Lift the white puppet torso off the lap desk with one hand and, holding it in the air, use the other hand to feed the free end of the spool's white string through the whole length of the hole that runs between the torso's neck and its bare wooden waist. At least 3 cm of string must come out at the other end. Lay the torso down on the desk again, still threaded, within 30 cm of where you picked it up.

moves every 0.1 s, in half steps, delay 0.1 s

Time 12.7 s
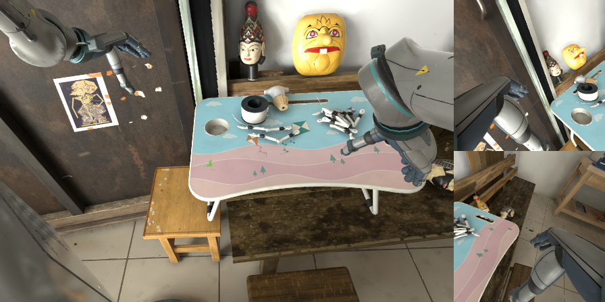C548 R562595330479593529596525488093t515490622i521603619m504605623r487605619l472601598e539508239 L442586396535592516479524405093t515510622i521397619m504395623r487394619l472398598e422483313

hold
Rm500499500
Ri498500500m500485501r500493502l500498501
Ri496500500m500461494r500464501l501481507
Ri495500500m501443477r501442485l504457503
Rm502451466r503441464l509441481
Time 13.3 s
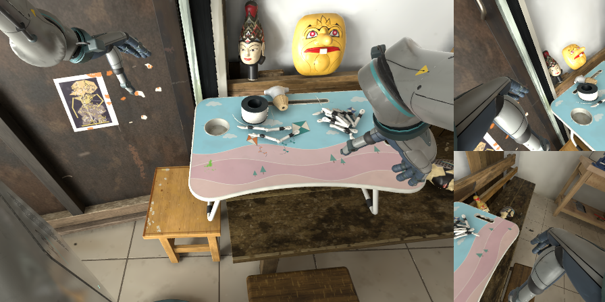C548 R562595330479593529596525488085t515490622i518603619m504576621r487581622l472589604e539508239 L442586396535592516479524405093t515510622i521397619m504395623r487394619l472398598e422483313

Rm502472471r504464462l509453467
Rm501490485r503485473l506477474
Rm501497494r501498490l503494488
Rt500501500i500499500m500499498r500499495l502498494
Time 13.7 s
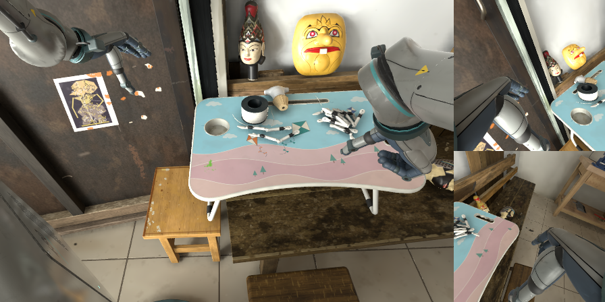C548 R562595330479593529596525488065t515490622i516603619m506537588r491532582l480534576e539508239 L442586396535592516479524405093t515510622i521397619m504395623r487394619l472398598e422483313

R498498499503500499500t500512500i499489503r500499497
R497496498508498498500t500512500i499490503
R491494495515496495500t500511500
R486490492522494494500t500512500i500490502
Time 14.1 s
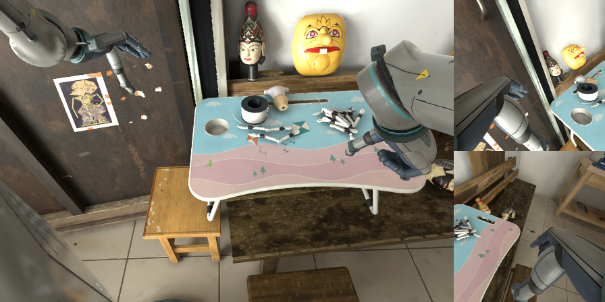C548 R561594329481592535597524491048t515502622i515593621m506536587r491531578l481532571e539508236 L442586396535592516479524405093t515510622i521397619m504395623r487394619l472398598e422483313

R483486493529492494500t500511500i500489502
R483486493533492491500t500509500i500488501
R482488492533492491500t500506500i500487501
R481488494530490492500t500504500i500489500
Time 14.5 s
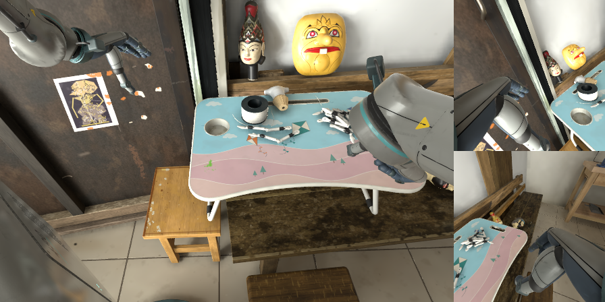C548 R558591328483584551598520500031t515513622i515581623m506536587r491531578l481532571e540510226 L442586396535592516479524405093t515510622i521397619m504395623r487394619l472398598e422483313

R481488494530490492500t500504500i500491500
R481486494533492491500t500506500i500490500
R483486493533492491500t500508500
R483488493533492491500t500508499i500494499
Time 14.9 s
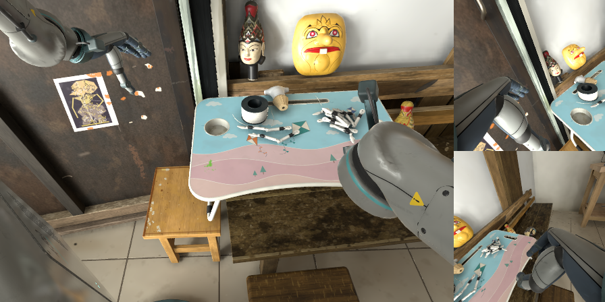C548 R553587328484569570599511512016t515520622i515566623m506536587r491531578l481532571e543522210 L442586396535592516479524405093t515510622i521397619m504395623r487394619l472398598e422483313

R482488494532492493500t500511499i501495499e509588440
R482488494530492492500t500511500i500498500e504604440
R487492495525494493500t500503500i500501500e498596451
R491494495517496494500t500503500e495570469
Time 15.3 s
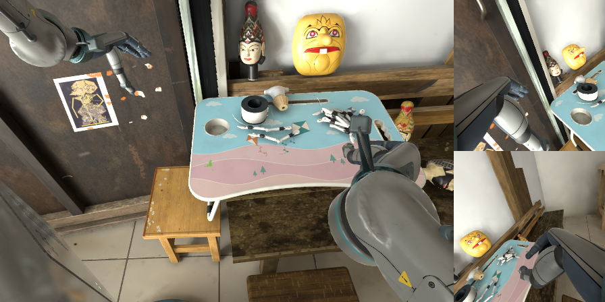C548 R549585327483555582598503519003t515531622i516563622m506536587r491531578l481532571e544537201 L442586396535592516479524405093t515510622i521397619m504395623r487394619l472398598e422484313

R495496497509498496500t500501500e495542481
Rt500505499i500496500m500500498r500500498l501500499
Rt499500500i500499500m500500499r500500499l501501500
Rt500504499i501495499r500500499l501500499
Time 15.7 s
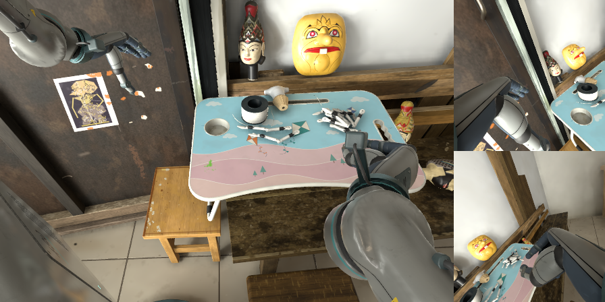C548 R548584327483550585598500520000t515534622i516562622m506536586r491531578l482532571e543547197 L442586396535592516479524405093t515510622i521397619m504395623r487394619l472398598e422484312

Rt500499500i500499500m500500501r500500501l501500500
Rt501504499i501495499m500500499r500500499l501500499 L502500501
Rt501507498i501492498m500498496r500499496l501499497 L512496507502502497500
Rt500499501i500502501m500500501r499500500l500501501 L531488513507502492500e505502507
Ri499505501r500500501l500501502 L552482523511504488500e509504512
L571474529514504483500e512508519
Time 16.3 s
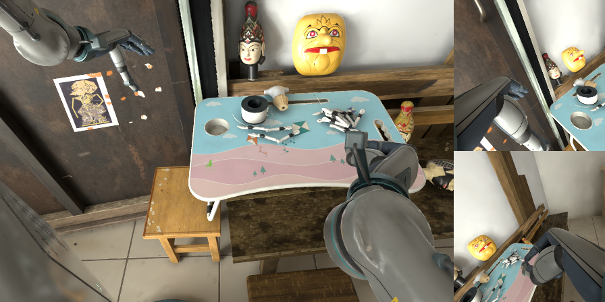C548 R548584327483550585598500520000t516538620i517555621m506535584r491531576l482531569e543547197 L445585398538591518479527406093t515510622i521397619m504395623r487394619l472398598e423484313

L588466535517504475500e515510522
L604458536521504468500e517512526
L616450535523502465500e518516529
L623444531525498461500e519516532
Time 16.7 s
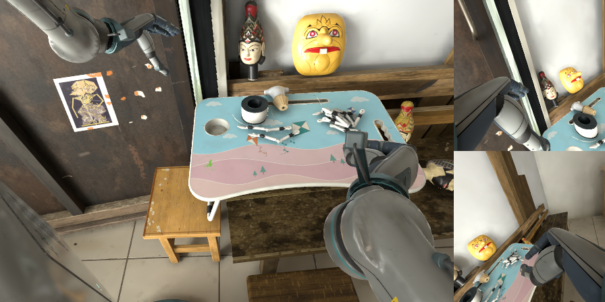C548 R548584327483550585598500520000t515534622i516561622m506536587r492531578l481532571e543547197 L467576406556578529483545412093t515510622i521397619m504395623r487394619l472398598e427487319

L620440528523490456500e522520534
L613438524521484452500e524522535
L597442519516478452500e521524535
L582450515509468452500e521526535
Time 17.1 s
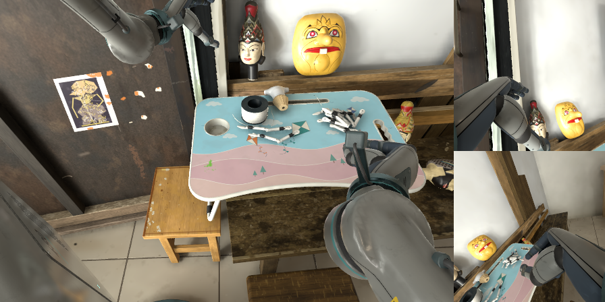C548 R548584327483550585598500520000t515534622i516561622m506536587r492531578l481532571e543547197 L494562413574550545508560420093t515510622i521397619m504395623r487394619l472398598e431491327

L561464510499462453500e522528534
L544480504491456456500e522528531
L528500500482452462500e520530530
L516518493474450469500e518528529
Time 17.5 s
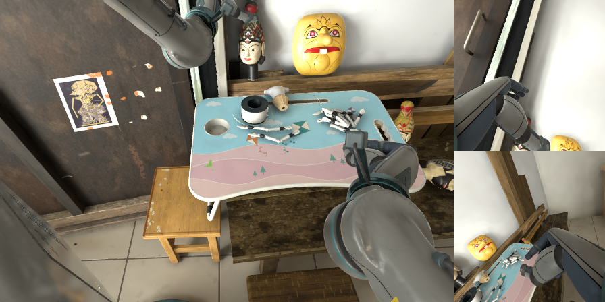C548 R548584327483550585598500520000t515534622i516561622m506536587r492531578l481532571e543547197 L505554415571528564545552427093t515510622i521397619m504395623r487394619l472398598e435495332

L506532481467452474500e516526525
L502544473461456480500e512524523
L501548466458462485500e510522519
L501548462459468488500e509518517
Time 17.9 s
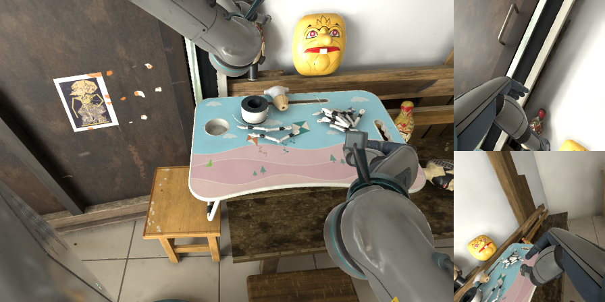C548 R548584327483550585598500520000t515534622i516561622m506536587r492531578l481532571e543547197 L507561412551534579577524440093t515510622i521397619m504395623r487394619l472398598e438501338

L501542462463474492500e506516513
L501534466470482496500
L502524473478488499500
L500514484487492499500
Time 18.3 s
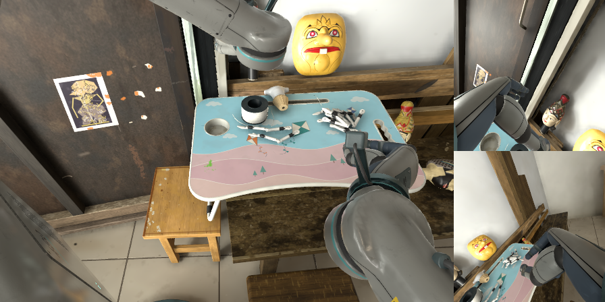C548 R548584327483550585598500520000t515534622i516561622m506536587r492531578l481532571e543547197 L506572403537554575589503455093t515510622i521397619m504395623r487394619l472398598e440505341

L501506494494498499500
L500500500498500499500
hold
hold
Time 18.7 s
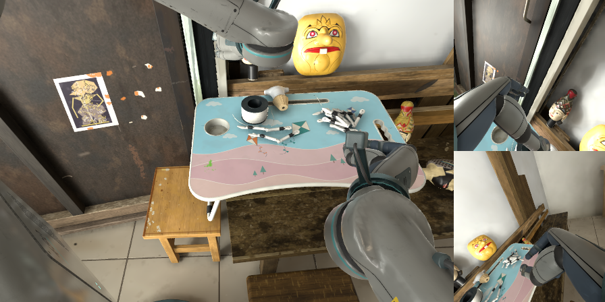C548 R548584327483550585598500520000t515534622i516561622m506536587r492531578l481532571e543547197 L506573401535558574590500457093t515510622i521397619m504395623r487394619l472398598e440506341

L500500500
R500506500 L500506500
R500516500e500518500 L500516500e499516502
R502528501e499534497 L500528500e499530502
R502538501e500540500 L500538500e500538500
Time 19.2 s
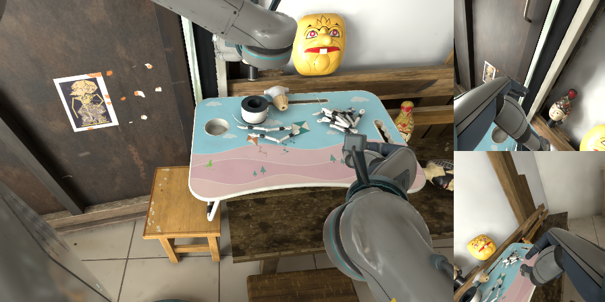C548 R548587327483550585598500520000t515534622i516561622m506536587r492531578l481532571e543551197 L506575401535557574590500457093t515510622i521397619m504395623r487394619l472398598e440509341

R500546500e501536503 L502546501e502542501
R500550500e501536503 L500550500e503546502
R499546502e501538503 L500548500e502544501
R499540502e500540500 L500540500e500540500
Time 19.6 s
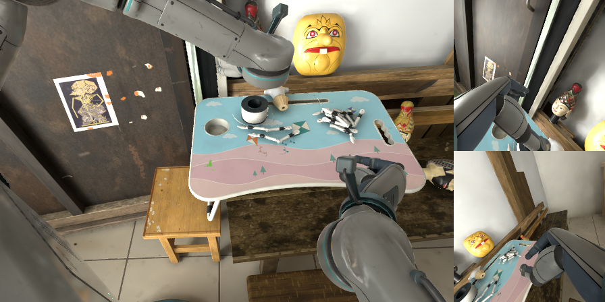C548 R548595327483550585598500520000t515534622i516561622m506536587r492531578l481532571e543557197 L506584401535557574590500457093t515510622i521397619m504395623r487394619l472398598e440516342

R500538500e499542497 L500538500e500540500
R500540500e499542497 L500540500e500540500
R500538500e498540499 L500540500e500540500
R500540500e498540499 L500540500e500540500
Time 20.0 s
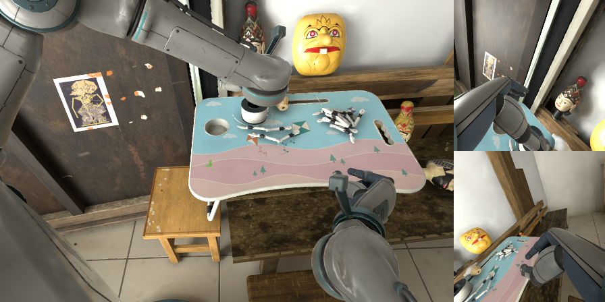C548 R548604327483550585598500520000t515534622i516561622m506536587r492531578l481532571e543566197 L506593401535557574590500457093t515510622i521397619m504395623r487394619l472398598e440525342

R500540500e500538500 L500540500e500540500
R500542500e500540500 L500540500e500540500
R500540500e498540499 L500540500e500538500
R500538500e498538499 L500538500e500538500
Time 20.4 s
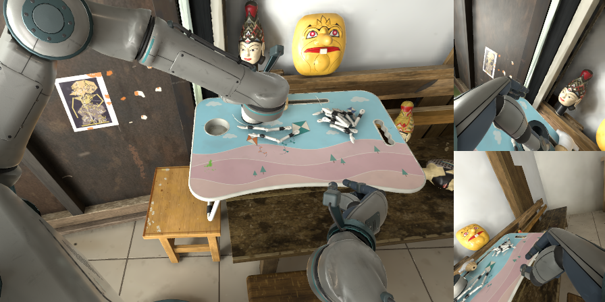C548 R548613327483550585598500520000t515534622i516561622m506536587r492531578l481532571e543574197 L506602401535557574590500457093t515510622i521397619m504395623r487394619l472398598e440534342

R500538500e500538500 L500538500e500538500
R500538500e500538500 L500536500e498538499
R500538500e498540499 L500538500e498540499
R500536500e499544497 L500536500e498540499
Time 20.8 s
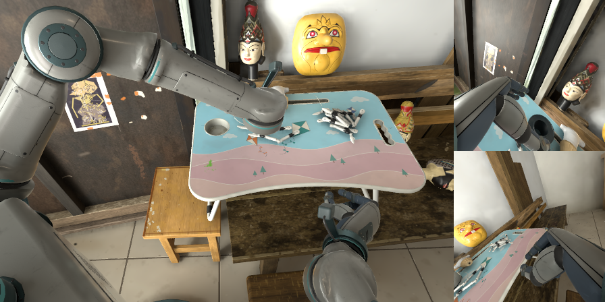C548 R548623327483550585598500520000t515534622i516561622m506536587r492531578l481532571e543585197 L506612401535557574590500457093t515510622i521397619m504395623r487394619l472398598e440545341

R500530500e498546496 L500530500e497536498
R500518500e498530496 L500518500e497522498
Re500510500
hold
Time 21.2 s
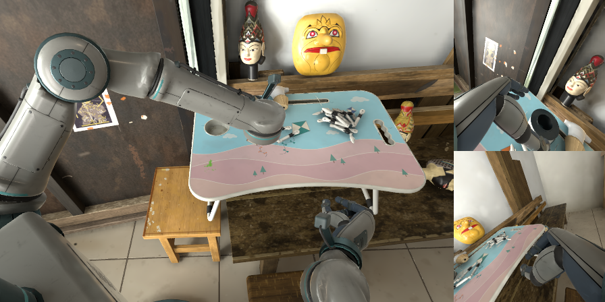C548 R548628327483550585598500520000t515534622i516561622m506536587r492531578l481532571e543591197 L506617401535558574590500457093t515510622i521397619m504395623r487394619l472398598e440550341

hold
hold
hold
L501508505
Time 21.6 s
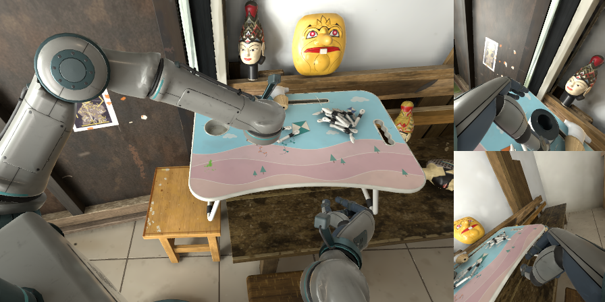C548 R548628327483550585598500520000t515534622i516561622m506536587r492531578l481532571e543591197 L506617401535557574590500457093t515510622i521397619m504395623r487394619l472398598e440550341

L505518512
L511530520
L515540527
L516546532
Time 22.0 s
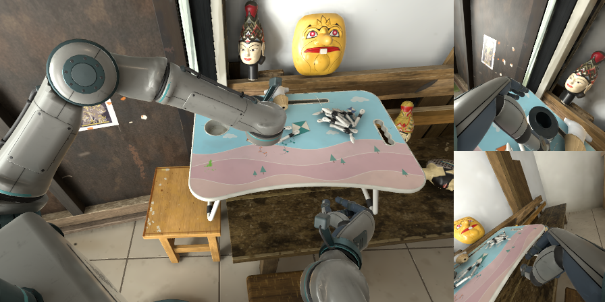C548 R548628327483550585598500520000t515534622i516561622m506536587r492531578l481532571e543591197 L508621404535557574590500457093t515510622i521397619m504395623r487394619l472398598e442552343

L515546534
L514542531
L514536529
L512526523
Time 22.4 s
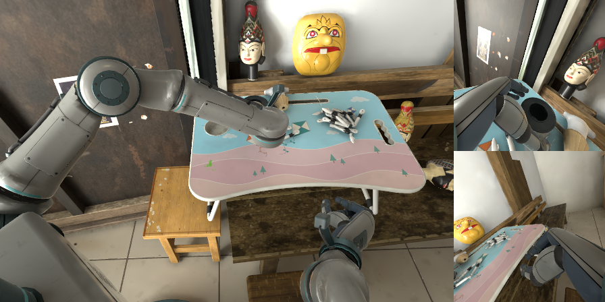C548 R548628327483550585598500520000t515534622i516561622m506536587r492531578l481532571e543591197 L511631412535558574590500457093t515510622i521397619m504395623r487394619l472398598e446561346

L510518519
L507512516
L504508509
L502504504
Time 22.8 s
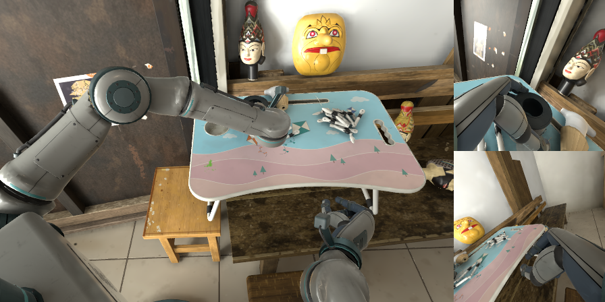C548 R548628327483550585598500520000t515534622i516561622m506536587r492531578l481532571e543591197 L513635416535558574590500457093t515510622i521397619m504395623r487394619l472398598e449567347

hold
hold
Lt500495500i500504501m500505500r500505500l500503502
hold
Lt500495500i500503501m500505500r500505500l500503502
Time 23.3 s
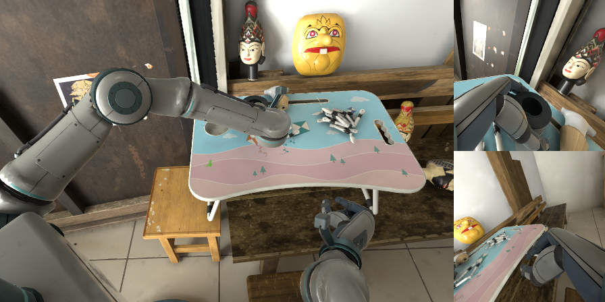C548 R548628327483550585598500520000t515534622i516561622m506536587r492531578l481532571e543591197 L514635416535558574590500457092t515506622i521400620m504399623r488399620l472401600e449568348

Lt500495500m500505500r500504500l500504502
Lt500495500m500505500r500505500
Lt500495500i500503501m500505500r500504500l500503502
Lt500495500i500504501m500505500r500504500l500502501
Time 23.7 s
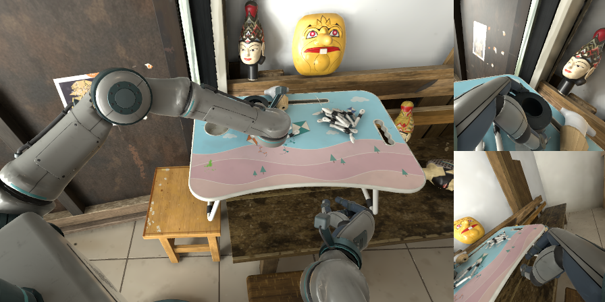C548 R548628327483550585598500520000t515534622i516561622m506536587r492531578l481532571e543591197 L514635416535557574590500457084t515501622i521400620m504404623r488404620l472404602e449568348

Lt500501500i500499500m500505500r500504500l500503501
Lt500501500m500505500r500504500l500504501
Lt500499500m499500500r500502500l500502501
Lt500489501i500504501m500502500
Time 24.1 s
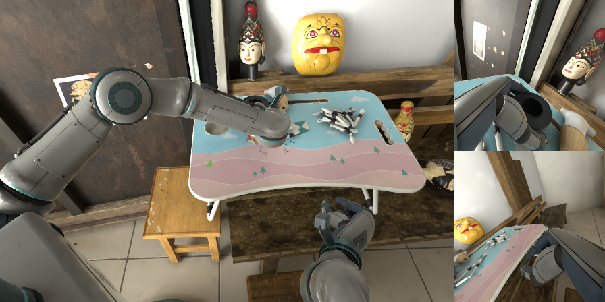C548 R548628327483550585598500520000t515534622i516561622m506536587r492531578l481532571e543591197 L514635416535557574590500457082t515502622i521400620m504408623r488408620l472408603e449568348

Lt501479500i500509502m500505500
Lt501473499i500513503m500508500
Lt501474498r500503500
Ll500501500
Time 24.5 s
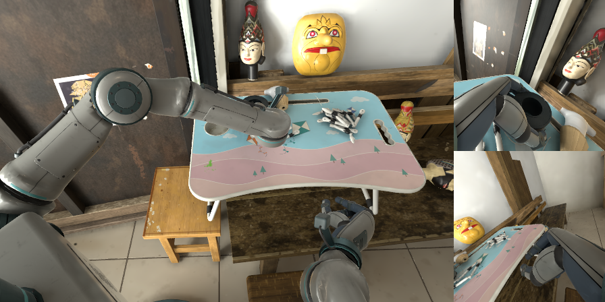C548 R548628327483550585598500520000t515534622i516561622m506536587r492531578l481532571e543591197 L514635416535557574590500457078t516498622i521402621m504408623r488408620l472408603e449568348

Li499512502m500509499
Lt501473497r500503500
hold
L500496500
L500490500t501471497i500514502m501512499r500504500l500502501
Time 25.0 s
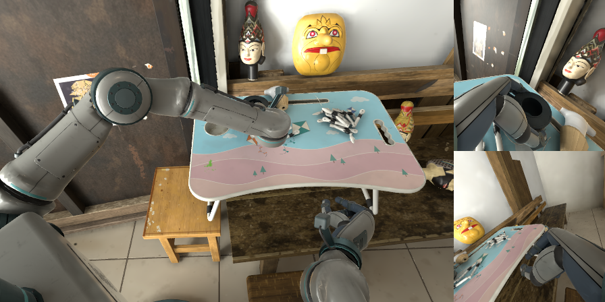C548 R548628327483550585598500520000t515534622i516561622m506536587r492531578l481532571e543591197 L514635416535557574590500457077t516498622i521404621m504409623r488409619l472409603e449568348

L500478500500502500500t501470496l500504502
L498464499500504500500
L499454495500508500500
L499446490500516500500
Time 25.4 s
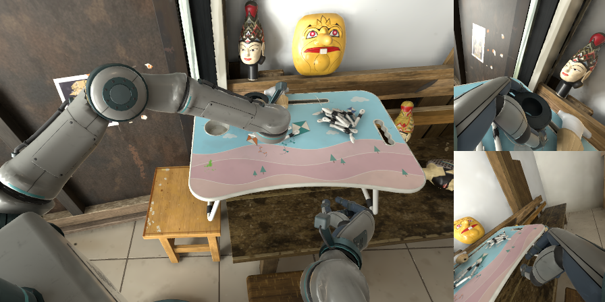C548 R548628327483550585598500520000t515534622i516561622m506536587r492531578l481532571e543591197 L514631416536558573590500456076t516498622i521405621m504409623r487409619l472413605e447565347

L499442486500526500500
L498440483500532500500
L498440480500534500500
L498440480500536500500
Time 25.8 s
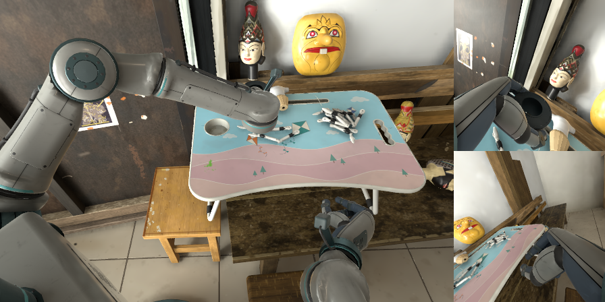C548 R548628327483550585598500520000t515534622i516561622m506536587r492531578l481532571e543592197 L514617412551557564578500438076t516498622i521405621m504409623r487409619l472413605e434551347

L498438480500538500500
L498438480500538500500
L500446479499536502500
L502456476499536502500
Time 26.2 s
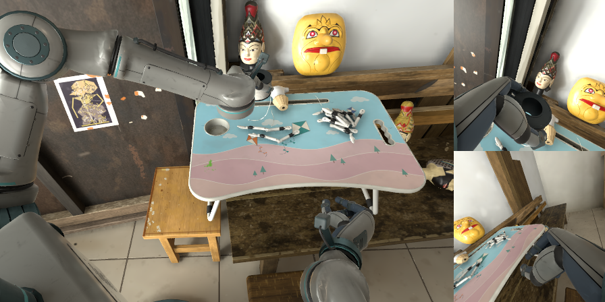C548 R548628327483550585598500520000t515534622i516561622m506536587r492531578l481532571e543592197 L514603407567557548558500419076t516497622i521405621m504409623r487409619l472413605e418543349

L506470469498536499500
L509484464498536499500
L511494460500536500500
L514498460500538500500
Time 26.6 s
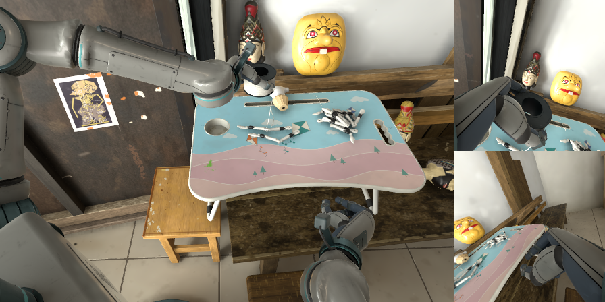C548 R548628327483550585598500520000t515534622i516561622m506536587r492531578l481532571e543592197 L516598400576558530537500407076t516497622i521405621m504409623r487409619l472413605e408543350

L515500458500538500500
L513500457500536500500
L513500457500536500500
L515500458500536500500
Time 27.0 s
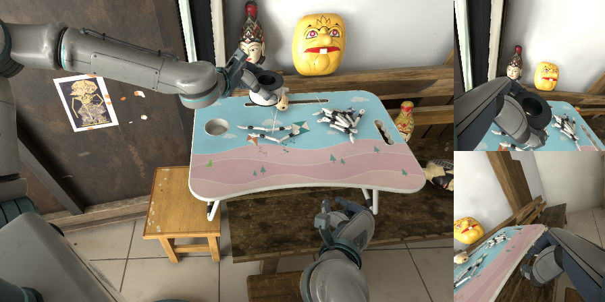C548 R548628327483550585598500520000t515534622i516561622m506536587r492531578l481532571e543591197 L519597390581558508510500400076t516497622i521405621m504409623r487409619l472413605e400545353

L515502458498536499500
L515502458498538499500
L515500458500538500500
L517500459500536500500
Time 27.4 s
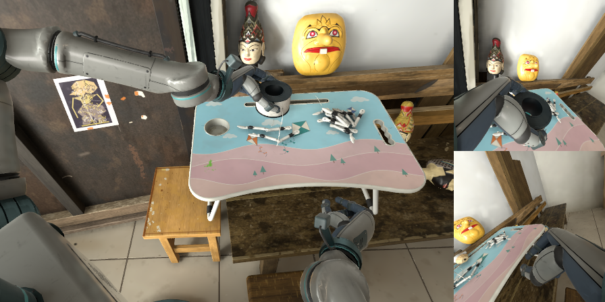C548 R548628327483550585598500520000t515534622i516561622m506536587r492531578l481532571e543591197 L522598380581557485482500402076t516497622i521405621m504409623r487409619l472413605e396549356

L517500459500536500500
L515500458500538500500
L514498460500536500500e514486487
L515498465500530500500e511504502
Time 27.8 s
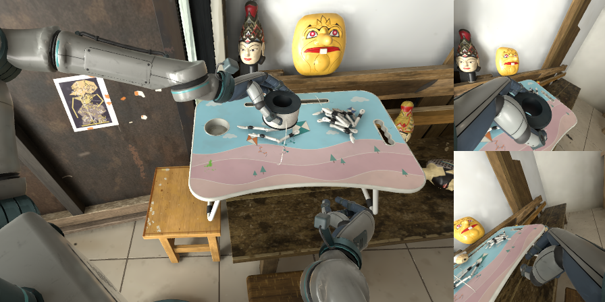C548 R548628327483550585598500520000t515534622i516561622m506536587r492531578l481532571e543592197 L526598368572558461452500412076t516497622i521405621m504409623r487409619l472413605e397547355

L516500468500526500500e500540532
L515502465500528500500e493574556
L515504462500532500500e499588557
L515508462500534500500e510584547
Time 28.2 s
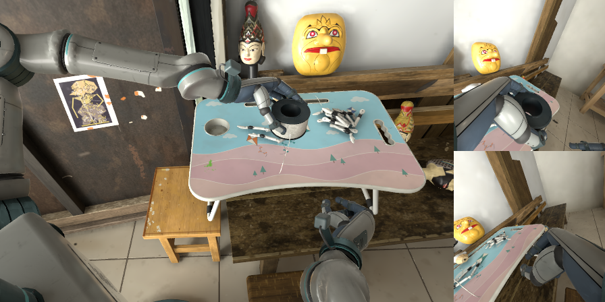C548 R548628327483550585598500520000t515534622i516561622m506536587r492531578l481532571e543592197 L529597361563557448437500422076t516497622i521405621m504409623r487409619l472413605e397556361

L514514464500532500500
L511534472500526500500
L507560483500516500500
L504580493500508500500
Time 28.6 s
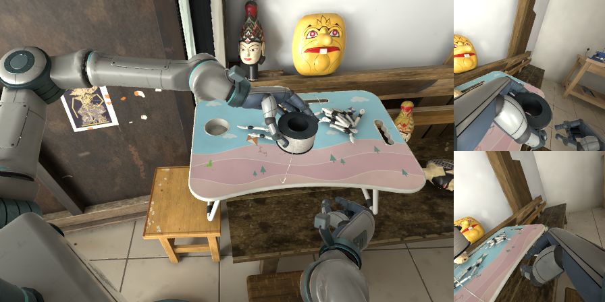C548 R548628327483550585598500520000t515534622i516561622m506536587r492531578l481532571e543592197 L531601353550557435421500439076t516497622i521405621m504409623r487409619l472413605e400571369

L499592497
L498594503
L498586508
L496568514
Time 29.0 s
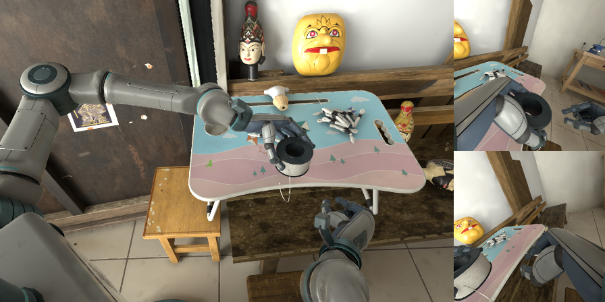C548 R548628327483550585598500520000t515534622i516561622m506536587r492531578l481532571e543592197 L531620352548557433419500442076t516497622i521405621m504409623r487409619l472413605e402581372

L498548520
L498532524
L497522526
L499514522
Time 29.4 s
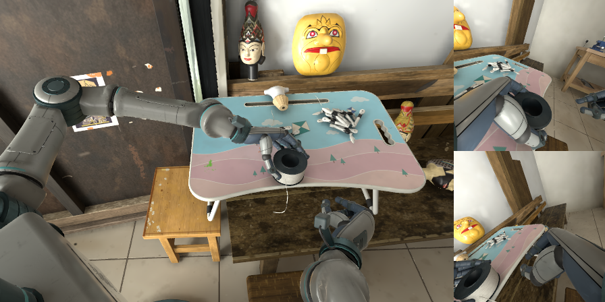C548 R548628327483550585598500520000t515534622i516561622m506536587r492531578l481532571e543592197 L531631356548557433419500442076t516497622i521405621m504409623r487409619l472413605e402589373

L500510516
L499506509
Lt499471496i500514502r500505500
hold
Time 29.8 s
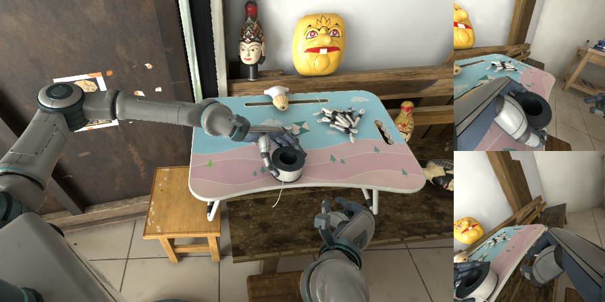C548 R548628327483550585598500520000t515534622i516561622m506536587r492531578l481532571e543592197 L531633360548557433419500442076t516497622i521405621m504409623r487409619l473413605e402593373

hold
hold
hold
hold
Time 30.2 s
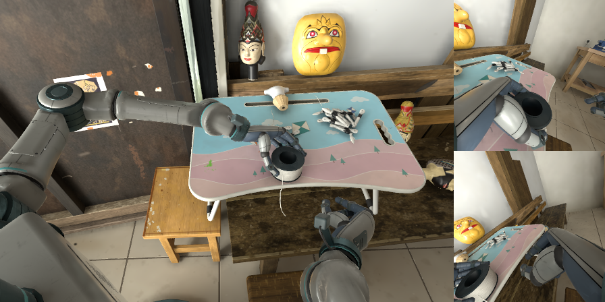C548 R548628327483550585598500520000t515534622i516561622m506536587r492531578l481532571e543592197 L531633360548557433419500441076t516498622i521405621m504409623r487410619l473413605e402593373

hold
hold
hold
hold
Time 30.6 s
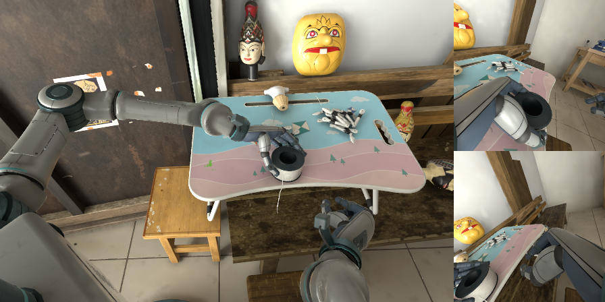C548 R548628327483550585598500520000t515534622i516561622m506536587r492531578l481532571e543592197 L531633360548557433419500441076t516498622i521405621m504409623r487410619l473413605e402593373

hold
hold
hold
hold
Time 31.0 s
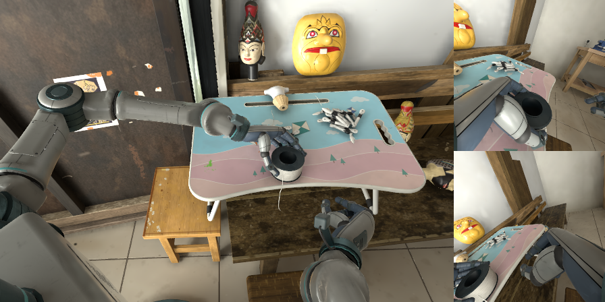C548 R548628327483550585598500520000t515534622i516561622m506536587r492531578l481532571e543592197 L531633360548557433419500441076t516498622i521405621m504409623r487410619l473413605e402593373

hold
hold
Lr501505501l498500500
hold
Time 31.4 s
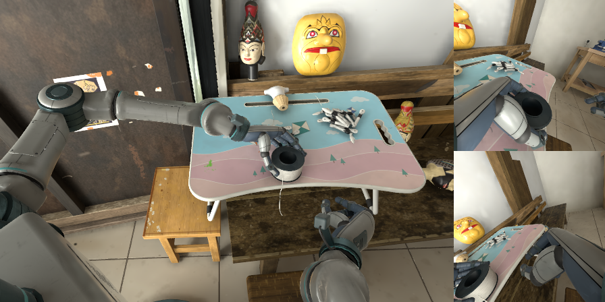C548 R548628327483550585598500520000t515534622i516561622m506536587r492531578l481532571e543592197 L531633360548557433419500441076t516498622i521405621m504409623r487410619l473413605e402593373

hold
Lr500503500
hold
hold
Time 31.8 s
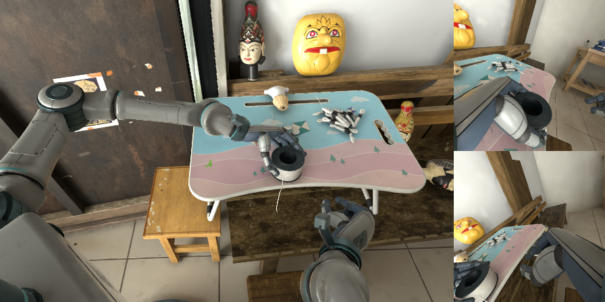C548 R548628327483550585598500520000t515534622i516561622m506536587r492531578l481532571e543592197 L531633360548557434419500441076t516498622i521405621m504409623r488409620l473413605e402593373

hold
hold
hold
hold
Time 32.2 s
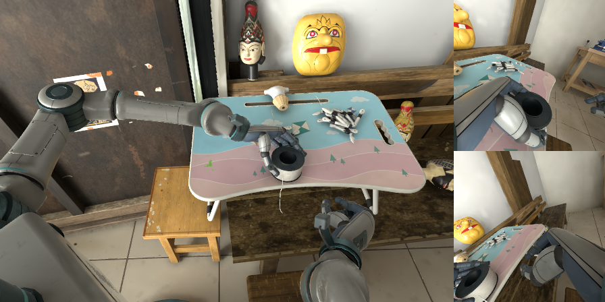C548 R548628327483550585598500520000t515534622i516561622m506536587r492531578l481532571e543592197 L531633360548557434419500441076t516498622i521405621m504409623r488409619l473413605e402593373

hold
hold
L499504502
L500504504
L499506506
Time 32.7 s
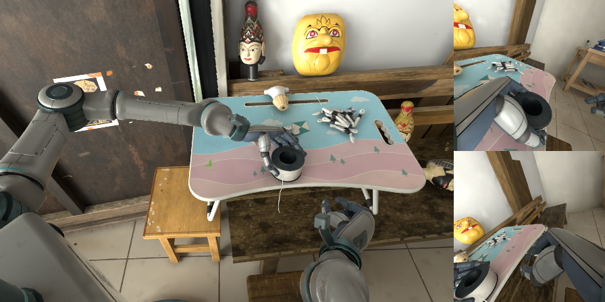C548 R548628327483550585598500520000t515534622i516561622m506536587r492531578l481532571e543592197 L531633360548557433419500441076t516498622i521405621m504409623r488409619l473413605e402593373

L499506509
L499508509
L499508506t498478498i500511502m500509500
Lt499492500i500504501m500503500r500501500l499500500
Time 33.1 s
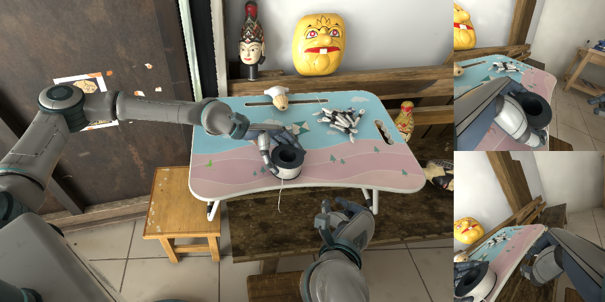C548 R548628327483550585598500520000t515534622i516561622m506536587r492531578l481532571e543592197 L531633362548557434419501441076t517498622i521404621m505409623r488409619l473414605e402594374

Lt500501500i500499500m500499500r500499500l500499500
Lt500503500i500498500m500497500r500497500l500497499
Lt499504500i500497499m500495500r500495500l499496499
Lt498513499i500489496m500487500r500489501l497485493
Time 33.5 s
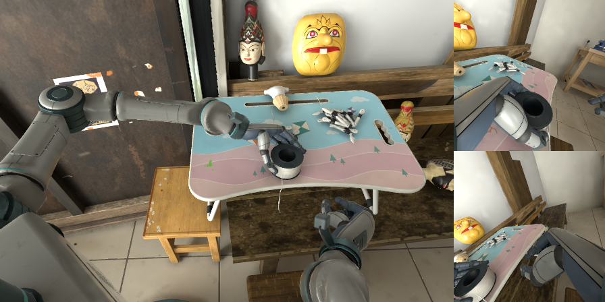C548 R548628327483550585598500520000t515534622i516561622m506536587r492531578l481532571e543592197 L531634362548557434419500441081t518500622i522401621m505407623r488408619l475413605e402594374

Lt498512499i499490496l496484492
Lt499506499i500497499m499493500l497487493
Lt499499500i500503501r499495499l498493495
Lr499495498l499499500
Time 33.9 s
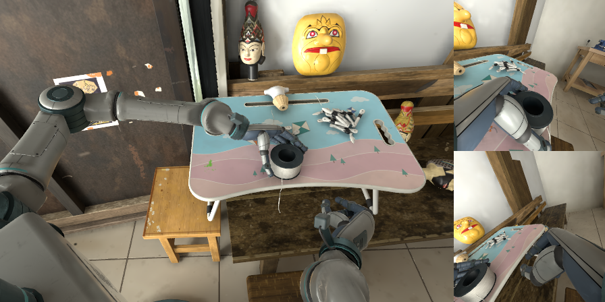C548 R548628327483550585598500520000t515534622i516561622m506536587r492531578l481532571e543592197 L531634362548557434419500441093t516512622i521392617m504395623r488398620l472397597e402594374

Li500502501r499495498l500503502
Lr499496498
Lr498496498l500503502
L500500500i500501500r499499500
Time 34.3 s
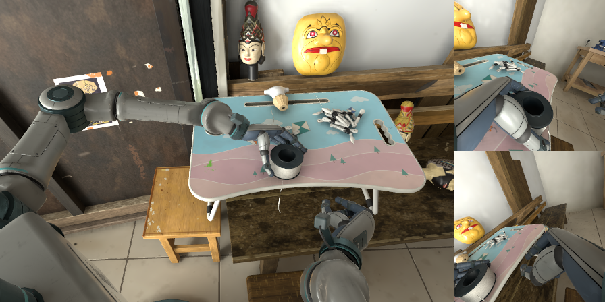C548 R548628327483550585598500520000t515534622i516561622m506536587r492531578l481532571e543592197 L531634362548557434419500441093t515510622i521396619m504394623r488392619l472397597e402594374

L498492503r499501501l500502501
L495482509r500503501l500502501
L492468514r500503501l500501500
L487458518r501502501l500499500
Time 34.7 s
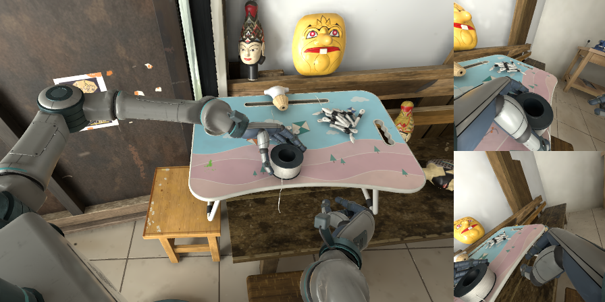C548 R548628327483550585598500520000t515534622i516561622m506536587r492531578l481532571e543592197 L530632363548557434419500441093t515510622i521397619m504394623r487392619l472399599e401594374

L484450521
L484448523
L489454531504498500500
L495466541511492502500e495472497
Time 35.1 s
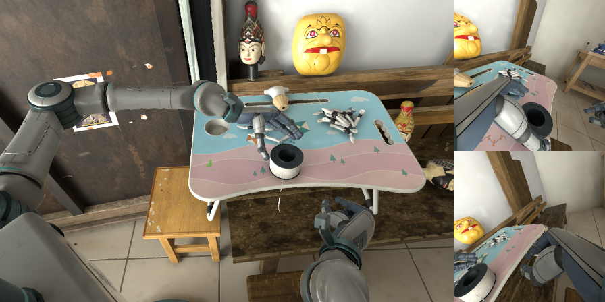C548 R548628327483550585598500520000t515534622i516561622m506536587r492531578l481532571e543592197 L527622368548557434419500441093t515510622i521397619m504394623r488394620l472398598e398591373

L504482553516488500500e502470497
L512496564523484500500
L516506572528480500500
R499500502 L519506571531478499500
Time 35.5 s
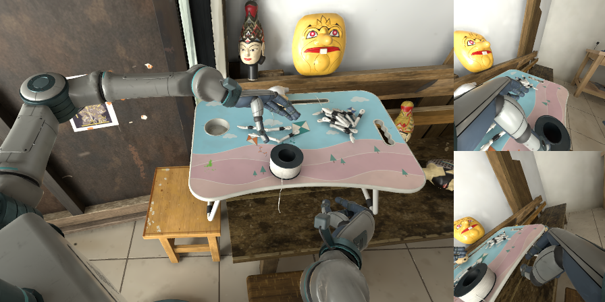C548 R548628327483550585598500520000t515534622i516561622m506536587r492531578l481532571e543592197 L528618379553564445424507435093t515510622i521397619m504394623r488394620l472398598e398585373

R494502503e504478509 L518504568532482497500
R488506509 L517502567532484497500
R477508517502502501500 L515500566533488496500
R468512523502504501500 L515494562535492495500
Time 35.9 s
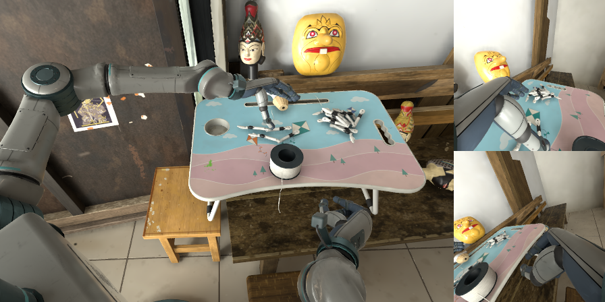C548 R547629328483550585598500520000t515534622i516561622m506536587r492531578l481532571e545584202 L532620397561574472435526429093t515510622i521397619m504394623r488394620l472398598e405578371

R462514526500504500500 L515492555535496495500
R459514527500504500500 L514492547535500495500e518510501
R459514527500504500500 L511494541536504498500e511520504
R461514528500504500500 L510492535535506499500
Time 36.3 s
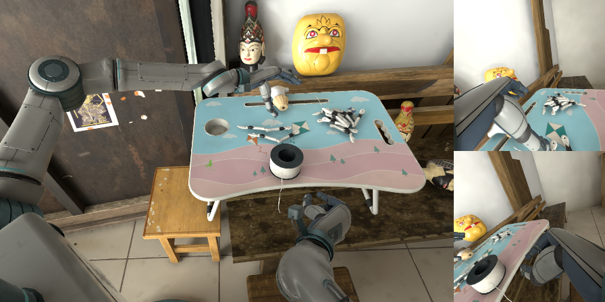C548 R540631333486550585599500517000t515534622i516561622m506536587r492531578l481532571e548575214 L535618408564576490438544436093t515510622i521397619m504394623r488394620l472398598e409576370

R461514528502504501500 L509492528533510503500
R462516526502504501500 L507496525531512506500
R463516525500504500500 L504498521531514511500
R464512523500504500500 L499504518529516514500
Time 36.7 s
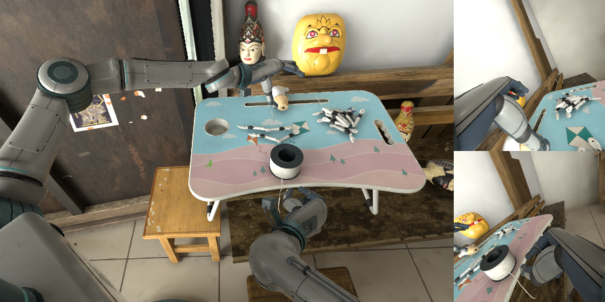C548 R531635339488549586599500513000t515534622i516561622m506536587r492531578l481532571e549569231 L537617415563578505433557453093t515510622i521397619m504394623r488394620l472398598e413576370

R471510518 L494506518527516518500
R482508511499502502500 L490510517526514519500
R493502505 L486510520524510523500
R499500502500500500500 L482514524522508526500
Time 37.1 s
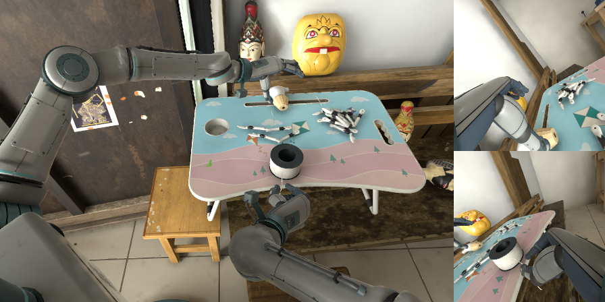C548 R525637343490550586599500511000t515534622i516561622m506536587r492531578l481532571e548568243 L536619419554583516421556474093t515510622i521397619m504394623r488394620l472398598e421568365

L479512525521508528500
L480514523519506527500
L483510518514504520500
L489506512509502512500
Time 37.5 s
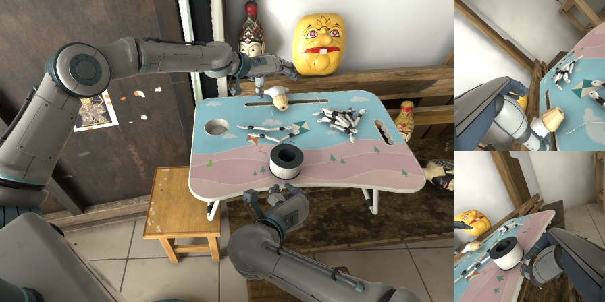C548 R525637343490550586599500511000t515534622i516561622m506536587r492531578l481532571e547568243 L531623425536589527409541488093t515510622i521397619m504394623r488394620l472398598e429563359

hold
hold
hold
hold
Li501500500m501500500r500503501l500501501
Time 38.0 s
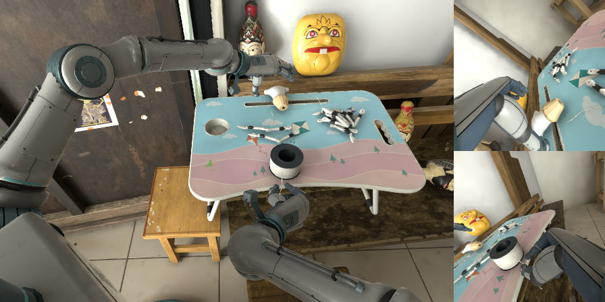C548 R525637343490550586599500511000t515534622i516561622m506536587r492531578l481532571e547568243 L529624427533590530408538489093t515510622i521397619m504394623r488394620l472398598e430562358

Li502500500r500534501l501516506
Lm502500500r501557487l504545503
Lr503562465l508560484
Lr504539459l508547470
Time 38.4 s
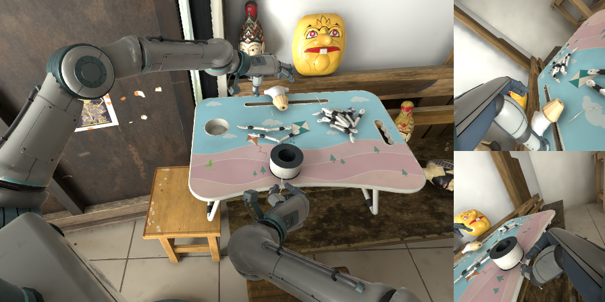C548 R525637343490550586599500511000t515534622i516561622m506536587r492531578l481532571e547568243 L529624427533590530408538489093t515510622i523397619m505394623r488441615l474431605e430562358

Lr502516472l506524471
Lr501502490l502507487
Lr500501495l502501497
R499500502 L500502500t500488500i500510503m500512500r500501497l502501496
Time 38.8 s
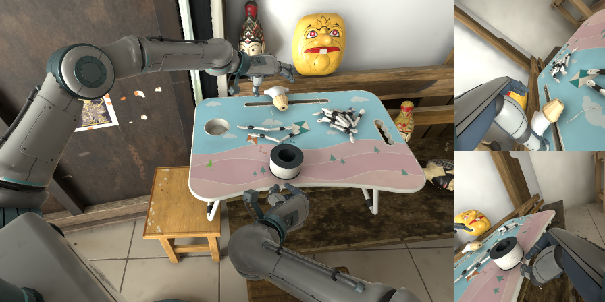C548 R525637343490550586599500511000t515534622i516561622m506536587r492531578l481532571e547568243 L529624427533590530408538489093t515510622i523397619m506394623r491467581l480467575e430562358

R499502502 L502506501
R500502504 L503510502t500489500i500513504m500512500
R501502505 L505512503t500489500i500515502m501512500
R500504507 L507514504t500489500i500511501m501512500
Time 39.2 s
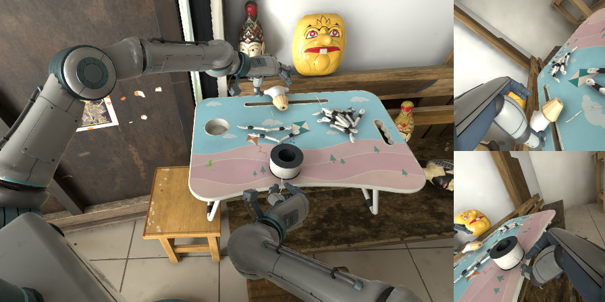C548 R525637344490550586599500511000t515534622i516561622m506536587r492531578l481532571e547568244 L530625427533590530408538489073t515497622i523410623m506408623r491469578l481468571e430563359

R501504510 L507516504502502501500t500491500i500505500m500510500
R501504510 L507516504t500494500i500503500
R501506510 L507518504500500500500t500502500i500501500m500501500
R500506512 L509516505t500494499i500507500m500506499r500501497l501500498
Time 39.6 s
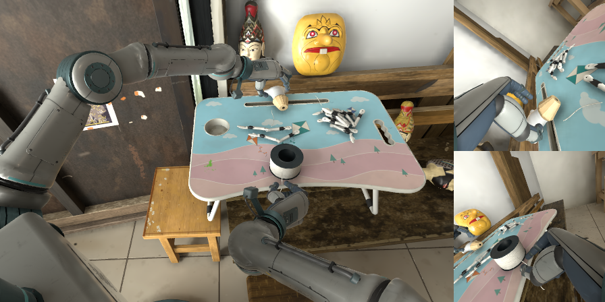C548 R526638346490550586599500511000t515534622i516561622m506536587r492531578l481532571e547568246 L531629428533590530408537490052t515486622i523419623m506419623r491469578l482468571e432566360

R500504512 L508516507t500499500i501501500m500501500r500500499l501499500
R500504512 L506516506t500496500i500501500m500503500
R501506510 L506516506t500501500i500498500m500497500r500500501
R501506510 L506516506m500498500
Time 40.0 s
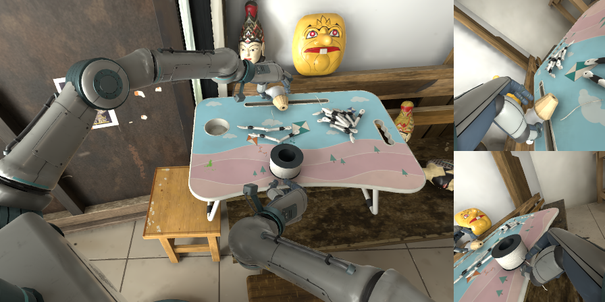C548 R526639348490550586599500511000t515534622i516561622m506536587r492531578l481532571e547569249 L533632429533590530408538490047t515484622i523421623m506422623r491469578l482468570e434571360

R501504510 L507518504
R501504510 L507516504
R500504507 L507514504
R500504507 L504514505
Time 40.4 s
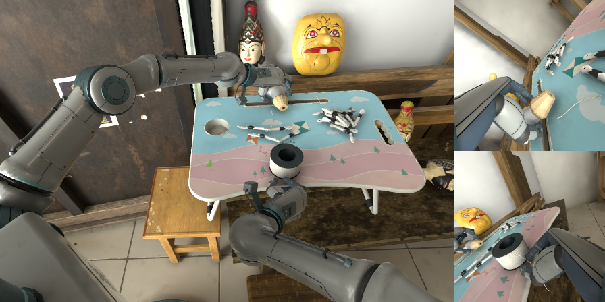C548 R526640350490550586599500511000t515534622i516561622m506536587r492531578l481532571e547569251 L534636430533590530408538490050t515485622i523421623m506420623r491469578l482467570e436574361

L502510504
hold
L502504501
hold
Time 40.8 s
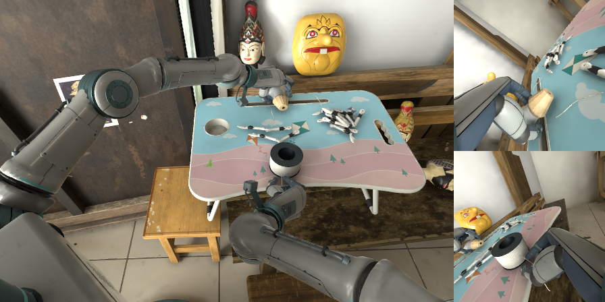C548 R526641351490550586599500511000t515534622i516561622m506536587r492531578l481532571e547569252 L535637431533589530408538490049t515485622i523421623m506420623r491469578l482467570e437576361

hold
hold
R500500496
R501500491t500506500i501496499 Lt500495500i500504500m500505500
R502500492
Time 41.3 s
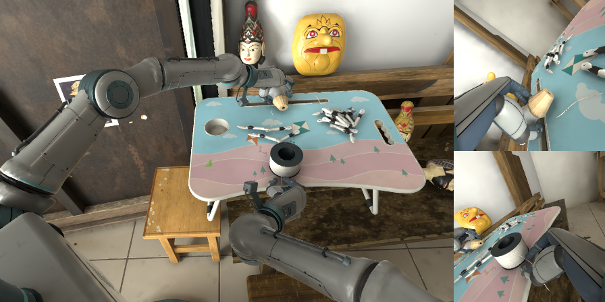C548 R526641350490550586599500511000t515534622i516561622m506536587r492531578l481532571e547569252 L535637431533590530408537490049t515485622i523421623m506420623r491469578l482467570e437576361

Rt500506500 Li500504500m500505500
Rt500505500i499503501 Li500506500m500505500
Rt500505499i499506501 Li500507500m500505500
Ri499504501 L500500500t500497500i500507500m500505500
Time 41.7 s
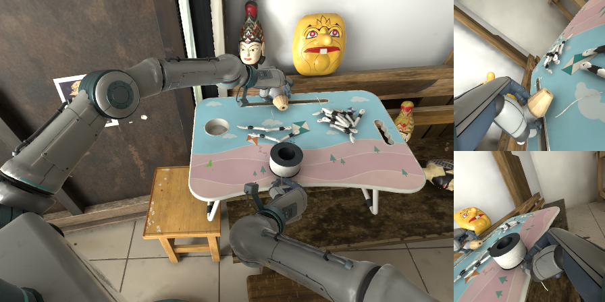C548 R526641349490550586599500511000t515540623i516559622m506537587r492531578l481532571e547569250 L535637431533590530408538490038t515480622i523427623m506427623r491469578l482467570e437576361

Ri500497499 Li500503499m500502499
Lt501486497i499506499m500505498r500501497l501501498
Lt502477494i499510498m499509497r500501496l501501496
Ri499505501 Lt502475493i499512498m499511497r500501496l502501496
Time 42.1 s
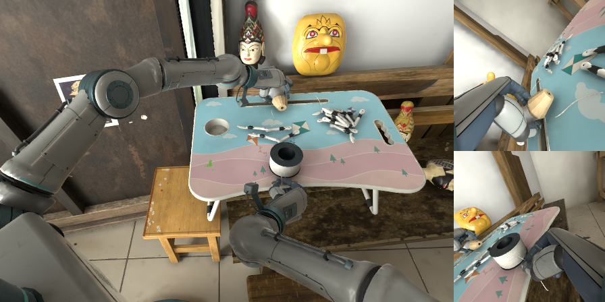C548 R526641350490550586599500511000t516541622i516558621m506537587r492531578l481532571e547569251 L535637431533590530408538490035t515479622i523430623m506429623r491469577l482468569e437576361

Rt499503500i499507502 Lt502475492i499514497m499513496r500501496l502500496
Rt499501499i499509501 Lr500501496l502500496
Rt500506498i500501500m500498497r500499498l501500498 Lm500513496r500501496l501501496
Rt499504499i500497499m500499499r499500500l501500500 Lr500501496l501501496
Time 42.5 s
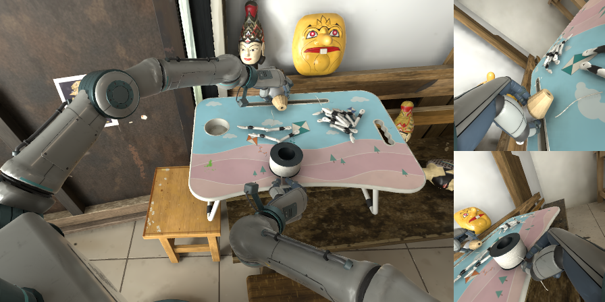C548 R526641350490550586599500511000t516540623i515566623m506537587r492531578l481532570e547569251 L535637431533589530408538490034t515478622i524431623m506429623r492470572l483469563e437576361

Ri500497500 Lr500501496l500501496
Ri500501501r500500501 Lt503476492r500501496
Lr500501496l500500498
Ri500498500
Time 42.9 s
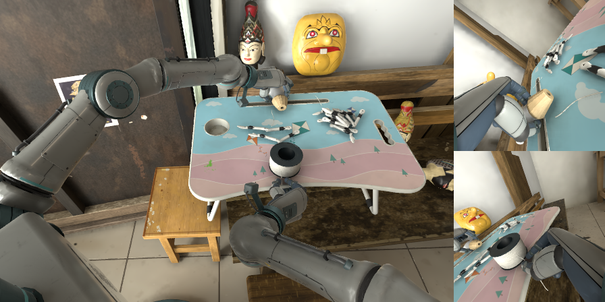C548 R526641350490550586599500511000t515541623i516564623m506537587r491531578l482532570e547569251 L535637431533589530408538490034t515479622i524431623m507429623r492472567l483470558e437576361

Ri500495499 Lr500500497l501499499
Rt500501499i501495499
Ri501496499
Ri500499500
Rt499501499i499505501 Lt504475492r500499498
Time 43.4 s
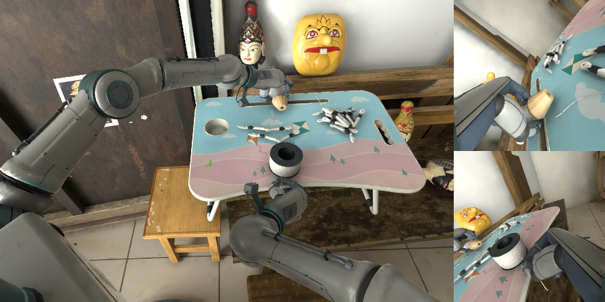C548 R526641350490550586599500511000t516540622i517558621m506537587r491531579l482532570e547569251 L535637431533589530408538490034t515479622i524431623m507429623r492472566l483469557e437576361

Ri499505501
Rt499500500i500497500
Ri501496499
Ri501495499
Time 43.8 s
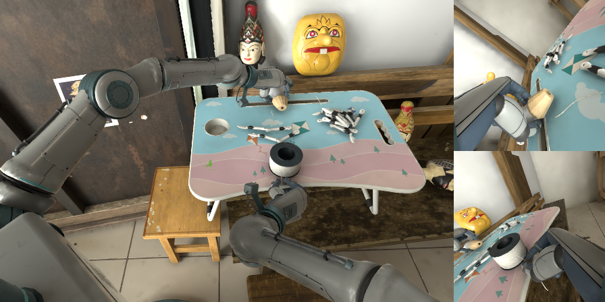C548 R526641350490550586599500511000t515539622i516560622m506536586r491531579l482532570e547569251 L535637431533589530408538490034t516479622i524431623m507429623r492471565l483469557e437576361

Ri501496499
Ri501496499
hold
Ri500499500
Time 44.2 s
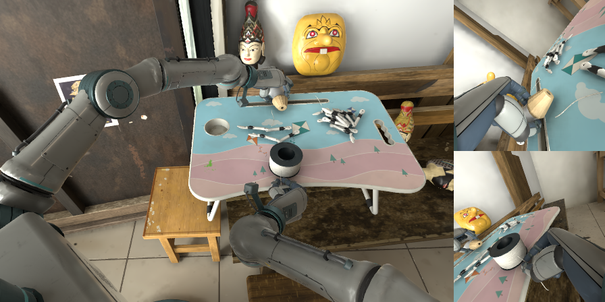C548 R526641350490550586599500511000t515539623i517554621m506536587r491531579l482532570e547569251 L535637431533589530408538490034t516479622i524431623m507429623r492471565l483469557e437576361

Ri500499500
Ri500498499
Ri500496499
Ri500498499 L500496500
Ri500499500 L500488500
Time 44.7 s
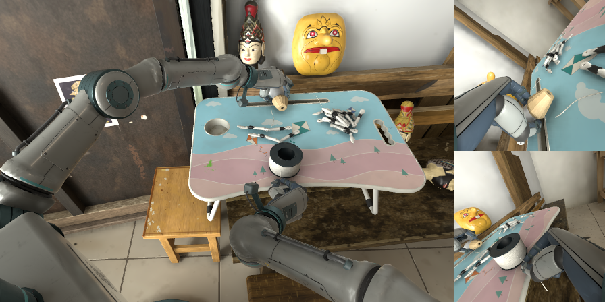C548 R526641350490550586599500511000t515539623i517552620m506536587r491531579l482532570e547569251 L535637431533589530408538490034t516479622i524431623m507429623r492471565l483469557e437576361

Ri500499499 L499478497e503482490
R501498498500498500500i500499500 L495466493498498499500
R501498498500496500500 L488460484495492493500
R499498497500494500500i500501500 L477464468489486487500
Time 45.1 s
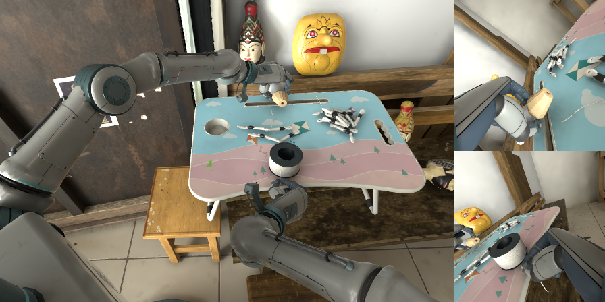C548 R526640349490550586599500512000t515538623i517552620m506536587r491531579l482532570e547569250 L534632429534589529408539488033t517479622i524431623m507430623r492471565l483469557e437573360

R498498499498494499500i500497499 L469476454485482482500
R501498498498494499500t500505498i500498499r500500499 L468486443483480481500
R501500498500492500500t501510496i501494498m500499497r500499497l501500498 L466490434481480480500
R501500498500490500500t501511496i501493498m500498496r500499496l502499496 L465486432481480480500e375576548
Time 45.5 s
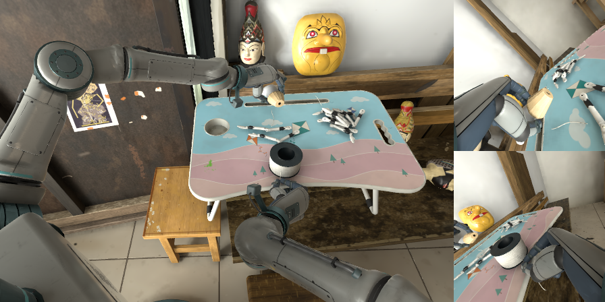C548 R526640349486550585599500517000t515539622i517552620m506536586r491531578l482532570e548570247 L528626418542587525417548471033t517479622i524431623m507430623r492471565l483469557e418565364

R501500498498490499500m501498496r500499496 L462478434482478478500e396572528
R502498497499490497500m501498496r500499496l502499496 L464478431482476476500e419558513
R502498497499488497500t501511496i502492497m500498496r500499496l501499496 L465480432482476476500
R504498498498486499500m500498496r500499496l501499496 L466482430482476476500t501475492i499512498r499500498
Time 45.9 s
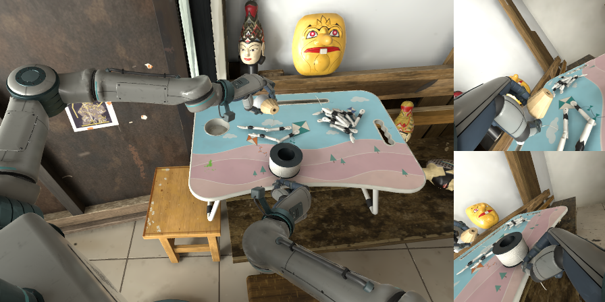C548 R526640348478551583597499526000t515540622i518550619m506535583r492530573l483531564e549571242 L519621402554582522435556449033t517479622i524431623m507430623r492471565l483469557e391582372

R504496498498486499500i501492497m500498496r500499496l501499496 L467484428482476476500
R505496496500486500500m500499496r500499496l501500497 L470486427481478477500
R502498497498486499500m500499496r500499496 L471486426481478477500
R502498497498486499500t501512496m500499496r500499496l500501498 L472488424481476477500e491508499
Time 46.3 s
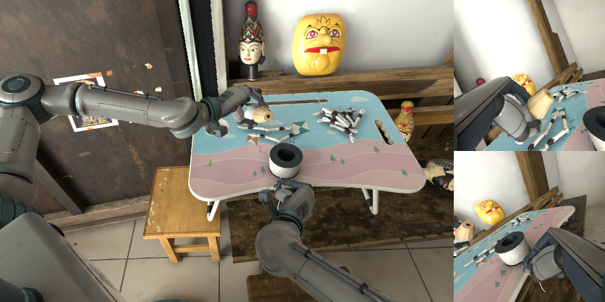C548 R526640348471552580594499535000t515540622i518550619m506535580r492528569l484530560e549572237 L513617388563575522454558433033t516479622i524432623m507429623r492471565l483469557e385585371

R502498497498484499500m501499496r500500496 L477494420481476477500e507510504
R503498495498484499500m501499496l500501499 L483506414482476478500
R503498495498484499500m500499496r500500497l500500499 L492518405482476478500
R502498497498484499500t501512496m500499496r500500497l500500499 L499532398481478477500
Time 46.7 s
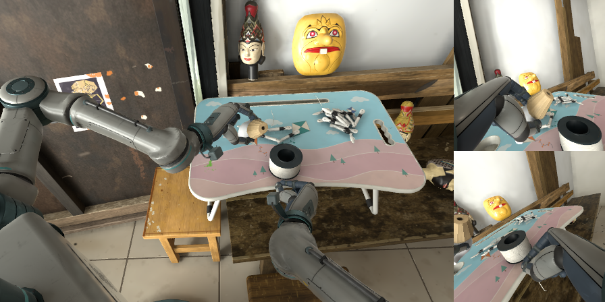C548 R526639347462553576589499546000t515540622i518550619m507534577r492528566l483531557e550573231 L508615371571566524478554419033t516479622i524432623m507429623r492471565l483469557e386587371

R504498498498484499500m500499496 L503540394481478477500
R504498498498484499500m500499496r500501498 L506542393481476480500
R502496497498484499500t501505498i500501500m500499500r500501501l501500504 L507542391481476480500
R502496497498484499500m500500506r499501506l500500508 L508544394482476478500
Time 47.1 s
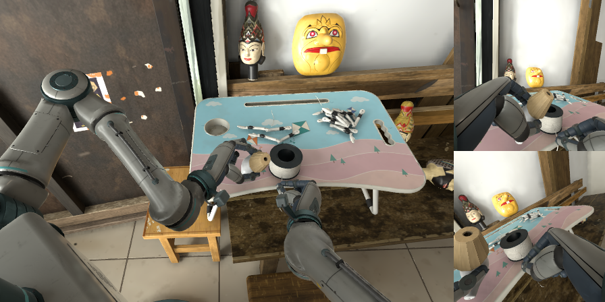C548 R526639346453554570583499556000t515540623i518550619m507533573r492528564l483531556e550573227 L508622348578556528501543410033t515479622i524432623m507429623r492471565l483469557e410584372

R502498497498484499500t500507498i500498499m500501508r499501507l500501509 L509552404484476479500
R502498497500484500500t501507498i501496499 L507568428486474480500e648462398
R502498497500486500500m500501504r500501500l500501502 L504584454488472481500e625478394
R502498497498486499500m500500502r500500498 L502598480489470480500e596522412
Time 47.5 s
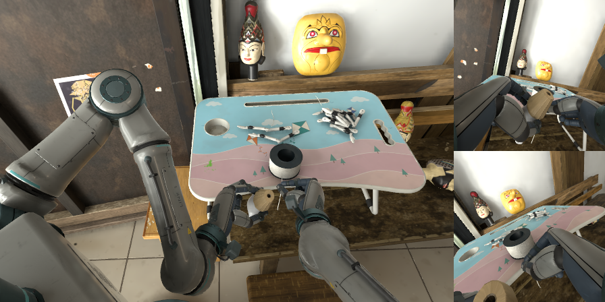C548 R526638345445555563575499566000t515541623i518552620m506534577r491530573l483531564e550574224 L509635331580547537524530408033t515479622i524432623m507429623r492471565l483469557e443576357

R501498498498486499500t500506498i500497499 L502610497488468481500e570566443
R501498498498486499500t500505498i500498499m500500503r500500499l501500501 L501614503489470482500e550594462
R501498498498488499500m500501504r500500501l501500502 L502614504489470482500e535602472
R501498498498490499500 L501614505489470482500e519606474
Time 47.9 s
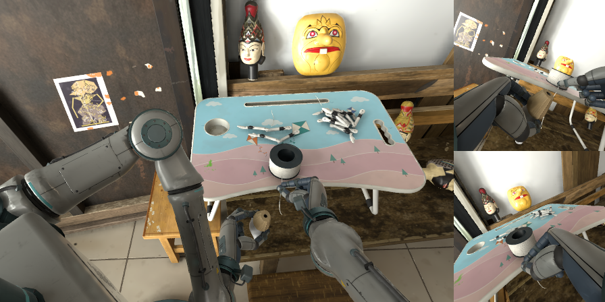C548 R526638344439556556568500574000t515541623i518552620m506534577r492530573l483531564e550575222 L510661330575538554552515416033t515479622i524432623m507429623r492471565l483469557e462594340

R501498498498490499500l500500502 L503612506488472484500e507608476
R501498498500490500500r500500499 L508606507488474484500e492612482
R501498498500492500500 L515596511490474485500
R501500498500492500500 L528576519493476489500
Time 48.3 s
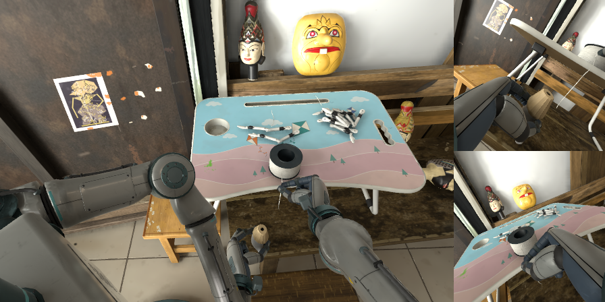C548 R526637343436556552563500578000t515541623i518552620m506534578r492530574l483531565e550575222 L511682332568534565568503427033t515479622i524432623m507429623r492471565l483469557e462612336

L542556527494480494500
R500500500500496500500 L553538533497484498500
R500500500498496499500 L553526533498486499500
L541516526498492499500
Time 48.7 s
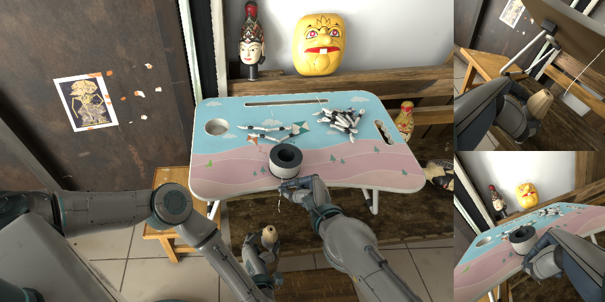C548 R526637343434557549560500580000t515541623i518552620m506534579r492530574l482531565e550576222 L520693338558533574579497439033t515479622i524432623m507429623r492471565l483469557e459630329

R500500500500498500500i501498499 L527510518497496501500e491526479
Rt500505498 Le493516492
Rt500506498m500500502r500500498l501500500
Rt500505498m500500501r500500497l501500499 L502498501t504475492r500500498
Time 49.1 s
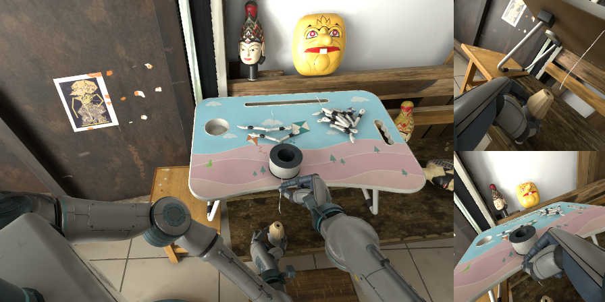C548 R527637343433557548559500581000t516541622i518552620m506534579r492530573l483531565e550576222 L525695341555534576581497442033t515479622i524432623m507429623r492471565l483469557e457636323

Rm500499500
hold
Rr500500498
hold
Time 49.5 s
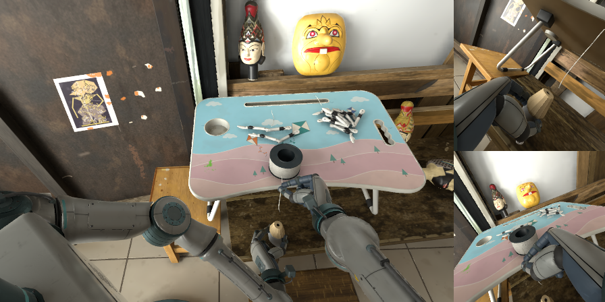C548 R527637343433557548559500581000t516541622i518553620m506534578r492530572l483531564e550576222 L525695341556534576581497442033t517479622i524431623m507430623r492471565l483469557e457636323

R498500499500506500500t500501499i500501500m500501503r499500500l500500502
R498500499502514501500t499495499i499507501m500501506r499501503l500501505
R497500501502522501500t499491500i498510502m500501506r500500505l499501506
R499500502503530502500i498508502m500502507r500501504l500501505
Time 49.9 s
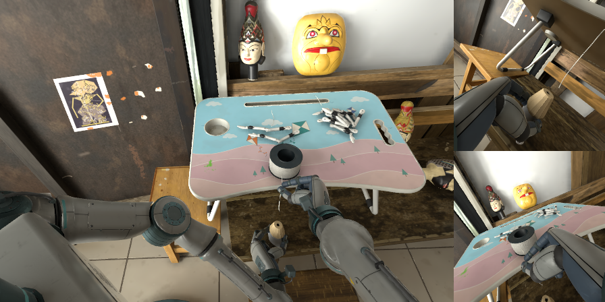C548 R526637343438556555566500575000t515537622i517559621m506534582r491531576l482531567e549575222 L525695341556534576581497442033t517479622i524431623m507430623r492471565l483469557e457636324

R499500502503534502500t500496500
R497500501503536502500
R496500502503538502500i500499500
R496500502503538502500
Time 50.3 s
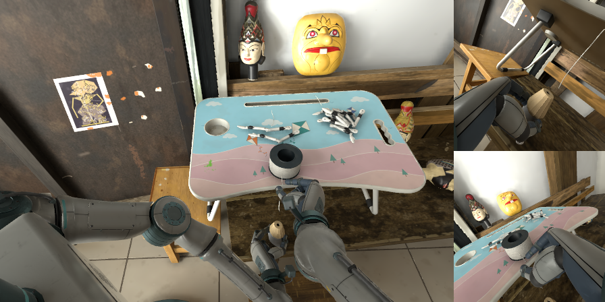C548 R527637344452554569582499558002t515533622i516563622m506536586r491532578l482532570e549573223 L525695342556534576581497442033t517479622i524431623m507430623r492471565l483469557e457636324

R496500502503538502500 Lt502475491m499511496
R496502502503536502500t500501500
R495502504505536503500
R495502504502536504500
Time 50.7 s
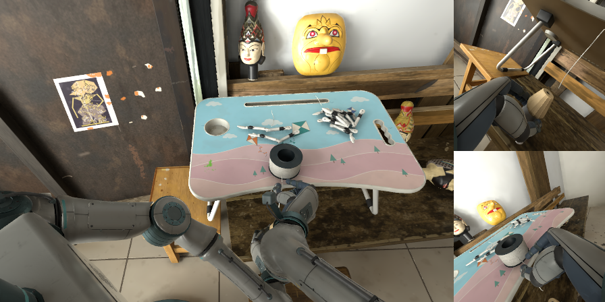C548 R527637345472552581594499533000t515534622i516562622m506536587r491532578l482532570e549570232 L525695341556534576581497442033t516479622i524431623m507429623r492471565l483469557e457636324

R496502507502532504500
R495504509503524502500
R498506511502514501500
R499508513500508500500e497506529
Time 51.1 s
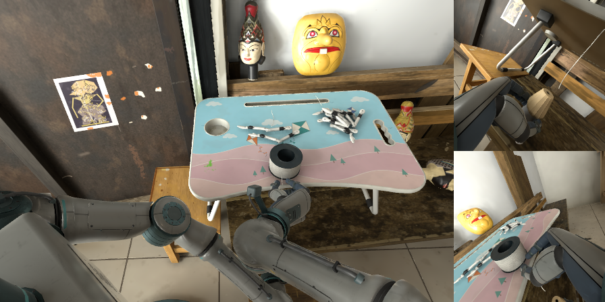C548 R526638347489550586599500513000t515534622i516562622m506536587r491532578l482532570e547567245 L525695341556534576581497442033t516479621i524431623m507429622r492471565l483469557e457636324

R498508515
R499508513
R501504510 Lt501475492i498512497m499511497
R499504506
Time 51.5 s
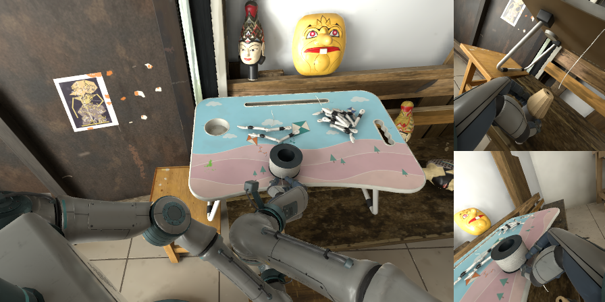C548 R526639350491550586599500510000t515534622i516562622m506536587r491532578l482532570e546568250 L525695341556534576581497442033t516479621i524431623m507429622r492471565l483469557e457636324

hold
hold
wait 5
R501500498
R500500496t500504500i499501500
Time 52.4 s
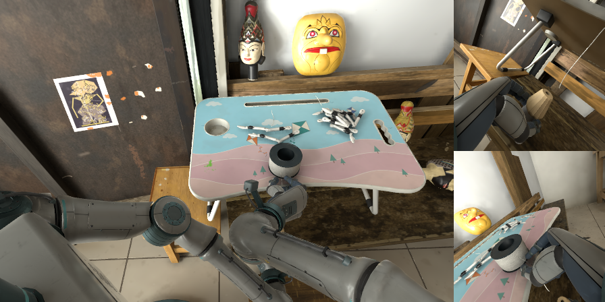C548 R526640350491550586599500510000t515534622i516562622m506536587r491532578l482532570e546569251 L525695341556534576581497442033t515478621i523431623m506429623r492471565l483469557e457636324

hold
Rt500504500
Rt500504500
hold
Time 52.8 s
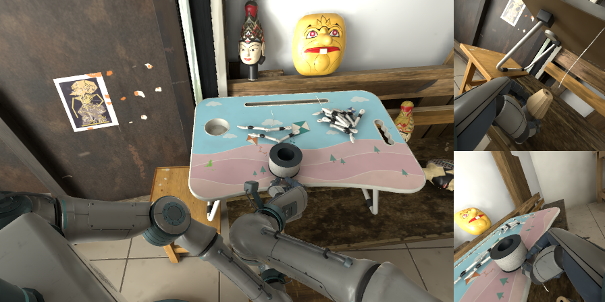C548 R526640350491550586599500510000t515538622i516563622m506536587r491532578l482532570e546569251 L525695341556534576581497442033t515478621i523431623m506429623r492471565l483469557e457636324

Rt500504500
Rt500504500i500505501
Rt500504500
Rt500503498i500499500m500499499
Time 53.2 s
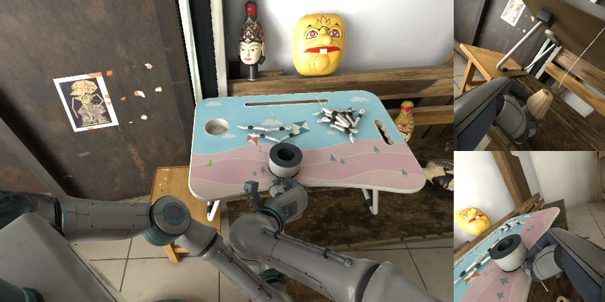C548 R526640350491550586599500510000t515540623i516566623m506537587r491532578l482532570e546569251 L525695341556534576581497442033t515478621i523431623m506429623r492471565l483469557e457636324

Rt500505497i500495499m500498496r500499496l501500498
Rt499503499m500499500r500499500l500501501 Lt504475492m499513496
Rt499502501m500500501r500500501
Ri500502501
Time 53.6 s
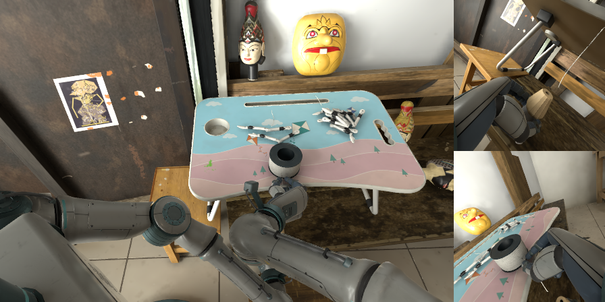C548 R526640350491550586599500510000t516541622i516562622m506536586r491531577l482532569e546569251 L525695341556534576581497442033t516478621i523431623m506429623r492471565l483469557e457636324

hold
Rt500504499
Ri500497500
Ri500495499
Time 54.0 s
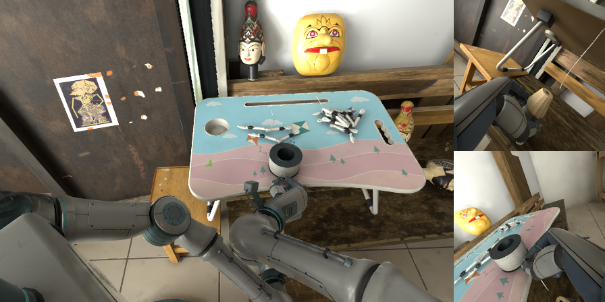C548 R526640350491550586599500510000t515541623i516563622m506537587r491531579l482533570e546569251 L525695341556534576581497442033t516479621i523431623m506430623r492471565l483469557e457636324

hold
Ri501496499 Lt501475492m500512496
Ri500498500
hold
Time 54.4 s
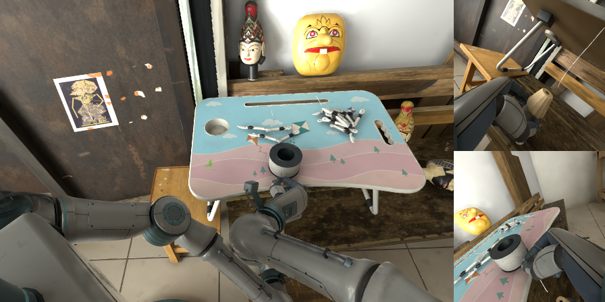C548 R526640350491550586599500510000t516541623i516558621m506537587r491531579l482533570e546569251 L525695341556534576581497442033t516479621i523431623m506430623r492471565l483469557e457636324

Ri500502501
Ri500497499
Ri500496499
Ri500497499
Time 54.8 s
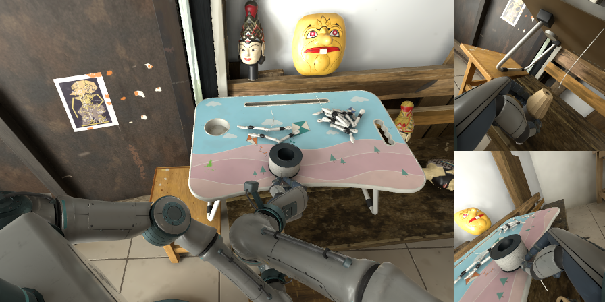C548 R526640350491550586599500510000t516541623i517557621m506537587r491531579l482533570e546569251 L525695341556534576581497442033t515479621i523432623m506429623r492471565l483469557e457636324

Rt499507499i500499500
Ri500499500
hold
Ri500496499
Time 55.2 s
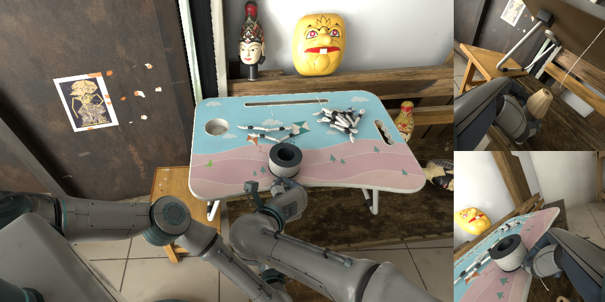C548 R526640350491550586599500510000t516541624i517555621m506538588r491531579l482533570e546569251 L525695341556534576581497442033t515479621i523432623m506429623r492471565l483469557e457636324

hold
Ri501496499
Ri501496499
Ri501496499
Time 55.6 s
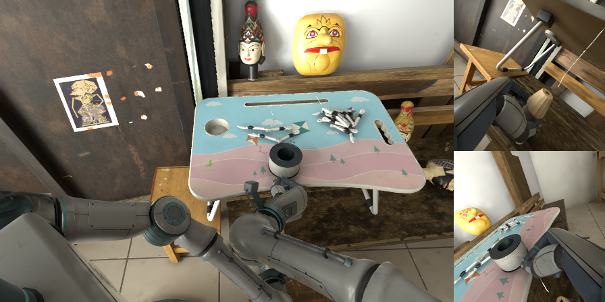C548 R526640350491550586599500510000t516541624i517553620m506538588r491531579l482533570e546569251 L525695341556534576581497442033t515479621i523432623m506429623r492471565l483469557e457636324

Rt499508497i500497499m500498499r500500499
Rt500513494i501493497m501498497r500499496l501499498
Rt500515494i501491497m501498496l502499496
Rm500498496r500499496
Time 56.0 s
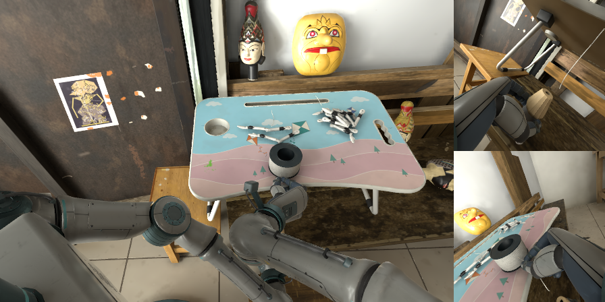C548 R526640350491550586599500510000t516542623i517552620m506538587r492531577l482532569e546569251 L525695341556534576581497442033t515479621i523432623m506429623r492471565l483469557e457636324

Rm500498496r500499496l502499496
Rm500498496r500499496l501499496
Rm500498496r500499496l501499496
Rm500498496r500499496l501499496
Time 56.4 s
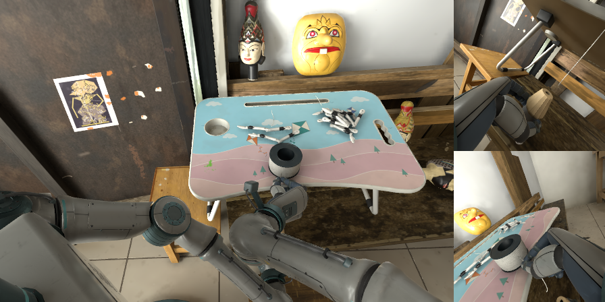C548 R526640350491550586599500510000t516541624i517551620m506537584r492530572l483531563e546569251 L525695341556534576581497442033t515479621i523432623m506429623r492471565l483469557e457636324

Rm501498496r500499496l501500496
Rm501498496r500499496
Rm501498496r500499496
Rm500499496r500500496l500501498
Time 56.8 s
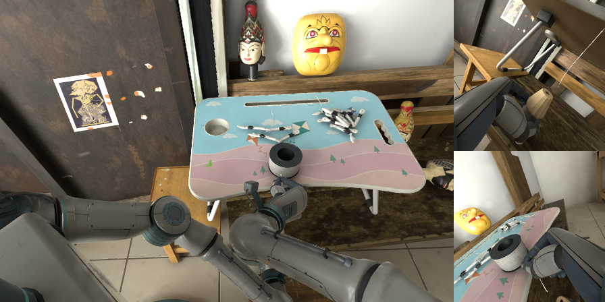C548 R526640350491550586599500510000t516542624i517551620m506537582r492528568l484530559e546569251 L525695341556534576581497442033t515479621i523432623m506429623r492471565l483469557e457636324

Rm500499496
Rm500499496r500500497
Rm500499496r500500497
Rm500499496
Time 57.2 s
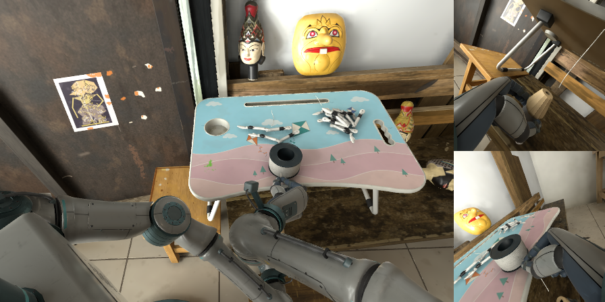C548 R526640350491550586599500510000t515542624i517551620m506537579r492528565l483531557e546569251 L525695341556534576581497442033t515479621i523432623m506429623r492471565l483469557e457636324

Rm500499496
hold
Rm501499497
hold
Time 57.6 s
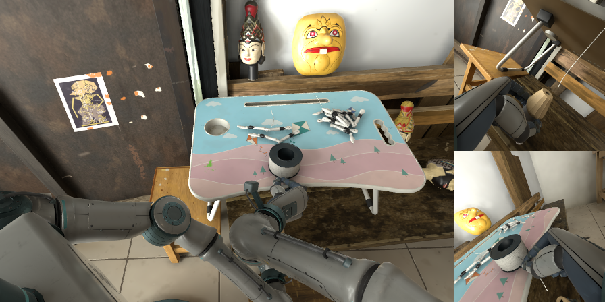C548 R526640350491550586599500510000t515542624i517551620m506536576r492528564l483531556e546569251 L525695341556534576581497442033t515479621i523432623m506429623r492471565l483469557e457636324

Rm500499498
Rm500498498
hold
Rm500499497
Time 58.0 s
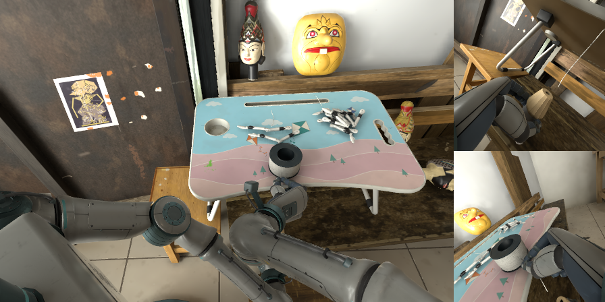C548 R526640350491550586599500510000t515542624i517551620m506535574r492528564l483531556e546569251 L525695341556534576581497442033t515479621i523432623m506429623r492471565l483469557e457636324

Rm500499497
hold
hold
Rm501499498
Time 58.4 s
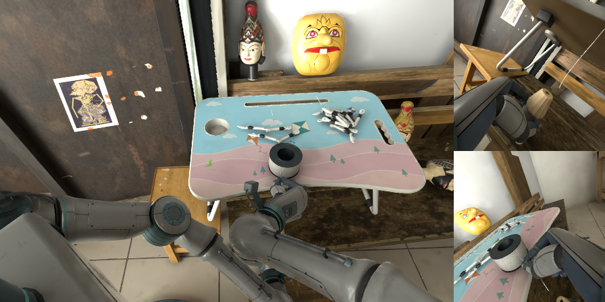C548 R526640350491550586599500510000t515542624i517551620m506534573r492528564l483531556e546569251 L525695341556534576581497442033t515479621i523432623m506429623r492471565l483469557e457636324

hold
R500500500500498500500
R500500500500496500500
R501500498500494500500
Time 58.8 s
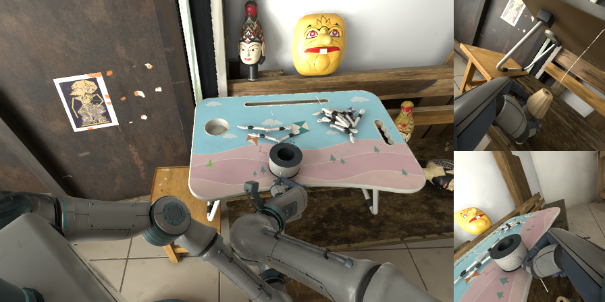C548 R526640350490550586599500511000t515542624i517551620m507534572r492528564l483531556e547569250 L525695341556534576581497442033t515479621i523432623m506429623r492471565l483469557e457636324

R501500498498492499500
R502498497498490499500 Lt501476493i500511498
R502498497498488499500
R502498497498484499500
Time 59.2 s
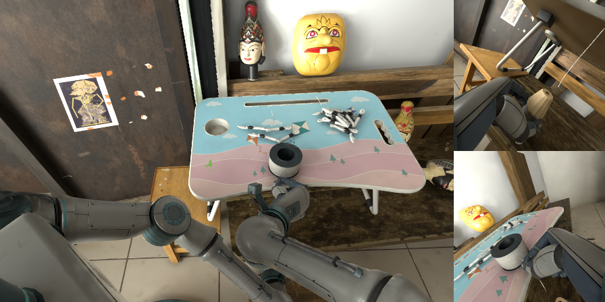C548 R526640349484551585598500519000t515542624i517551620m507534572r492528564l483531556e548569245 L525695341556534576581497442033t515479622i524432623m506429623r492471565l483469557e457636324

R502496497498482499500
R503496495498480499500 Lt502475492
R503498495499480497500
R503498495499478497500
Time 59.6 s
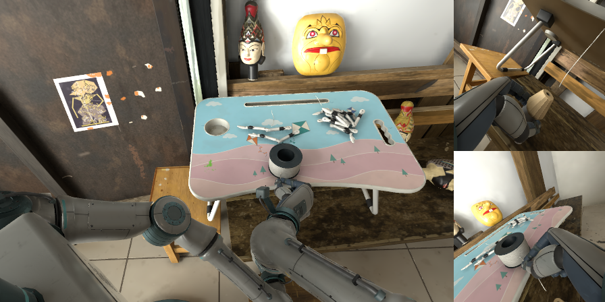C548 R526639348473552581595500531000t515542624i517551620m507534572r492528564l483531556e549570239 L525695341556534576581497442033t514479622i524432623m506429623r492471565l483469557e457636324

R503496495498476499500m500499498
R503494495498476499500
R503496495497476498500 Lt504475492
R502498497497476498500
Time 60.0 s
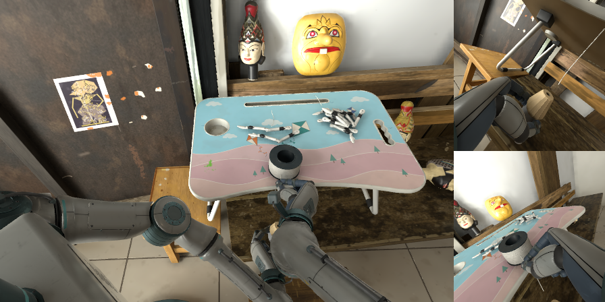C548 R526638347459553574587499549000t515542624i517551620m507534572r492528564l483531556e550572229 L525695341556534576581497442033t514479622i524432623m507429623r492471565l483469557e457636324

R502498497498476499500
R503496495498476499500
R503496495498476499500
R502496497498478499500
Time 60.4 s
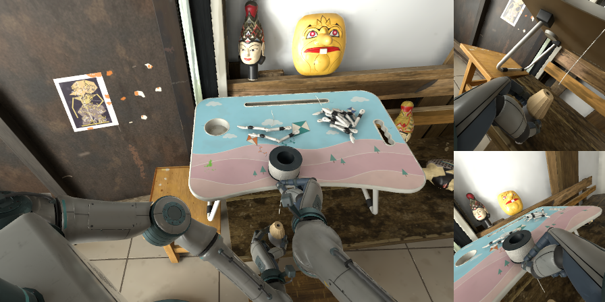C548 R526638346448555566578499563000t515542624i517551620m507534572r492528564l483531556e550573225 L525695341556534576581497442033t515479622i524432623m506430623r492471565l483469557e457636324

R501498498497480498500
R501498498497482498500
R501498498498482499500
R502498497500484500500
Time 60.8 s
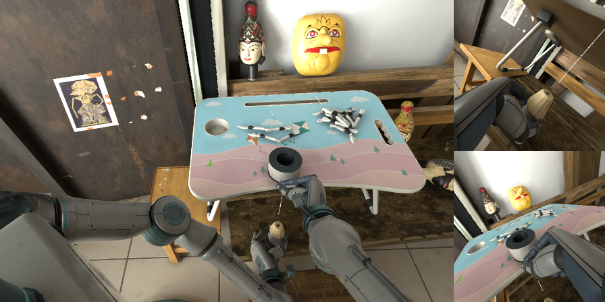C548 R526637345439556556568500574000t515542624i517551620m507534572r492528564l483531556e549574224 L525695342556534576581497442033t515479622i524432623m506430623r492471565l483469557e457636324

R502498497500486500500
R501498498498490499500
R500500500498492499500
R500500500
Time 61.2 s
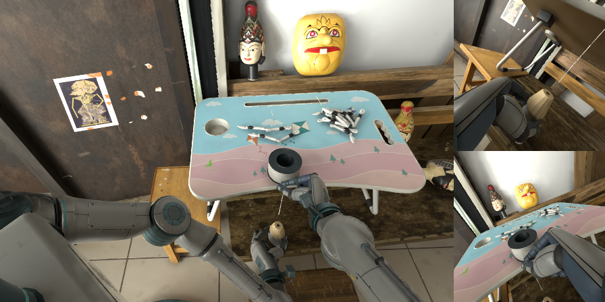C548 R526637344434557549560500580000t515542624i517551620m507534572r492528564l483531556e550575223 L525695341556534576581497442033t515479622i524432623m506430623r492471565l483469557e457636324

R500500500500498500500
hold
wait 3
L501498503
L500496507
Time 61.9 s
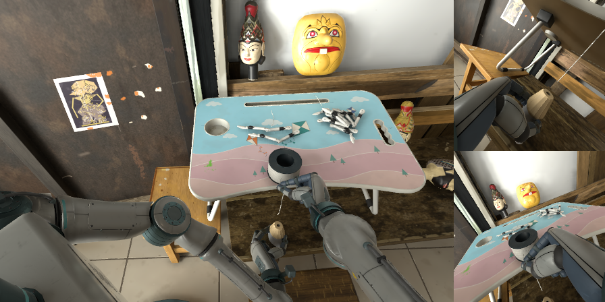C548 R526637344434557549559500581000t515542624i517551620m507534572r492528564l483531556e550575223 L525695341556534576581497442033t515479622i524432623m506430623r492471565l483469557e457636324

L499494513
L499492518
L501492519
L499492518
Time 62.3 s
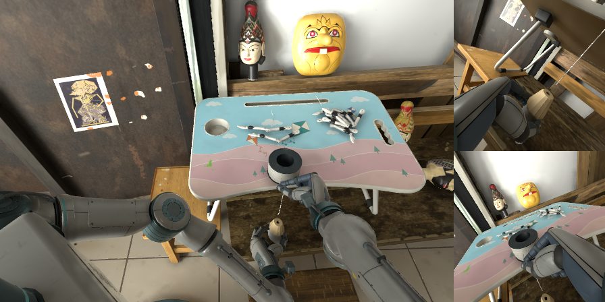C548 R526637344434557549559500581000t515542624i517551620m507534572r492528564l483531556e550575223 L525694344556534576581497442033t515479622i524432623m506430623r492471565l483469557e457635326

L499494513
L499496509
hold
hold
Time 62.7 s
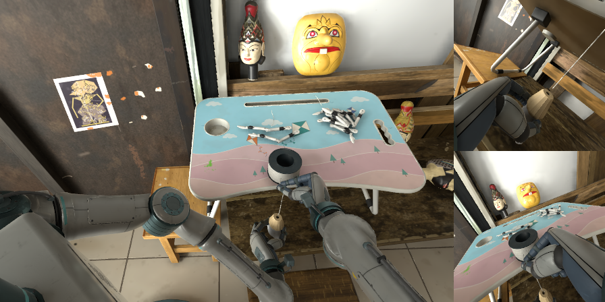C548 R526637344434557549559500581000t515542624i517551620m507534572r492528564l483531556e550575223 L525693347556534576581497442033t515479622i524432623m506430623r492471565l483469557e456634329

hold
L500498500
L500496500
L501492503
L501488503
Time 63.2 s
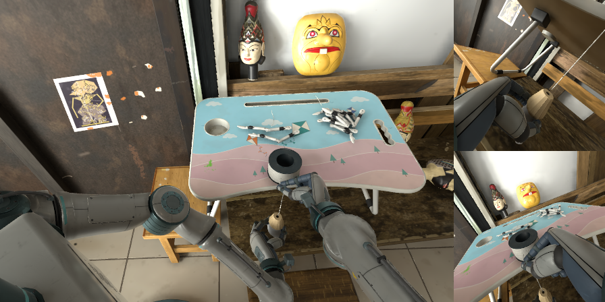C548 R526637344434557549559500581000t515542624i517551620m507534572r492528564l483531556e550575223 L525692347556534576581497442033t515479622i524432623m506430623r492471565l483469557e456633329

L500486500
L500486500
L500486500
L500486500
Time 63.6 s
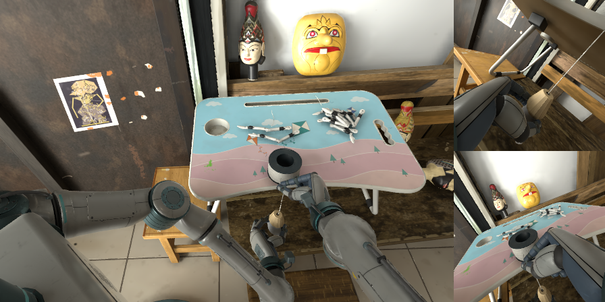C548 R526637344434557549559500581000t515542624i517551620m507534572r492528564l483531556e550575223 L525689347556534576581497442033t515479622i524432623m506430623r492471565l483469557e457630331

L501484498
L500484496t504475492i498511497
L500482493499500502500
L498480492496500502500
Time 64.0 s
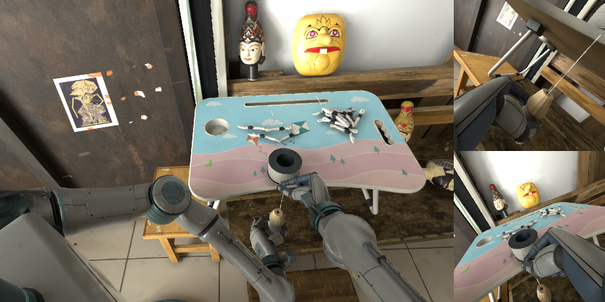C548 R526637344434557549559500581000t515542624i517551620m507534572r492528564l483531556e550575223 L525686347556534576581497442033t516479622i524432623m506430623r492471565l483469557e458628332

L496476491491502508500
L495472488482504515500
L494468487477504519500
L492466486475506523500
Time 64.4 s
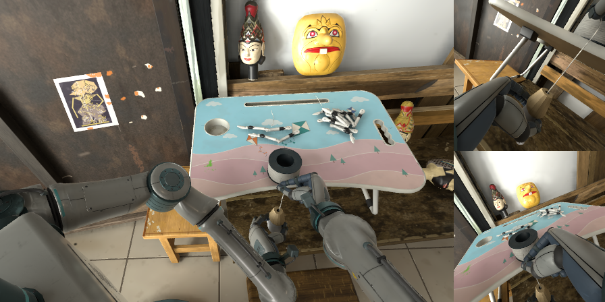C548 R526637344434557549559500581000t515542624i517551620m507534572r492528564l483531556e550576223 L524681344555545570580498440033t517479622i523432623m506430623r492471565l483469557e458622337

L491464488476506521500
L493464489478506518500
L497466489485504510500t501475492
L500466493492502502500e504462509
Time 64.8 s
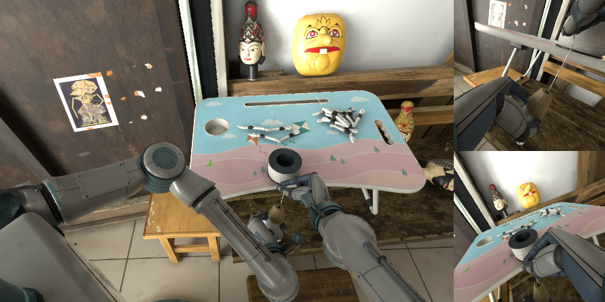C548 R526637344434557549559500581000t515542624i517551620m507534572r492528564l483531556e550576223 L522673341550564559577498436033t517479622i523432623m506430623r492471565l483469557e457614344

L501468494e508462502
L501470494498500496500e501472505
L503470495498500492500e498478508
L505470496499500490500e499476506
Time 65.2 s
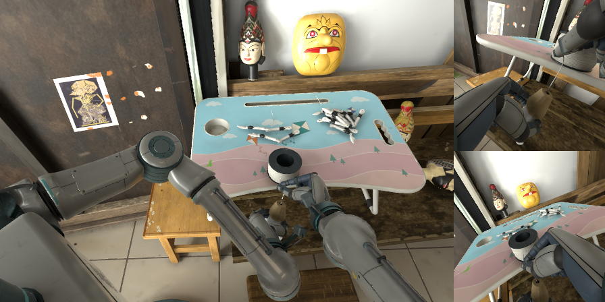C548 R526637344434557549559500581000t515542624i517551620m507534572r492528564l483531556e550575223 L522667339552565556576495436033t516479622i523432623m506430623r492471565l483469557e457607346

L506474497497500485500e494482510
L506476497494502478500e485496519
L508480498493504473500e481506521
L509480496494502471500e478510522
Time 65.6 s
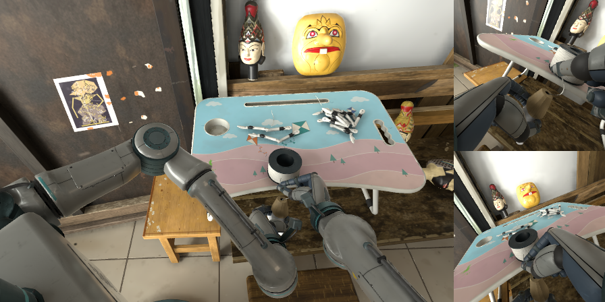C548 R526637344434557548559500581000t515542624i517551620m507534572r492528564l483531556e550575223 L524661338560559553574483435033t516479622i523432623m506430623r492471565l483469557e455604348

L508480498493502475500
L507482500495502481500
L505482503497502485500
L503484502498502487500
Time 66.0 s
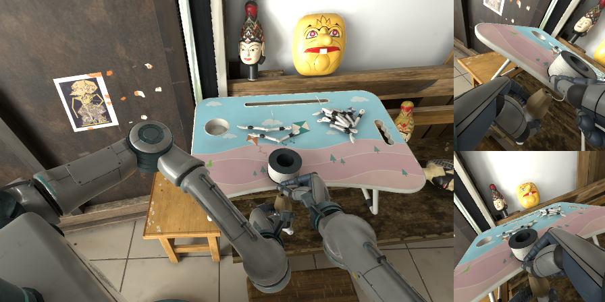C548 R526637344434557549559500581000t515542624i517551620m507534572r492528564l483531556e550575223 L526656338571550550569467435033t516479622i523432623m506430623r492471565l483469557e451606352

L503488502498502492500
L502494501499500495500
hold
hold
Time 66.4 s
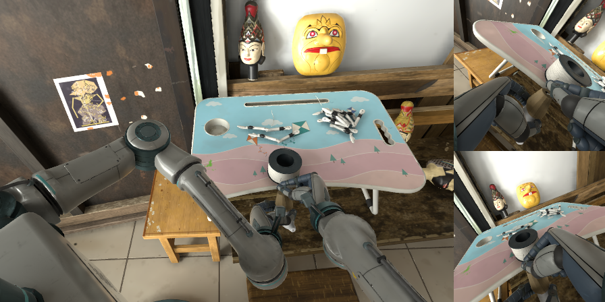C548 R526637344434557549559500581000t515542624i517551620m507534572r492528564l483531556e550575223 L527654338574546549566463435033t516479622i523432623m506430623r492471565l483469557e450606354

L498504499504500505500
L497510498507500511500
L494522494510498519500
L491530492513496526500
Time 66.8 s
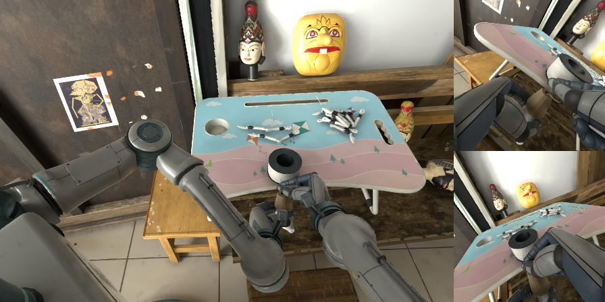C548 R526637344434557549559500581000t515542624i517551620m507534572r492528564l483531556e550575223 L526657338570550552570471434033t516479622i523432623m506430623r492471565l483469557e452604351

R501500498500502500500 L489536496517496531500
R499500497500504500500 L488540500519496532500t501475492i499511498
R498500499500508500500 L486544504517496531500
R498500499500514500500 L486546504517496531500
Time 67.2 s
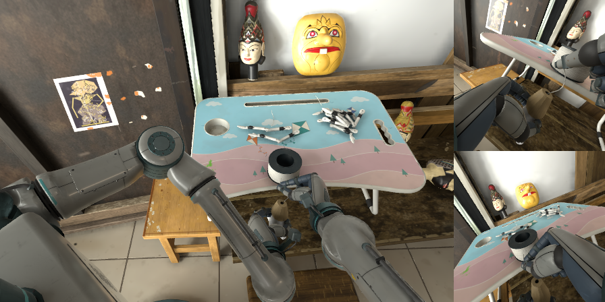C548 R526637344435557550561500579000t515542624i517551620m507534572r492528564l483531556e550575223 L523665338558556560575494434033t515479621i523432623m506430623r492471565l483469557e458603345

R498500499500518500500 L486546504516496532500
R498500496500518500500 L488542505517496531500
R497500498500516500500 L490532506515496527500
R498500499500514500500 L492520502511496520500
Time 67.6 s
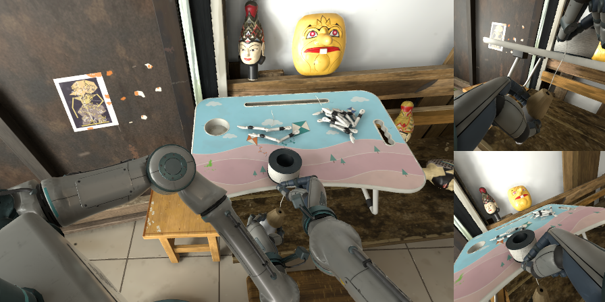C548 R526637344442557559571500570000t515542624i517551620m507534572r492528564l483531556e549571223 L519675339541559570575522438033t515479621i523432623m506430623r492471565l483469557e465606333

R498500499500512500500 L495504501506498513500
R498500499500508500500 L497490501
L500478500499500502500
L500472500
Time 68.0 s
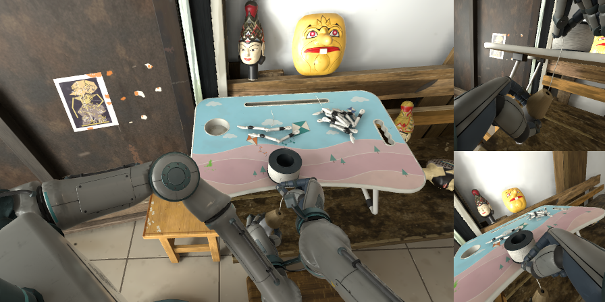C548 R526637344446557562575500566000t515542624i517551620m507534572r492528564l483531556e548570224 L518675340536559572574528439033t515479621i523432623m506430623r492471565l483469557e466605331

L500472500
L500470500
L500470500
L500470500
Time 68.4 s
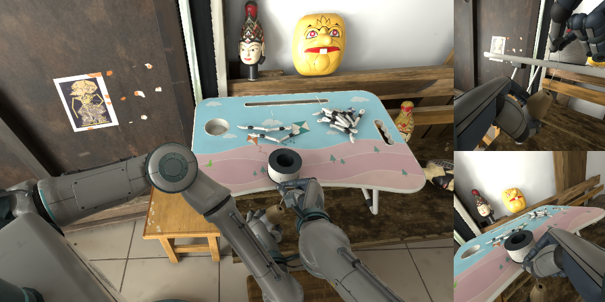C548 R526637344446557562575500566000t515542624i517551620m507534572r492528564l483531556e548570224 L518667340536560571574528439033t515479621i523432623m506430623r492471565l483469557e466598332

R502500501500494500500 L503474499499500497500
R503500502500486500500 L503476499495500493500
R503500502500478500500 L506482497490502485500
R502500504500474500500 L510486494485502478500
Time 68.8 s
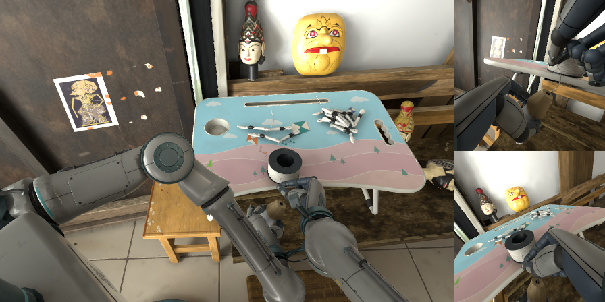C548 R526637344442557558570500571000t515542624i517551620m507534572r492528564l483531556e549571223 L519663339539560570575524438033t515479621i523432623m506430623r492471565l483469557e466595334

R502500504500478500500 L513490494482502471500
R502500501500484500500 L513490494480504470500
R500498500500490500500 L511490493480504470500
L511490493480504470500
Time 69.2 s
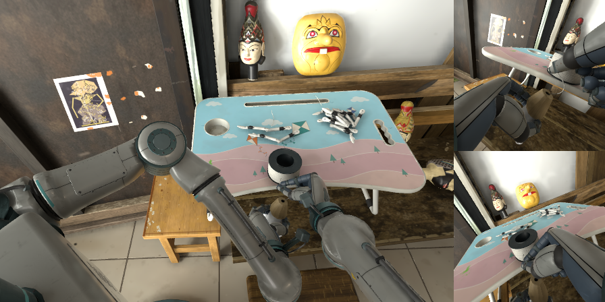C548 R526637344434557549559500581000t515542624i517551620m507534572r492528564l483531556e550575223 L522660338553560560576499435033t515479621i523432623m506430623r492471565l483469557e461597342

R500500500 L511486497481502473500
L508484498483502477500
L507482500487502479500
L504484500488502481500
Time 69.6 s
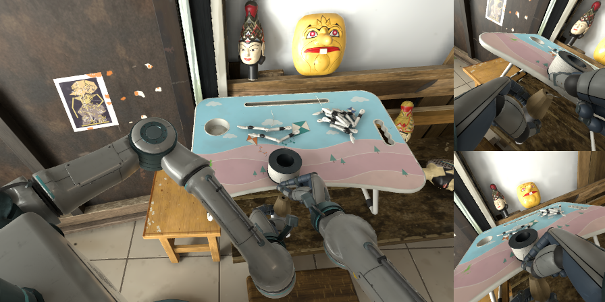C548 R526637344433557548558500581000t515542623i517551620m507534572r492528564l483531556e550576223 L525656336565556552572475435033t515479621i523432623m506429623r492471565l483469557e455601349

L503486502492502486500
L502492501495502493500
L502496501498502496500
hold
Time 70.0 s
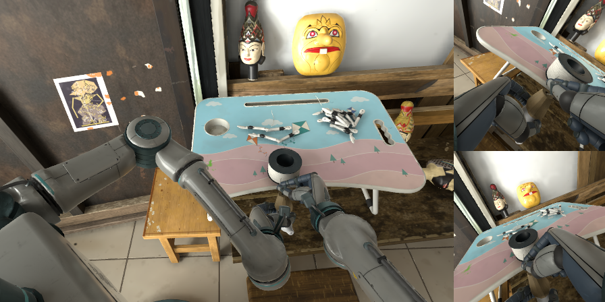C548 R526637344433557548559500581000t515542623i517551620m507534572r492528564l483531556e550576223 L526654337571552548569465436033t515479621i523432623m506429623r492471565l483469557e451603353

hold
hold
L498504499502500504500
L497510501505500507500
L495518504508502514500
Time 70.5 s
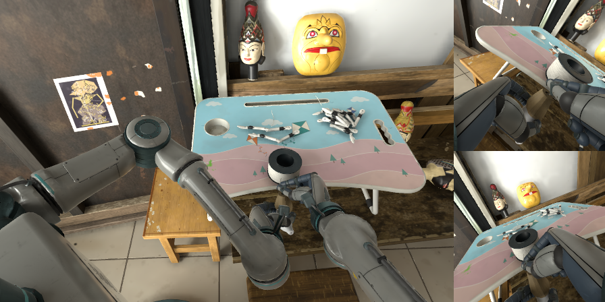C548 R526637344433557548559500581000t515542623i517551620m507534572r492528564l483531556e550576223 L525654337570553548569467436033t515479621i523432623m506429623r492471565l483469557e451603353

L493522508511502520500
L492524507513502521500
L493524505513502521500
L494520503510502515500
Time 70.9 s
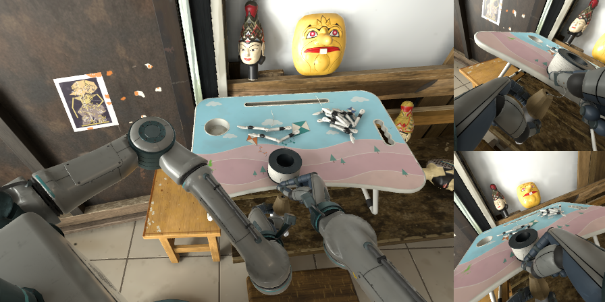C548 R526637344433557548559500581000t515542623i517551620m507534572r492528564l483531556e550576223 L524659338564557551571480433033t515479621i523432623m506429623r492471565l483469557e454601350

L496512502506500510500
L497506501503500506500
hold
L500500500
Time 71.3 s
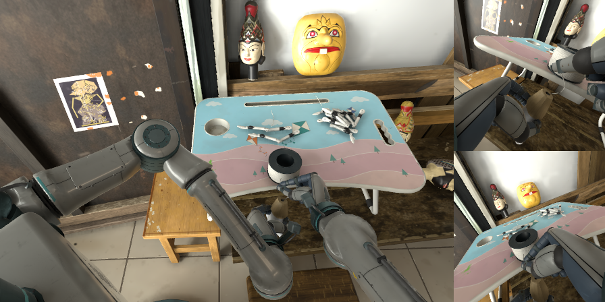C548 R526637344433557548559500581000t515542623i517551620m507534572r492528564l483531556e550576223 L523662339559560554572491431033t515479621i523432623m506429623r492471565l483469557e456600348

hold
hold
L499504502504502498500
L501512503512502495500
L501520505520504493500
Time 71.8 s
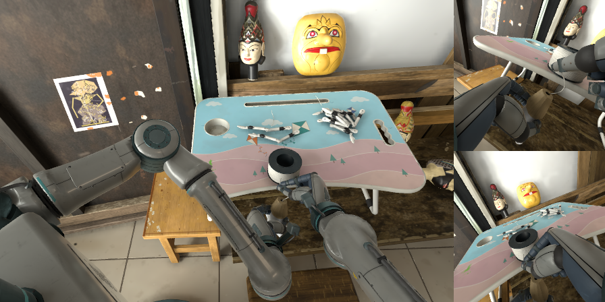C548 R526637344433557548559500581000t515542623i517551620m507534572r492528564l483531556e550576223 L523663339560558555571491431033t515479621i523432623m506429623r492471565l483469557e456601348

L503526511528506491500
L504528514532508488500
L504526514534508489500
L504524514534508489500
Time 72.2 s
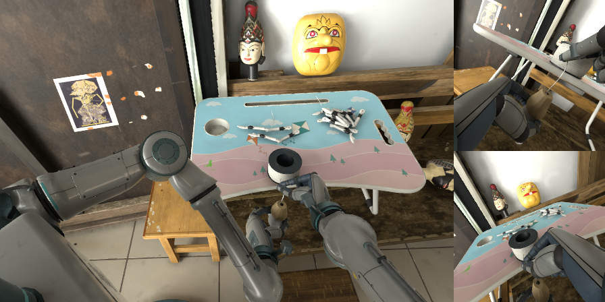C548 R526637344433557548559500581000t515542623i517551620m507534572r492528564l483531556e550576223 L524668342567538563567504426033t515479621i523432623m506429623r492471565l483469557e461604340

L503522515532508488500
L502516513527506490500
L502506508520504493500
L501496505514502496500
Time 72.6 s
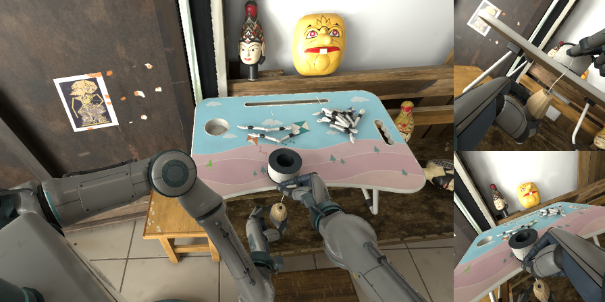C548 R526637344433557548559500581000t515542623i517551620m507534572r492528564l483531556e550576223 L525671345572521566565513425033t515479621i523432623m506429623r492471565l483469557e464607335

L500490504
L499484502
L500480500
L500476500
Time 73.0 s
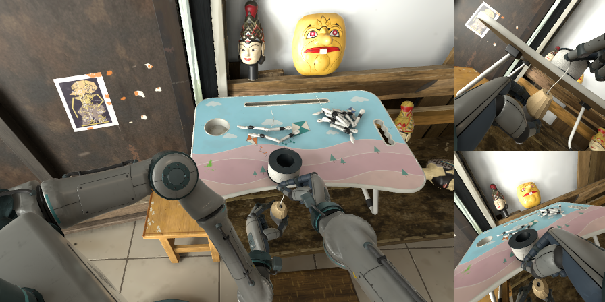C548 R526637344433557548559500581000t515542623i517551620m507534572r492528564l483531556e550576223 L525669345573517566564516425033t515479621i523432623m506429623r492471565l483469557e465606333

L500478500
L500478500
L500480500t503475492m499513495
L502486501
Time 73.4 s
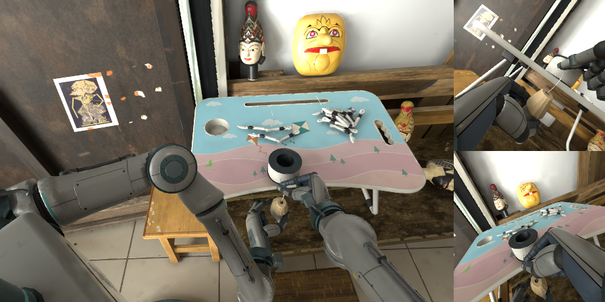C548 R526637344433557548559500581000t515542623i517551620m507534572r492528564l483531556e550576223 L525664345573517566565516425033t515479621i523432623m506430623r492471565l483469557e465601334

L500492500
L500494500
hold
hold
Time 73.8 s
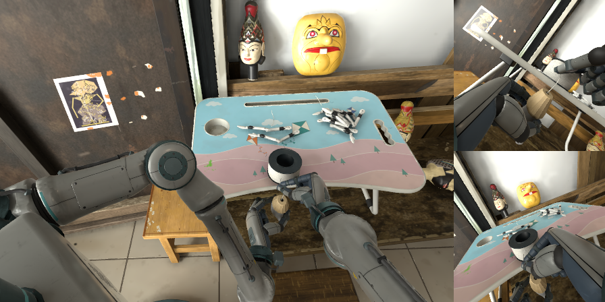C548 R526637344433557548559500581000t515542623i517551620m507534572r492528564l483531556e550576223 L525662345573517566565516425033t516479622i523432623m506430622r492471565l483469557e465599334

hold
L501500498496500500500
L500498496489500498500
L501494491480498498500e484502528
L501492487475498499500
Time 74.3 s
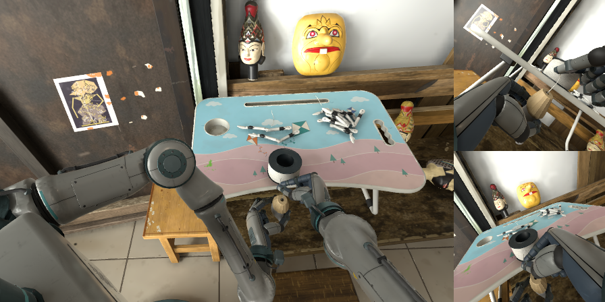C548 R526637344433557548559500581000t515542623i517551620m507534572r492528564l483531556e550576223 L525662345573520566565513425033t516479622i523432623m506430622r492471565l483469557e464599336

L501492487471498497500
L502490485470496496500
L502486485469496498500
L502484485469498498500
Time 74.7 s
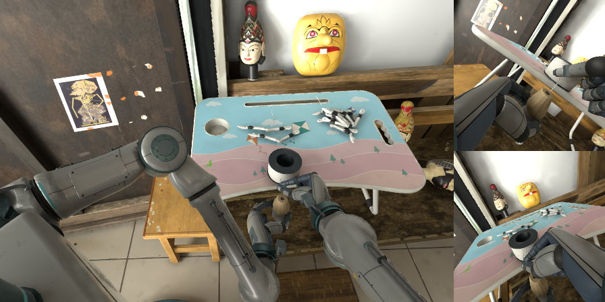C548 R526637344433557548559500581000t515542623i517551620m507534572r492528564l483531556e550576223 L525660342572532562566496425033t516479622i523432623m506430622r492471565l483469557e460599343

L503482488470498496500
L502480489468496495500
L501482491469496498500
L501482491473498498500
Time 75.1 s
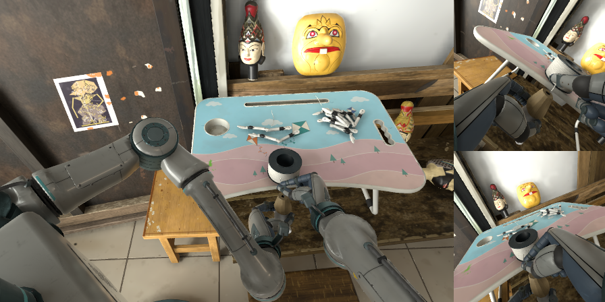C548 R526637344433557548559500581000t515542623i517552620m507534572r492528564l483531556e550576223 L525656338571546553568475431033t516479622i523432623m506430622r492471565l483469557e453601351

L501484494480498498500
L500490496487500499500
L501496498494500499500
hold
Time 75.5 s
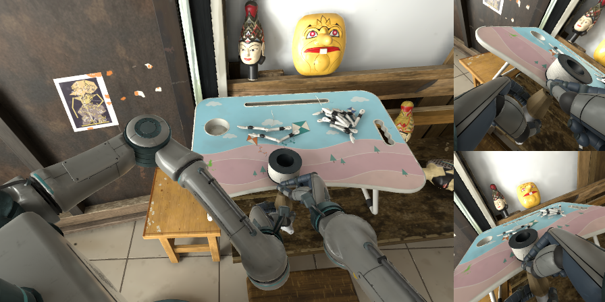C548 R526637344433557548559500581000t515542623i517552620m507534572r492528564l483531556e550576223 L526654337571552547569465436033t516479622i523432623m506430622r492471565l483469557e451602353

hold
Lt501475493
hold
hold
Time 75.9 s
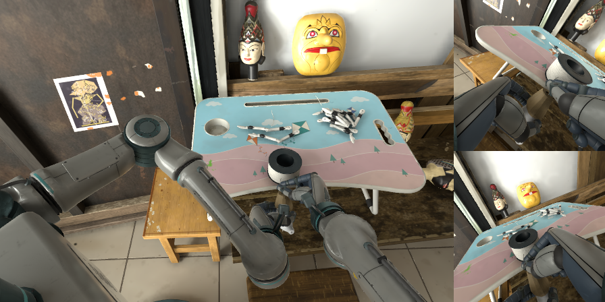C548 R526637344433557548559500581000t515542623i517552620m507534572r492528564l483531556e550576223 L526653337571552547568465436033t516479622i523432623m506430622r492471565l483469557e451602353

hold
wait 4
Rt501509496i501495499m500499501r500501501l500500502
Rt500500498i499503501m500499508r499501506l500500508
Rt500493498i499509502m500501508r499502512
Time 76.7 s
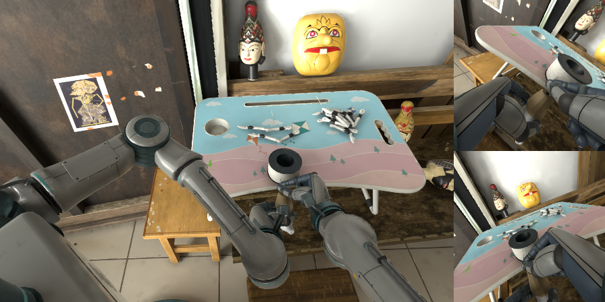C548 R526637344433557548559500581000t515542623i517552620m507534572r492529565l483531557e550576223 L526653337571552547568465436033t515479622i523432623m506430622r492471565l483469557e451602353

Rt500492499i499510502m500503512r499502510l499501511
Rr500502506
Rm500502506l500501502
Rt500499500r500500501l500501502
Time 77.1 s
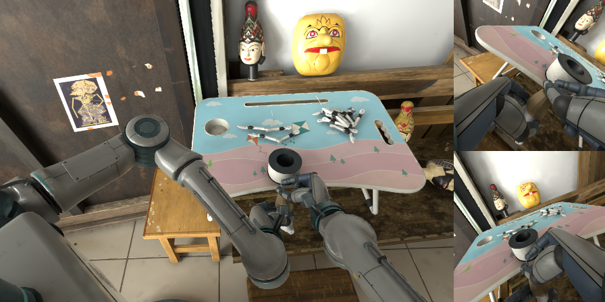C548 R526637344433557548559500581000t515534622i516561622m507536584r491531577l482531568e550576223 L526653337571552547568465436033t515479622i523432623m506430622r492471565l483469557e451602353

Rl500501502
hold
hold
hold
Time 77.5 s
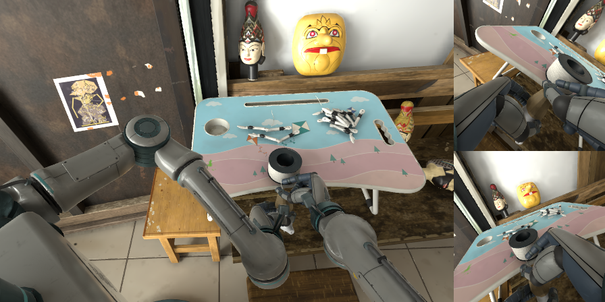C548 R526637344433557548559500581001t515533622i516562622m507537587r491531578l482532570e550576223 L526653337571552547568465436033t515479622i523432623m506430622r492471565l483469557e451602353

hold
hold
hold
R503498499
R505494496
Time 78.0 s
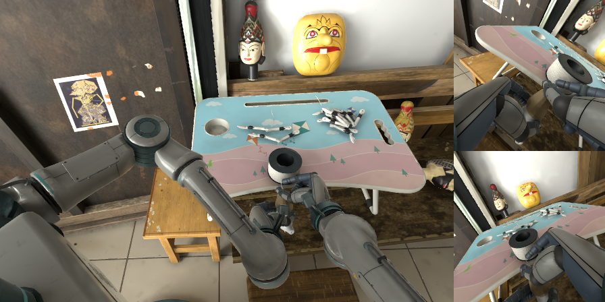C548 R526637344433557548559500581001t515533622i516562622m507537587r491531578l482532570e550576223 L526653337571552547568465436033t515479622i523432623m506430622r492471565l483469557e451602353

R511488493
R515484490
R517484487
R517482487
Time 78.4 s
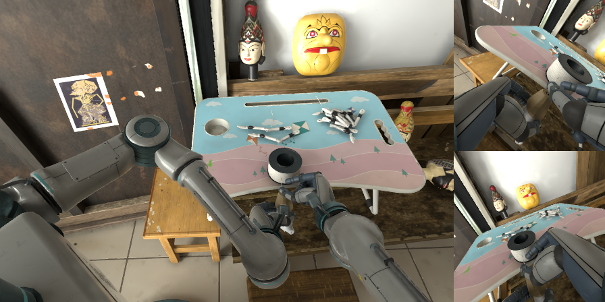C548 R529634342433557548559500581001t515533622i516562622m507537587r491531578l482532570e549574220 L526653337571552547568465436033t515479622i523432623m506430622r492471565l483469557e451602353

R512488491
hold
hold
hold
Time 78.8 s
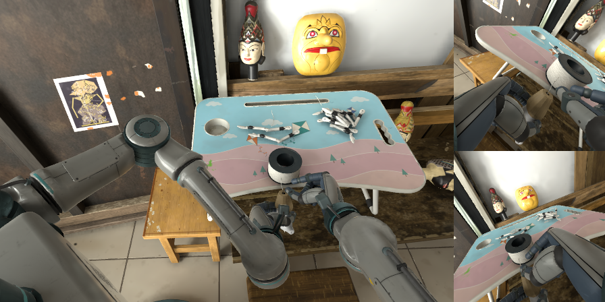C548 R531632341433557548559500581001t515533622i516562622m507537587r491531578l482532570e548573218 L526653337571552547568465436033t515479622i523432623m506430622r492471565l483469557e451602353

hold
R514482492 L497496498495500504500
R530462485 L495492497490500510500t502474492m500512496
R541446480 L491486495484502516500
R550436478 L488480493479502520500
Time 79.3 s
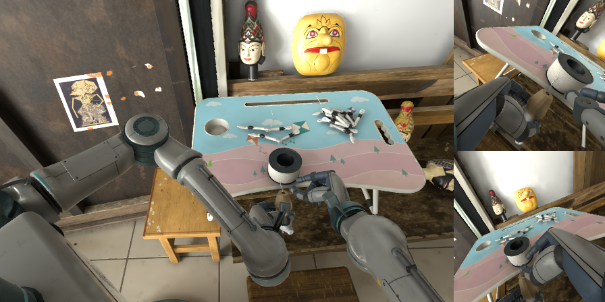C548 R534628339433557548559500581001t515533622i516562622m507537587r491531578l482532570e547571216 L525653336569556545570465437033t515479622i523432623m506430622r492471565l483469557e450602354

R553430475 L485478494474500524500
R554428474 L486476492473500526500
R556426475 L487474495473502526500
R555428476 L489474496473502526500
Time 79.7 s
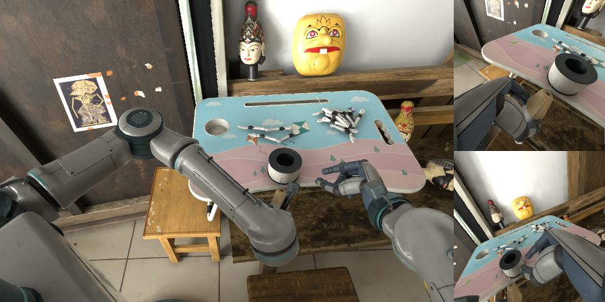C548 R545614334433557548559500581001t515533622i516562622m507537587r491531578l482532570e543566210 L522649334558574533575467443033t515479622i523432623m507429623r492471565l483469557e448598356

R552428477498500499500 L488476497475502527500
R553428475 L487476499479504529500
R552430477 L487478502486508529500e505450491
R549436480 L488482505494512531500e509444484
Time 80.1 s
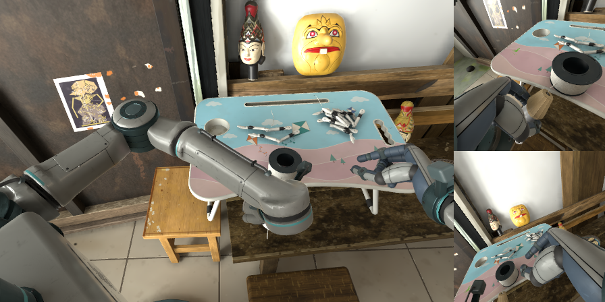C548 R558596328434557548559500581001t515533622i516562622m507537587r491531578l482532570e539562207 L518643333539591515580474446033t515479622i523432623m507429623r492471565l483469557e448589356

R537452484 L489484507497514533500e513446477
R522468490 L489486507499516534500e517446471
R510486494 L490484510499516534500t503475492m499513496e514442467
R503496499 L491484508500516532500
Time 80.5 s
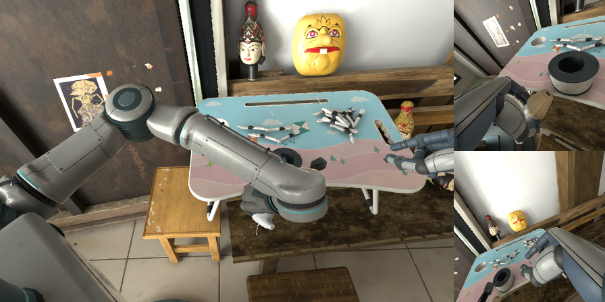C548 R565587325434557548559500581001t515533622i516562622m507537587r491531578l482532570e539561208 L515641334520598510578491438033t515479622i523432623m507429623r492471565l483469557e451580352

L491484508500518532500e518450457
R500500500 L491484508499518534500e518454453
L492482509499516534500
L492482509500516532500
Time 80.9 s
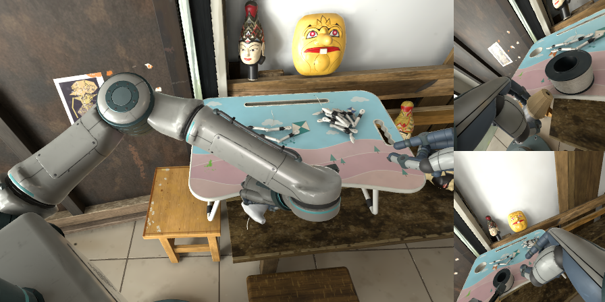C548 R566586325433557548559500581001t515533622i516562622m507537587r491531578l482532570e539561208 L512638336496600509569509428033t515479622i523432623m506429623r492471565l483469557e454570343

L494484510501518531500
L494484510501520531500
L493488512504524525500
L492492514505528519500
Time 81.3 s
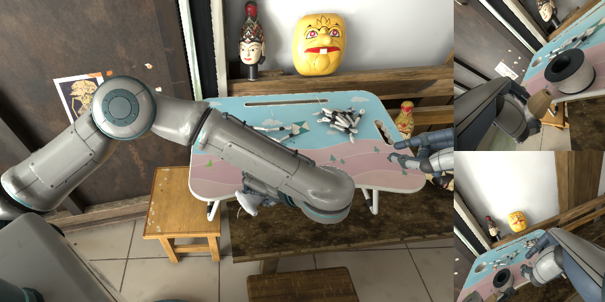C548 R566586325434557548559500581001t515533622i516562622m507537587r491531578l482532570e539561208 L509634338473596511555525420033t515479622i523432623m506429623r492471565l483469557e458564333

L491496516505532512500
L492500518506534506500
L492500518505536503500
L492500518504538505500
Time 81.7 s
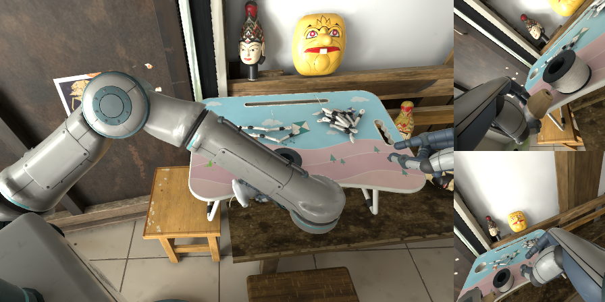C548 R566586325434557548559500581001t515533622i516562622m507537587r491531578l482532570e539561208 L507633342468592523532533411033t515479622i523432623m506429623r492471565l483469557e456560332

L494500519506536506500
L495500520507536504500
L496500519505536503500
L496500519504536505500
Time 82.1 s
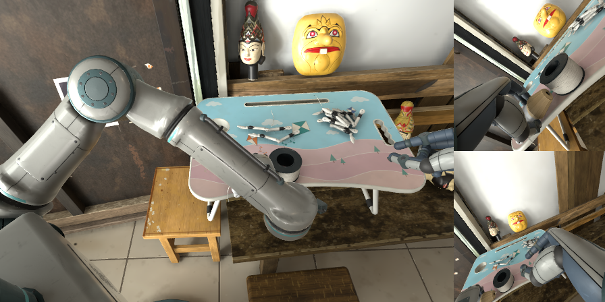C548 R566586325433557548559500581001t515533622i516562622m507537587r491531578l482532570e539561208 L506633347473590535505537407033t515479622i523432623m506429623r492471565l483469557e450557337

L498500520506536506500
L500500521507538504500
L500500521505538503500e462496534
L500500521502536504500
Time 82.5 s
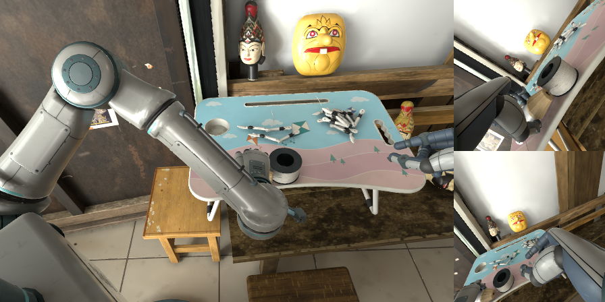C548 R566586325433557548559500581001t515533622i516562622m507537587r491531578l482532570e539561208 L506633352481587545478541412033t515479622i523432623m506429623r492471565l483469557e444554342

L499500522501536503500
L499500522499536502500
L500500523496538500500
L502500524494538499500
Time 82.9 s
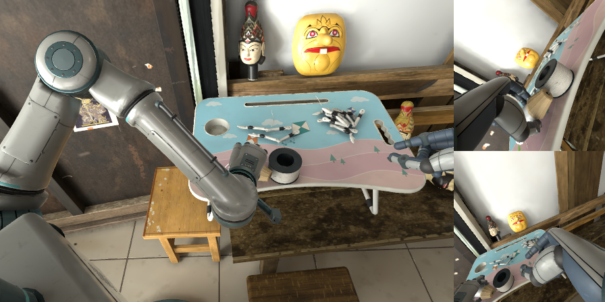C548 R566586325434557548559500581001t515533622i516562622m507537587r491531578l482532570e539561208 L506633357494587549451541423033t515479622i523432623m506430623r492471565l483469557e430555353

L502502524494536499500
L502502524496536500500
L503502523496536500500
L502502520495532497500
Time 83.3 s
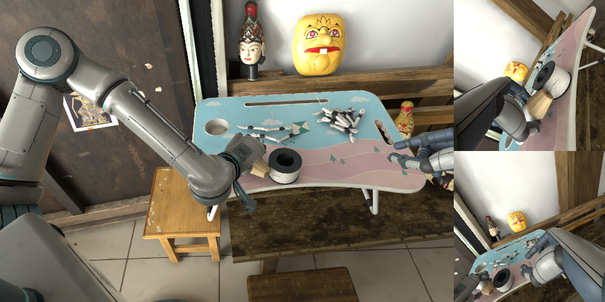C548 R566586325434557548559500581001t515533622i516562622m507537587r491531578l482532570e539561208 L508633362507588546433538436033t515479622i523432623m506430623r492471565l483469557e419557359

L502502513497524498500e450528527
L502500508498516499500e467520518
L502500504498510499500
hold
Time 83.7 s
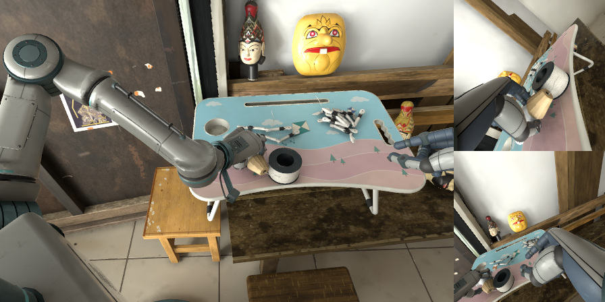C548 R566586325434557548559500581001t515533622i516562622m507537587r491531578l482532570e539561208 L509633365516589542422538450033t515479622i523432623m506430623r492471565l483469557e408563365

L500500500500500500500
hold
hold
hold
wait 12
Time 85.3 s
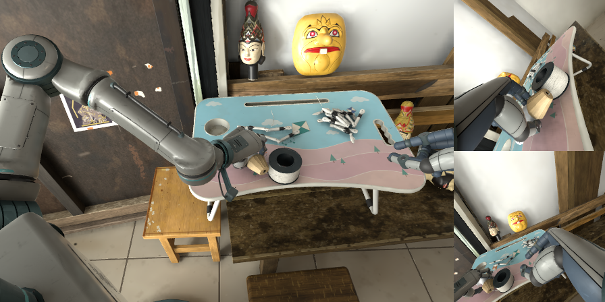C548 R566586325434557548559500581001t515533622i516562622m507537587r491531578l482532570e539561208 L509633365517589541422538450033t515479622i523432623m506430623r492471565l483469557e408563365

hold
Lt502474491i500510498m499512496
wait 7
L500502500
L500504500
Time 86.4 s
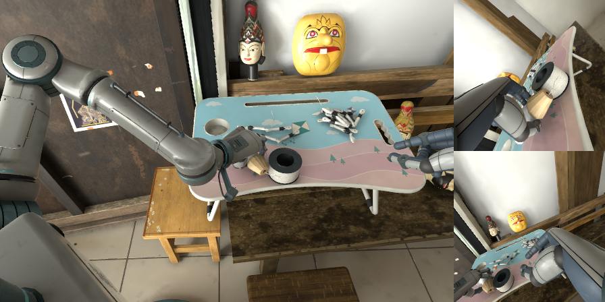C548 R566586325434557548559500581001t515533622i516562622m507537587r491531578l482532570e539561208 L509633365517589541422538450033t515478622i524431623m506429623r492471565l483469557e408563365

L500508500
L502512501
L503512499
L503510499
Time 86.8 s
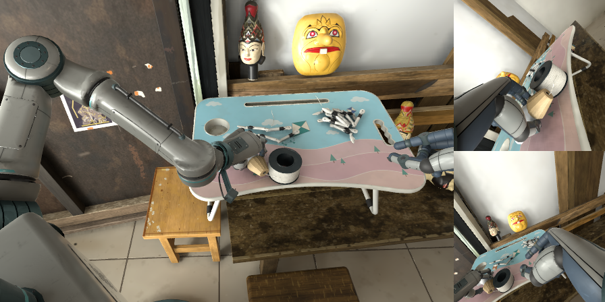C548 R566586325434557548559500581001t515533622i516562622m507537587r491531578l482532570e539561208 L509635365517589541422538450033t515478622i524431623m506429623r492471565l483469557e409563365

L500508500
L500506500t501481494i499508498m500510497
L500506500t500494498i500503499m500503499r500500499l500500501
Lt500502500i500499500m500499500r500500499l501500500
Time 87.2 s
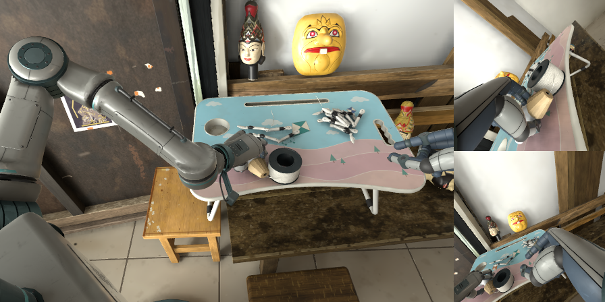C548 R566586324434557548559500581001t515533622i516562622m507537587r491531578l482532570e539561208 L509636365517589541422538450033t515478622i524431623m506429623r492471565l483469557e410564365

L499504502t501504500i500497500m499498500r499500500l501500500
Lt501506501i500496500m499496500r499500500l501500500
Lt501507501i500492500m500495500r500500504l500501505
Lt500508502r500498509l499500508
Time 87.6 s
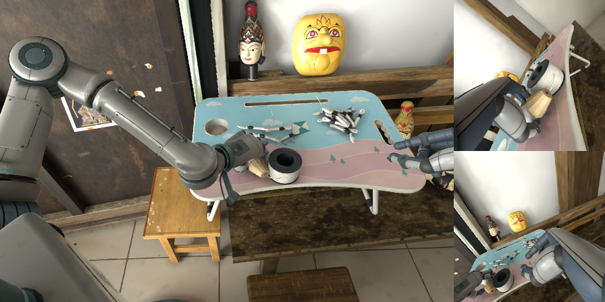C548 R566586324434557548559500581001t515533622i516562622m507537587r491531578l482532570e539561208 L509637365517589541422538450039t515479621i524426623m506424623r492472565l483469556e410564366

Lt500508502i500497500m501499500l500500506
Lt500509502r499498506l500498508
Lt501510501r500499505l500498507
Lr500499503l500499503
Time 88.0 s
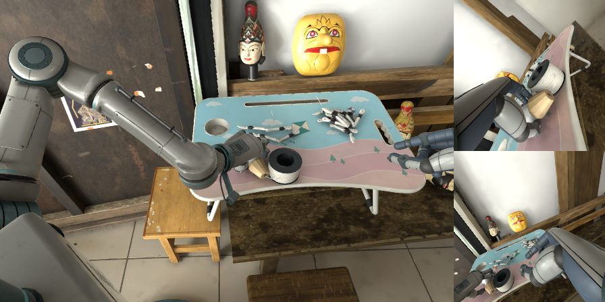C548 R566586324434557548559500581001t515533622i516562622m507537587r491531578l482532570e539561208 L509636365517589541422538450043t515480622i524421623m507422623r491469575l483469566e410564365

Lt501511501r500500502l500499502
Ll500499502
Lt501511502
hold
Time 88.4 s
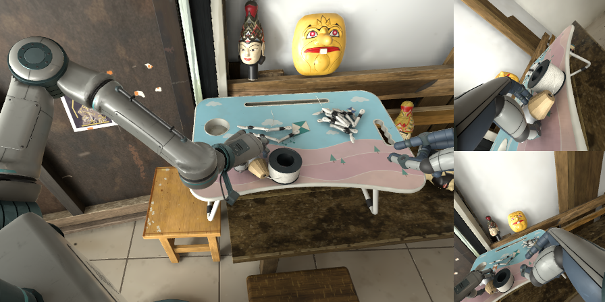C548 R566586324434557548559500581001t515533622i516562622m507537587r491531578l482532570e539561208 L509636365517589541422538450045t515482621i524422623m507422623r491469578l482468569e410564365

L498504499t501511501l500500501
L497500498
L496492495t501511500r500500499
L496480491
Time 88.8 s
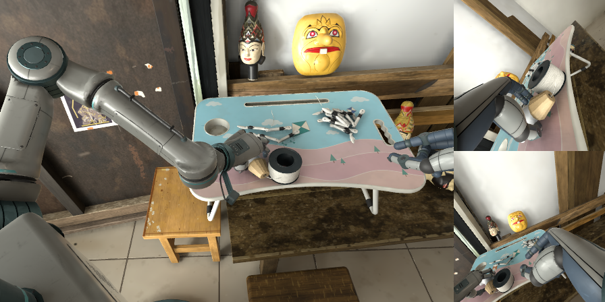C548 R566586325434557548559500581001t515533622i516562622m507537587r491531578l482532570e539561208 L509636365517589541422538450048t515485622i524422623m507422623r491469579l482467570e409563365

L497470489t501502500
R500500500 L495466488t500493500
L494460490t499491500
L496452491
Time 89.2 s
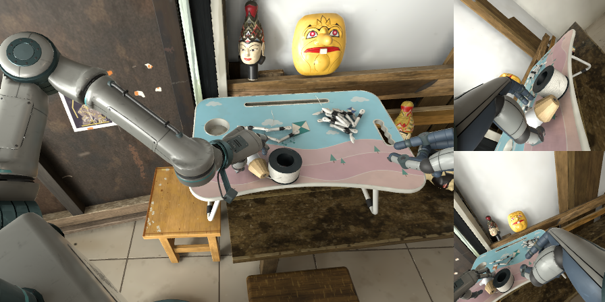C548 R566586325434557548559500581001t515533622i516562622m507537587r491531578l482532570e539561208 L508630362517589541422538450053t516490622i524422623m507422623r491469578l482468570e407560364

L496442491e477484492
L494436494
L487442511
L477456533
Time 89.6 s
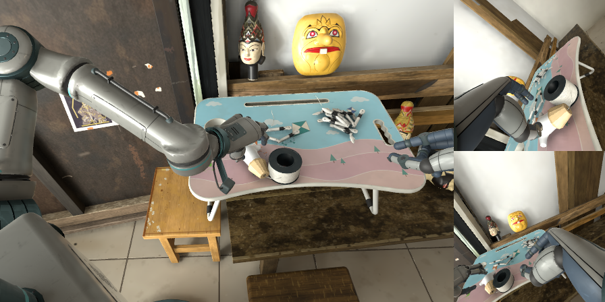C548 R566586325433557548559500581001t515533622i516562622m507537587r491531578l482532570e539561208 L507618361517589542422538450047t515484622i524422623m507422623r491469578l482468570e402556362

L465474556
L457488575
L454496580e428540509
L455498578e433544508
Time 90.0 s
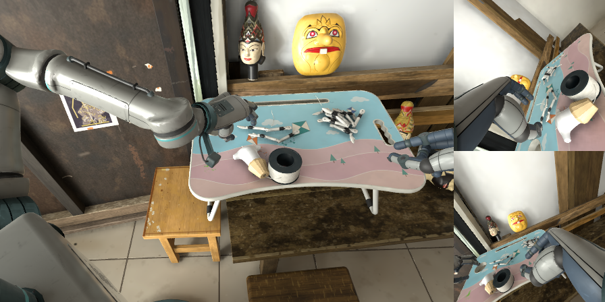C548 R566586325434557548559500581001t515533622i516562622m507537587r491531578l482532570e539561208 L500611372517589542422538450047t515484622i524422623m507422623r491469578l482468570e389559362

L463500564
L474500545
L485500526
L495498509
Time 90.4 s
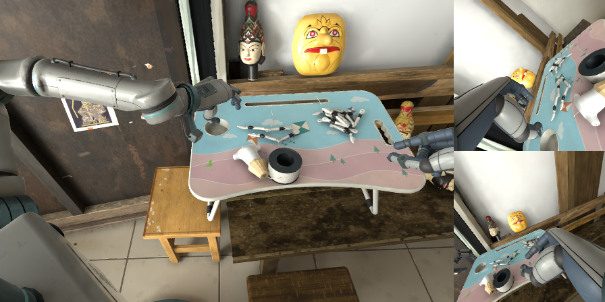C548 R566586325434557548559500581001t515533622i516562622m507537587r491531578l482532570e539561208 L492611386517589541422538450047t515484622i524422623m507422623r491469578l482468570e378566363

hold
hold
hold
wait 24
L494500510
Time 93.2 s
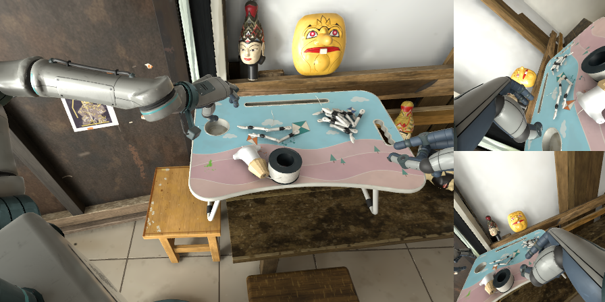C548 R566586325434557548559500581001t515533622i516562622m507537587r491531578l482532570e539561208 L492611387517589542422538450047t515484622i524422623m507422623r491469578l482468570e377567363

L486500524
L477502544
L471502559499500502500
L467500566
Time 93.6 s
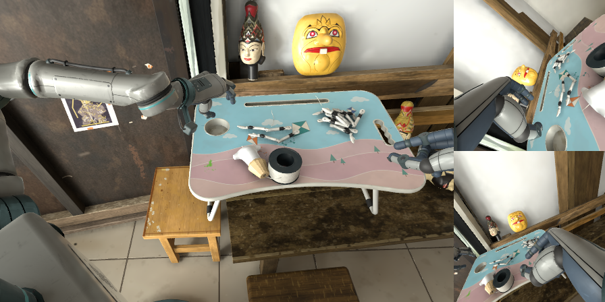C548 R566586325434557548559500581001t515533622i516562622m507537587r491531578l482532570e539561208 L489611392517589542422538450047t515484622i524422623m507422623r491469578l482468570e374569363

L467500562
L475502548
L484500532
L493500517
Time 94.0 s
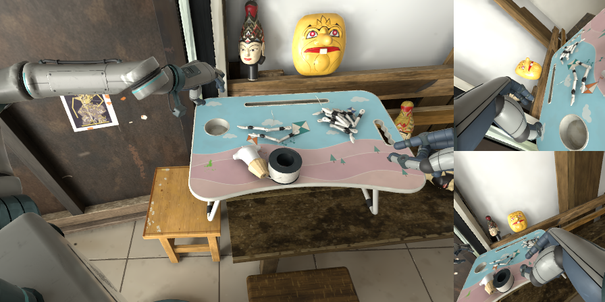C548 R566586325434557548559500581001t515533622i516562622m507537587r491531578l482532570e539561208 L482611406516590541422537450047t515484622i524422623m507422623r491469578l482468570e368574362

hold
hold
hold
hold
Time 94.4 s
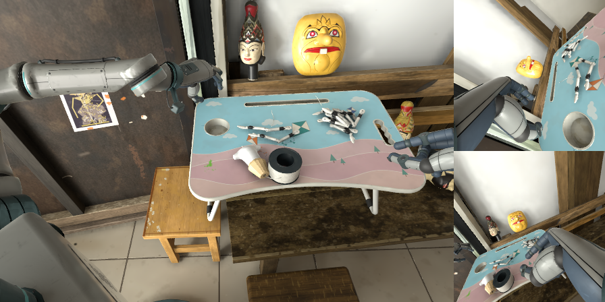C548 R566586325434557548559500581001t515533622i516562622m507537587r491531578l482532570e539561208 L481611407516590542422537450047t515484622i524422623m507422623r491469578l482468570e368574362

hold
hold
hold
hold
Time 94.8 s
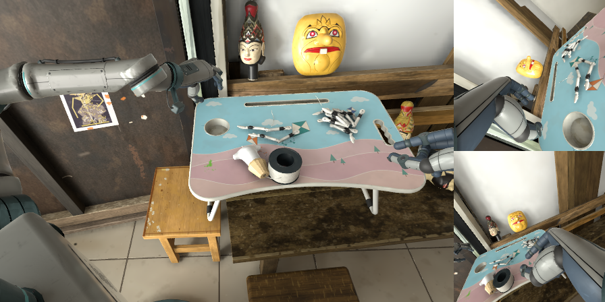C548 R566586325434557548559500581001t515533622i516562622m507537587r491531578l482532570e539561208 L481611407516590542422537450047t515484622i524422623m507422623r491469578l482468570e368574362

hold
hold
hold
hold
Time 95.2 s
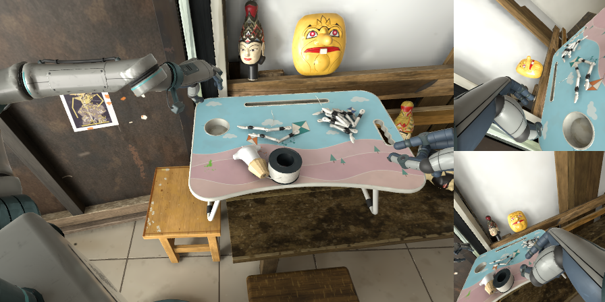C548 R566586325434557548559500581001t515533622i516562622m507537587r491531578l482532570e539561208 L481611407516590542422537450047t515484622i524422623m507422623r491469578l482468570e368574362

done
